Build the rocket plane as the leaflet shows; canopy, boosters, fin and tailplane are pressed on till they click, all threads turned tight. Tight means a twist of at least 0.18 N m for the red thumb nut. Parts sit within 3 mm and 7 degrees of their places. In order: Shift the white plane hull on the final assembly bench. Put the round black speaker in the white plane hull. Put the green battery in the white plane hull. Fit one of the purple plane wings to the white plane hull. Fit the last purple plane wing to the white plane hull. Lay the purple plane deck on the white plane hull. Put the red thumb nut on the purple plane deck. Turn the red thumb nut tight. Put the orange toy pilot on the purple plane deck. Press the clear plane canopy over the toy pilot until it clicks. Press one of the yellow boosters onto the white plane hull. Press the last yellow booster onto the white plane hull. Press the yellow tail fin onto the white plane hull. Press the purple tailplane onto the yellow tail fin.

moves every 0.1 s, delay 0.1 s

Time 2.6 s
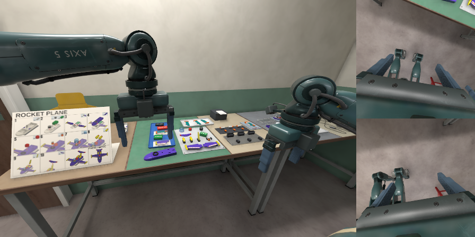C523 R577569321500600500596500530110e630546279 L483550323500600499596500529110e425505277

hold
R500498500 L500498500
R500492500e500492500 L500493500e500492500
R500485500e500483499 L500485500e500484500
R500479500e500479500 L500479500e500479500
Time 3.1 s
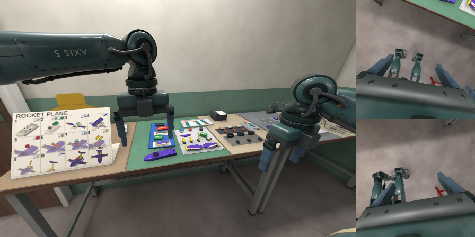C523 R577569321500600500596500530110e630548279 L483550323500600499596501529110e425506277

R500475500e499480502 L500475500e501478500
R500474500e500478501 L500473500e501477499
R500477500e500478500 L500477500e500478500
R500478500e500479499 L500479500e500479500
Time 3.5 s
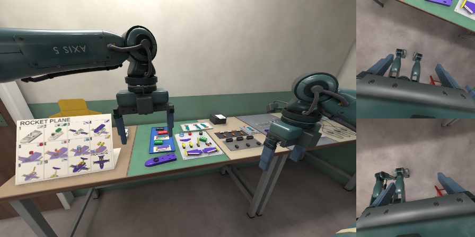C523 R577568321500600500596500529110e629548279 L483548323500600499596500529110e426505276

R500480500e500480500 L500480500e500479500
R500479500e500481499 L500479500e500479500
R500481500e500481500 L500480500e500480500
R500481500e500481500 L500481500e500480500
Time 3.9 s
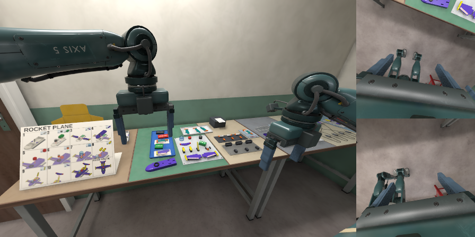C523 R577568321500600500596500529110e629547279 L483548323500600499596500529110e426505276

R500481500e500482500 L500482500e500481500
R500485500e500482499 L500485500e499482501
R500491500e501485497 L500491500e498487501
hold
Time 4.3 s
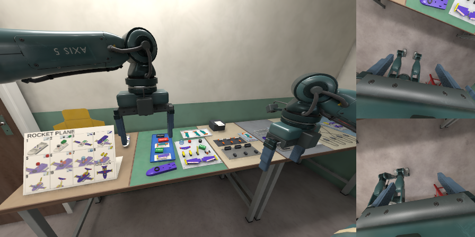C523 R577569321500600500596500530110e629547279 L483549323500600499596500529110e426505277

hold
hold
R500499500
hold
B502500501
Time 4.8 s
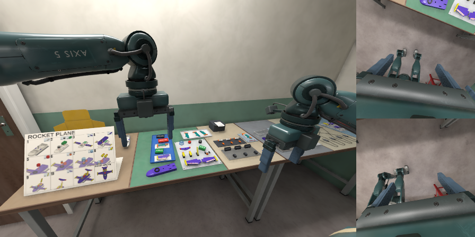C523 R577569321500600500596500530110e630546279 L483550323500600499596500529110e425505277

B509501506
B518503512
B528504518
B537505524
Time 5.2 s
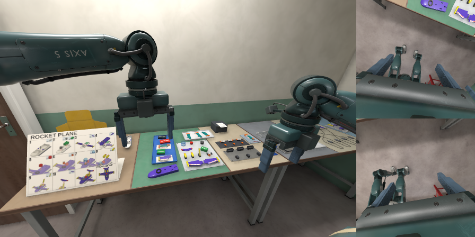C523 R577569321500600500596500530110e629546279 L483550323500600500596501529110e425505277

B544507530
B551508535
B557509538
B562510541
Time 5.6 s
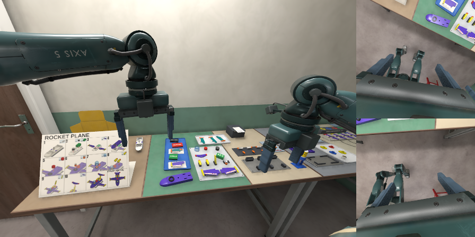C523 R577569321500600500596500530110e629546279 L483550323500600499596501529110e425505277

B565511543
B566511544
B567511545
B567511545
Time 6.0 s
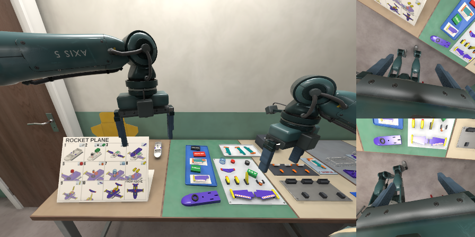C523 R577569321500600500596500530110e630546279 L483550323500600499596500529110e425505277

B565511544
B562510542
B556509538
B551508534
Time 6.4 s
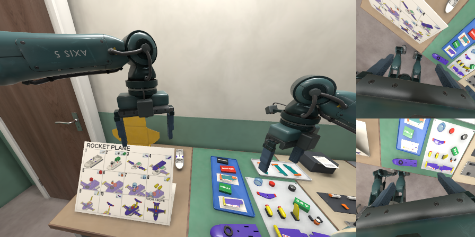C523 R577569321500600499596500530110e630546278 L483550323500600499596500529110e425504276

B544507530
B537505525
B528504519
B519503512
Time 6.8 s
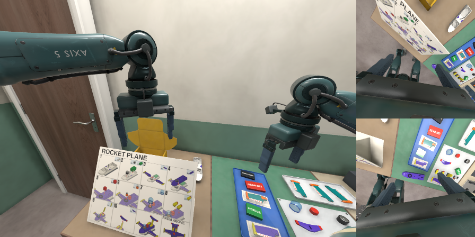C523 R577569321500600500596500530110e630546278 L483550323500600499596500529110e425504276

B509501506
hold
hold
hold
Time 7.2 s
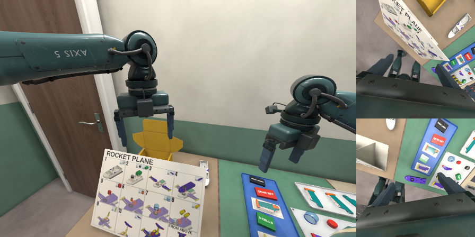C523 R577569321500600500596500530110e630546279 L483550323500600499596500529110e425505277

hold
hold
hold
R500500500500500500466
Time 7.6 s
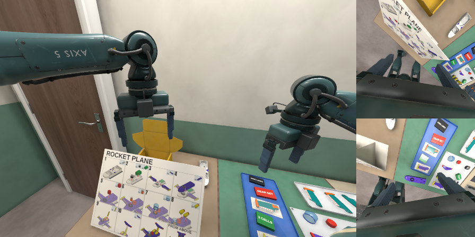C523 R577569321500600500596500530110e630546279 L483550323500600499596500529110e425504277

R498503503500501500500
R496506508
R492512515500503500500
R488517522500505500500
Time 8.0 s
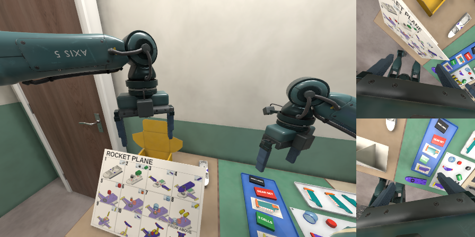C523 R576571323500600500596500528108e629547280 L483550323500600499596500529110e425504277

R483523529500506500500
R481527533500506500500e483518528
R479529536500507500500e483512526
R479529537501507500500e482508525
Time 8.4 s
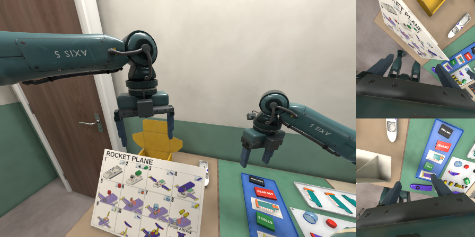C523 R568582336500600499598500520076e623555291 L483550323500600499596500529110e425505277

R479529537501507500500
R479528537501507501500e478510524
R479529537500508501500e477507523
R480529536501508500500e475510522
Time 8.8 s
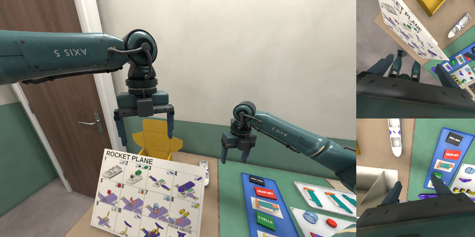C523 R559594352500600499600500509076e614559303 L483549323500600499596500529110e425504277

R479529537501507500500
R479529537501507500500
R479529537500508501500
R479530536500508501500
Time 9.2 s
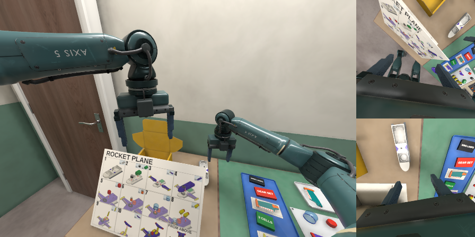C523 R550608368500600499600500498076e601564312 L483550323500600499596501529110e425504277

R481529533501508500500
R483529530501508500500
R487528524
R490526518501502501500
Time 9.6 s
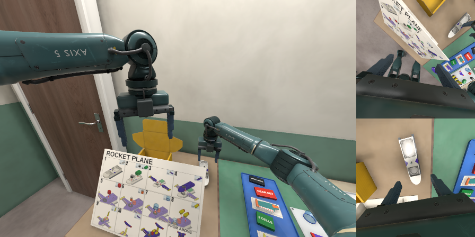C523 R543621381500600499599499486076e586568320 L483550323500600499596500529110e425504277

R494519511
R498513505
R500506502
hold
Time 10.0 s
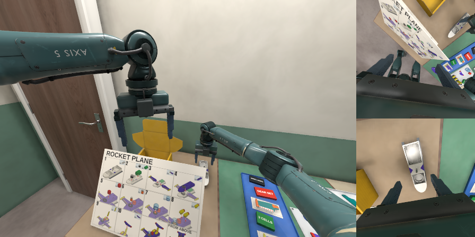C523 R541628385500600500599500485076e579571321 L483550323500600499596500529110e425504277

hold
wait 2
R501505501
R503511501
R504519501
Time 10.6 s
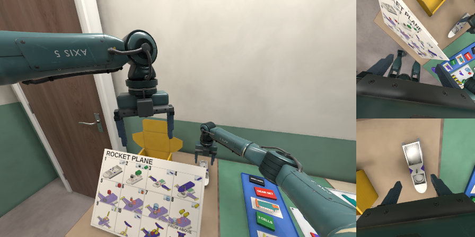C523 R541629386500600500599500485076e579571321 L483550323500600499596500529110e425504277

R503526501
R502529501
R500526500
R500521500
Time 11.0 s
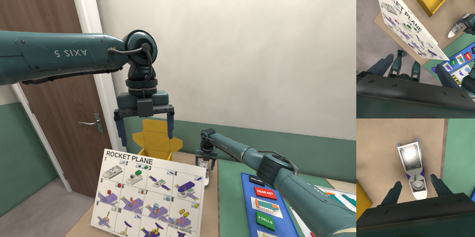C523 R542639386500600500599500485076e577575321 L483550323500600499596500529110e425504277

R500514500
R500507500
hold
hold
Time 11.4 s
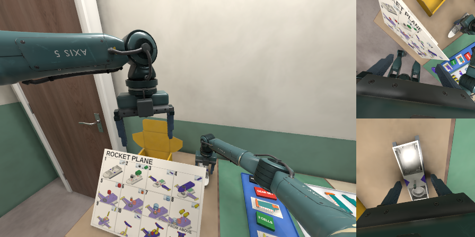C523 R542646386500600500599500486076e575577320 L483550323500600499596500529110e425504277

R500500500500500499462
hold
hold
hold
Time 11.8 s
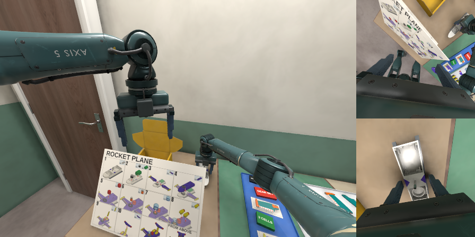C523 R542646386501600500599499486063e575577320 L483550323500600499596500529110e425504277

hold
hold
hold
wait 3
R500496500
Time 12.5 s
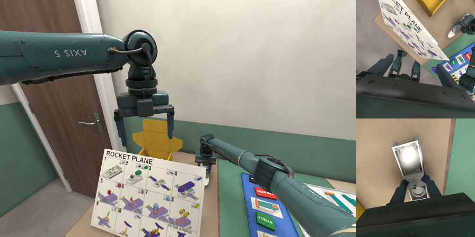C523 R542646386501600500599499486047e575577320 L483550323500600499596500529110e425504277

R500491500
R500482498
R502476494
R505478482
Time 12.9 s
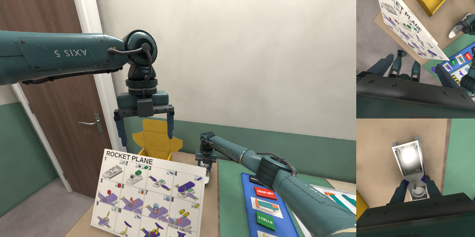C523 R542640385501600500599499486047e577576320 L483550323500600499596500529110e425504277

R507485470
R509495467
R507503473
R504507483
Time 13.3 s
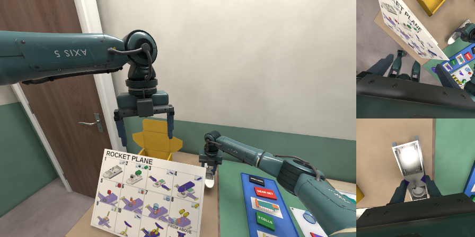C523 R545636373500600500599500485047e590575316 L483550323500600499596500529110e425504277

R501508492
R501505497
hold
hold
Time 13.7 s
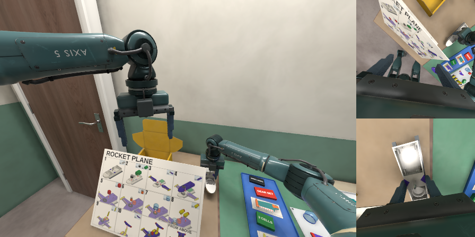C523 R546638370500600500599500485047e594576313 L483550323500600499596500529110e425504277

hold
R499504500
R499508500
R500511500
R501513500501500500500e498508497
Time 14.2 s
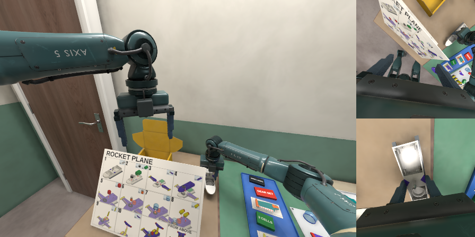C523 R546640370500600500599500485047e593576313 L483550323500600499596500529110e425504277

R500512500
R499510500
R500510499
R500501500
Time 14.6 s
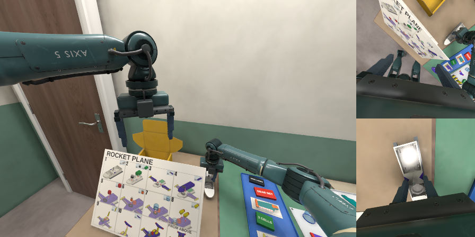C523 R546643371500600501599500486038e592579313 L483550323500600499596500529110e425505277

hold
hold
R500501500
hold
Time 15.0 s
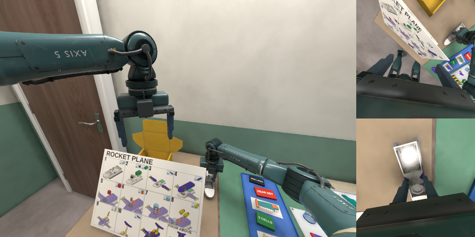C523 R546643370500600501599500486038e592579313 L483550323500600499596500529110e425505277

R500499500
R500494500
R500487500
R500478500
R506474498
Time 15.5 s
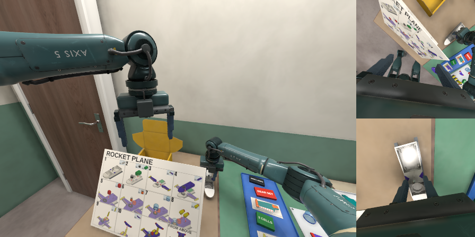C523 R546641370500600500599500486038e593578313 L483550323500600499596500529110e425505277

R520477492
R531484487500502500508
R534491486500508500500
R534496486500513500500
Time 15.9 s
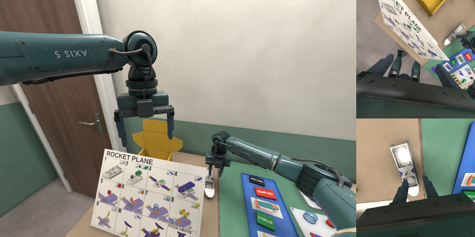C523 R553631367500600501599500484042e601573310 L483550323500600499596500529110e425505277

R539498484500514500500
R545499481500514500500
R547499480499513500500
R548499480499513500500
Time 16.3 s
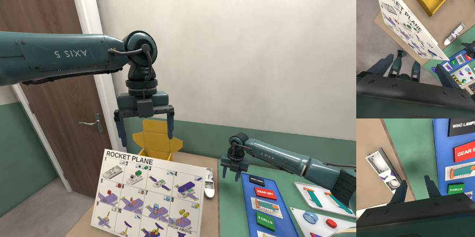C523 R570630360500600501594500465046e614568299 L483550323500600499596500529110e425505277

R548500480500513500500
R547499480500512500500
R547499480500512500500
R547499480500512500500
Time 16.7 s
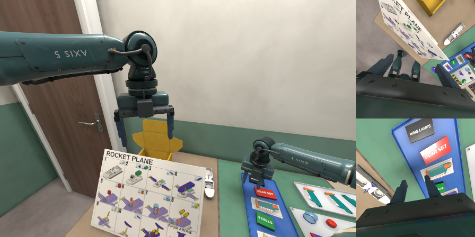C523 R591629351500600501585500448046e625559286 L483550323500600499596500529110e425505277

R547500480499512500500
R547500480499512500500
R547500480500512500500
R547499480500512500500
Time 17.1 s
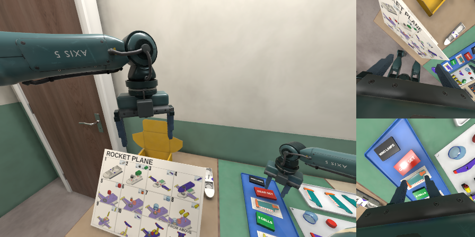C523 R612629342500600500574500433046e631547275 L483550323500600499596500529110e425505277

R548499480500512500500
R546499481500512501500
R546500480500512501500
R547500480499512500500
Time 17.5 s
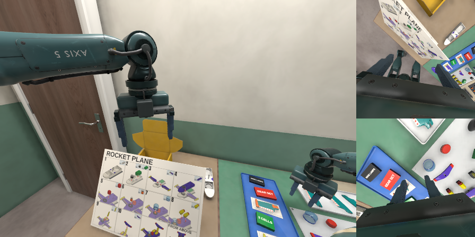C523 R633628333499600501560501420046e632537268 L483550323500600499596500529110e425505277

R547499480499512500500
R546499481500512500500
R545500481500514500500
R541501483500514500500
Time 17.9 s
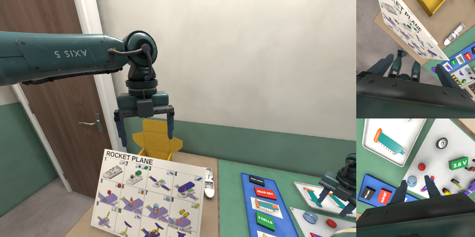C523 R654628324499600500544500410046e632534264 L483550323500600499596500529110e425505277

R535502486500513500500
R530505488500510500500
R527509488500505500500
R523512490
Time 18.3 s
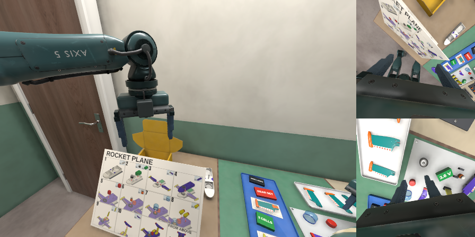C523 R670629318499600500526501403046e633536265 L483550323500600499596500529110e425505277

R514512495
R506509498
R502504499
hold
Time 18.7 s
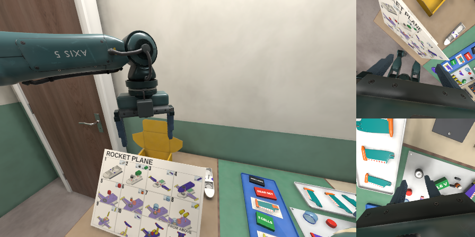C523 R677633315499600500525500403046e633540268 L483550323500600499596500529110e425505277

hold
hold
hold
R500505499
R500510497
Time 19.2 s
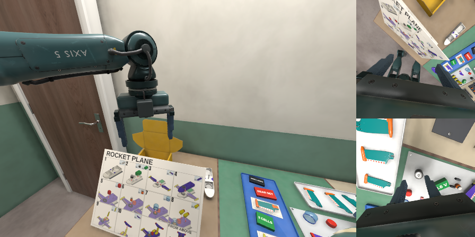C523 R677634315500600500525500403046e633540268 L483550323500600499596500529110e425505277

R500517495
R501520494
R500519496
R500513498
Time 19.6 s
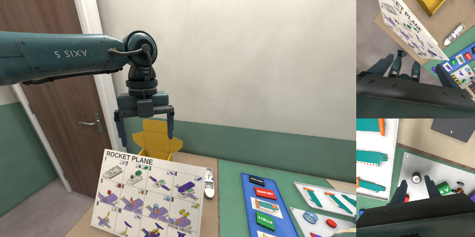C523 R677641312500600500525500403046e632543270 L483550323500600499596500529110e425505277

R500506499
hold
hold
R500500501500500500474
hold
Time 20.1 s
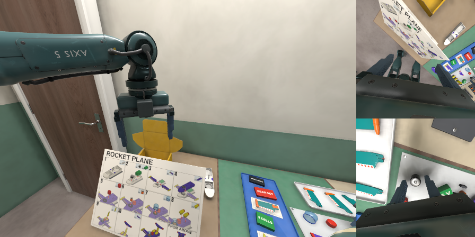C523 R677643312500600500525500403046e632545271 L483550323500600499596500529110e425505277

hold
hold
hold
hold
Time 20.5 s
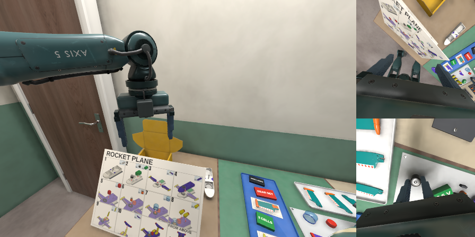C523 R677644312500600500525500403026e632545271 L483550323500600499596500529110e425505277

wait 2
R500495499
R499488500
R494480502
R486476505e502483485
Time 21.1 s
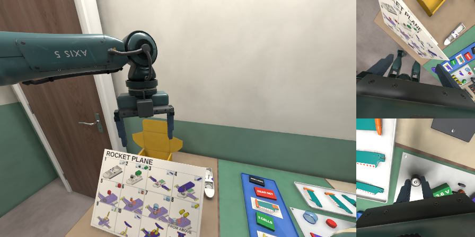C523 R677641312500600500525500403026e632544270 L483550323500600499596500529110e425505277

R472479510
R459485516500501500500
R453492518
R452496519499501500500
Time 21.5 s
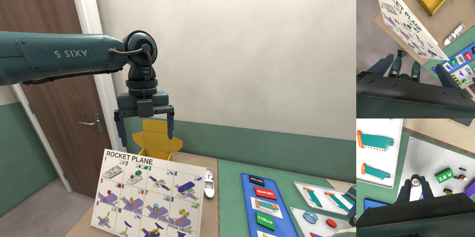C523 R665633317500600501525501403026e633536264 L483550323500600499596501529110e425505277

R451498519
R451499519
R451499519500501500500
R451498519
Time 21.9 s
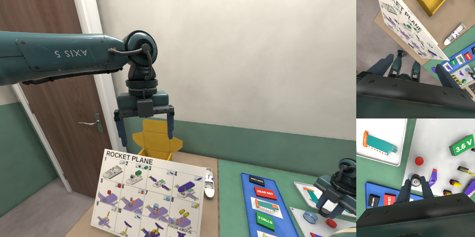C523 R644631325500600500524500403026e632534265 L483550323500600499596501529110e425504277

R452498518
R452499519
R452499519500501500500
R451498519
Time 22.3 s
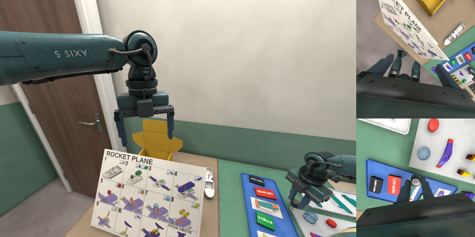C523 R622631334500600500523500403026e632538270 L483550323500600499596501529110e425504277

R451498519
R452498519
R451498520500501500500
R452498519
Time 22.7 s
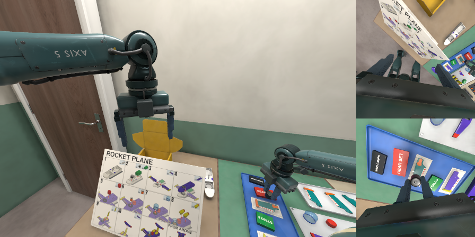C523 R601630342500600500523500403026e630550278 L483550323500600499596501529110e425504277

R452499519e482528529
R452499519e478527530
R450498520500501500500e474527531
R451499518
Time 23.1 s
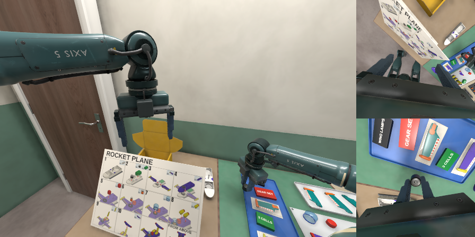C523 R579630351500600500522500402026e622564290 L483550323500600499596501529110e425504277

R454500518
R456504517
R462509515
R471512511
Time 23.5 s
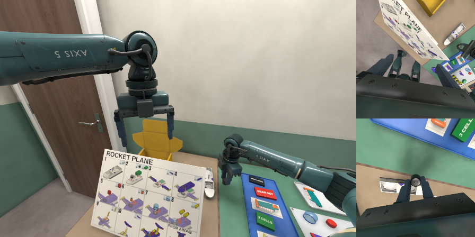C523 R559630359500600500521500402026e608573303 L483550323500600499596501529110e425505277

R483513506
R492511503
R498507501
hold
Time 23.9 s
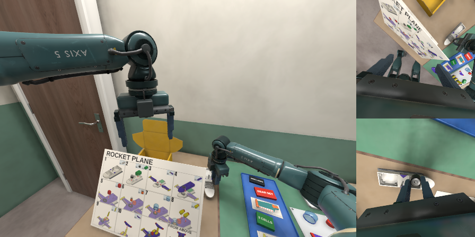C523 R550635362500600500521500402026e601577307 L483550323500600499596500529110e425505277

hold
hold
hold
R496501500500501500500
R492502501
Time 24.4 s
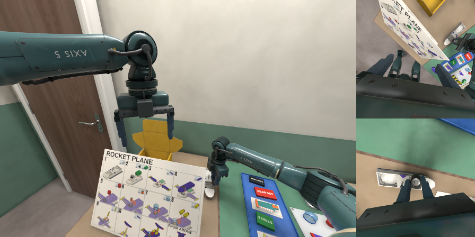C523 R550636362500600500521500402026e601578307 L483550323500600499596500529110e425505277

R487504501
R486507502
R490509501
R496509500
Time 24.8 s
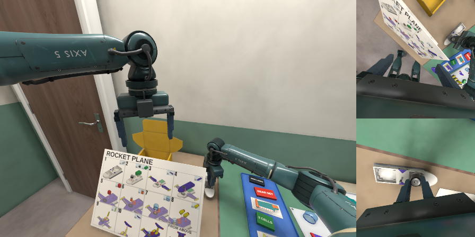C523 R545638362500600500520500402026e597579309 L483550323500600499596500529110e425505277

R499509500
R500508500
R500507500
R500506500
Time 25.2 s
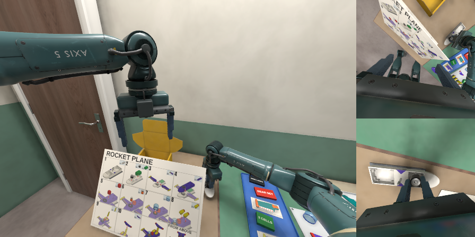C523 R544642362500600500520500402026e596581309 L483550323500600499596500529110e425505277

R500504500
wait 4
R500502500
hold
hold
R500501500
R500500500499500500510
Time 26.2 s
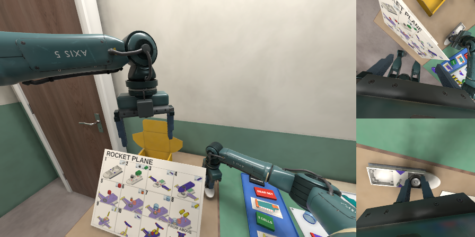C523 R544643363500600501520501402026e596581309 L483550323500600499596500529110e425505277

hold
hold
hold
R500499500
R500495500
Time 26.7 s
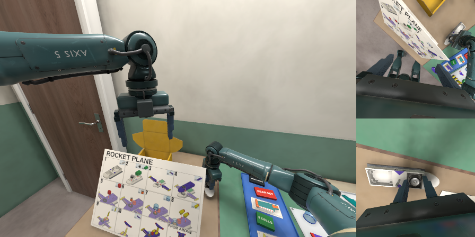C523 R544643362500600500520500402036e596581309 L483550323500600499596500529110e425505277

R501488500
R503477500
R508469499500500500512
R521470495500503500500
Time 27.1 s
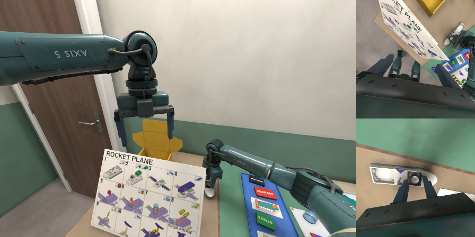C523 R545638362500600500520500402036e597579309 L483550323500600499596500529110e425505277

R534475492500506500500
R543485490500511500500
R549493489500514500500
R551498488500514500500
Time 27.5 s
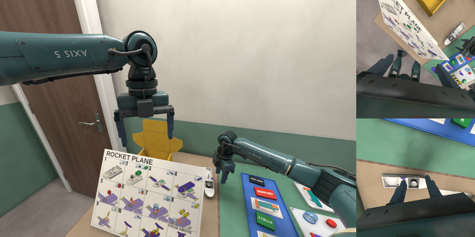C523 R558627359500600500511500401048e608573304 L483550323500600499596500529110e425505277

R552499487500513500500
R552500485500512500500
R551500482500512500500
R549500480499512500500
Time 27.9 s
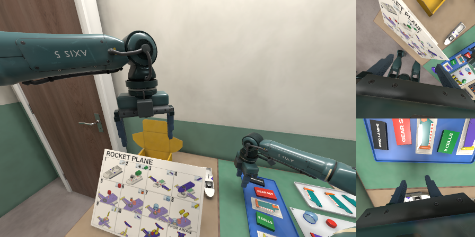C523 R581626354500600500491500400048e621564291 L483550323500600499596500529110e425505277

R548500478499512500500
R547500475500513500500
R546500472500515500500
R543500470500514500500
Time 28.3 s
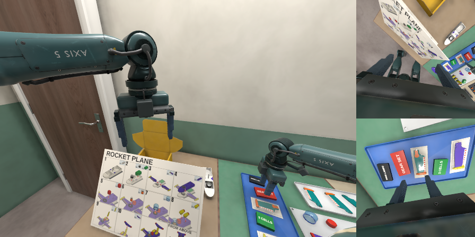C523 R602626344500600500472500404048e630549278 L483550323500600499596500529110e425505277

R543501468500513500500
R542501467500513500500
R542500466499513500500
R541500466499513500500e499479478
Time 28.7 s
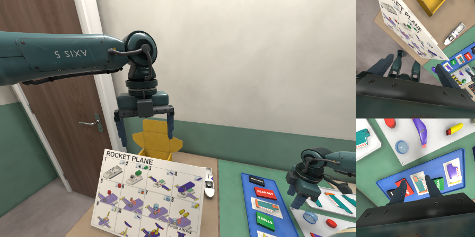C523 R621626330500600500452500412048e632533266 L483550323500600499596500529110e425505277

R541500467500512500500
R542500467500512500500
R542500466500513500500 L500500500
R542501466500513500500
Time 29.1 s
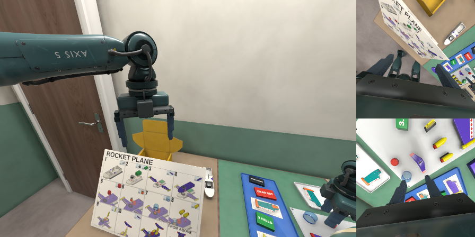C523 R639626315500600500436500423048e631525257 L483550323500600499596500529110e425505277

R541501467500514500500
R536502472499515500500
R531503476500514500500
R527508479500509500500
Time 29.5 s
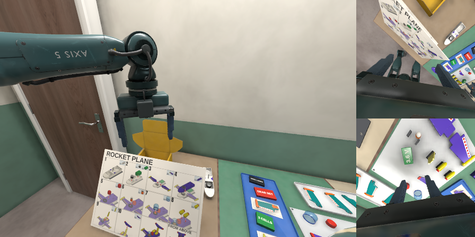C523 R657626301500600500421500439048e630522251 L483550323500600499596500529110e425505277

R524512481
R515513488
R507511495
R502506498
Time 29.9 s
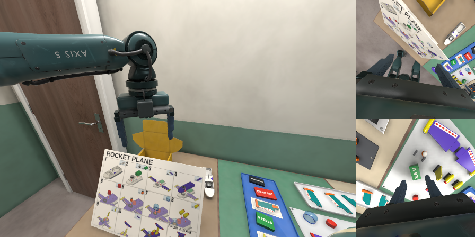C523 R667631293500600500416500445048e632525250 L483550323500600499596500529110e425505277

hold
R500500500
hold
hold
hold
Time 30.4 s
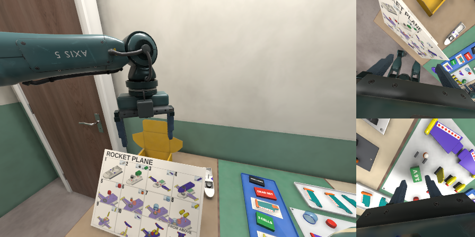C523 R668632292500600500416500445048e632526251 L483550323500600499596500529110e425505277

R499505500
R499512500
R499519501
R499523501
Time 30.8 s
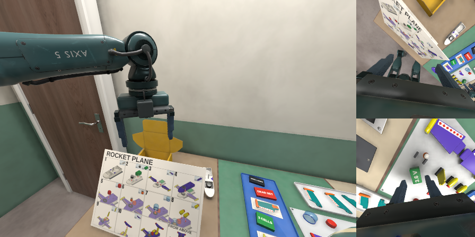C523 R667636292500600500416500445048e632528252 L483550323500600499596500529110e425505277

R499520501
R499514500500501500500
R499507500
R500502500
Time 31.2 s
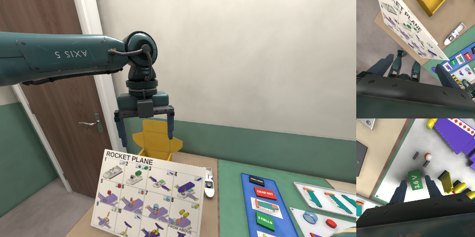C523 R667643292500600500416500446048e633532256 L483550323500600499596500529110e425505277

hold
R500500500500500500474
R500500500
hold
hold
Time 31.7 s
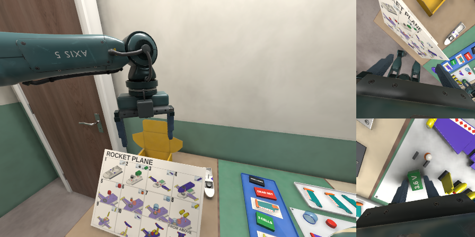C523 R667644292500600500416500446037e633533256 L483550323500600499596500529110e425505277

hold
hold
R500499500500500500493
hold
R500500500
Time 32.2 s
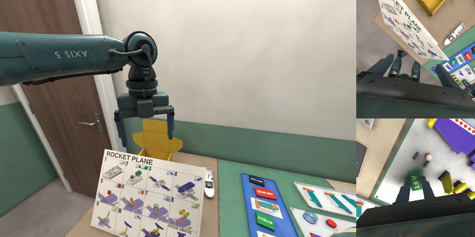C523 R667644292500600500416500446029e633533256 L483550323500600499596500529110e425505277

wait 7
R500499500
hold
hold
hold
R500495500e500499494
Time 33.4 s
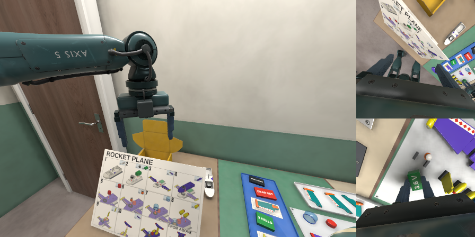C523 R667643292500600500416500446029e633533256 L483550323500600499596500529110e425505277

R499488501
R494480504
R487475509
R475479518500503500500
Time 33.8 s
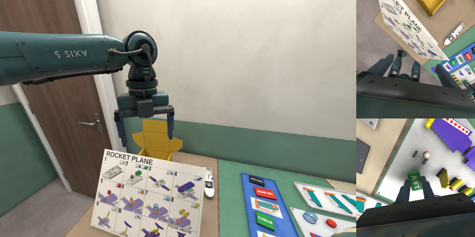C523 R666638293500600500416500446029e633530253 L483550323500600499596501529110e425505277

R464486526500506500500
R459492531499508500500
R457495532500509500500
R457498532500509500500
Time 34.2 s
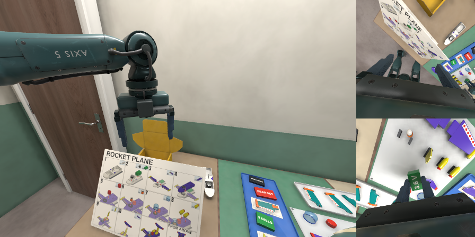C523 R652631304500600500412500452029e631524255 L483550323500600499596501529110e425505277

R457498533500508500500
R457498533500508500500
R458498532500508500500
R457498532500508500500
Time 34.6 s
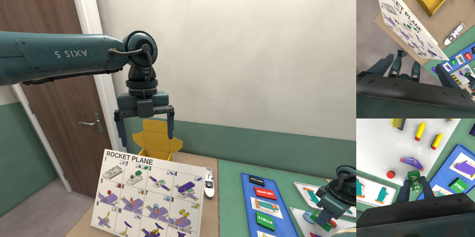C523 R633631318501600500407500463029e631525263 L483550323500600499596501529110e425505277

R457497533500508500500
R457497533500508501500
R458498532500508501500
R458498532500508500500
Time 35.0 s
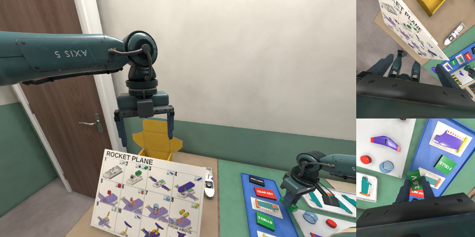C523 R614630333500600499403500474029e631536271 L483550323500600499596501529110e425505277

R458497532501508500500
R458497532501507500500
R457498533500507500500e479546533
R457498533500508500500
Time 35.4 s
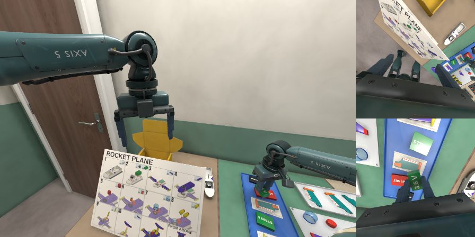C523 R595629347500600500401500485029e628557282 L483550323500600499596500529110e425505277

R456498533500508500500
R457498532500507500500
R457498532500507500500
R456498532500507500500
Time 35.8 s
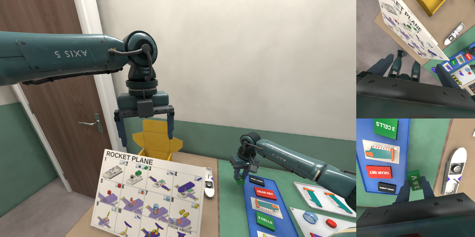C523 R576628361500600500400500497029e614572297 L483550323500600499596501529110e425505277

R457499532500508500500
R459501530500509500500
R463505527500509500500
R470512523
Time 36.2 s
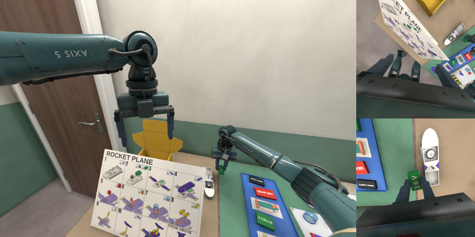C523 R558628375500600499400500509029e595577311 L483550323500600499596501529110e425504277

R476517518
R486516510
R494513504
R499508501
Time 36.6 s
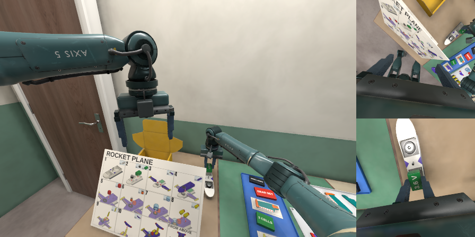C523 R547634383500600500401500514029e582579317 L483550323500600499596500529110e425505277

hold
hold
R501499500500501500500
hold
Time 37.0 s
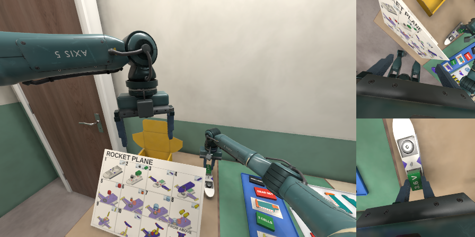C523 R547636383500600500401500514029e581579317 L483550323500600499596500529110e425505277

R500500500
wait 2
R500503502500499500500
R500507504500498500500
R500509503
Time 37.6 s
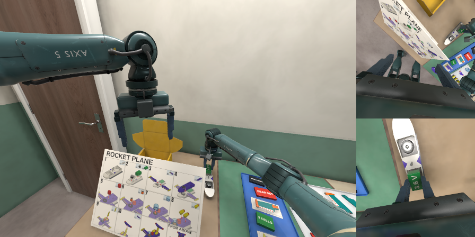C523 R547636384500600500401500514029e581579317 L483550323500600499596500529110e425505277

R500510502
R500510501
R500509500
R500508499
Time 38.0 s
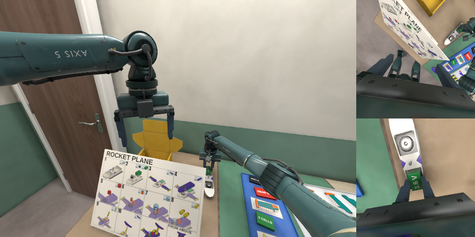C523 R547640385500600500401500513029e579580318 L483550323500600499596500529110e425505277

R500507500
R500504500
hold
hold
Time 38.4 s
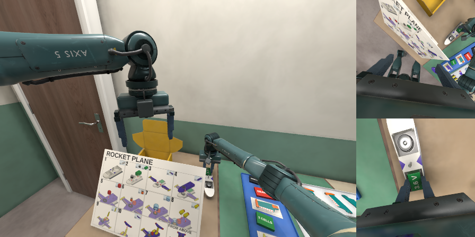C523 R547643385500600500401500513029e579581317 L483550323500600499596500529110e425505277

hold
R500500500500500500510
R500500500500500500509
hold
hold
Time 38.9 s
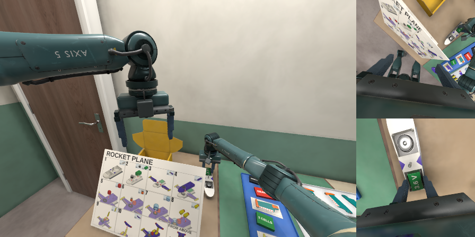C523 R547643385500600500401500513038e579581317 L483550323500600499596500529110e425505277

R500497500
R500493500
R503485497
R508478491
R516478484500499500524
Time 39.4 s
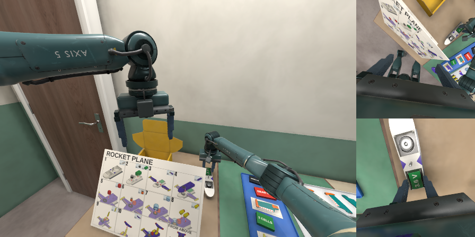C523 R547640384500600500401500512038e580580317 L483550323500600499596500529110e425505277

R522485476500495500500
R526491472500490500500
R527495471500486500500
R529497469500484500500
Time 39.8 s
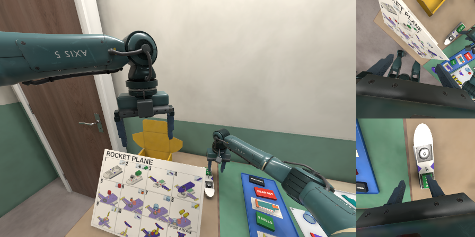C523 R556633375500600501400500505060e595579311 L483550323500600499596500529110e425505277

R532498464500484500500
R534498461500486500500
R535498460499486500500
R535498461499486500500
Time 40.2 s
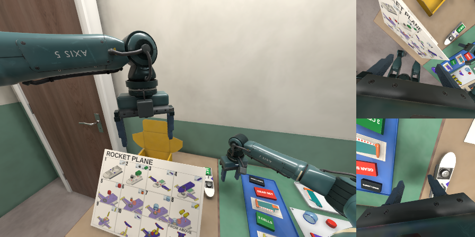C523 R570631359500600501402501482062e613574298 L483550323500600499596500529110e425505277

R535498461500486500500
R535498461500486500500
R535498461500486500500
R535499461499486500500
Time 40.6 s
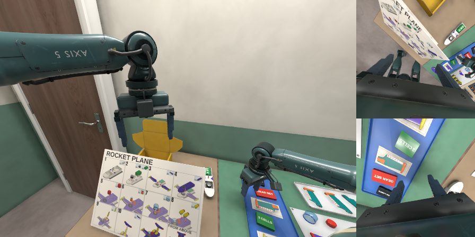C523 R585630342500600501408500461062e627558282 L483550323500600499596500529110e425505277

R535499461499486500500
R536498460500486500500
R536498460500486500500
R535498461500486500500
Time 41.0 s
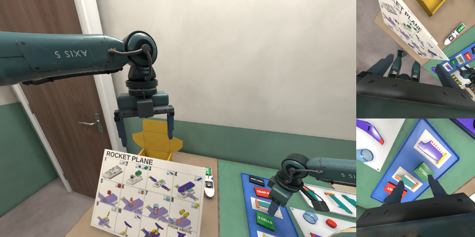C523 R601630324500600500418500442062e631533269 L483550323500600499596500529110e425505277

R535498461500486500500
R535498460499486500500e493473474
R535498460499485500500
R535498461500485500500
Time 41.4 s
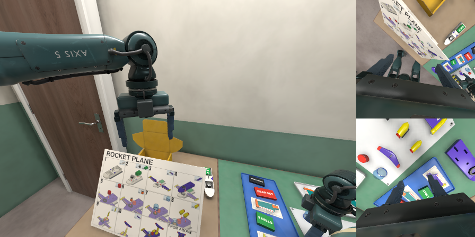C523 R616628306500600500432500427062e628517258 L483550323500600499596500529110e425505277

R536498461500485500500
R535498461500486500500
R536498460499486500500
R534498462499485500500
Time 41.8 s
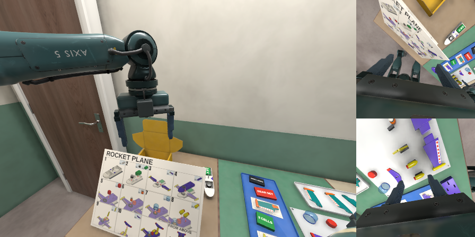C523 R632627289500600501449500414062e625511247 L483550323500600499596500529110e425504277

R532499464500483500500
R528500468500483500500e498509469
R523501474500485500500
R521504477500490500500
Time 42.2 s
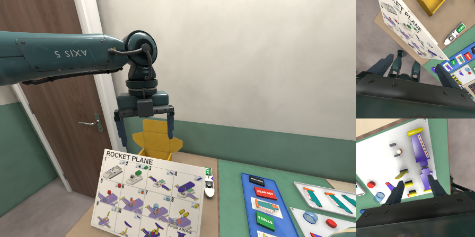C523 R645627273500600500470500405062e624513233 L483550323500600499596500529110e425505277

R520508478
R517511482
R510511490500499500500
R504508496
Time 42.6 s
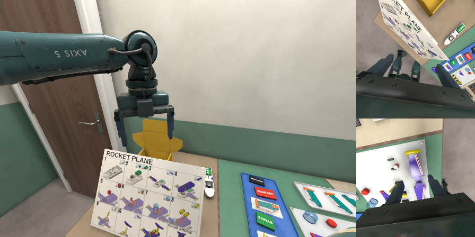C523 R654630264500600500479500402062e624517227 L483550323500600499596500529110e425504277

R501504499
hold
hold
hold
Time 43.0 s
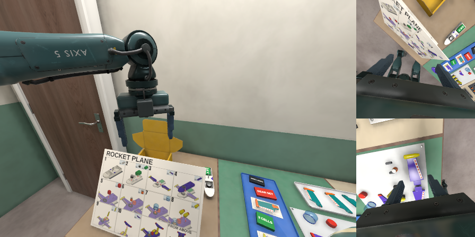C523 R655632263500600500480500402062e625519227 L483550323500600499596500529110e425504277

hold
R499503501
R499508501
R498515501
R498520501
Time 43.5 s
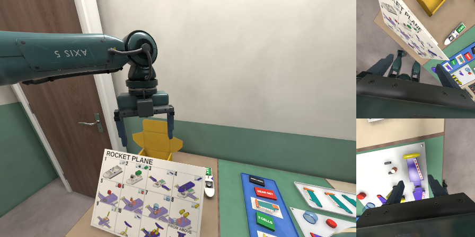C523 R654634263500600500480500402062e626520228 L483550323500600499596500529110e425504277

R498522501
R499521501
R499516501
R500510500
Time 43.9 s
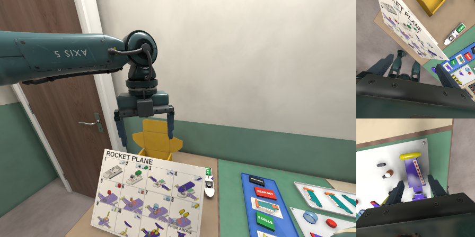C523 R653644263499600500480500402062e629525232 L483550323500600499596500529110e425504277

R501505499
hold
hold
R499499500499501500468
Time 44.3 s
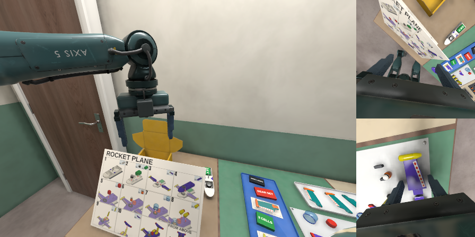C523 R654646263500600500480500402062e630527233 L483550323500600499596500529110e425504277

hold
R500500500500500500500
hold
hold
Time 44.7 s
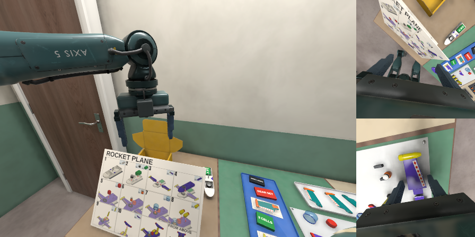C523 R654645263500600500479500402056e630526234 L483550323500600499596500529110e425504277

R500500500
hold
hold
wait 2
R500495500
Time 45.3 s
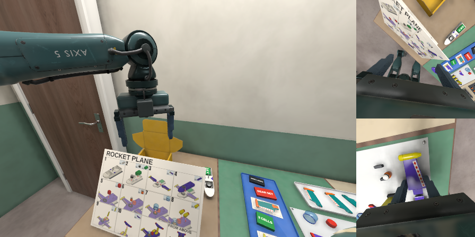C523 R654645263500600500479500402043e630526234 L483550323500600499596500529110e425504277

R500489500
R498479502
R495472506
R486471516e492480497
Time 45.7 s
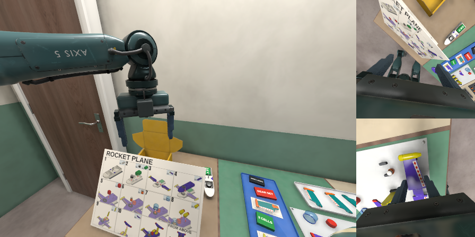C523 R653639264500600500479500402043e628523232 L483550323500600499596501529110e425504277

R476475528500499500500e494481507
R470485535500498500500e498486519
R466494539500498500500e502493526
R466500540500498500500e505500528
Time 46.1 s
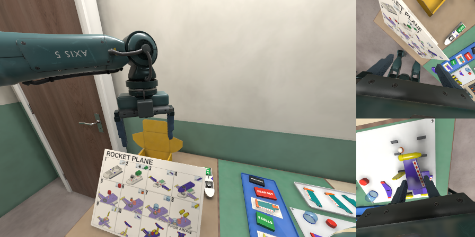C523 R642630277500600500481500402043e626515235 L483550323500600499596501529110e425505277

R467502540e506504527
R466502540500499500500e506508526
R466501540500498500500
R466501539
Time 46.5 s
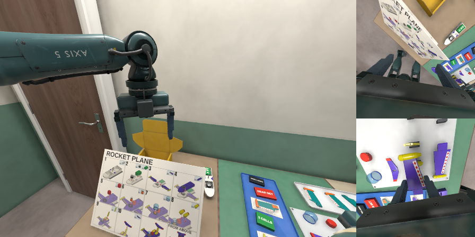C523 R627631294500600499483499401043e628516247 L483550323500600499596501529110e425504277

R466501540501499500500
R467501540501499500500
R467501540501498500500
R467501539
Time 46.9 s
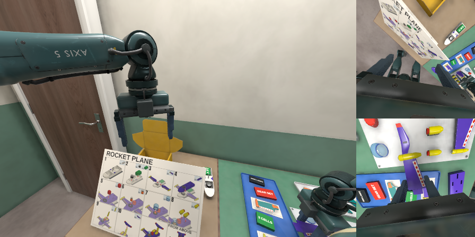C523 R613631312500600500486500401043e631525258 L483550323500600499596500529110e425504277

R467501540500499500500
R467501540500499500500
R466501540500498500500
R466500540
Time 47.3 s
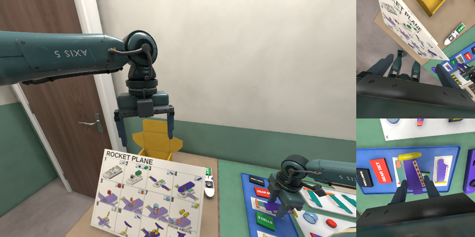C523 R598632329500600499488499401043e632540271 L483550323500600499596500529110e425504277

R467500540501499500500
R467501540501498500500
R467502539500498500500e476535535
R466502539e472528536
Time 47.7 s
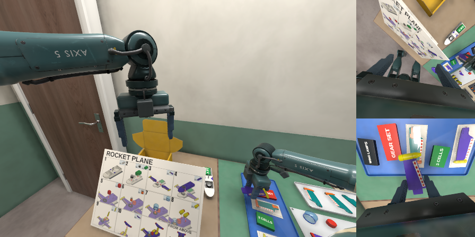C523 R585632345500600500490500400043e626560285 L483550323500600499596500529110e425504277

R467502539500498500500e468525535
R468505536
R471508533501498501500
R477513527
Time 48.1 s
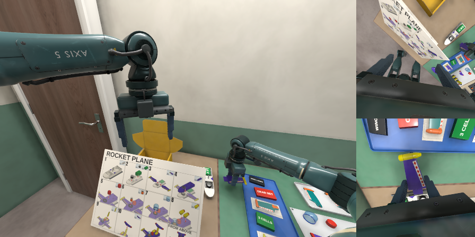C523 R569635363500600499493499400043e612571300 L483550323500600499596500529110e425505277

R482518521
R489517512500500500500
R496512504
R500506501
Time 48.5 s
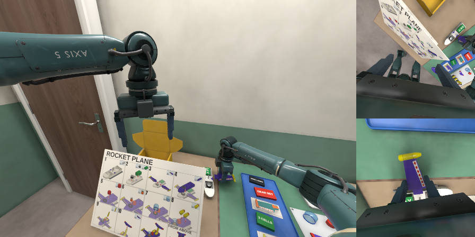C523 R563641371500600499494499400043e601577308 L483550323500600499596500529110e425505277

hold
hold
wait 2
R500504499
R500507499
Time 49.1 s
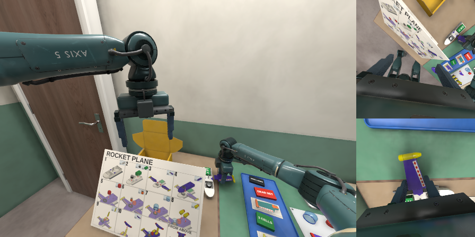C523 R563642371500600500494500400043e601577308 L483550323500600499596500529110e425505277

R499509499
R498509500
R496506500
R494502500
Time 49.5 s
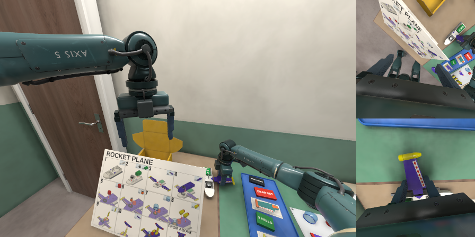C523 R562646371500600500494500400043e600579308 L483550323500600499596500529110e425505277

R495501500
R497501501
R498501501
R498501500
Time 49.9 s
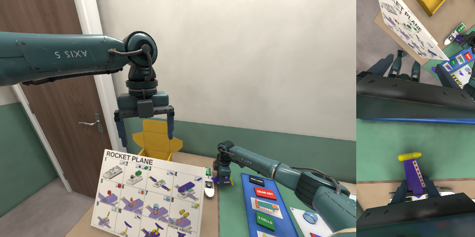C523 R560647371500600500494500400043e599579308 L483550323500600499596500529110e425505277

R497501500
R497501500
R496502501500500499500
R494502501
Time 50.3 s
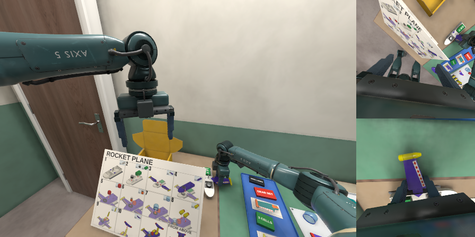C523 R559647371499600500494500400043e598579309 L483550323500600499596500529110e425505277

R493502500
R494502500
R495502500
R496502500
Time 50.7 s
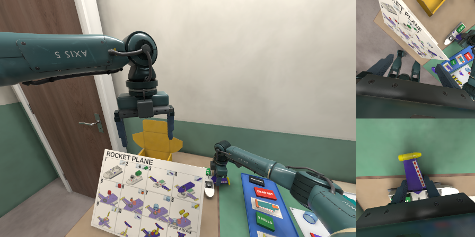C523 R557647372500600500494500400043e596580310 L483550323500600499596500529110e425505277

R497502500
hold
hold
hold
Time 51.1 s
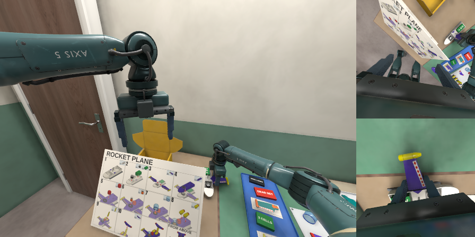C523 R555647372500600500494500400043e596580310 L483550323500600499596500529110e425505277

hold
R500501500
R500500500500500500513
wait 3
R500499500
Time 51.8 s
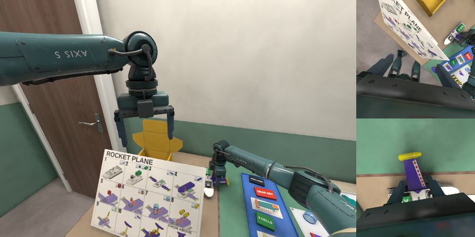C523 R555647372500600500494500400056e596580310 L483550323500600499596500529110e425505277

R500495500
R501489499
R506482493
R512478485500500500506
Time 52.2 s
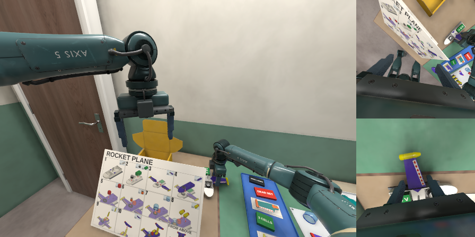C523 R556645371500600500494500400056e597579310 L483550323500600499596500529110e425505277

R521481473500502500500
R528487463500503500500
R532492459500504500500
R532495458499504500500
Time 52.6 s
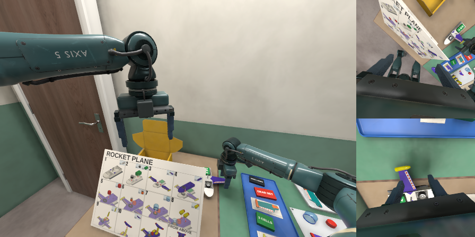C523 R564637360500600501491501400062e610574302 L483550323500600499596500529110e425505277

R532496458499503500500
R533496457500503500500
R533496457500503500500
R532496458499503500500
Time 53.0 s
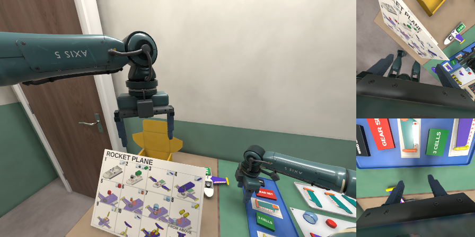C523 R578634342500600501486501401062e625561286 L483550323500600499596500529110e425505277

R532496458499503500500
R532496458500503500500
R533495458500503500500
R533495457499503500500e499456467
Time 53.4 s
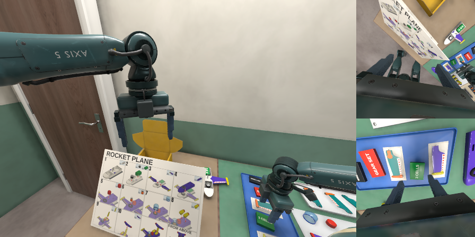C523 R592632323500600500481500402062e632540271 L483550323500600499596500529110e425505277

R532496457499503500500e496461468
R532496458500503500500e492463470
R533496458500503500500e490466472
R533496457499503500500e488470473
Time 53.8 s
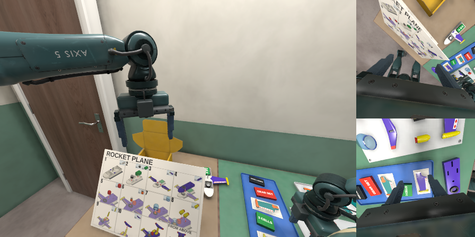C523 R606630304500600501477500403062e630522257 L483550323500600499596500529110e425505277

R533496457499503500500e488474473
R532496458499504500500e488480474
R531497459500504500500e489484474
R530499461500504500500e491490476
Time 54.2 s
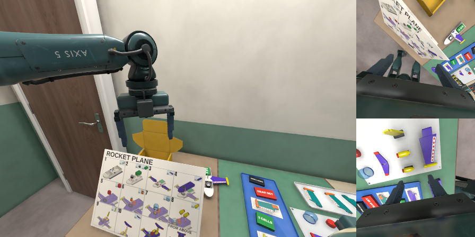C523 R621628286500600500471500404062e625510245 L483550323500600499596500529110e425505277

R526504467499503500500e496498480
R521509473
R513511483
R506510492
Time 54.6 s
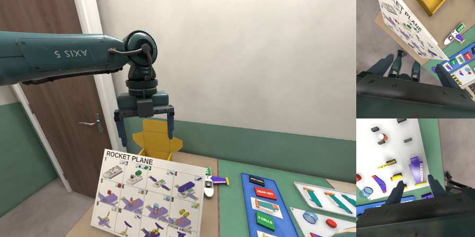C523 R632629271500600500467500406062e623509236 L483550323500600499596500529110e425505277

R502506498
R500502500
hold
hold
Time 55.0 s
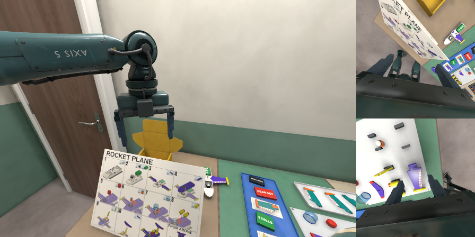C523 R634632269500600500467500406062e624510237 L483550323500600499596500529110e425504277

hold
R500504500
R500509501
R500515501
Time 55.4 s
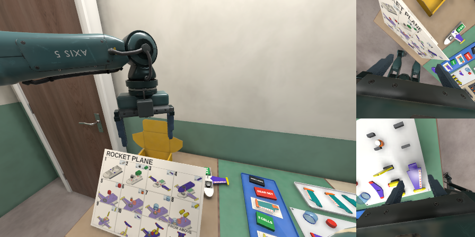C523 R634633269500600500467500406062e624511237 L483550323500600499596500529110e425504277

R500520501
R499522501
R499521501501500500500
R500516501
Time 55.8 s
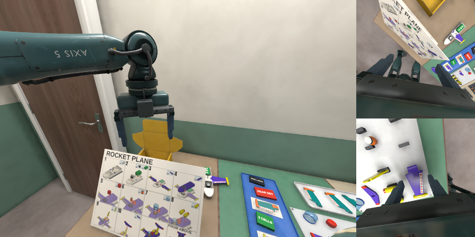C523 R633642269500600500467500405062e628516244 L483550323500600499596500529110e425504277

R500511501
R500505501
hold
hold
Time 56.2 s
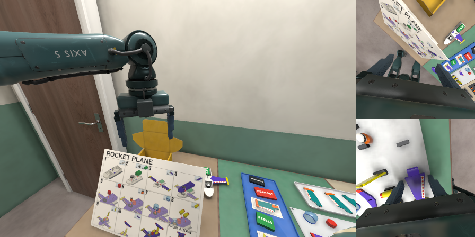C523 R633646269500600500467500405062e629519248 L483550323500600499596500529110e425504277

R500500500500500500468
hold
hold
hold
hold
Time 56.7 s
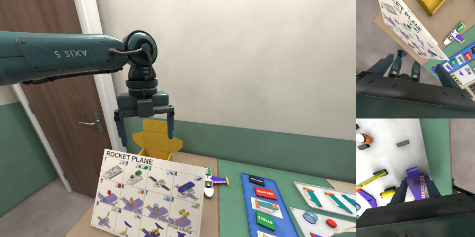C523 R633646269500600500467500405044e629519248 L483550323500600499596500529110e425504277

hold
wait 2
R500495499
R499488501
R495482508
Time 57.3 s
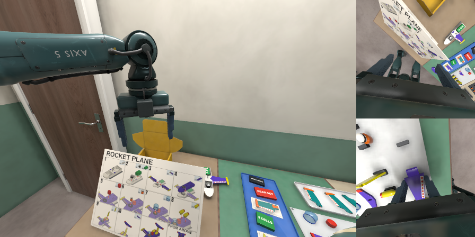C523 R633645269500600500467500405043e629519247 L483550323500600499596500529110e425504277

R490479518e495489493
R483483531e498495502
R477489542500498500500e502504513
R474495547e506512518
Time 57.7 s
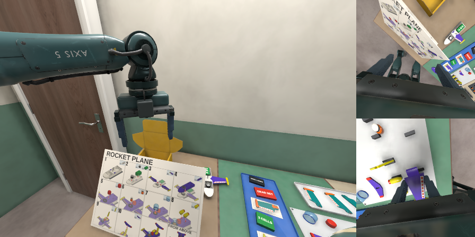C523 R629637277500600501467501405043e627515246 L483550323500600499596500529110e425505277

R473497548500499500500e508518519
R472498547500499500500e509522520
R472498546500498500500
R470497546
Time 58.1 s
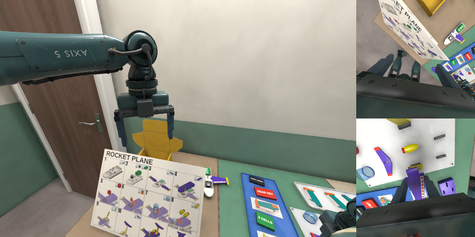C523 R617636298500600499470499405043e630522254 L483550323500600499596500529110e425504277

R467497544501499500500
R465498541501499500500
R463498539
R461498538500498500500
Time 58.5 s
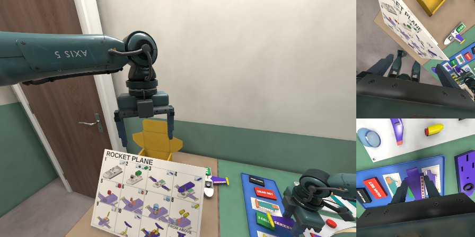C523 R603635317500600500472500404043e632535265 L483550323500600499596500529110e425505277

R459497536
R458497533500498500500
R457498532
R457498532501499500500
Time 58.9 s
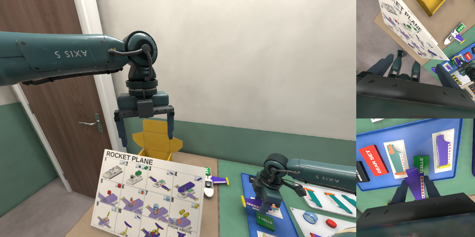C523 R585634333500600499475499403043e629552279 L483550323500600499596500529110e425505277

R456498532501498500500
R456498532
R456498532500499500500e466523537
R456498531500498500500
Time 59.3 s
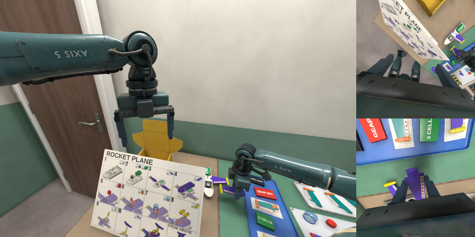C523 R566633347500600500477500403043e618568295 L483550323500600499596501529110e425505277

R456498531
R457499531500498501500
R457499531
R458503530500498500500
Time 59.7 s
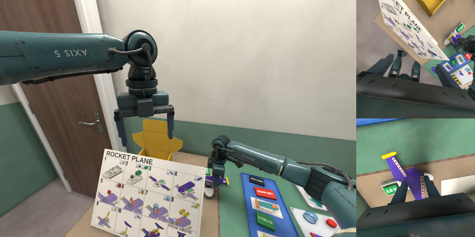C523 R547632361500600499479499402043e600574309 L483550323500600499596501529110e425504277

R461508528
R469515522
R479521515
R488520509
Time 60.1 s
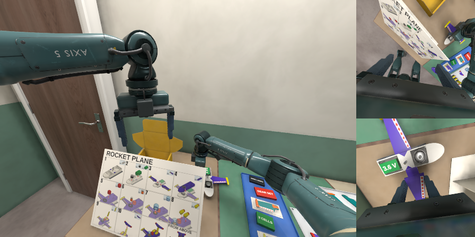C523 R531636373501600499481499402043e581577319 L483550323500600499596500529110e425504277

R496514504
R500508501
hold
hold
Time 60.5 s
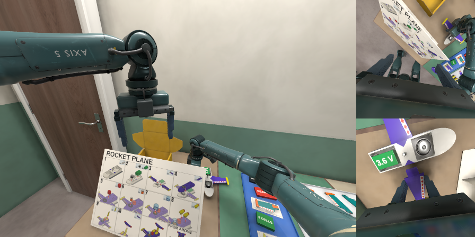C523 R528642375500600500481500402043e576579319 L483550323500600499596500529110e425504277

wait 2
R500503500
R500507501500501500500
R501509502
R502509502500501501500
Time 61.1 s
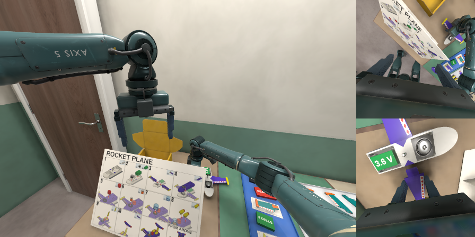C523 R528644375500600500481500402043e575579319 L483550323500600499596500529110e425504277

R504506500
R506502499500501500500
R505500500
R503501500
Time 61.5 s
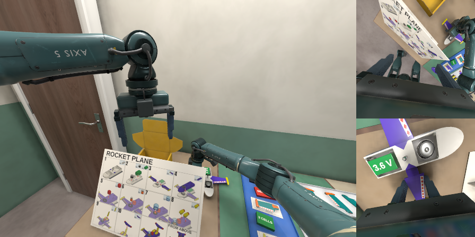C523 R529646376500600500479500402043e576580319 L483550323500600499596500529110e425504277

R502501500
R502501500
R502501499
R503501499
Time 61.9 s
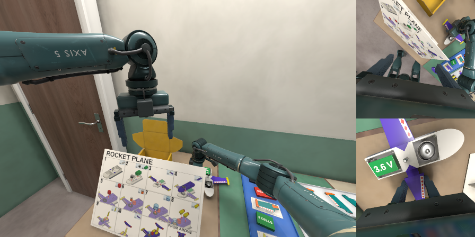C523 R530647376500600500479500402043e577580318 L483550323500600499596500529110e425504277

R505501499
R507502499
R507502499
R506502499
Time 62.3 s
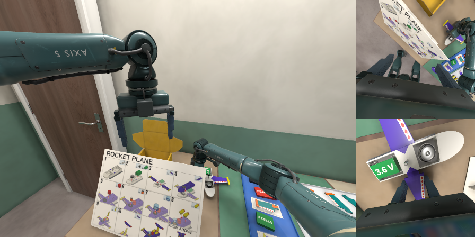C523 R532647375500600500479500402043e578580318 L483550323500600499596500529110e425504277

R506502499
R505502500
hold
R501502500
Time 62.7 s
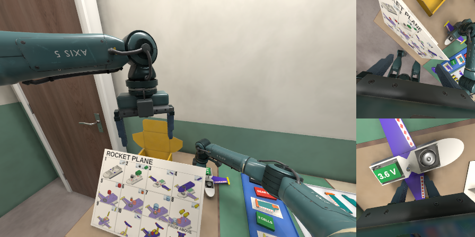C523 R534647375500600500479500402043e580580317 L483550323500600499596500529110e425504277

hold
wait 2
R500501500500499500500
R499500499500498500500
R500500499
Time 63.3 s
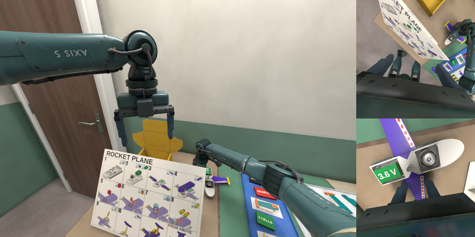C523 R535647375500600500480500402043e580580317 L483550323500600499596500529110e425504277

R502500499
R503500500
R503500500
hold
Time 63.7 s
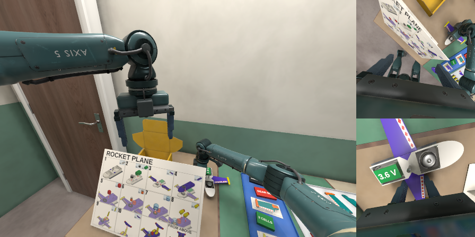C523 R535647375500600500481500402043e581580317 L483550323500600499596500529110e425504277

hold
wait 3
R500500500500500500513
hold
hold
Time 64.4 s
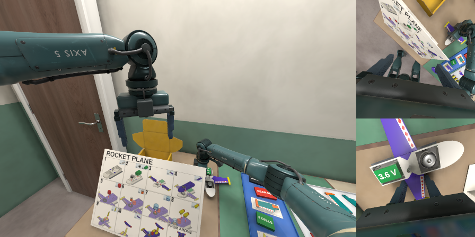C523 R536647375500600500481500402051e581580317 L483550323500600499596500529110e425504277

hold
R500497500
R500492500
R502484499
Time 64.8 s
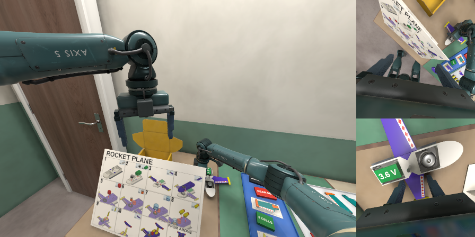C523 R536646375500600500481500402056e582580317 L483550323500600499596500529110e425504277

R506474497
R515471491500498500516
R529474482500495500500
R538480474500494500500
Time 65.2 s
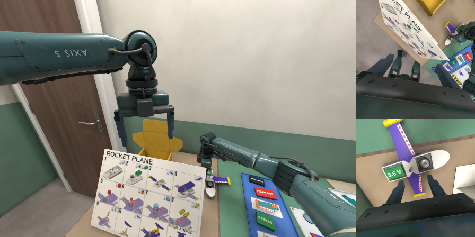C523 R541635372500600500483500401064e587576316 L483550323500600499596500529110e425504277

R541486470500493500500
R538489464500493500500
R532489460500494500500
R526489456500493500500
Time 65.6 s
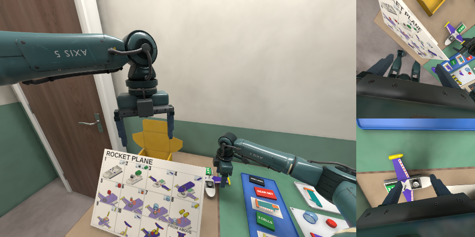C523 R557629357500600501493501400072e607571305 L483550323500600499596500529110e425504277

R520490452499492500500
R516491450499492499500
R513491450500493499500
R511492450500493500500
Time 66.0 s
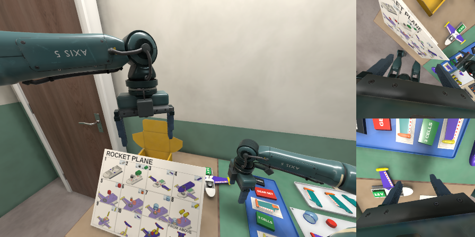C523 R566624336500600501504501400072e622562291 L483550323500600499596500529110e425504277

R510493450499491500500
R509498453499492500500
R507505461499496500500
R505509473
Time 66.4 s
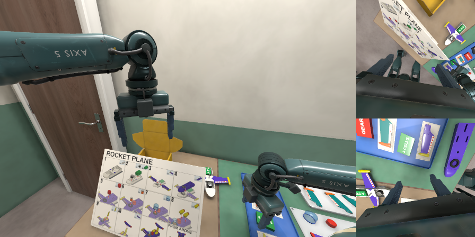C523 R570622315500600501515501401072e630549277 L483550323500600499596500529110e425505277

R503511486
R501509495
hold
hold
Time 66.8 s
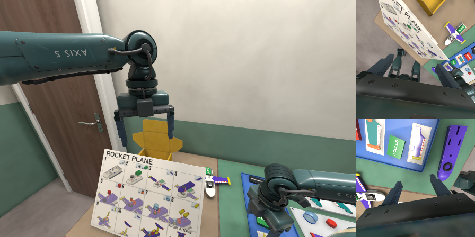C523 R571626309500600500515500401072e631545274 L483550323500600499596500529110e425504277

hold
B499502495
B498506482
R500500500 B496512465
B494517450
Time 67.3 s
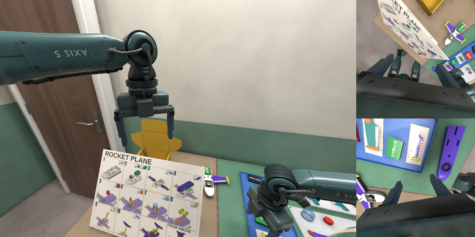C523 R571626309500600500515500401072e631545273 L483550323500600499596501529110e425504276

B493521441
B493521439
B494520443
B495516453
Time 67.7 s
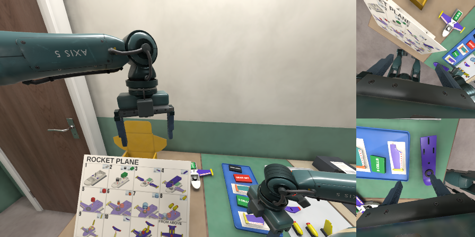C523 R571626310500600500515500401072e631545274 L483550323500600499596501529110e425504277

B497510469
B499504487
hold
hold
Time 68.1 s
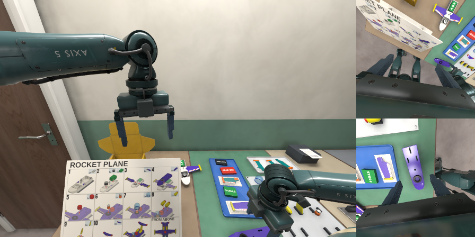C523 R571626310500600500515500401072e631545274 L483550323500600499596501529110e425504277

hold
hold
R500502500
R499506500
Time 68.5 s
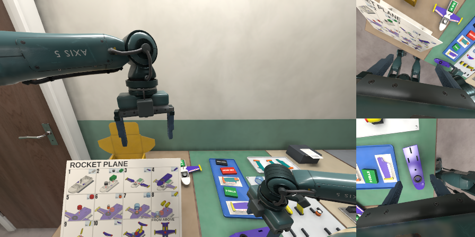C523 R571626310500600500515500401072e631546274 L483550323500600499596500529110e425504277

R499510499500499500500
R499512499
R499511500
R499507500
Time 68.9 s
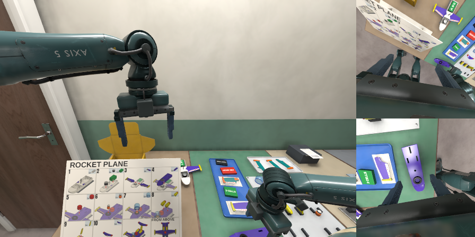C523 R570629309500600500516500401072e631547275 L483550323500600499596500529110e425504277

R500503500
R500501500
hold
hold
hold
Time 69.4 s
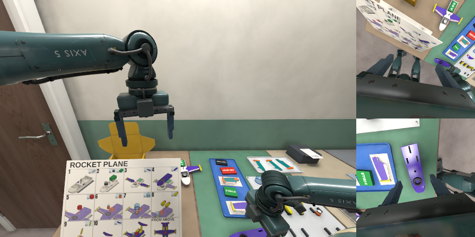C523 R570631309500600500516500401072e631548276 L483550323500600499596500529110e425504277

R500505500
R500511500
R500518500
R500523500
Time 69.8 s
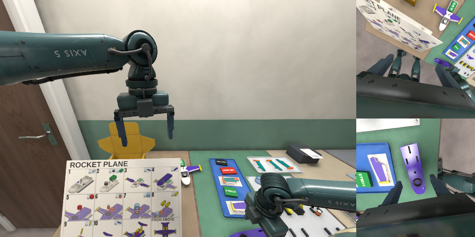C523 R570635309500600500516500401072e631549276 L483550323500600499596500529110e425504277

R500525500
R500525500
R500520500
R500513499
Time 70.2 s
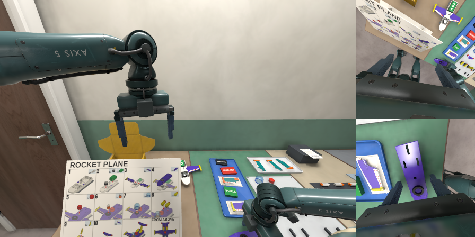C523 R570645309500600500516500401072e629554279 L483550323500600499596500529110e425504277

R500506500
hold
hold
R500500500500500500465
hold
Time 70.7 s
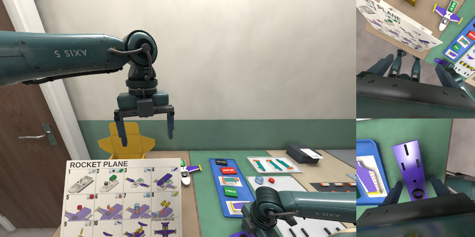C523 R570648309500600500516500401072e629556280 L483550323500600499596500529110e425504277

hold
hold
hold
hold
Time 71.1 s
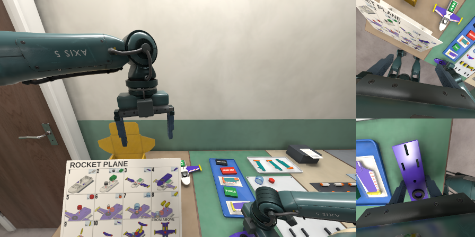C523 R570648309500600500516500401048e629556280 L483550323500600499596500529110e425504277

hold
hold
R500495500
R500488500
R499478502
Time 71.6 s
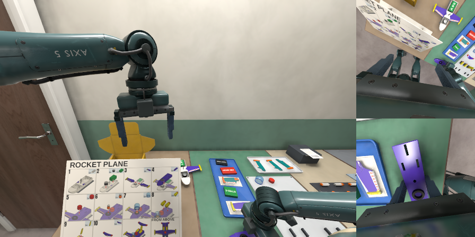C523 R570647309500600500516500401047e629556280 L483550323500600499596500529110e425504277

R498470505
R494467515500498500500
R490469524500495500500
R491478525500486500500
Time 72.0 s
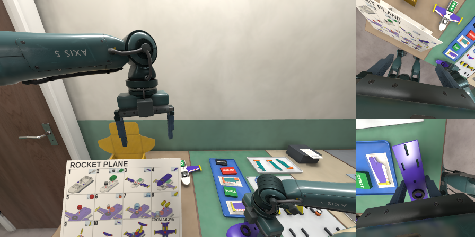C523 R569635312500600500517500402047e630552279 L483550323500600499596500529110e425504277

R493488522500477500500
R492492522500474500500
R491493525500473500500
R489493531500473500500
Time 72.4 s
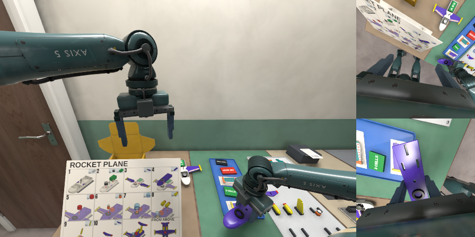C523 R565628323500600500545500411047e627557284 L483550323500600499596500529110e425504277

R487493535500473500500
R487494536500473500500
R487494536500473500500
R487493536501473500500e479509524
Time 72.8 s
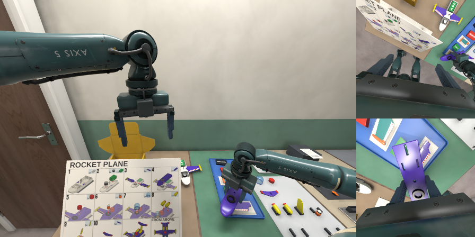C523 R560626337500600500577500436047e620565293 L483550323500600499596500529110e425504277

R487493535501473500500e479505523
R489495530500473500500
R491497525500473500500
R493499520501474500500
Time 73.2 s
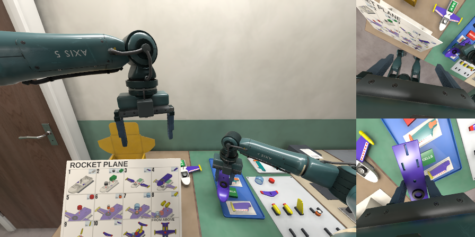C523 R555623352500600500596500472047e611568303 L483550323500600499596500529110e425504277

R493500518501476500500
R492503522500485500500
R491507525500494500500
R493510518
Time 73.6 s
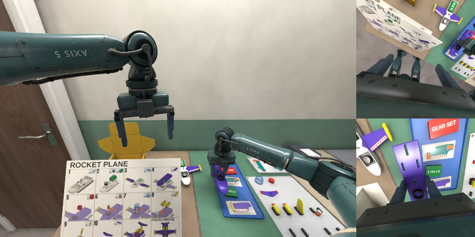C523 R552624362500600500600500504047e604569309 L483550323500600499596500529110e425505277

R497510508
hold
R500502500
hold
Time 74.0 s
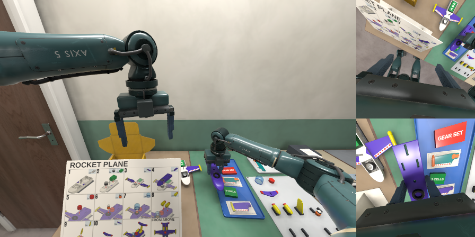C523 R550627367500600500600500506047e600571311 L483550323500600499596500529110e425505277

hold
B501500501
B510501511
B525502528
R498500502 B537504542
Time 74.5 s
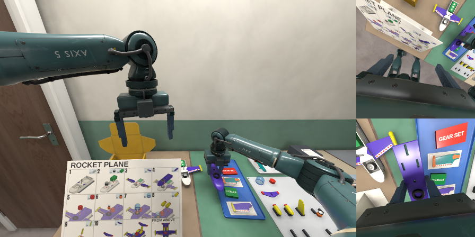C523 R550627367500600501600500505047e599571312 L483550323500600500596501529110e425505278

B541505546
B534504538
B518501521
hold
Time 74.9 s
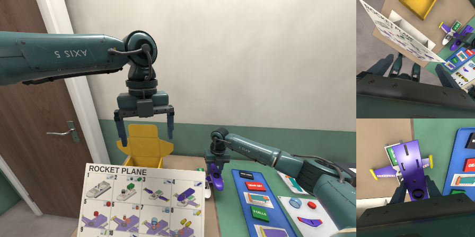C523 R550628366501600500600499505047e600571311 L483550323500600499596500529110e426504276

hold
hold
hold
hold
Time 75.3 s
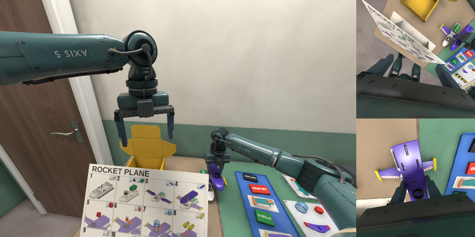C523 R550627367500600501600500505047e599571312 L483550323500600499596500529110e425505277

hold
R501505500500501500500
R501510501500502500500
R501513501
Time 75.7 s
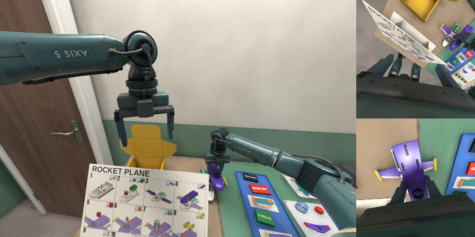C523 R550628367500600500600500505047e600571311 L483550323500600499596500529110e425505277

R502511501500501501500
R501507500
R500502500500501500500
hold
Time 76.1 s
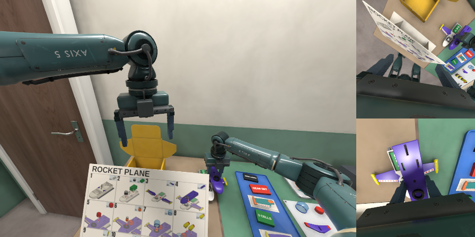C523 R550633367500600500600500503047e599573311 L483550323500600499596500529110e425504277

hold
hold
R496500499
R490501499
R483501499
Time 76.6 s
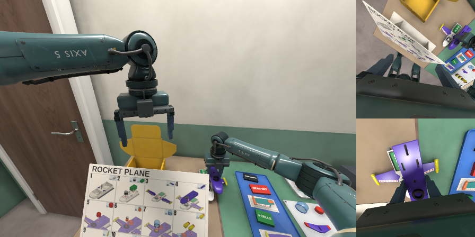C523 R550633367500600500600500502047e599573311 L483550323500600499596500529110e425505277

R479502499
R483505499
R490507499
R496509500
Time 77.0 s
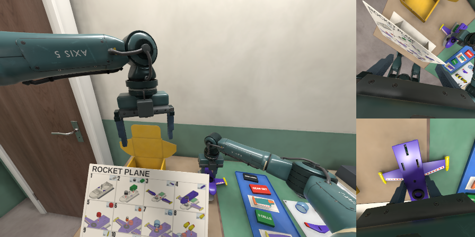C523 R542634367500600500600500503047e594574313 L483550323500600499596500529110e425504277

R499509500
R500508500
R500507500
R500504500
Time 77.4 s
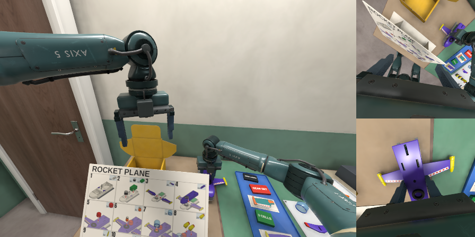C523 R541638366500600500600500502047e593576313 L483550323500600499596500529110e425504277

hold
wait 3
R501499500
hold
hold
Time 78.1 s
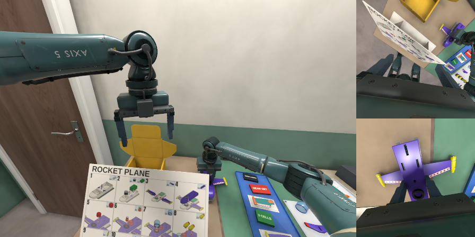C523 R541639366500600500600500503047e593576313 L483550323500600499596500529110e425504277

hold
R500502500
R500505500
R499508500
R499509500
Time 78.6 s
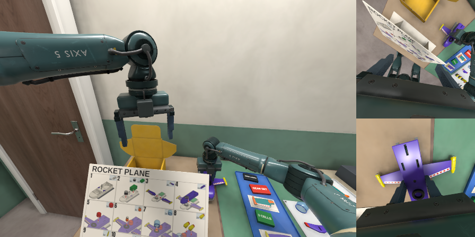C523 R541640366500600500600500503047e593577313 L483550323500600499596500529110e425505277

R500508500
R500506500
hold
hold
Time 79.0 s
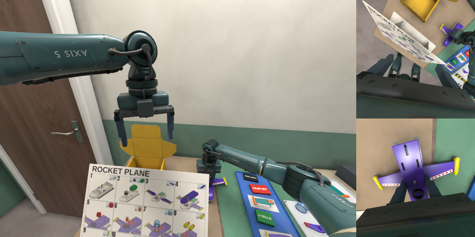C523 R541643367500600501600500503047e593578313 L483550323500600499596500529110e425505277

hold
R500501499
R500500499499500500511
hold
hold
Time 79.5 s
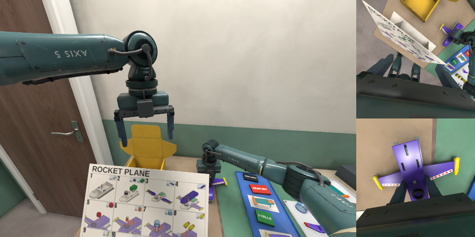C523 R541643366500600500600500503051e592578313 L483550323500600499596500529110e425505277

R500499500
R500498500
R500494500
R501489500
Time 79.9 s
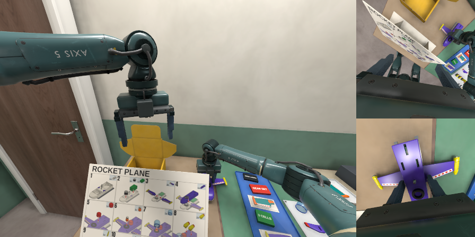C523 R541642366500600500600500503058e592577313 L483550323500600499596500529110e425505277

R506480498
R514474496500500500486
R525478493500503501500
R535486490500507500500
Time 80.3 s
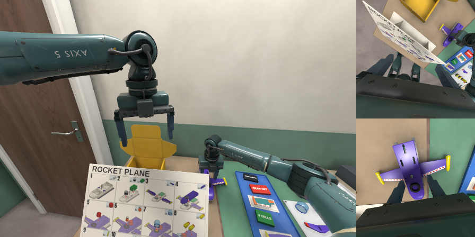C523 R544634366500600500600500502057e596574312 L483550323500600499596500529110e425504277

R541493488500512500500
R544497487500515500500
R548499486499515500500
R550499486500514500500
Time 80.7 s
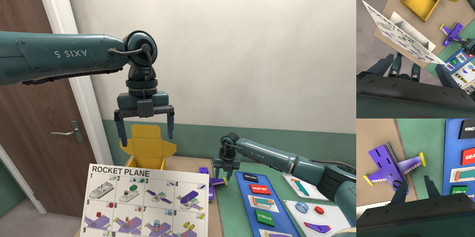C523 R561630360500600500599500486044e610569304 L483550323500600499596500529110e425505277

R551499485500514500500
R551500485500513500500
R551499485500513500500
R551499485499513500500
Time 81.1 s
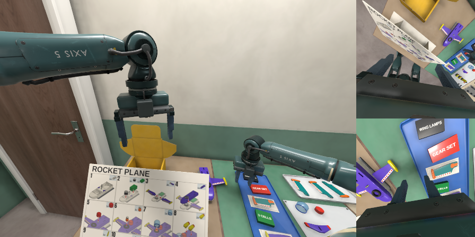C523 R583630354500600500594500466044e622562291 L483550323500600499596500529110e425505277

R552499485499513500500
R552500485500513500500
R551500485500514500500
R550500485500513500500
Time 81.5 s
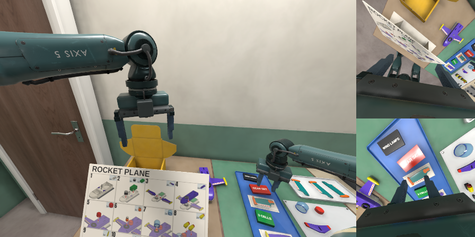C523 R606629347500600500585500448044e629552280 L483550323500600499596500529110e425505277

R551499485500513500500
R551499485500514500500
R550500485500514500500
R548500486500514500500
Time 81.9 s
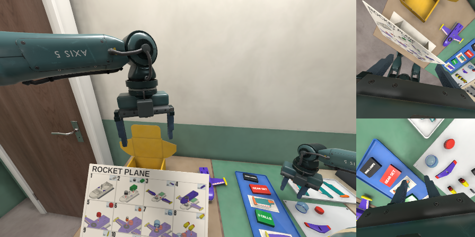C523 R629629341500600500572500431044e632544272 L483550323500600499596500529110e425505277

R542501488499515500500
R535503490499514500500
R530509491500508500500
R528512492
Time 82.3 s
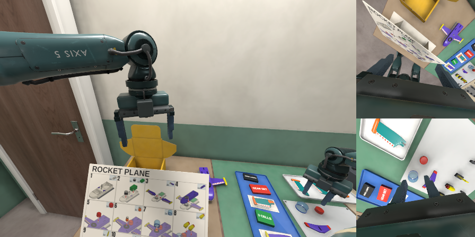C523 R648629335500600500556500417044e632541270 L483550323500600499596500529110e425505277

R519512494
R509511498
R502507499
hold
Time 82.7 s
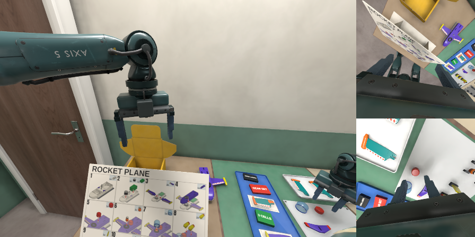C523 R656634333500600500554500416044e632543272 L483550323500600499596500529110e425505277

hold
hold
hold
R501505501500501500500
R503511502
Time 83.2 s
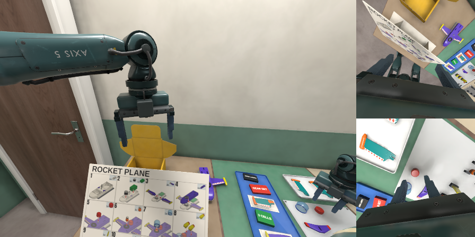C523 R656635333500600500554500416044e632544272 L483550323500600499596500529110e425505277

R504518502
R504523502
R502520501
R500514501
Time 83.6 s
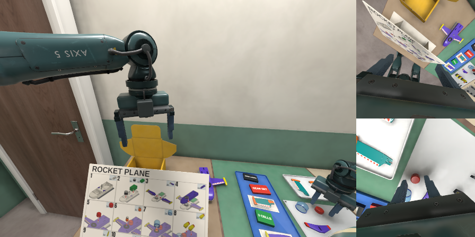C523 R658643333500600500554500416044e631548275 L483550323500600499596500529110e425504277

R500507500
hold
hold
R500499500500500500471
hold
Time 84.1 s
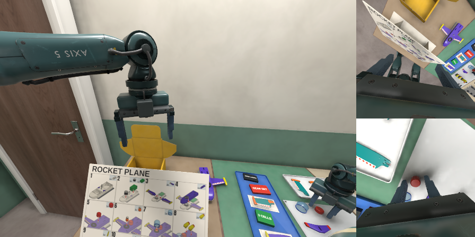C523 R658646333500600500554500416044e630551276 L483550323500600499596500529110e425505277

hold
hold
hold
hold
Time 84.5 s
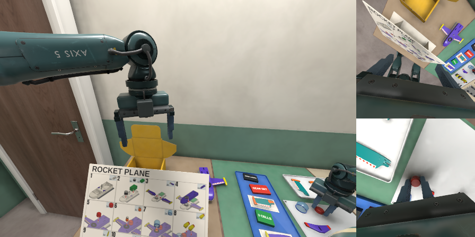C523 R658645333500600500554500416025e630551276 L483550323500600499596500529110e425505277

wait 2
R500495500
R500489500
R497480501
R491473503
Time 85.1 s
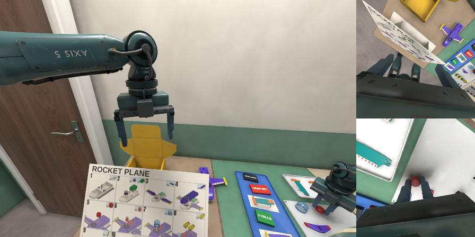C523 R658643333500600500554500416025e631549275 L483550323500600499596500529110e425504277

R479474508500498500500
R468480511500495500500
R467487511500490500500
R469492511500485500500
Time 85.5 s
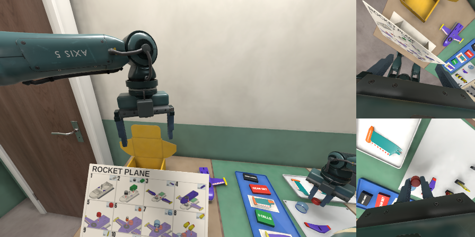C523 R649633337500600500556500417025e632544272 L483550323500600499596500529110e425505277

R463495513500483500500
R456496516500484500500
R452497517500485500500
R452497517500485500500
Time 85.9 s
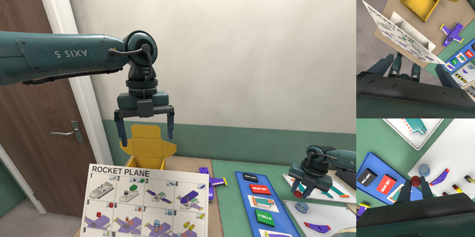C523 R633630342500600500574500433025e631545274 L483550323500600499596501529110e425505277

R451496517500485500500
R451496517500485500500
R451497517500485500500
R452497517500485501500e488517523
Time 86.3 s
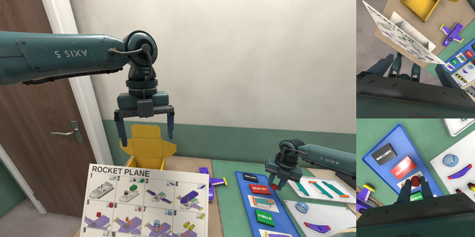C523 R611629350500600500587500451025e629553280 L483550323500600499596501529110e425505277

R452496517500485501500
R452495517500485500500
R452497516500485500500
R452497517500485500500
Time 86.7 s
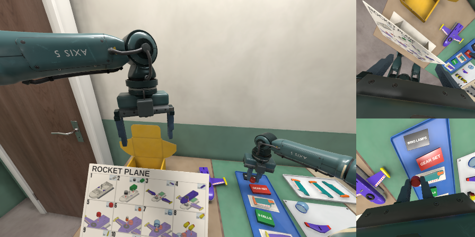C523 R590627357500600500596500473025e622560291 L483550323500600499596501529110e425504277

R451497517500485500500
R452497517500485500500
R455497515501484500500
R460498514501484500500
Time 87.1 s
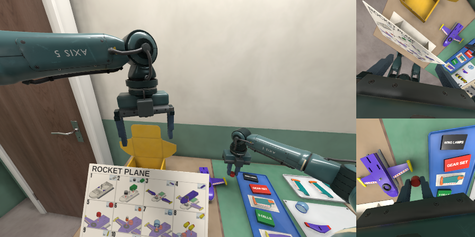C523 R569626365500600500600500495025e611567304 L483550323500600499596501529110e425504277

R467500512500485500500
R471502510500487500500
R472507509
R474510509500498501500
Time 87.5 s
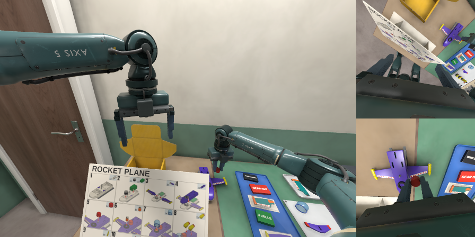C523 R553626370500600500598500518025e599570312 L483550323500600499596501529110e425504277

R483512506
R492511503
hold
hold
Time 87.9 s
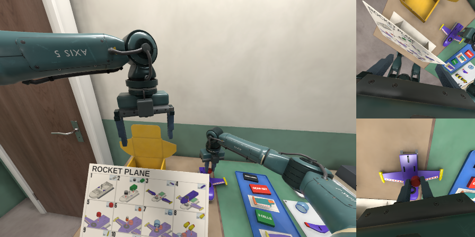C523 R545630373500600500598500520025e593572315 L483550323500600499596500529110e425504277

hold
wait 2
R497501497
R494503493500500499500
R491505491
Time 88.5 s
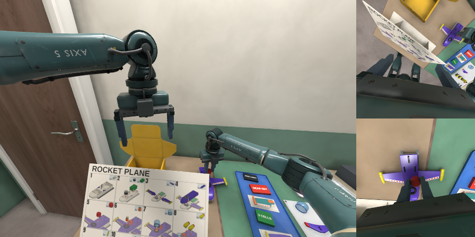C523 R545631373499600500598501520025e593572315 L483550323500600499596500529110e425504277

R490506491
R494508494
R498509498
R500508500
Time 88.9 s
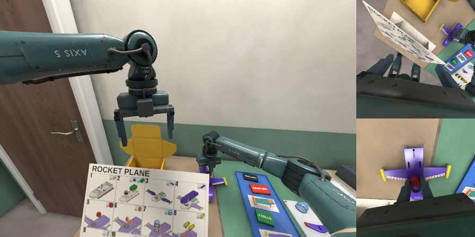C523 R541634369500600500598500520025e592574315 L483550323500600499596500529110e425504277

R500507500
hold
hold
hold
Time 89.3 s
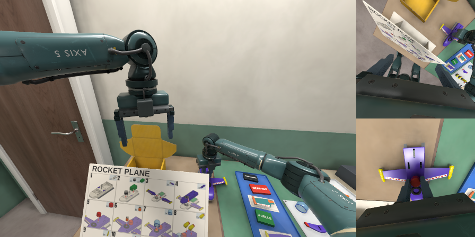C523 R541636369500600500598500520025e592575315 L483550323500600499596500529110e425504277

R500503500
R500504500500504500500
R500504500500523500500
R500504500500543499500
R500504500499552499500
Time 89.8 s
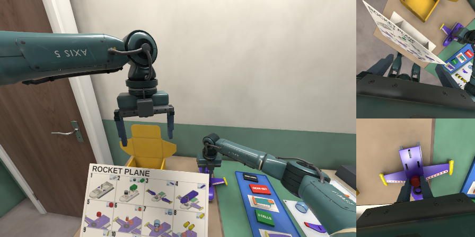C523 R541636369500600500600500497025e592575315 L483550323500600499596500529110e425504277

R500504500499554500500
R500504500499555500500
R500504500499555499500
R500504500499555499500
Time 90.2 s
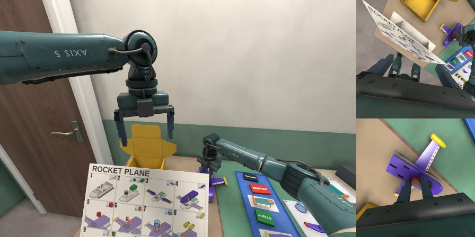C523 R541636369499600500567501425025e592577314 L483550323500600499596500529110e425504277

R500504499499554499500e496510497
R500504499499555499500
R500504499498555500500
R500504500498555500500
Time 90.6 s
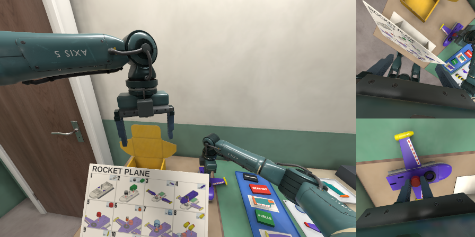C523 R541636369500600501492501400025e591580313 L483550323500600499596500529110e425504277

R500504500498555500500
R500504500499555500500
R501504499499555500500
R501504499499555500500e494511497
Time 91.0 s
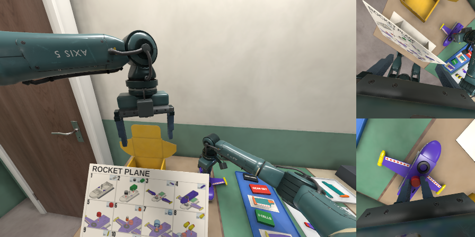C523 R541636369500600501422501438025e590583312 L483550323500600499596500529110e425505277

R501504499498555500500
R501504499498555500500
R501505499498556500500
R501505499499555499500
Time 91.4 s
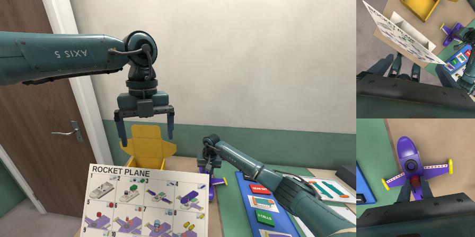C523 R541636369500600501401500514025e588587311 L483550323500600499596500529110e425505277

R501505499499555499500
R501505499498555500500
R502505499498555500500e491513495
R502505499499556499500e492512495
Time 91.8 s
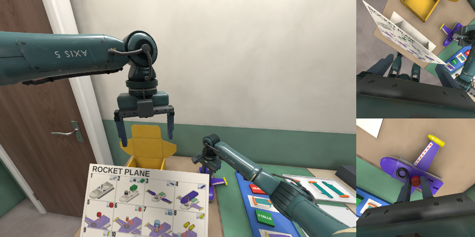C523 R541636369500600501442499582025e585590310 L483550323500600499596500529110e425505277

R502505499498555499500e496505498
R502505499498555499500e496505498
R502505498498551499510
R502503498498533499500
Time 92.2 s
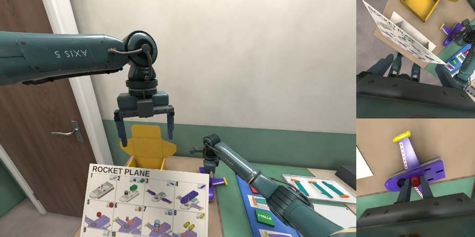C523 R541636370500600501520499598025e583593308 L483550323500600499596500529110e425504277

R500499500499508500500
R500497500500479500500
R500499500500456500500
R500499501500446500500
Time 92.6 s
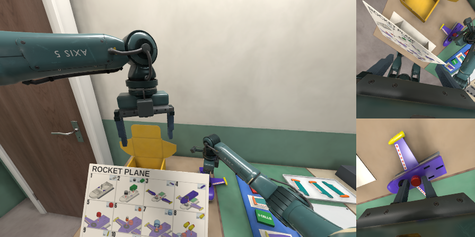C523 R541636369500600500516500599035e583594308 L483550323500600499596500529110e425504277

R500499500500444501500
R500500500501445501500
R500500500501445501500
R499499500500445501500
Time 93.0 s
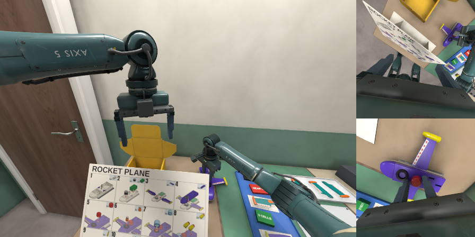C523 R541636369500600500437500578035e586589310 L483550323500600499596500529110e425504277

R500500500500444500500
R500500501501444500500
R500500500500444501500
R500499500500445501500
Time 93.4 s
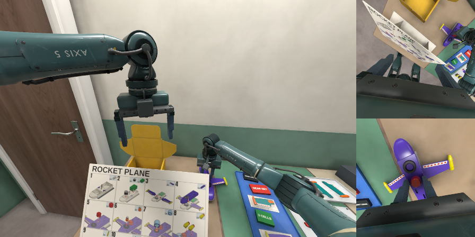C523 R541636369501600500400501505035e588585311 L483550323500600499596500529110e425504277

R500500500501445501500e502496501
R499500500501445501500
R500500500500445500500
R500500501500444500500
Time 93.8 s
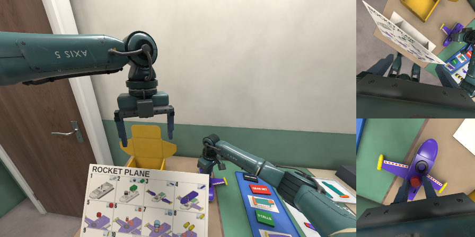C523 R541636369500600500429500430035e590582312 L483550323500600499596500529110e425505277

R500500500500444501500
R500500500501444501500
R500499500501444501500
R500500500500445500500
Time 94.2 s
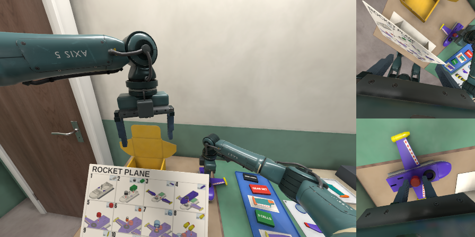C523 R541636369500600500505500400035e591579313 L483550323500600499596500529110e425505277

R500500500500444500500
R500500501500444500500
R500500500500444500500
R499500500500444501500
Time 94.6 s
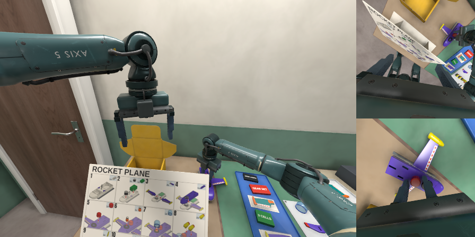C523 R541636369501600500578499437035e592576314 L483550323500600499596500529110e425505277

R499500500500445501500
R500500500500445500500
R500500500501448500500
R500500500500467501500
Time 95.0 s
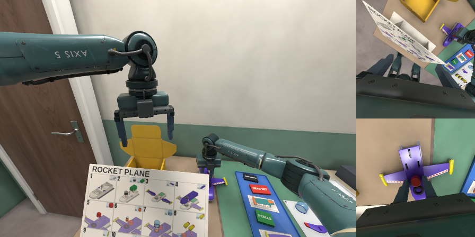C523 R541636369501600500599500514035e592574315 L483550323500600499596500529110e425505277

R500500500500488500500
hold
hold
R500499500500501500480
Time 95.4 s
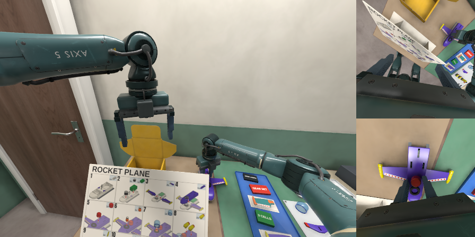C523 R541636369500600500594500534035e592573315 L483550323500600499596500529110e425505277

hold
hold
hold
hold
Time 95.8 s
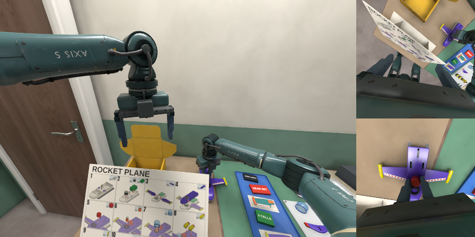C523 R541636369500600500594500533025e592573315 L483550323500600499596500529110e425505277

hold
R500501500
R500503500
R500504500500512500500
R501504500500534500500
R501504500499550500500
R501504500499556500500e498511497
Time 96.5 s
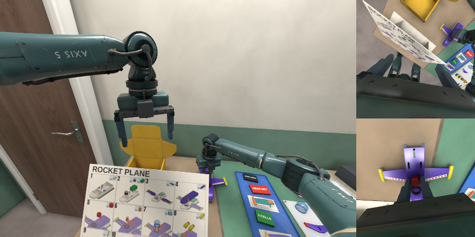C523 R541636369500600500599500511025e592574315 L483550323500600499596500529110e425505277

R500505500500557500500e498511497
R500505500500556499500
R501504500499556499500
R501505500499557500500
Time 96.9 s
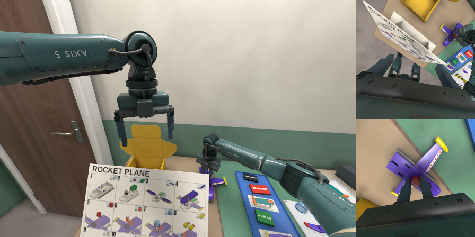C523 R541636369500600500575500434025e591577314 L483550323500600499596500529110e425505277

R501505500499557499500
R501505499499556499500
R501505500499556499500
R501505500499556499500
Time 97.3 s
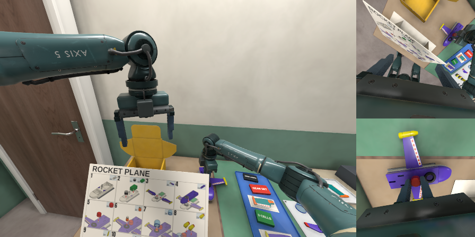C523 R541636369500600501501501400025e591579313 L483550323500600499596500529110e425505277

R501505500499556500500
R501505499499557500500
R501505499498557500500e495511497
R501505499498556500500e494512497
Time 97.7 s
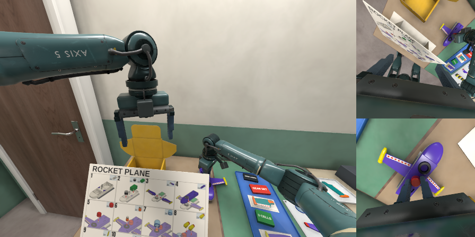C523 R541636369500600501426501432025e590581313 L483550323500600499596500529110e425505277

R501505499499556500500
R501505499499557499500
R501505499498556499500
R501505499499556500500
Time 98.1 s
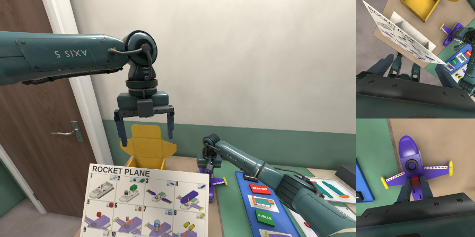C523 R541636369500600501400500509025e588585311 L483550323500600499596500529110e425505277

R502505499499556500500
R502505499499557499500
R502505499499557499500e492513495
R502505499498556499500
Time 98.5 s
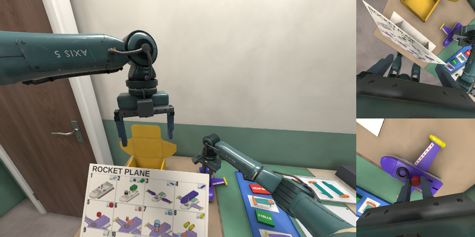C523 R541636369500600501440499580025e587588310 L483550323500600499596500529110e425505277

R501505499498557499500
R502505498498556499500
R502504498498544499510
R501502498498521499500
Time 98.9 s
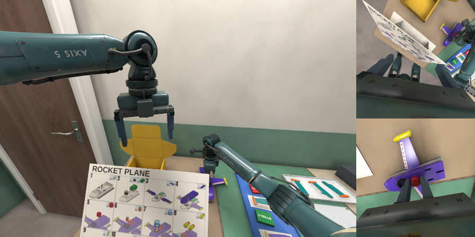C523 R541636369500600501519499598025e583593308 L483550323500600499596500529110e425504277

R500501499499493500500
R500498500500466501500
R500498500500450501500
R500499500500446500500
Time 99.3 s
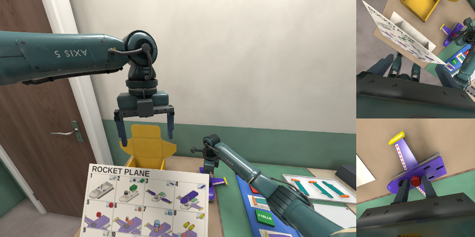C523 R541636369500600500514500599035e584593308 L483550323500600499596500529110e425504277

R500500501501445500500
R500500500501444501500
R500500500500444501500e504493502
R500500500500444500500
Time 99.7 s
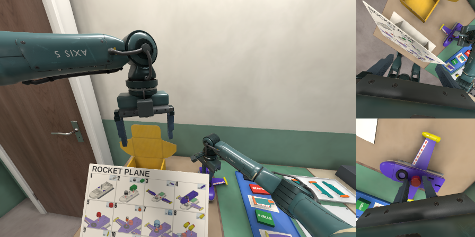C523 R541636369500600500437500578035e587588310 L483550323500600499596500529110e425504277

R499500500500444501500
R500500501501444501500
R500500500501445501500
R500499500500445500500
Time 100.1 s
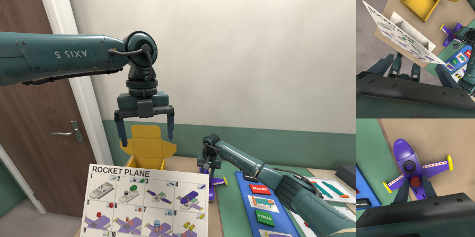C523 R541636369500600500400500504035e589585311 L483550323500600499596500529110e425505277

R500500500500444500500
R499500500500444501500
R500500500500445501500
R500499500501445501500
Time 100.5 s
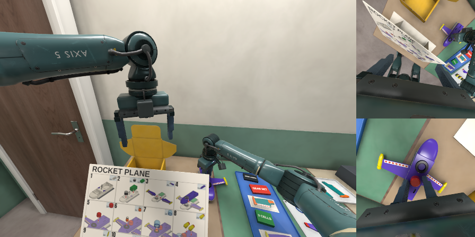C523 R541636369500600500430500429035e590581313 L483550323500600499596500529110e425505277

R500500500501444501500
R500500500500444500500
R500500501500444500500
R500500501500444501500e501498501
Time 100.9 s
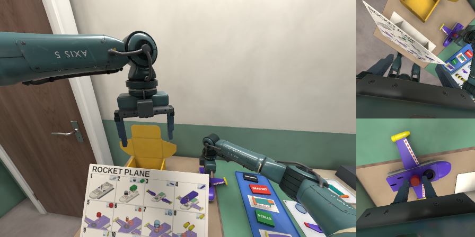C523 R541636369500600500506500400035e591578314 L483550323500600499596500529110e425505277

R500500500500445501500
R500500499501445500500
R499499500501444500500
R499500500500444500500
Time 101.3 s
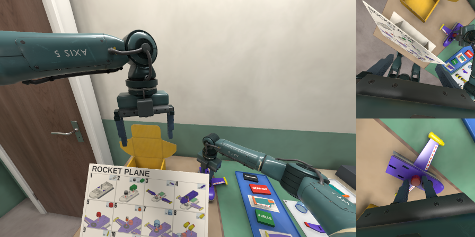C523 R541636369500600500578500437035e592576314 L483550323500600499596500529110e425504277

R500500500500444500500
R501500500500444501500
R500500500500457501500
R500500501500479500500
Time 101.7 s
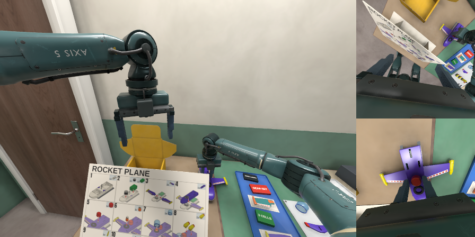C523 R541636369500600500599500516035e592574315 L483550323500600499596500529110e425504277

hold
R500500500
hold
R500500500500500500480
hold
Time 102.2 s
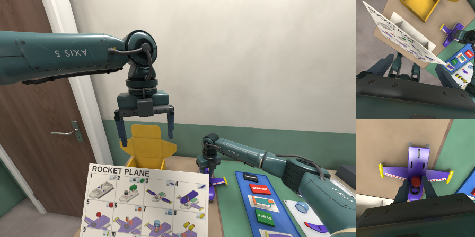C523 R541636369500600500594500534035e592573315 L483550323500600499596500529110e425504277

hold
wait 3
R500501500
R500503500
R500504500500513500500
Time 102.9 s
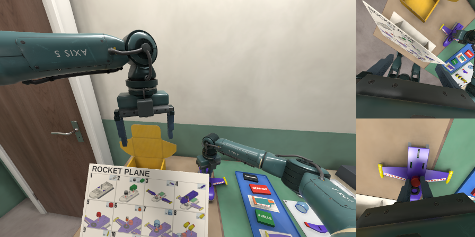C523 R541636369500600500594500535024e592573315 L483550323500600499596500529110e425504277

R500504500500535500500
R500504500500551500500
R500504500500556500500
R500504499499556500500
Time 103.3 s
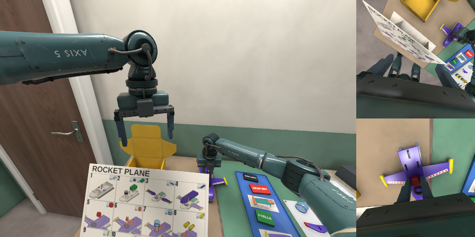C523 R541636369500600500600500491024e592574315 L483550323500600499596500529110e425504277

R500504499499556499500
R499504500499556499500
R499504500499556500500
R500504499499557500500e498510496
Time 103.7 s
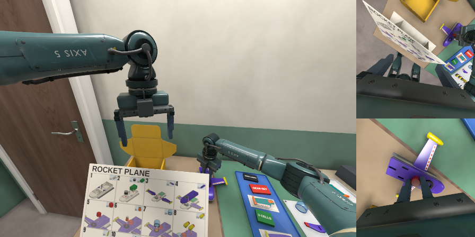C523 R541636369500600500560500420024e592576314 L483550323500600499596500529110e425504277

R500504499499557499500
R500504499499556499500
R500504500499556500500
R501504500499557500500
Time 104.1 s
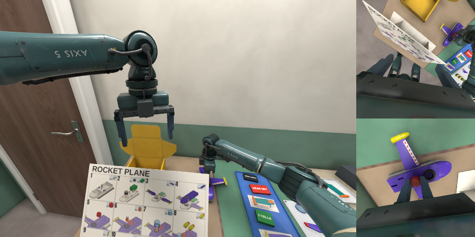C523 R541636369500600501481501402024e591579313 L483550323500600499596500529110e425505277

R501504500499557500500
R501504500499557500500
R501504500499557500500
R501504500499557500500e494511497
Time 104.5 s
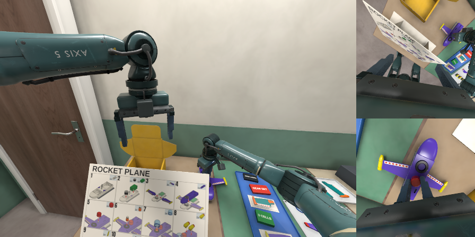C523 R541636369500600501414500448024e590582312 L483550323500600499596500529110e425505277

R501504500499557499500e494512496
R501504499499556499500
R502504499499556500500
R502504499499557500500
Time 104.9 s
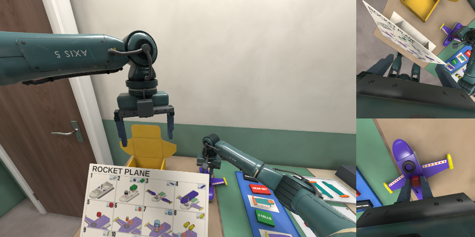C523 R541636369500600501404500529024e588586311 L483550323500600499596500529110e425505277

R502505499498557499500
R501505499498557499500
R501505499498557499500
R502505498498557499500e490513495
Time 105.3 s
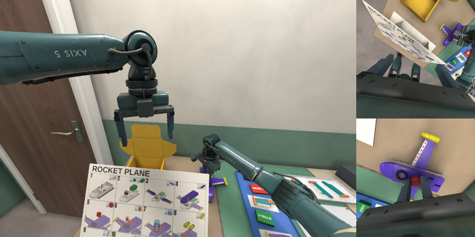C523 R541636369500600501458499591024e586589310 L483550323500600499596500529110e425504277

R502505498498556499500e489514494
R501504498498544499511
R501502498498522500500
R501500499499494500500
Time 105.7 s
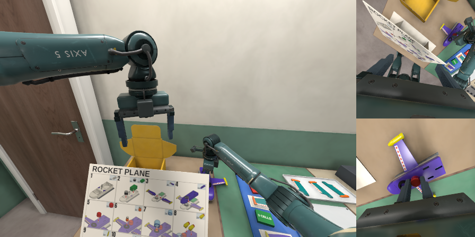C523 R541636369500600501532499595027e582594308 L483550323500600499596500529110e425505277

R500498500500466500500
R499499500500449500500
R500500500500445501500
R501500501500445501500
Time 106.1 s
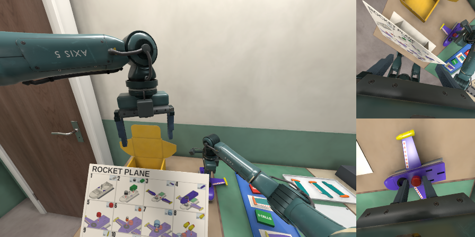C523 R541636369501600500494500600035e584592309 L483550323500600499596500529110e425505277

R500499500501444501500
R499499500501444501500
R500500500500444500500
R500500501500444500500
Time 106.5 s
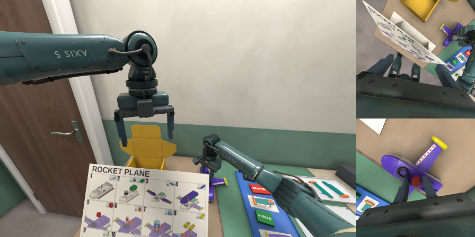C523 R541636369500600500422500563035e587587310 L483550323500600499596500529110e425505277

R500500500501444501500
R500500500501445501500
R500500500500444500500e502496501
R499499500500444500500
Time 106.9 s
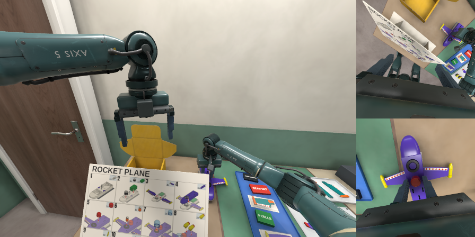C523 R541636369500600500401500484035e589583312 L483550323500600499596500529110e425505277

R499500500500445501500
R500500500500444501500
R501500500501444501500
R500500501501444501500
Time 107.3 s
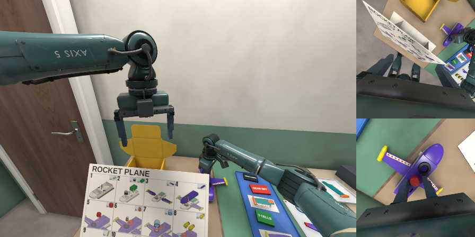C523 R541636369500600500446500416035e590581313 L483550323500600499596500529110e425504277

R500500500500444500500
R500500500500444500500
R500500500500445501500
R500499501500445501500
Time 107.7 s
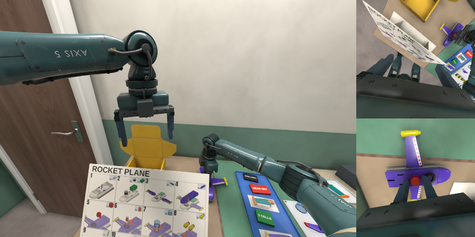C523 R541636369500600500527500404035e591578314 L483550323500600499596500529110e425504277

R500500500501444500500
R500500500501445500500
R500500500500444500500
R500500500500444500500
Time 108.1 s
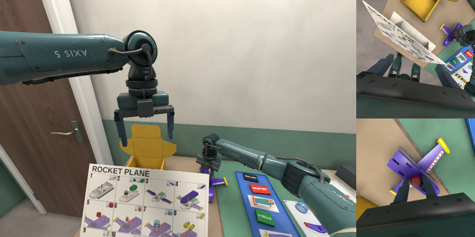C523 R541636369500600500589500455035e592575314 L483550323500600499596500529110e425504277

R500500500500445501500
R500500500500457501500
R500500500500479500500
R500500500500494500500
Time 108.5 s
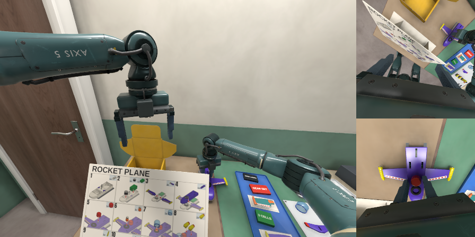C523 R541636369500600500596500529035e592573315 L483550323500600499596500529110e425504277

hold
R500500500
R500500500500500500480
hold
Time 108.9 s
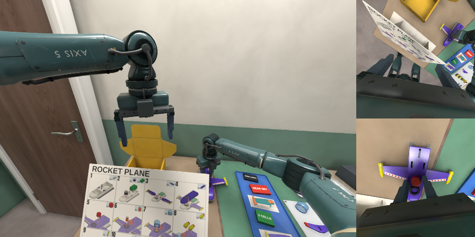C523 R541636369500600500594500534035e592573315 L483550323500600499596500529110e425504277

hold
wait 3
R500501500
R500503500
R500504500500513499500
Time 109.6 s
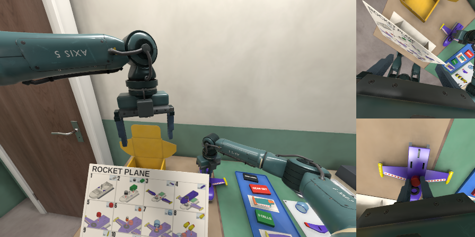C523 R541636369500600500594500535024e592573315 L483550323500600499596500529110e425505277

R500504500500535499500
R500504500500550500500
R500504500500556500500
R500504500499557500500e497511497
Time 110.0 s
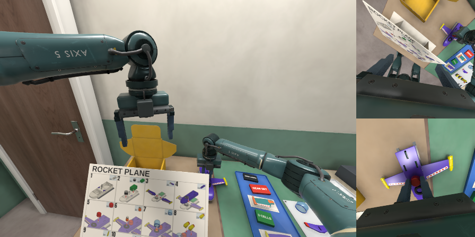C523 R541636369500600500598500481024e592574315 L483550323500600499596500529110e425505277

R500504500499556500500e497510497
R500504500499557499500
R500504500499557499500
R500504500500557499500
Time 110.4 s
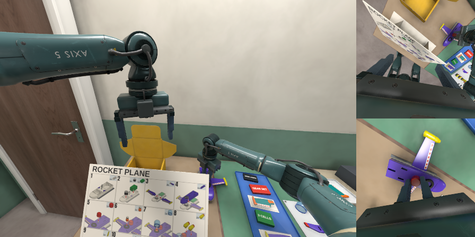C523 R541636369500600500552500414024e591577314 L483550323500600499596500529110e425505277

R500504500500556499500
R500504500499556500500
R500504500499556500500
R500504500499557500500
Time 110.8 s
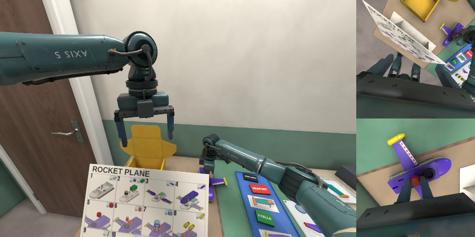C523 R541636369500600500471500404024e591579313 L483550323500600499596500529110e425505277

R500504500499557499500
R500504500499557499500
R500504500499556500500e496511496
R501504500499556500500e496512496
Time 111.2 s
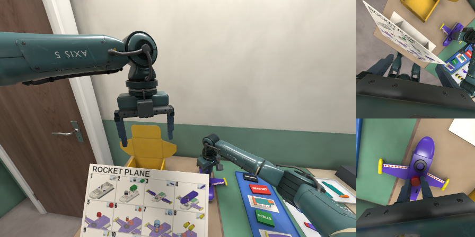C523 R541636369500600500409500458024e590582313 L483550323500600499596500529110e425505277

R501504500499557500500e496511496
R501504500499556500500
R501504500499557499500
R501504499499557499500
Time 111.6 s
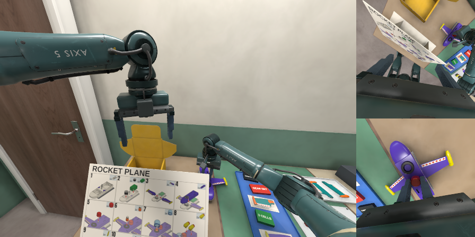C523 R541636369500600500408500538024e588586311 L483550323500600499596500529110e425504277

R501504499499557499500
R501504499499557499500
R502504499499557499500
R502504499498556499500e491512495
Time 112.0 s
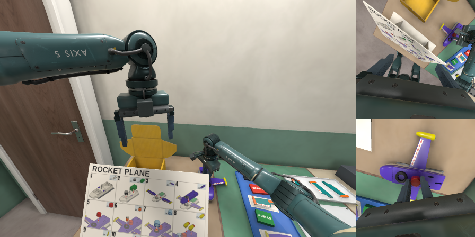C523 R541636369500600501468499595024e586589310 L483550323500600499596500529110e425504277

R502504499498556499500e489513495
R501504498498545499511
R501502498498522500500
R500500500499494500500
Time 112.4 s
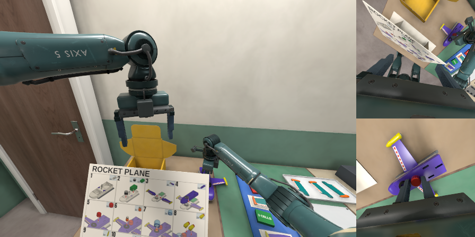C523 R541637369500600500536500593033e583594308 L483550323500600499596500529110e425504277

R500498501500467500500
R500499500501450500500
R500499500501445501500
R500499500500445501500
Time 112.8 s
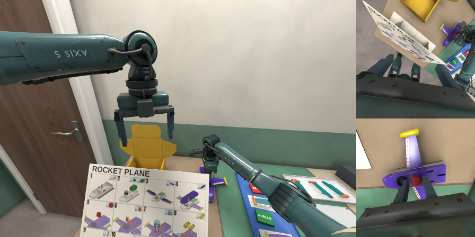C523 R541636369501600500484500599035e584591309 L483550323500600499596500529110e425504277

R500500500500445500500
R499500500501445501500
R500500500500445501500
R500500501500445501500
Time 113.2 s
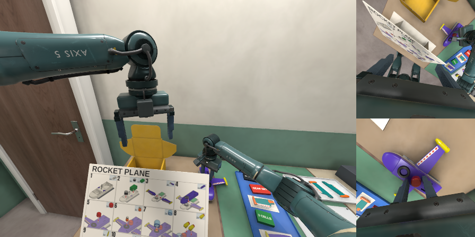C523 R541636369500600500416500555035e587587310 L483550323500600499596500529110e425504277

R500500500501445501500
R500499500501445501500
R500500500500445500500
R499500501500445500500e501496501
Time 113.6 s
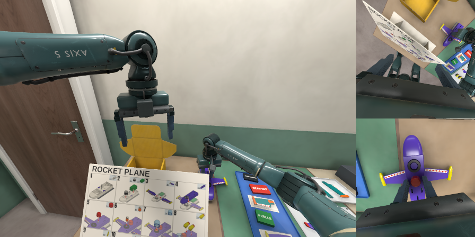C523 R541636369500600500403500476035e589583312 L483550323500600499596500529110e425504277

R500500500501445501500
R500500500501445501500
R500499500500445500500
R499500500500445500500
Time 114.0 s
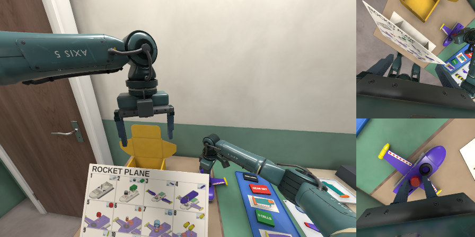C523 R541636369500600500452500412035e590581313 L483550323500600499596500529110e425504277

R500500500500445501500
R500500500500445501500
R500500500501445500500
R500500501501445500500
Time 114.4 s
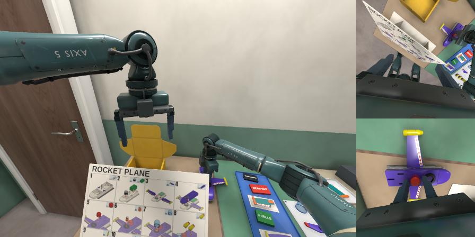C523 R541636369500600500533500405035e591578314 L483550323500600499596500529110e425504277

R500500500500445500500
R500500500500445501500
R500500500500445501500
R500500500500444500500
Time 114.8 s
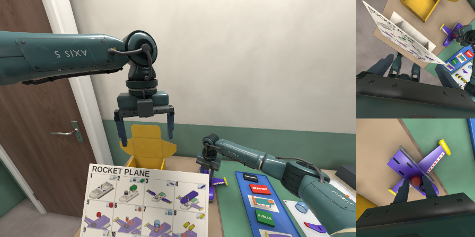C523 R541636369500600500591500460035e592575314 L483550323500600499596500529110e425504277

R500499500500445500500
R500500500500457500500
R500500500500479500500
hold
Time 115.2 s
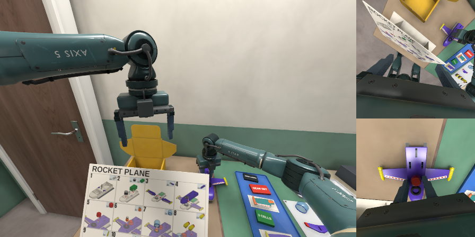C523 R541636369500600500596500528035e592573315 L483550323500600499596500529110e425504277

hold
hold
R500500500500500500480
hold
hold
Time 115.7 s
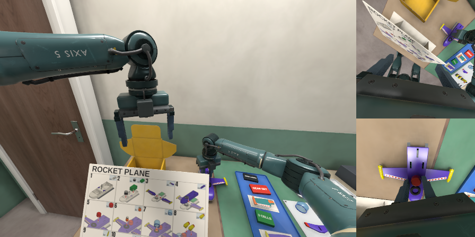C523 R541636369500600500596500529027e592573315 L483550323500600499596500529110e425504277

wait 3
R500502500
R500504500
R500506500
R500509500
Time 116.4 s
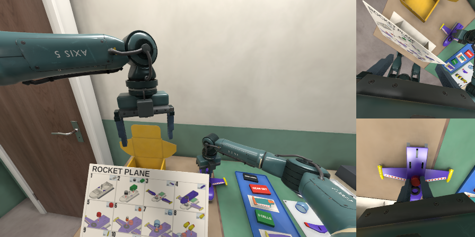C523 R541636369500600500596500529024e592573315 L483550323500600499596500529110e425505277

R500510500500512500500
R500510500500534500500
R500510500499549500500
R500510500499554500500
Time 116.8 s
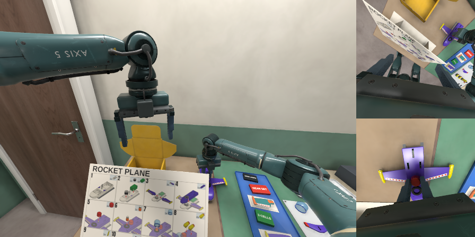C523 R541636370500600500600500507024e592574316 L483550323500600499596500529110e425505277

R500510500499555500500e498511496
R500510500500555500500e498512496
R500510500500554500500
R500510500499554500500
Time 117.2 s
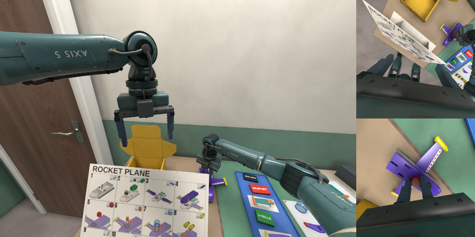C523 R541636369500600500574500432024e591576315 L483550323500600499596500529110e425505277

R500510500499554500500
R500510500499555499500
R500510500499555499500
R500510500499555500500
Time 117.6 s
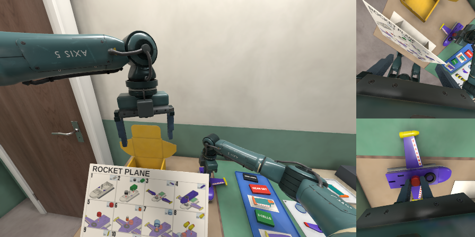C523 R541636369500600500503500400024e591579314 L483550323500600499596500529110e425505277

R500510500499555500500
R500510500499554499500
R500510500499555499500
R501510500499555499500e496513495
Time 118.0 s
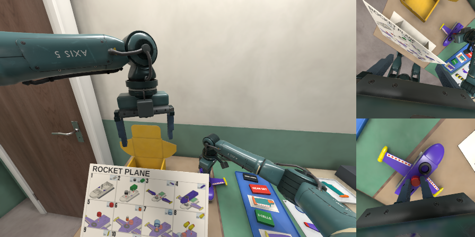C523 R541636369500600500430500429024e590581313 L483550323500600499596500529110e425505277

R501510500499554499500
R501510500499555499500
R501510500499543500500
R501510500500521500500
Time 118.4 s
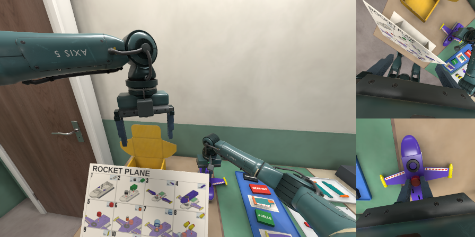C523 R541636369500600500400500502024e589584312 L483550323500600499596500529110e425504277

hold
hold
R501510500499509499500
R501510500499518499500
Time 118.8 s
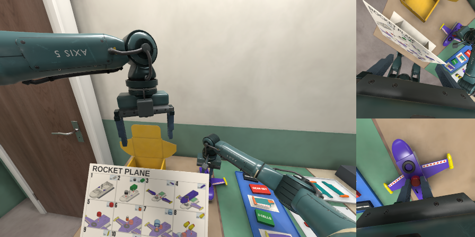C523 R541636369500600501402500520024e588585312 L483550323500600499596500529110e425504277

R501510500499521500500
R501510500499520500500
R501510500499513500500
hold
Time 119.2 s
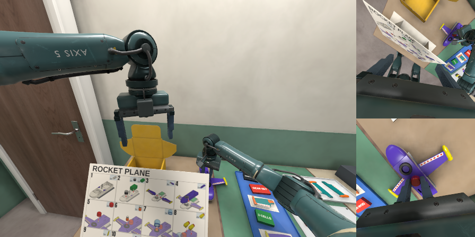C523 R541636370500600500411500546024e588586311 L483550323500600499596500529110e425504277

hold
R501509499500506499500
R501509499500511499500
R501509499499508500500
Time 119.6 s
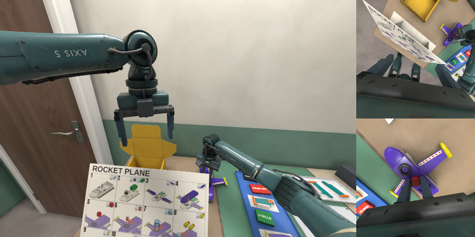C523 R541636370500600501414500552024e588587311 L483550323500600499596500529110e425504277

hold
hold
R501505499
R501501499499501499511
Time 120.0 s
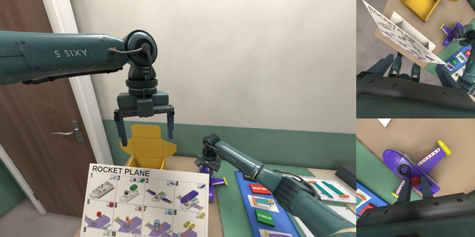C523 R541636369500600500418499557024e587587311 L483550323500600499596500529110e425504277

R501500499
R501500499500501500500
hold
R500499500
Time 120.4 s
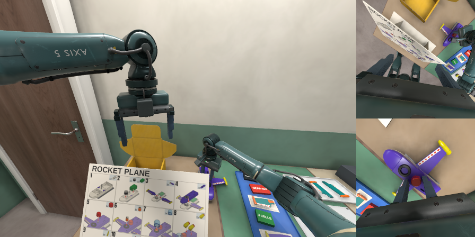C523 R541636369500600500418500558035e588587311 L483549323500600499596500529110e425504277

R500495501
R501489500
R508483495
R517481490500499500491
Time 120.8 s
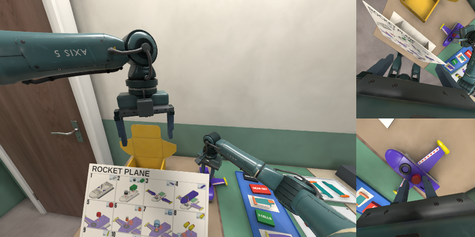C523 R542633368500600500418500558035e588586311 L483550323500600499596500529110e425504277

R524486486500496500500
R528492484500491500500
R527497485500486500500
R526499485500483500500
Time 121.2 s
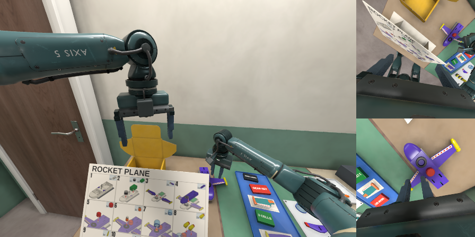C523 R552627362500600501413500550026e598583306 L483550323500600499596500529110e425504277

R531500481500482500500
R539500477500481500500
R544501474500481500500
R546501473500481500500
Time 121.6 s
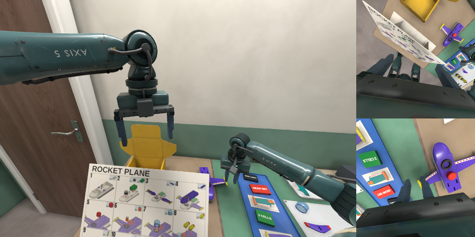C523 R567627353500600500403500523026e612577297 L483550323500600499596500529110e425504277

R546501473500481500500
R545500474500481500500
R545500474500481500500
R545501474500481500500
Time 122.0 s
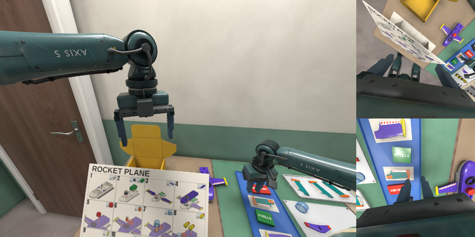C523 R587627342500600500400500495026e627560282 L483550323500600499596500529110e425504277

R545501473500481500500
R545500474500481500500
R545500474500481500500
R546501473500480500500
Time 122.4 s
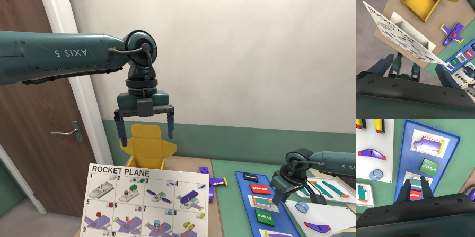C523 R608627330500600500406500467026e630533272 L483550323500600499596500529110e425504277

R546501473500480500500
R545501473500481500500
R546501473500480500500
R545501474500480500500
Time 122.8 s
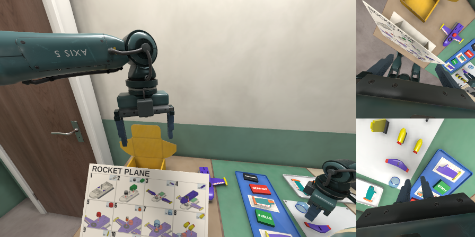C523 R628628317500600500419500441026e629521265 L483550323500600499596500529110e425504277

R545501474500480500500
R545500474500480500500
R545500473500481500500
R544500474500481500500
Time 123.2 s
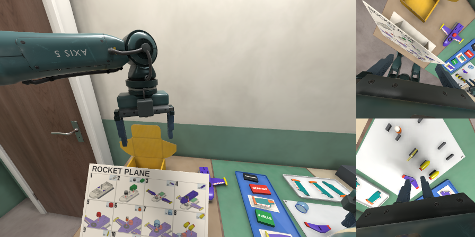C523 R648628306500600500439500421026e629520257 L483550323500600499596500529110e425504277

R537501478500480499500
R529502483500480499500
R525502486500482500500
R522503487500486500500
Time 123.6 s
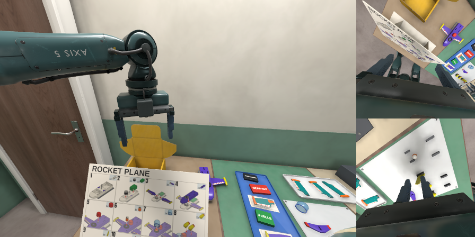C523 R663628297500600500464500407026e631523252 L483550323500600499596500529110e425504277

R524508486501491500500
R525512486
R518513490
R508511496
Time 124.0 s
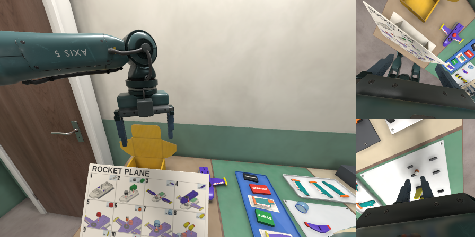C523 R674632291499600500474500403026e632528250 L483550323500600499596500529110e425504277

R502506499
hold
hold
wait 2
R500505499
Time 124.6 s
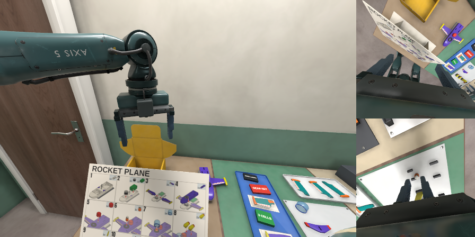C523 R675634290500600500474500403026e633530251 L483550323500600499596500529110e425504277

R499511498
R499519499
R499523499
R500520500
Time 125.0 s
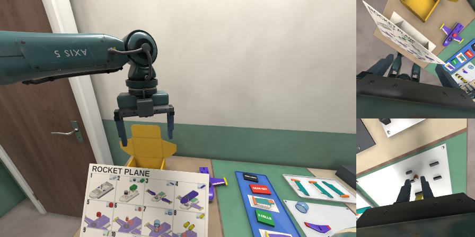C523 R674639289500600500474500403026e633533253 L483550323500600499596500529110e425504277

R500514500
R500507500
hold
hold
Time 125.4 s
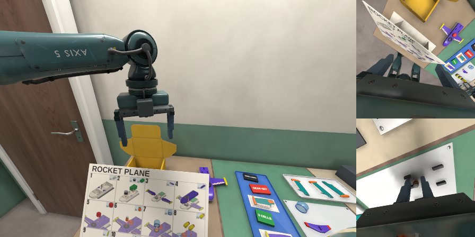C523 R674645289500600500474500403026e634537256 L483550323500600499596500529110e425504277

R500500500500500499483
hold
hold
hold
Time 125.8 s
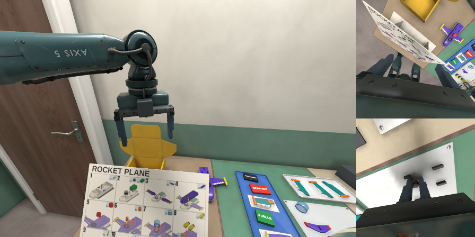C523 R674645289501600500474500403016e634536256 L483550323500600499596500529110e425504277

hold
hold
R500495500
R500488500e500495492
R498478500
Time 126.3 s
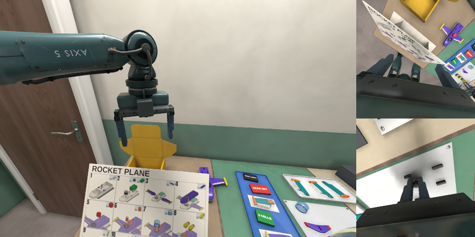C523 R674643289501600500474500403014e634536255 L483550323500600499596500529110e425504277

R494470502499500501500
R483467508
R470470515500501500500
R460480520500505500500
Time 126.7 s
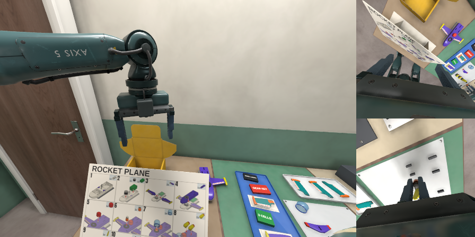C523 R669631292500600500474500403014e632528250 L483550323500600499596501529110e425504277

R455489523500508500500
R453496524499508500500
R454498523500507501500
R453499523500507501500
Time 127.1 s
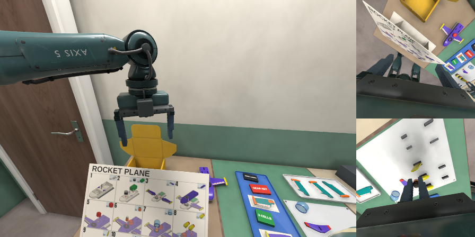C523 R649626302501600500464500407014e629519252 L483550323500600499596501529110e425504277

R453498524500507500500e499499513
R453498524500506500500
R454498524500506500500
R454499524500506500500
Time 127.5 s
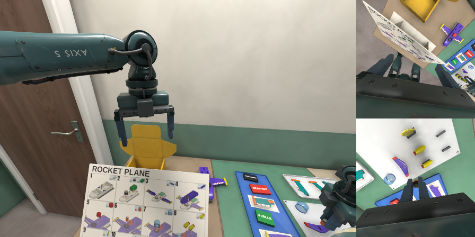C523 R629626313500600500456500410014e629518258 L483550323500600499596501529110e425504277

R454498524500506500500
R454498524500507500500
R454498524500507500500
R453498524500506501500
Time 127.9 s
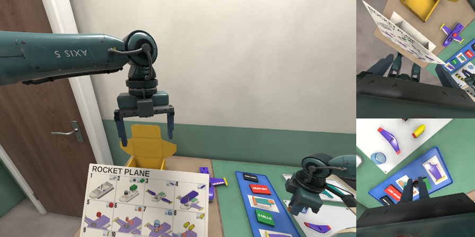C523 R608625323500600500448500415014e630524266 L483550323500600499596501529110e425504277

R454498523500506501500
R453498524501507500500
R454498524501507500500
R454498524500506500500
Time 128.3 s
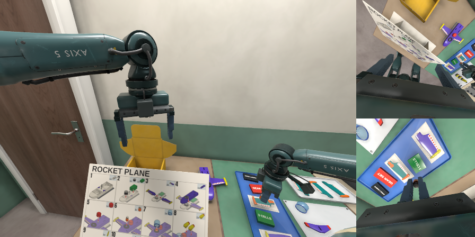C523 R587625334500600500440500420014e631543276 L483550323500600499596500529110e425504277

R454498524499506500500e476563532
R453499524500506500500
R453499524500506500500
R455501522500507500500
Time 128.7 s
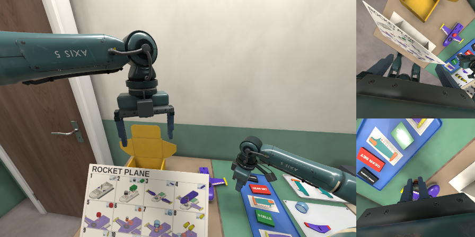C523 R567624345500600500433500426014e621570289 L483550323500600499596500529110e425504277

R458504521500507500500
R465510517500504500500
R472514514
R484515508
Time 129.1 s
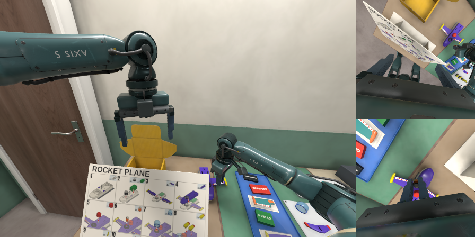C523 R550627353500600499427500431014e605582302 L483550323500600499596500529110e425505277

R493512504
R498507501
hold
hold
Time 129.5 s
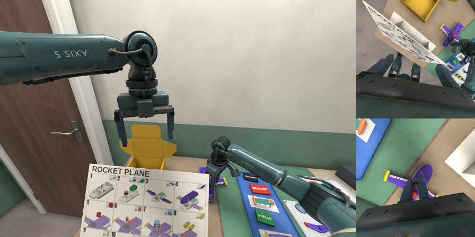C523 R547631355500600500427500431014e600585304 L483550323500600499596500529110e425505277

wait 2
R497501502500501500500
R493502505
R489504508
R487507508500501500500
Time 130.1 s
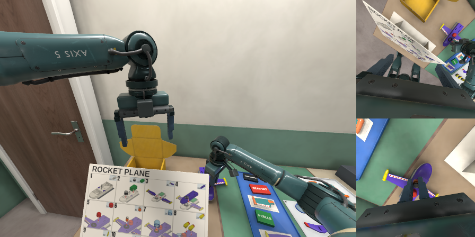C523 R546631356500600500427500432014e599585304 L483550323500600499596500529110e425505277

R491509506
R496509503
R500508500
R500507499
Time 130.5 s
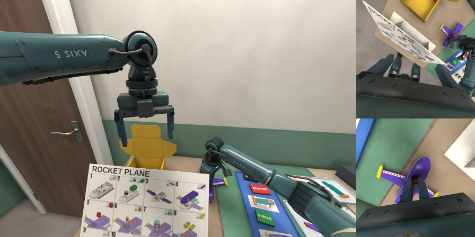C523 R542635358500600500426500433014e595587306 L483550323500600499596500529110e425505277

R500504500
hold
hold
hold
R500500500500500500510
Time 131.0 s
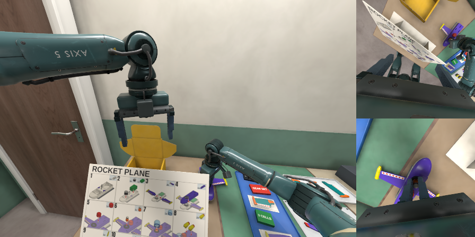C523 R542637358500600500426500433014e595587306 L483550323500600499596500529110e425505277

hold
hold
hold
R500497500
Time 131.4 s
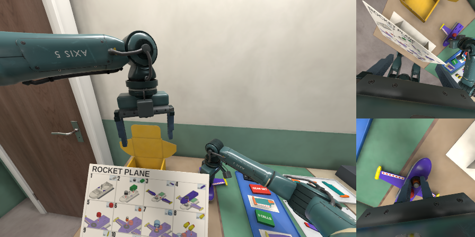C523 R542637358500600500426500433024e595587306 L483550323500600499596500529110e425505277

R500492500
R502483499
R506474498
R518471496500500500532
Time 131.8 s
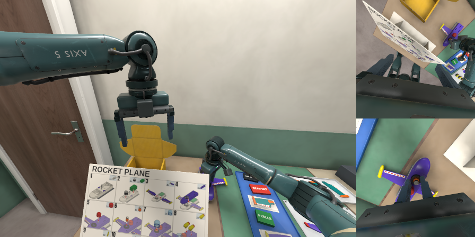C523 R542632358500600500426500433024e596586306 L483550323500600499596500529110e425505277

R534476492500501500500
R546486489500502500500
R550495488500503500500
R551499488500503500500
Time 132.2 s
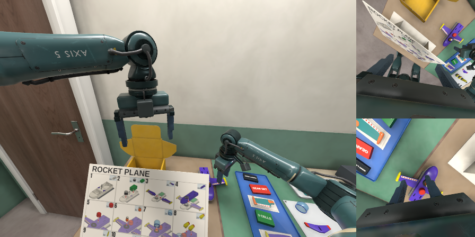C523 R558623354500600500425500434053e606580302 L483550323500600499596500529110e425505277

R552501488500503500500
R553502488
R551503488499502500500
R551502488500503500500
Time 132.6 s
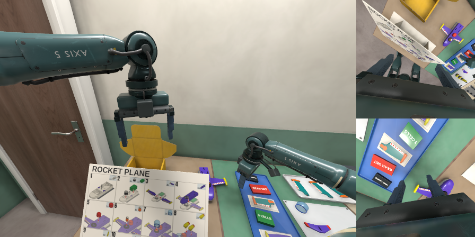C523 R581623349500600500422500437056e622569289 L483550323500600499596500529110e425505277

R552502488500503500500
R551502488500502500500
R551503488500503500500
R552502488500503500500
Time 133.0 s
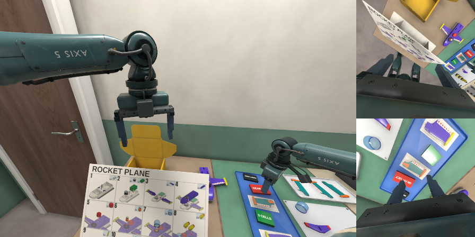C523 R604624344500600500420500440056e630550278 L483550323500600499596500529110e425505277

R551502488500502500500
R550503488500503500500
R549506488500504500500
R544509489500503500500
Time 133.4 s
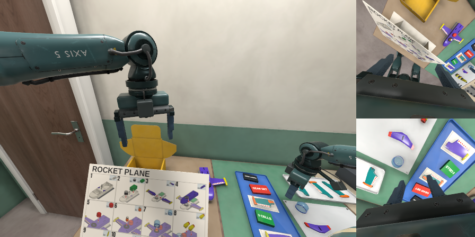C523 R626625338500600500417500444056e631535273 L483550323500600499596500529110e425505277

R535512492
R525513494
R513513497
R505510499
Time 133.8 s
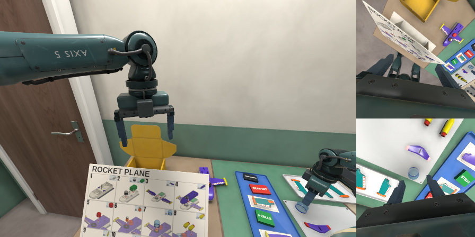C523 R640630335500600500416500446056e631535272 L483550323500600499596500529110e425505277

hold
hold
hold
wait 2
R500504501
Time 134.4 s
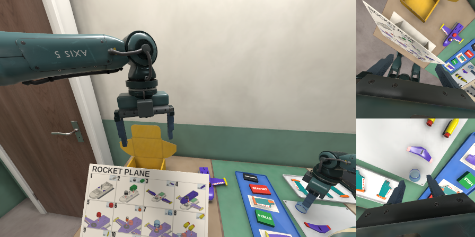C523 R641632335500600500416500446056e631536273 L483550323500600499596500529110e425505277

R500508502
R500515502
R500520502
R500523502
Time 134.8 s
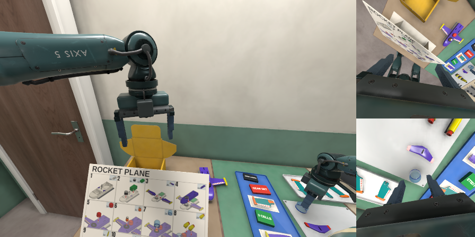C523 R641635335500600500416500446056e631539274 L483550323500600499596500529110e425505277

R500522501
R500517500
R500511500
R500505500
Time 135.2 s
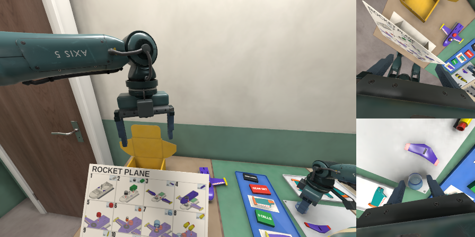C523 R641644336500600500416500446056e631546276 L483550323500600499596500529110e425505277

hold
hold
R500500500500500500470
hold
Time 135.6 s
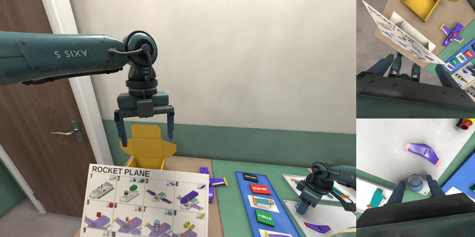C523 R641646336500600500416500446056e631547276 L483550323500600499596500529110e425505277

hold
hold
hold
hold
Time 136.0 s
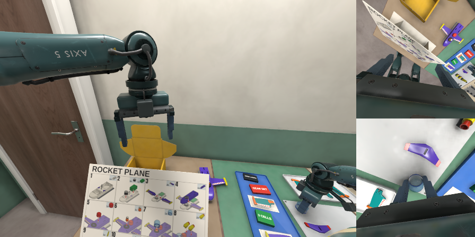C523 R641646336500600500416500446036e631547276 L483550323500600499596500529110e425505277

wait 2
R500495500
R499490500
R494483502
R485478504
R473479507
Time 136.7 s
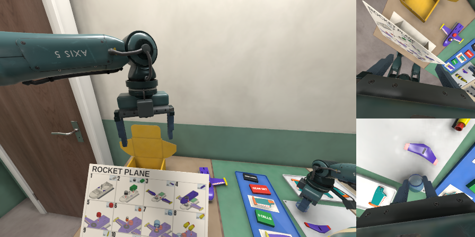C523 R640642336500600500416500446036e631544275 L483550323500600499596500529110e425505277

R461484509
R454488511499501500500
R452490512
R452491512500501500500
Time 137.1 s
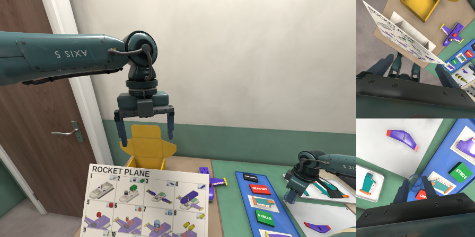C523 R624634340500600500416500446036e631543275 L483550323500600499596500529110e425505277

R452492512
R452492512
R452492512500501500500
R452492512
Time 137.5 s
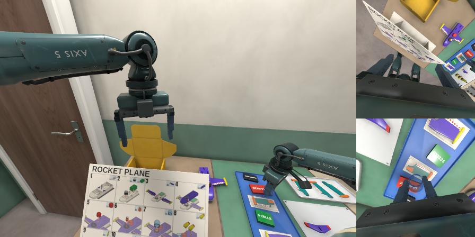C523 R603631345500600500415500447036e629554279 L483550323500600499596501529110e425505277

R452493512
R452493512
R453492511
R452492511500501500500
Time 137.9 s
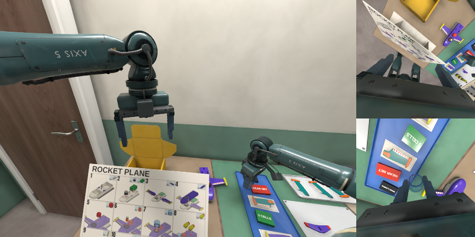C523 R582627351500600500415500448036e622569288 L483550323500600499596501529110e425505277

R452493512
R453495512
R456497511
R462502509
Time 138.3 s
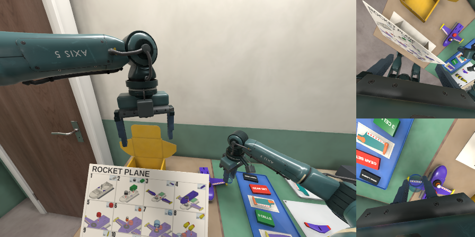C523 R561624356500600500414500448036e609579300 L483550323500600499596501529110e425505277

R470507507
R482509504500501501500
R492509502
R498506501
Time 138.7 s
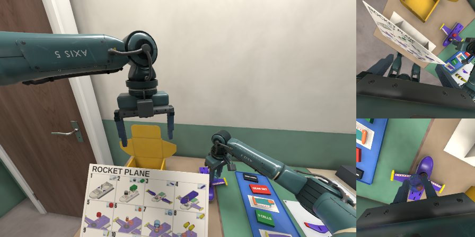C523 R547627359500600500414500449036e599583306 L483550323500600499596500529110e425504277

hold
hold
hold
hold
R496501499
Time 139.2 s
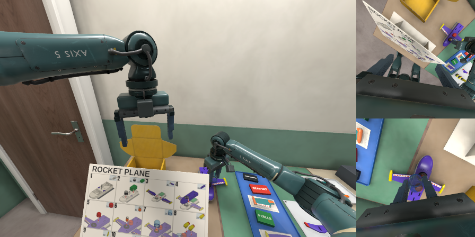C523 R547628359499600500414500449036e599583306 L483550323500600499596500529110e425505277

R490502499
R487504500500499499500
R488506500
R492507500500500500500
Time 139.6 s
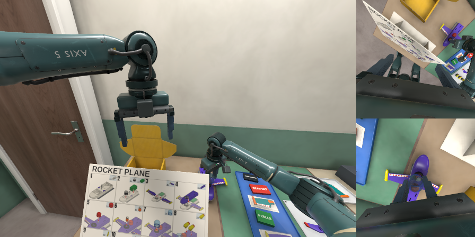C523 R543629359500600500414500448036e596584307 L483550323500600499596500529110e425505277

R497508500
R499509500
R500510500
R500510500
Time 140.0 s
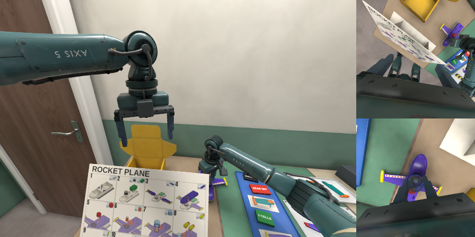C523 R541633359500600500414500449036e594586307 L483550323500600499596500529110e425505277

R500509500
R500508500
R500507500
R500504500
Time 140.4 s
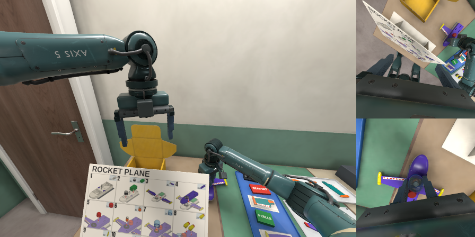C523 R541637359500600500414500449036e594587307 L483550323500600499596500529110e425505277

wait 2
R500505500
R500507500
R500509500
R500511500
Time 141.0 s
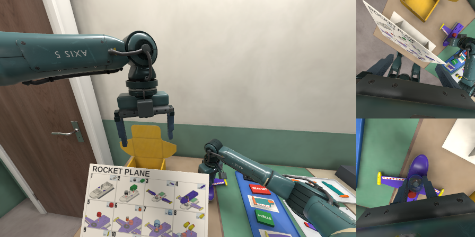C523 R541637359500600501414500449036e594587307 L483550323500600499596500529110e425505277

R500513500
R500515500
hold
hold
R501508500
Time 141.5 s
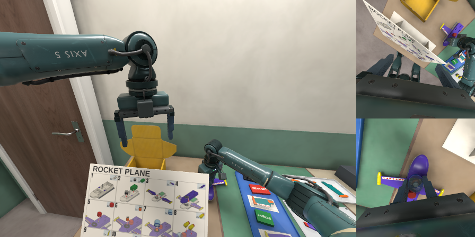C523 R541637360500600501414501449036e594587307 L483550323500600500596500529110e425505278

R501501500498500500510
R500500500
hold
hold
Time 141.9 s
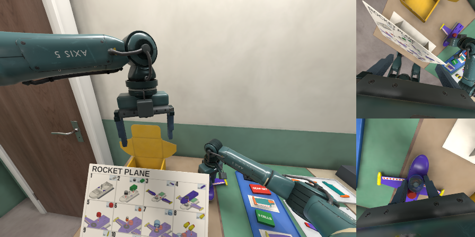C523 R541637359500600500414500449046e594587306 L483550323500600499596500529110e425504277

R501498500
R501494500
R500489500
R500481499
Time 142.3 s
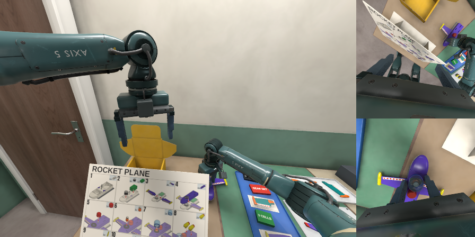C523 R541636359500600499414500449046e594587307 L483550323500600499596500529110e425504277

R504475497500500500485
R518477490
R532485482500501500500
R540493477500507500500
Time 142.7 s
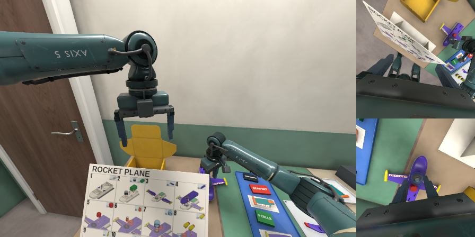C523 R545627357500600500414500449034e598583306 L483550323500600499596500529110e425504277

R542497475500512500500
R543500474500511500500
R545501473500509500500
R545502473500509500500
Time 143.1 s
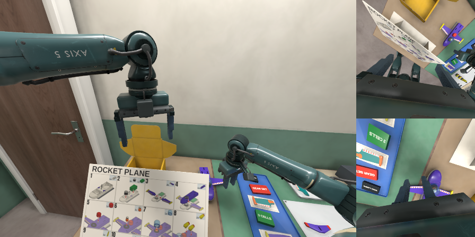C523 R563625346500600500408500461031e616576294 L483550323500600499596500529110e425505277

R545502474500509500500
R545501474500508500500
R545500474500508500500
R545501473499508500500
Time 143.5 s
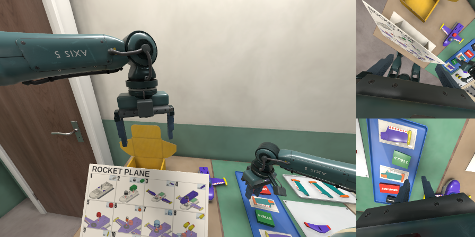C523 R582626334500600500404500473031e629553279 L483550323500600499596500529110e425505277

R544501474499508500500e497442480
R545501474500508500500e495453478
R546501474500508500500e494463479
R546501474500508500500e494471481
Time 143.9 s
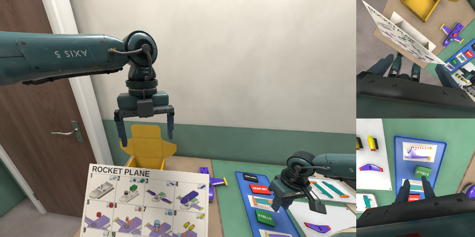C523 R602626323500600500401500485031e629526269 L483550323500600499596500529110e425505277

R545501474500508500500e495478482
R545502473500509500500e496484482
R545502473500509500500e497490483
R541503475499510500500e499495485
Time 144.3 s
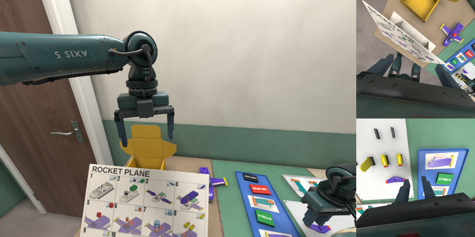C523 R622626311500600500400500499031e627516261 L483550323500600499596500529110e425505277

R538505478499510500500
R533509481500507500500
R527512484
R516513490
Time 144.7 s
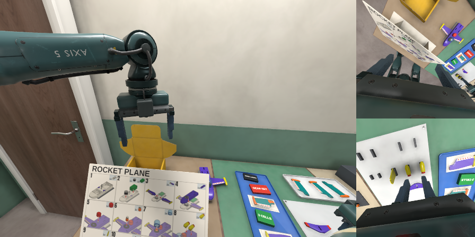C523 R639628301499600500401499512031e627515255 L483550323500600499596500529110e425504277

R507511496
R502507499
hold
hold
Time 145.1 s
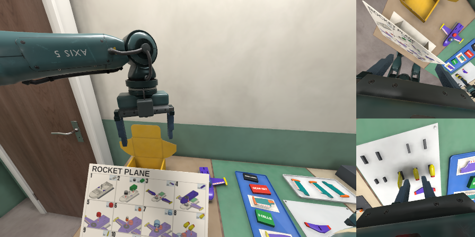C523 R644633298500600500401500512031e629518256 L483550323500600499596500529110e425504277

hold
hold
R499505500
R499511499
R498519499
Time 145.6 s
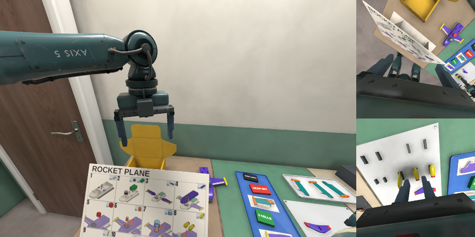C523 R644633298500600500401500512031e629518256 L483550323500600499596500529110e425504277

R498524499
R499520499
R500513499
R500507500
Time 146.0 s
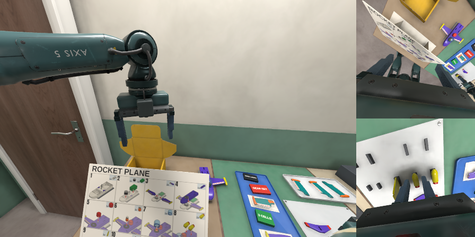C523 R643642297500600500401500512031e630524260 L483550323500600499596500529110e425504277

hold
hold
R500500500500500500476
hold
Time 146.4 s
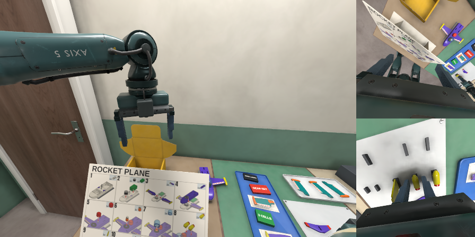C523 R643644297500600500401500512031e631525261 L483550323500600499596500529110e425504277

hold
hold
hold
hold
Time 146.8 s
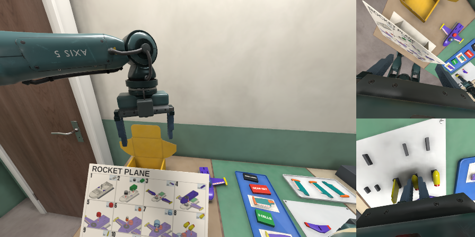C523 R643644297500600500401500512014e631525261 L483550323500600499596500529110e425504277

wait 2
R500495500
R499490501
R494483505
R488479510
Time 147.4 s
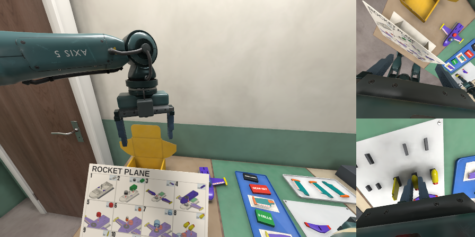C523 R643641298500600500401500512014e630523260 L483550323500600499596500529110e425504277

R476482518
R467487526500499499500e498498508
R462492531499498499500
R461494533500498500500
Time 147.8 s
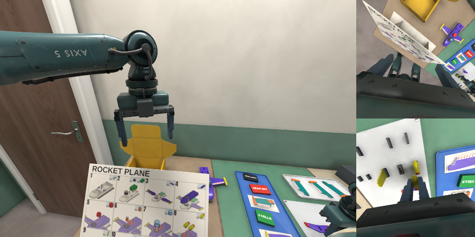C523 R631634307501600500401501511014e629519261 L483550323500600499596500529110e425504277

R461496532500498500500
R461496532500498500500
R461495532
R460495532500499501500
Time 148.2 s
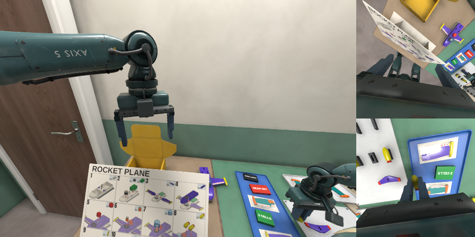C523 R614632321501600499400501508014e630526268 L483550323500600499596501529110e425504277

R461495532501498500500
R461495532501498500500
R462496531
R461496532500499500500
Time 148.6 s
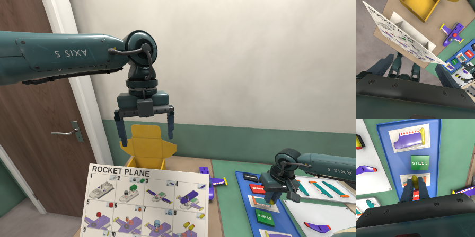C523 R596630336500600500400500505014e631542275 L483550323500600499596500529110e425504277

R461496532500498500500
R461496532500498500500e475550531
R461496531500498500500
R460496531500498500500
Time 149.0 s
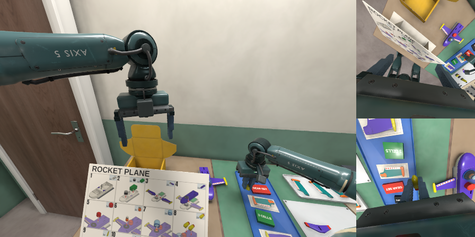C523 R579628350500600500400500503014e623567287 L483550323500600499596500529110e425504277

R460496531500498500500
R460497531500498500500
R461498531500498500500
R464500529500498500500
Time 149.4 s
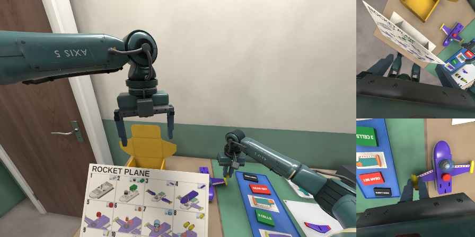C523 R562627364500600499400500500014e607578302 L483550323500600499596501529110e425504277

R470505524
R476510519
R485511512
R494510505
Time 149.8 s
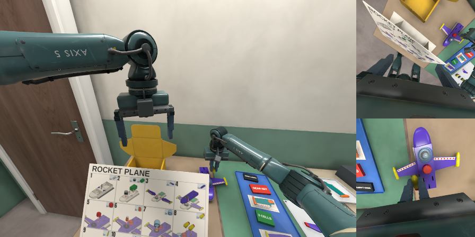C523 R549629374501600499400501499014e592581312 L483550323500600499596500529110e425504277

R499506501
R500502500
hold
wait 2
R497501503
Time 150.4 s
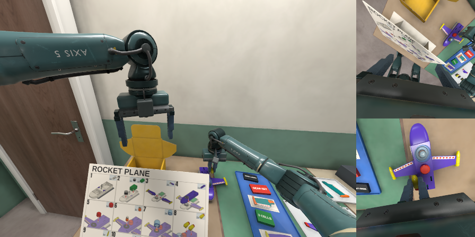C523 R549631374501600500400501499014e590582312 L483550323500600499596500529110e425504277

R493503507
R491506510
R491509510
R494510506500500501500
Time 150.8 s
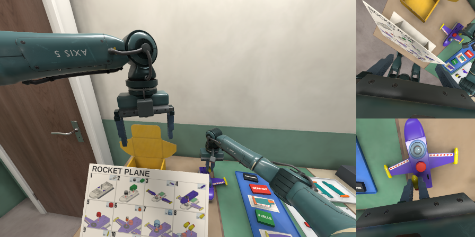C523 R546633378501600500400501499014e586582314 L483550323500600499596500529110e425504277

R498509503
R500509501
R500508500
hold
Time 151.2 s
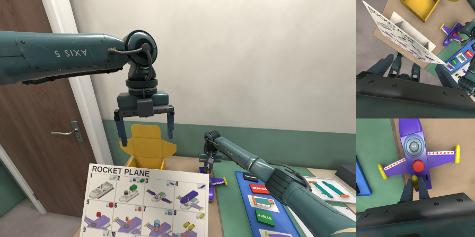C523 R545637379500600500400500499014e583583315 L483550323500600499596500529110e425504277

hold
R500505499
R499508499
R499510499
R499513499
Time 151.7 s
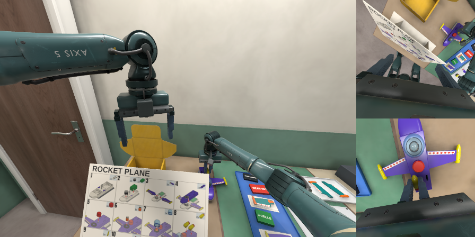C523 R545638379500600501400500499014e583583315 L483550323500600499596500529110e425505277

R499515499
R500517499
R500517499
hold
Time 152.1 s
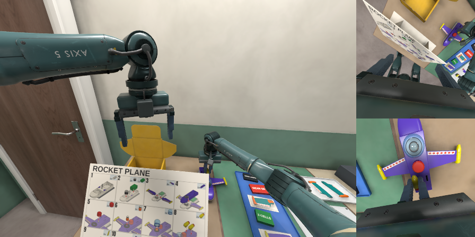C523 R545638380500600501400500499014e583583316 L483550323500600500596500529110e425505278

hold
R500508499
R500501499499500500510
R500500499
hold
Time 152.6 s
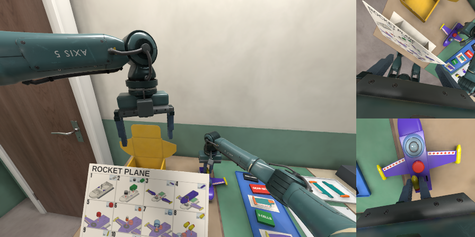C523 R545638378500600500400500499023e584583314 L483550323500600499596501529110e425504276

hold
R500498500
R500494501
R501489500
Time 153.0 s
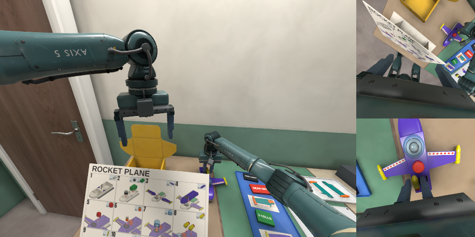C523 R545637379500600500400500499024e584583315 L483550323500600499596500529110e425504277

R505481495
R512475489500500500507
R524478479
R534487469500501499500
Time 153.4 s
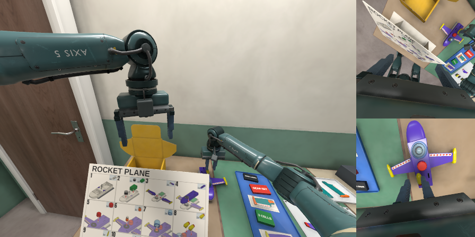C523 R549629375500600500400500499031e588581314 L483550323500600499596500529110e425504277

R540494465500502500500
R540498464499502500500
R540500463499502500500
R540501463500502500500
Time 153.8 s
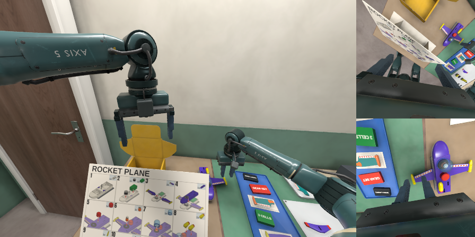C523 R565626360500600500400500501031e607578302 L483550323500600499596500529110e425504277

R541501463500502500500
R540501463500502500500
R539500464500502500500
R539500464499502500500
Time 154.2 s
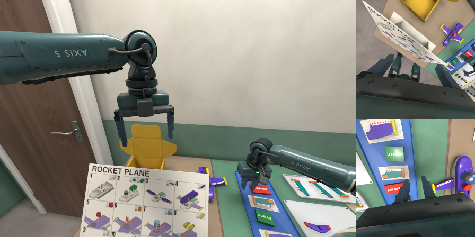C523 R583626344500600501400500504031e625564285 L483550323500600499596500529110e425504277

R539500464499502500500
R539500465
R540500464500501500500
R540500464500502500500
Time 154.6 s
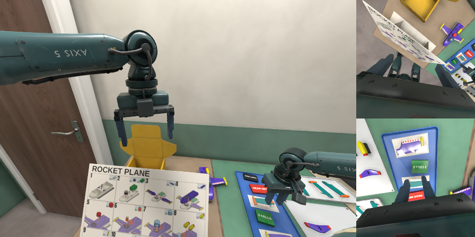C523 R600626328500600500400500507031e631535273 L483550323500600499596500529110e425504277

R540500464500502500500
R540501464500502500500
R538502465500502500500
R536504467500502500500
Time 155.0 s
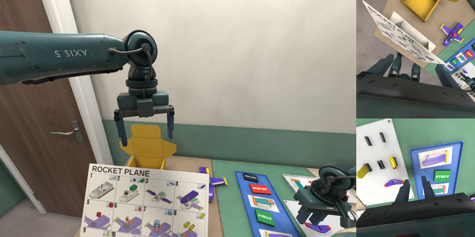C523 R618626311500600500401500510031e627517263 L483550323500600499596500529110e425504277

R531508471
R524512478
R516513486
R507511494
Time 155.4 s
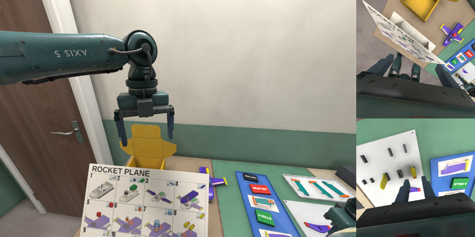C523 R630630300500600500401500512031e626513257 L483550323500600499596500529110e425504277

R502507498
hold
hold
hold
hold
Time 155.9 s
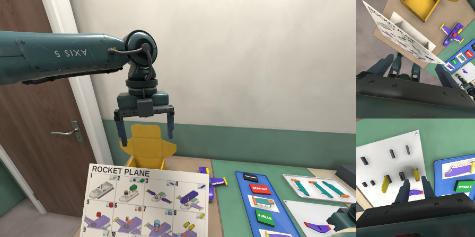C523 R631632299500600500401500512031e627515258 L483550323500600499596500529110e425504277

R499505500
R499512501
R499519501
R499523501500501500500
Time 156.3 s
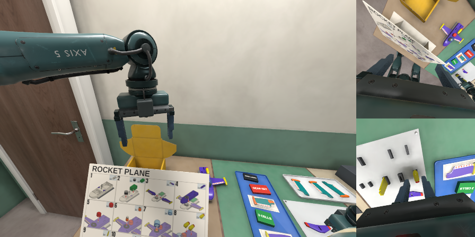C523 R631636299500600500401500512031e628517259 L483550323500600499596500529110e425504277

R499521500
R499515500
R500507500
hold
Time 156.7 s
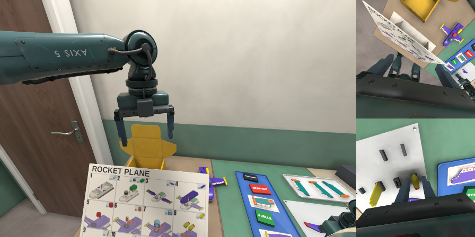C523 R630644299500600500401500513031e629522264 L483550323500600499596500529110e425504277

hold
R500500500500500500476
hold
hold
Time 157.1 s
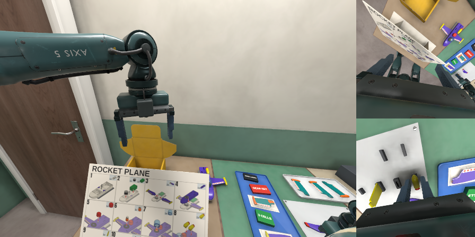C523 R630644299500600500401500513021e629523264 L483550323500600499596500529110e425504277

hold
hold
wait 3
R500495500
R499488501
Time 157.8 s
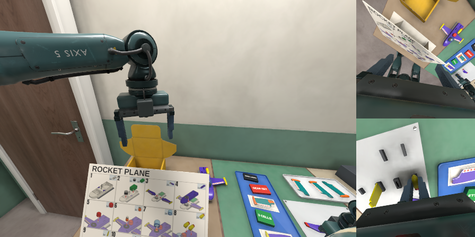C523 R630644299500600500401500513014e629523264 L483550323500600499596500529110e425504277

R493481506
R484478512e497490494
R472481521499499500500e499497500
R463486529499498500500
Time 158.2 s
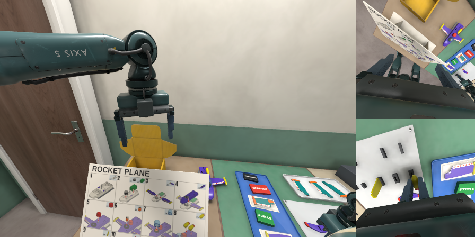C523 R627637302500600500401500513014e628519262 L483550323500600499596500529110e425504277

R459491533500498500500
R458493533501498500500
R458493533500498500500
R459494533500498500500
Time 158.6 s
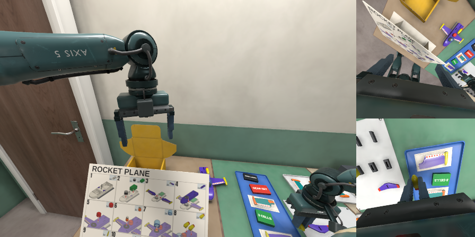C523 R609632316500600500400500509014e629524267 L483550323500600499596501529110e425504277

R458494534
R458494534500499500500
R458494533500498500500
R458494532
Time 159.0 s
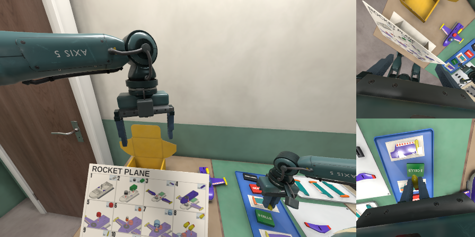C523 R591629331500600499400500507014e631544275 L483550323500600499596500529110e425504277

R458494533500498500500e477560531
R458494533500498500500
R457494533500498500500
R457495532500498500500
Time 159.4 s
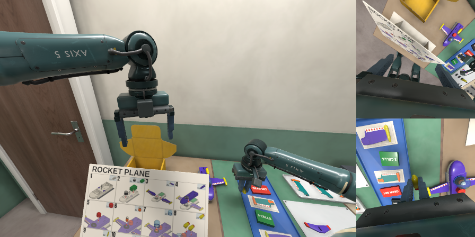C523 R573627345500600499400500504014e621570289 L483550323500600499596500529110e425505277

R456495533500498500500
R457495533500498500500
R459496531500498500500
R461500529501497500500
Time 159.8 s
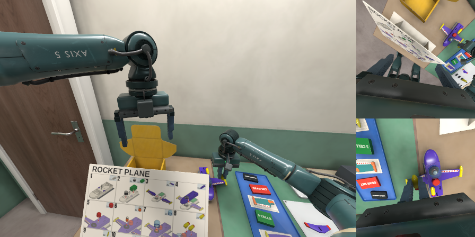C523 R554625360500600499400500501014e602580305 L483550323500600499596501529110e425505277

R466506526
R473511521
R484513512500500501500
R494512505
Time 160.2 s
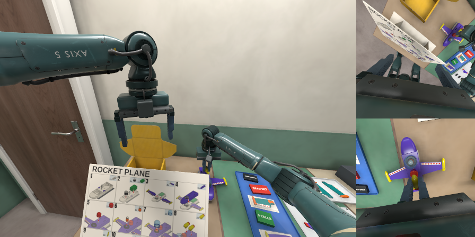C523 R539627371501600500400501498014e586581315 L483550323500600499596500529110e425505277

R499507501
R500503500
hold
hold
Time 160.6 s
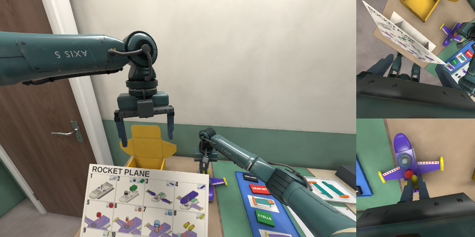C523 R537630373500600500400500498014e584582315 L483550323500600499596500529110e425505277

hold
R500501504
R500502508
R499504512
R499507514
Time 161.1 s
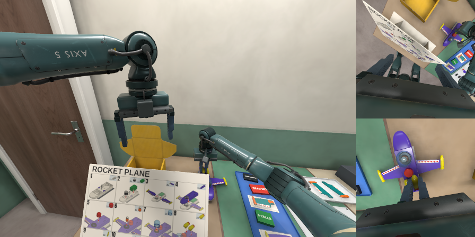C523 R537631374500600499400500499014e582582316 L483550323500600499596500529110e425505277

R499511511
R500512505
R500511502
R500509500
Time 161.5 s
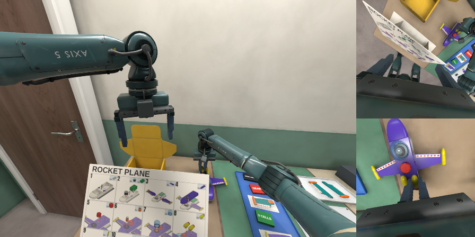C523 R537635379500600500400500498014e578582317 L483550323500600499596500529110e425505277

R500507500
R500506500
R500504500
hold
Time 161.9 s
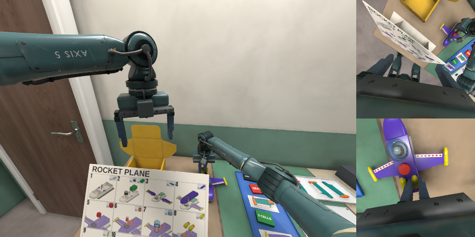C523 R537638379500600500400500498014e578583317 L483550323500600499596500529110e425505277

hold
R500505500
R500508500
R500510500
R500513500
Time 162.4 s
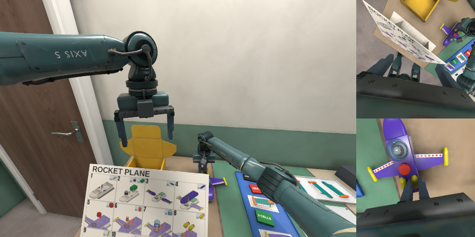C523 R537638380500600500400500498014e578583317 L483550323500600499596500529110e425505277

R500515500
R500518499
hold
hold
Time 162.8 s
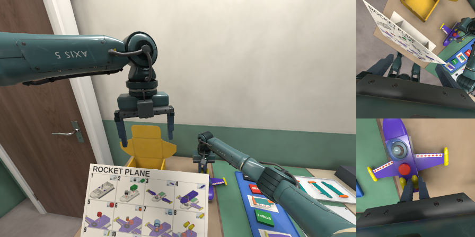C523 R537638380500600501400500498014e578583318 L483550323500600500596500529110e425505278

hold
R500508500
R500502500499500500510
R500500500499500500505
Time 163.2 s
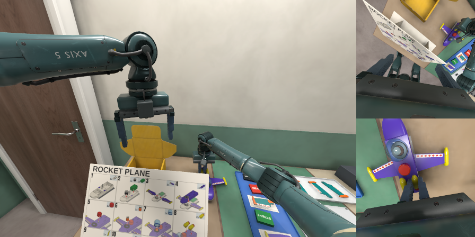C523 R537638380500600501400500498014e578583317 L483550323500600499596500529110e425505277

R500500499
hold
R500498500
R500495500
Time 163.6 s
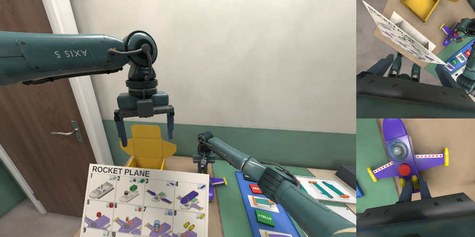C523 R537638379500600500400500498019e578583317 L483550323500600499596500529110e425505277

R501490499
R504480497
R509473494500500500511
R522476486
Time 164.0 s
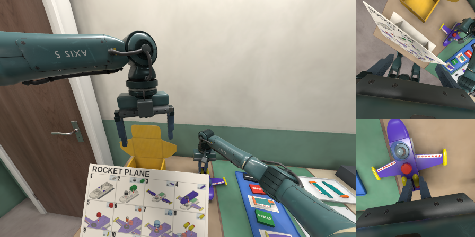C523 R538633378500600500400500498019e580582317 L483550323500600499596500529110e425505277

R534482478
R541490473500501500500e543501477
R543495471500502500500
R543499470500502500500
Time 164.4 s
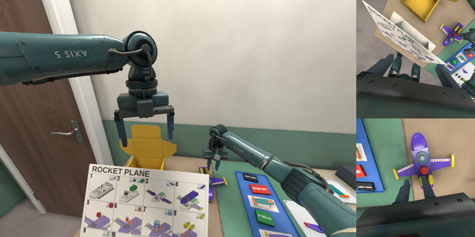C523 R550625370500600500400500499030e595580310 L483550323500600499596500529110e425505277

R543499471500502500500
R543500471499502500500
R542500471499502500500
R543500470
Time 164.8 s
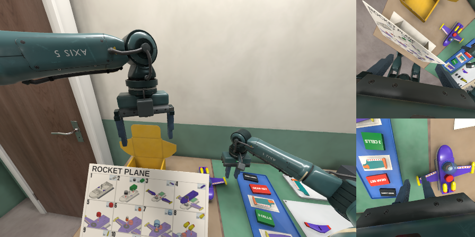C523 R569624357500600500400500502030e614575297 L483550323500600499596500529110e425504277

R543499471500501500500
R542499471500502500500
R542499471
R542499471500501500500
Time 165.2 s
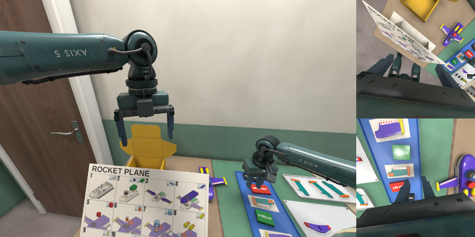C523 R588624344500600500400500504030e628557281 L483550323500600499596500529110e425504277

R542499471500501500500
R542499472
R543500471500502500500e497460477
R543500471
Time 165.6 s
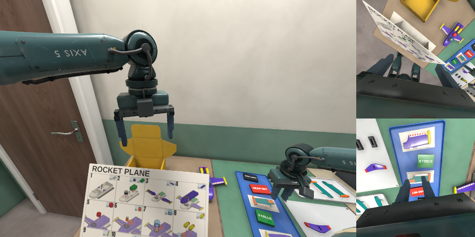C523 R607623331500600500400500506030e630530271 L483550323500600499596500529110e425504277

R543499471500501500500
R543499471499501499500
R543500471500502500500
R542500471
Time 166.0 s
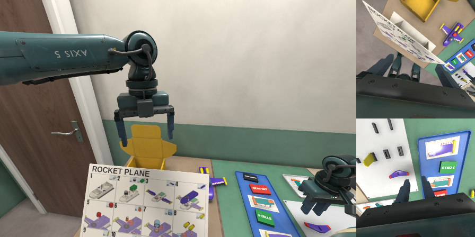C523 R626623318500600500400500509030e629519261 L483550323500600499596500529110e425505277

R542500471500501500500
R540501473499502500500
R537503475
R532508478500501500500
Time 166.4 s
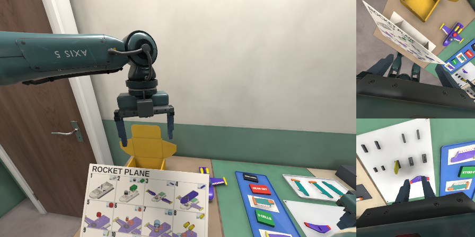C523 R644623305500600500401500512030e628516254 L483550323500600499596500529110e425505277

R526512482
R516512490
R507510496
R501506499
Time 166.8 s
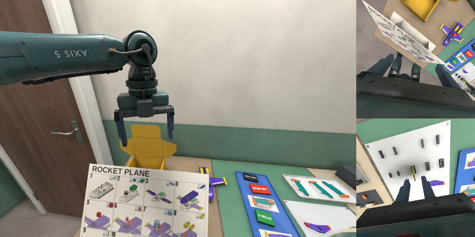C523 R655627297499600500401499513030e629519252 L483550323500600499596500529110e425505277

hold
hold
R500500500
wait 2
R500506500
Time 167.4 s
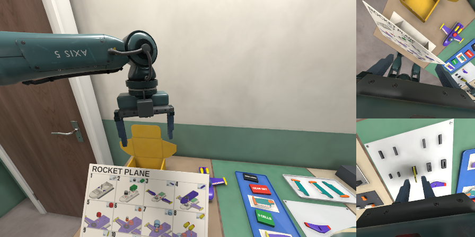C523 R656629297500600500401500512030e630520252 L483550323500600499596500529110e425504277

R500512500
R500519499
R500523500
R501521500
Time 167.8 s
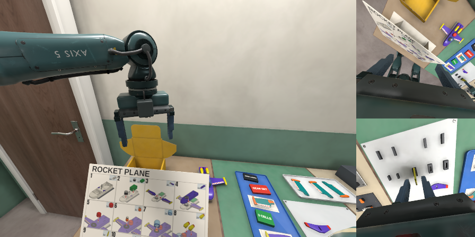C523 R656633297500600500401500512030e631523254 L483550323500600499596500529110e425504277

R501515500e503511503
R500507499
R500502500
hold
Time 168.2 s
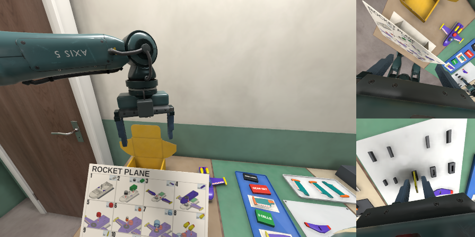C523 R656640297500600500401500512030e632527256 L483550323500600499596500529110e425504277

R500500500500500500470
hold
hold
hold
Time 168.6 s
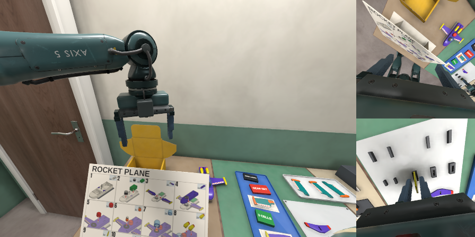C523 R656640296500600500401500512016e632527256 L483550323500600499596500529110e425504277

hold
hold
hold
hold
R500495500
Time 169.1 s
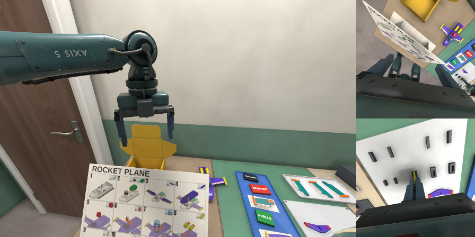C523 R656640296500600500401500512003e632527256 L483550323500600499596500529110e425504277

R499489501
R492482506
R483478512
R472482520499499499500
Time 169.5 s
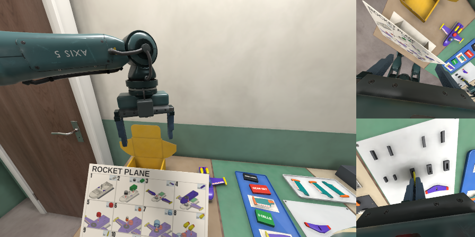C523 R654634299500600500401500512003e631524255 L483550323500600499596501529110e425504277

R462488527500498499500
R457493530500498500500
R457494531
R457495531500498500500
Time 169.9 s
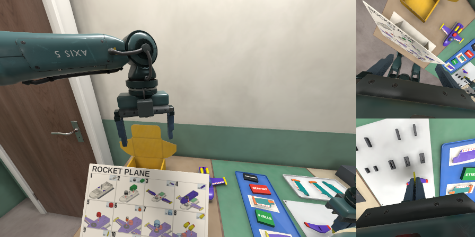C523 R637629310501600500401501510003e629520259 L483550323500600499596501529110e425504277

R457495531e503515514
R456495532500499501500
R457495532500499501500
R457496532500498500500
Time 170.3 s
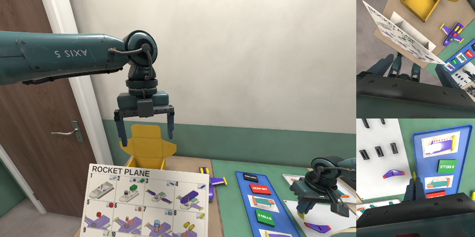C523 R618627324500600500400500508003e630526265 L483550323500600499596501529110e425504277

R457495532
R457495532501499500500
R457495531
R457495531500499500500
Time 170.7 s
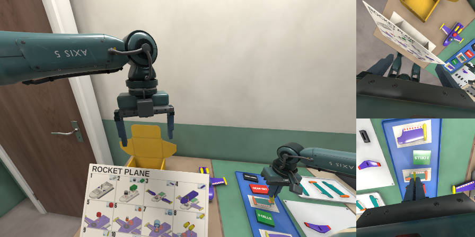C523 R599626338500600500400500505003e631542274 L483550323500600499596500529110e425504277

R457496531500498500500
R457496531500498500500
R456495531500498500500
R456496531
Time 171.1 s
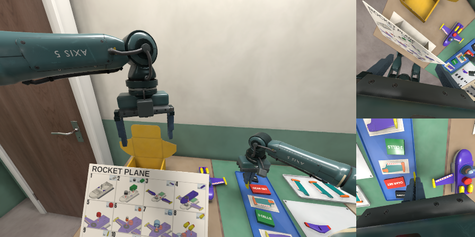C523 R580623352500600500400500503003e623566288 L483550323500600499596501529110e425504277

R456496532500498500500
R456496531
R456496531500498500500
R457497530500498500500
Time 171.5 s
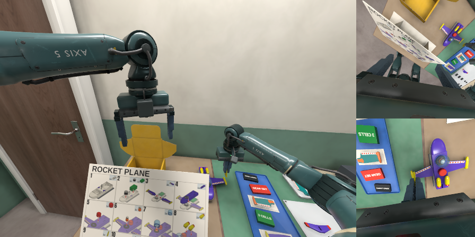C523 R560622366500600500400500501003e605577304 L483550323500600499596501529110e425504277

R459499529500498501500
R465505525
R472509520501499500500
R483511512
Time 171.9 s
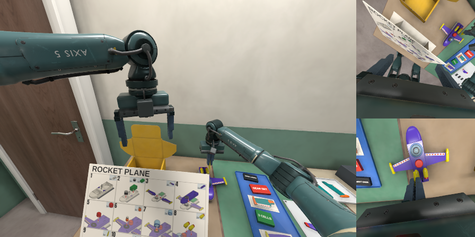C523 R544622378500600499400500498003e586578316 L483550323500600499596500529110e425504277

R492511506
hold
hold
hold
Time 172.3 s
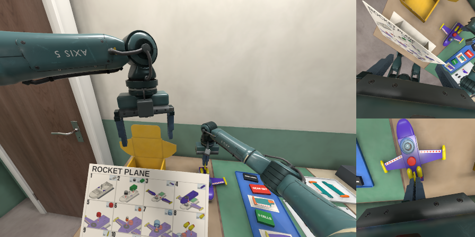C523 R541626381500600500400500498003e580578318 L483550323500600499596500529110e425504277

hold
hold
R500502504
R500503508
R500505512
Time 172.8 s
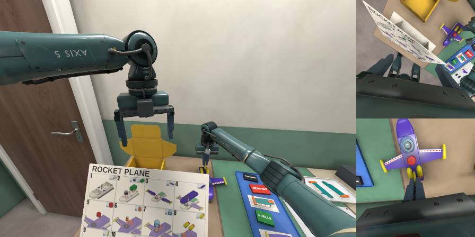C523 R541626382500600500400500498003e580578318 L483550323500600499596500529110e425504277

R500508515500500500500
R499511511
R500512505
R500511501
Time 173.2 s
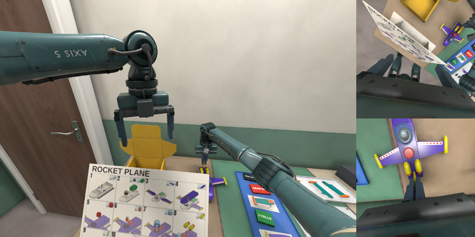C523 R541630387500600500400500498003e575577320 L483550323500600499596500529110e425504277

R500509500
R500508500
R500507500
hold
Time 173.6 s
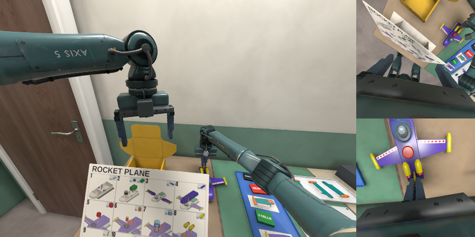C523 R541634387500600500400500498003e574578320 L483550323500600499596500529110e425504277

R500503500
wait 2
R500501500
R500500500499500501519
hold
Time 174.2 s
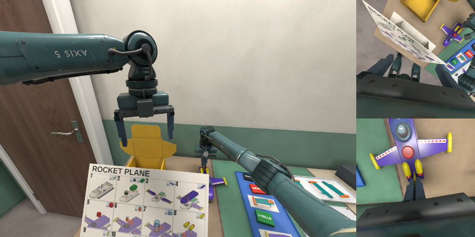C523 R541634387501600501400501498003e574578320 L483550323500600499596500529110e425505277

hold
hold
R499499500
R500495500
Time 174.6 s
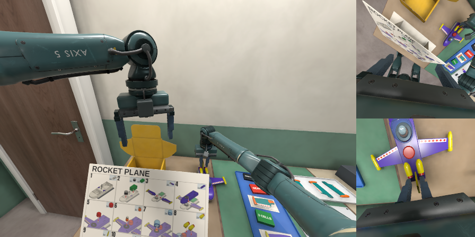C523 R541634387500600500400500498022e574578320 L483550323500600499596500529110e425504277

R500489500
R500481500
R503475498
R515476491
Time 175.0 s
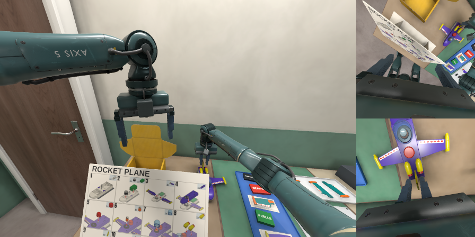C523 R541630387500600500400500498022e575577320 L483550323500600499596500529110e425504277

R526483483500499500522
R527492481500493500500
R524497483500486500500
R526501483500483500500
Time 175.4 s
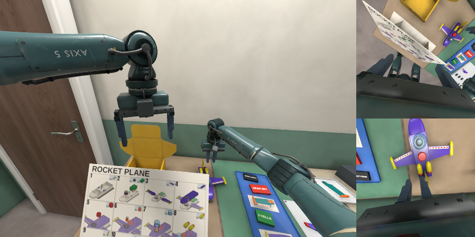C523 R549622381500600500400500493022e586576317 L483550323500600499596500529110e425504277

R532503479500482500500
R538503475500482500500
R541503472500482500500
R543504471500483500500
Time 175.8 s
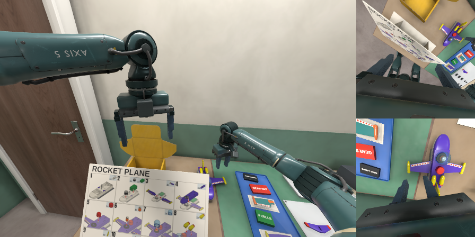C523 R563623372500600500405500467043e601575308 L483550323500600499596500529110e425504277

R543504471500483500500
R542504470500483500500
R542503471500483500500
R542503471500483500500
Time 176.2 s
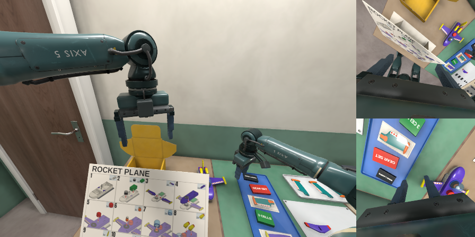C523 R581624359500600500417500444044e619568294 L483550323500600499596500529110e425505277

R542504471500482500500
R542504471500482500500
R543504471500483500500
R543504471500483500500
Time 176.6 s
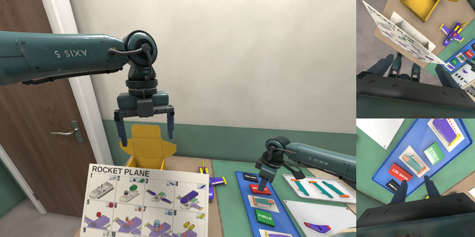C523 R600626346500600500435500424044e629552279 L483550323500600499596500529110e425504277

R542504471499482500500
R541504471499482500500
R541504471500483500500
R536504475500482500500
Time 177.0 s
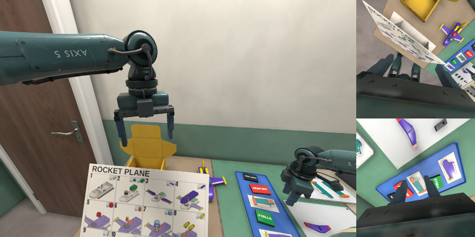C523 R619627333500600500457500410044e631534270 L483550323500600499596500529110e425504277

R529504480500482500500
R525504483500484500500
R523505485500487500500
R522510485500492500500
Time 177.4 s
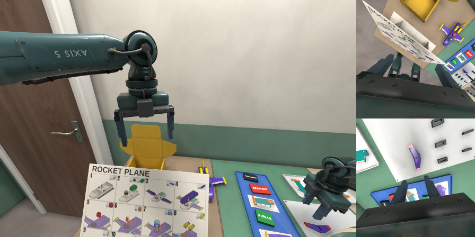C523 R633629323500600500481500402044e631527265 L483550323500600499596500529110e425504277

R522514485
R514514490
R506511496
R502506499
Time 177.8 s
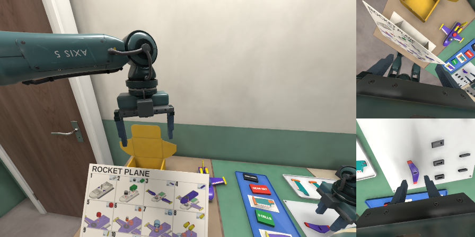C523 R641634317500600500488500401044e631528264 L483550323500600499596500529110e425504277

hold
hold
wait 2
R500504500
R500507500
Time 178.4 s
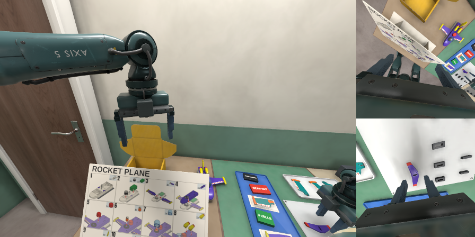C523 R642635317500600500488500401044e631528264 L483550323500600499596500529110e425504277

R500512500
R500517501
R500520501
R500519501
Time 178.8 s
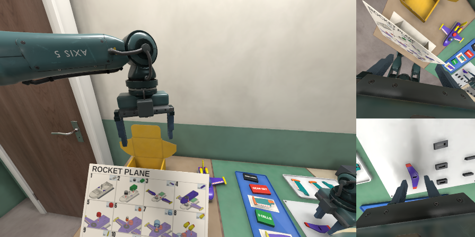C523 R642641317500600500488500401044e632532266 L483550323500600499596500529110e425504277

R500514500
R500509500
hold
R500501500
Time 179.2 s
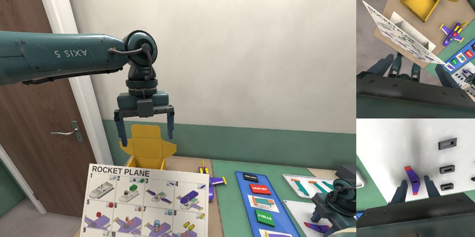C523 R642647317500600500488500401044e632536269 L483550323500600499596500529110e425504277

R500500500500500500466
hold
hold
hold
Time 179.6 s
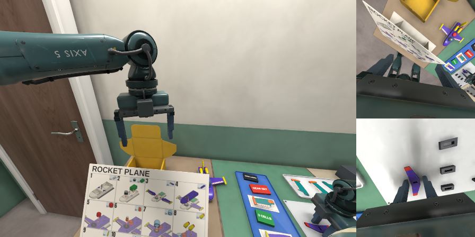C523 R642647317500600500488500401032e632536269 L483550323500600499596500529110e425504277

hold
hold
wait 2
R500495500
R499488501
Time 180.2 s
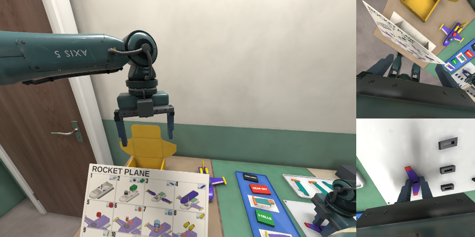C523 R642647317500600500488500401023e632536269 L483550323500600499596500529110e425504277

R493481506
R484477511
R472478519500499500500
R463483526500498500500
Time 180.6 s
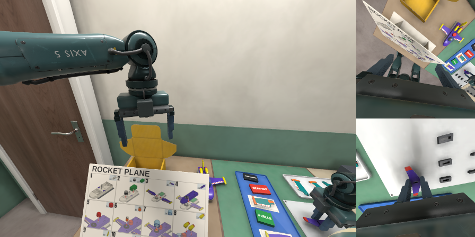C523 R638640320500600500488500401023e631532267 L483550323500600499596500529110e425504277

R458488530
R457489531500498500500
R456490531
R457490530500498500500
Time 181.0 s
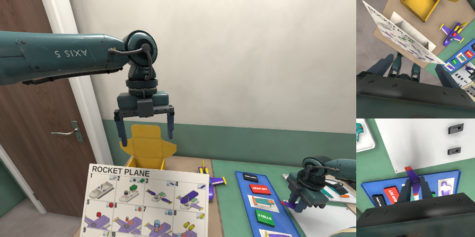C523 R621634332500600500491500400023e631537271 L483550323500600499596501529110e425504277

R457490530500498501500
R457490531500498501500
R457491530500498500500e486538527
R457491530
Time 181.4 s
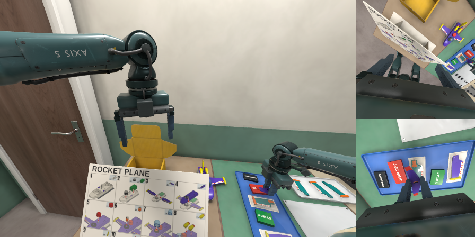C523 R601629346500600500494499400023e629553280 L483550323500600499596501529110e425504277

R456490531500498500500
R457491530500498500500
R456491530500498500500
R456491530500498500500
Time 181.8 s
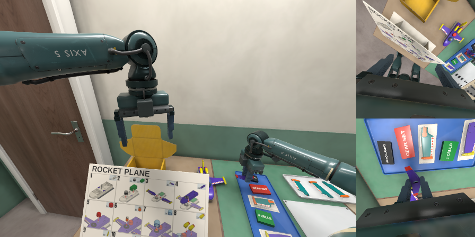C523 R582625359500600499497499400023e618567294 L483550323500600499596501529110e425504277

R457490530500498500500
R456490530501498500500
R457492529501497500500
R458495529500497500500
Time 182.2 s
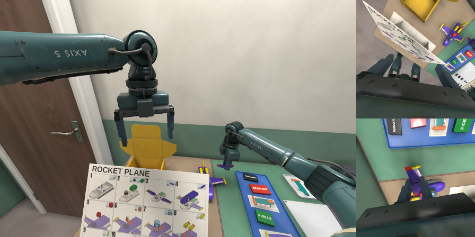C523 R563621373500600499500499400023e601573309 L483550323500600499596501529110e425504277

R464500525
R471505520
R482509512
R492510506
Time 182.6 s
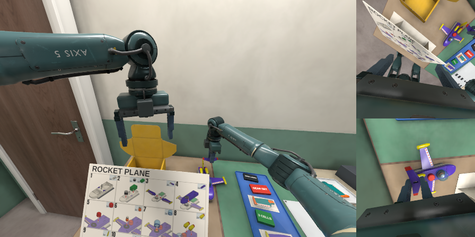C523 R547621384500600499502499400023e584572319 L483550323500600499596500529110e425504277

R498507502
R500503500
hold
hold
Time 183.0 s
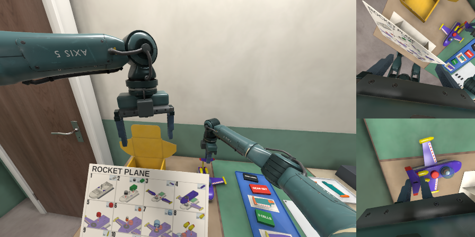C523 R545624385500600500502500400023e581573320 L483550323500600499596500529110e425504277

hold
R497501503
R493502506500499501500
R488503509500498500500
R487504510500498500500
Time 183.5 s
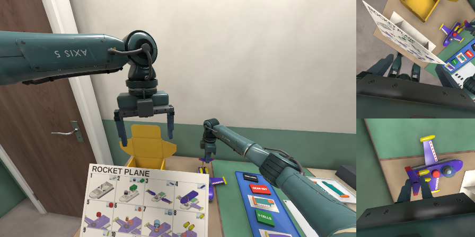C523 R544624387500600500503500400023e579573321 L483550323500600499596500529110e425504277

R491506507
R496508502
R499508500
R500507500
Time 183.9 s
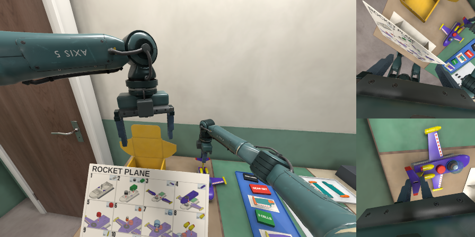C523 R540627389500600500504500400023e573572322 L483550323500600499596500529110e425504277

R500505500
hold
hold
R500506500
R500509500
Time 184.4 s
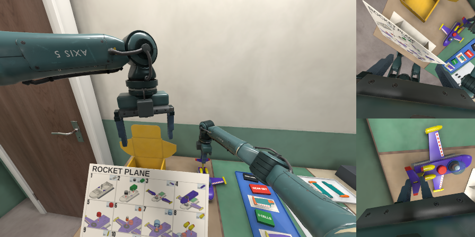C523 R540628390500600500504500400023e573573323 L483550323500600499596500529110e425504277

R500511500
R500514500
R500516499
R500517499
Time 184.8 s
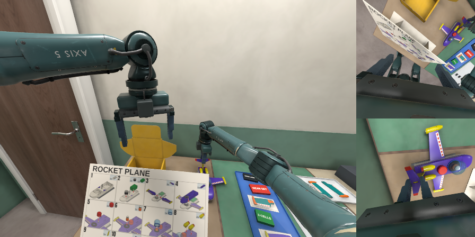C523 R540628390500600500504500400023e572573323 L483550323500600500596500529110e425505278

hold
hold
R500509499
R500501499499499500515
R500500499
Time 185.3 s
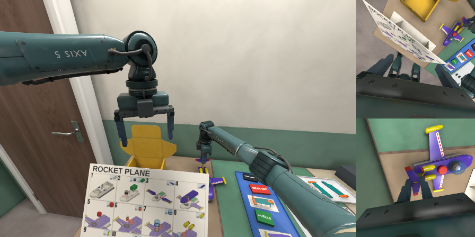C523 R540628390500600501504501400023e573573323 L483550323500600499596500529110e425505277

hold
hold
R500498500
R500495501
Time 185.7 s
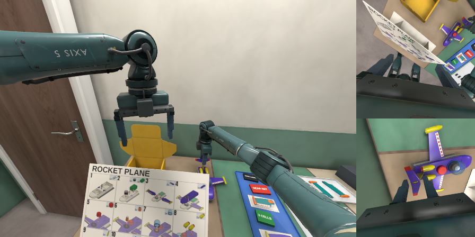C523 R540628389500600500505500400038e573573322 L483550323500600499596500529110e425504277

R500489499
R500480494
R499472488500500500532
R497469477
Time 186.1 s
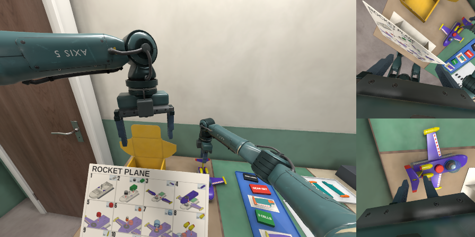C523 R540623388500600500505500400038e575571322 L483550323500600499596500529110e425504277

R495469466
R495470459500500500500
R494474458500500499500e527491491
R494481461e524485493
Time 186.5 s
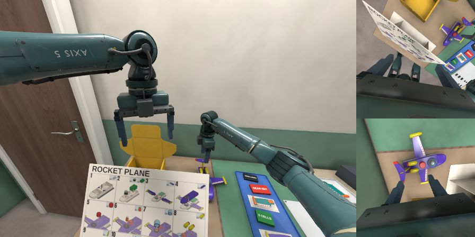C523 R538609375499600500505500400068e585570319 L483550323500600499596500529110e425504277

R495488467e520484494
R496498478e512491496
R498505488
hold
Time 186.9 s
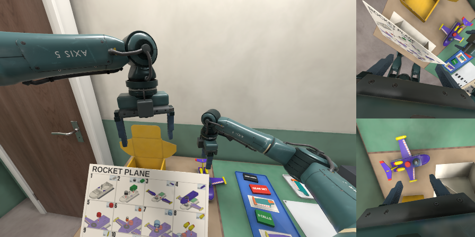C523 R535604361500600500505500400070e594565317 L483550323500600499596500529110e425505277

R500502499
hold
hold
hold
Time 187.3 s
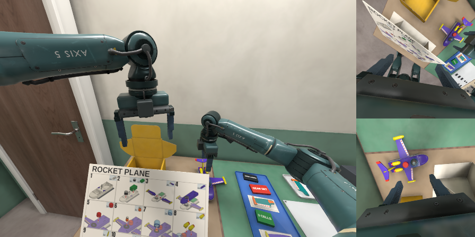C523 R535606360500600500505500400070e594565316 L483550323500600499596500529110e425505277

hold
hold
hold
hold
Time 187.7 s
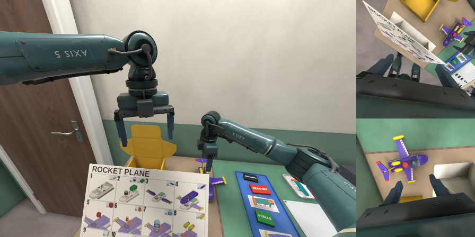C523 R535606360500600499505499400070e594565316 L483550323500600499596500529110e425505277

hold
hold
hold
hold
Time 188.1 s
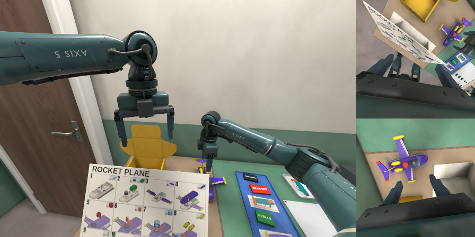C523 R535606360500600499505499400070e594565316 L483550323500600499596500529110e425505277

done
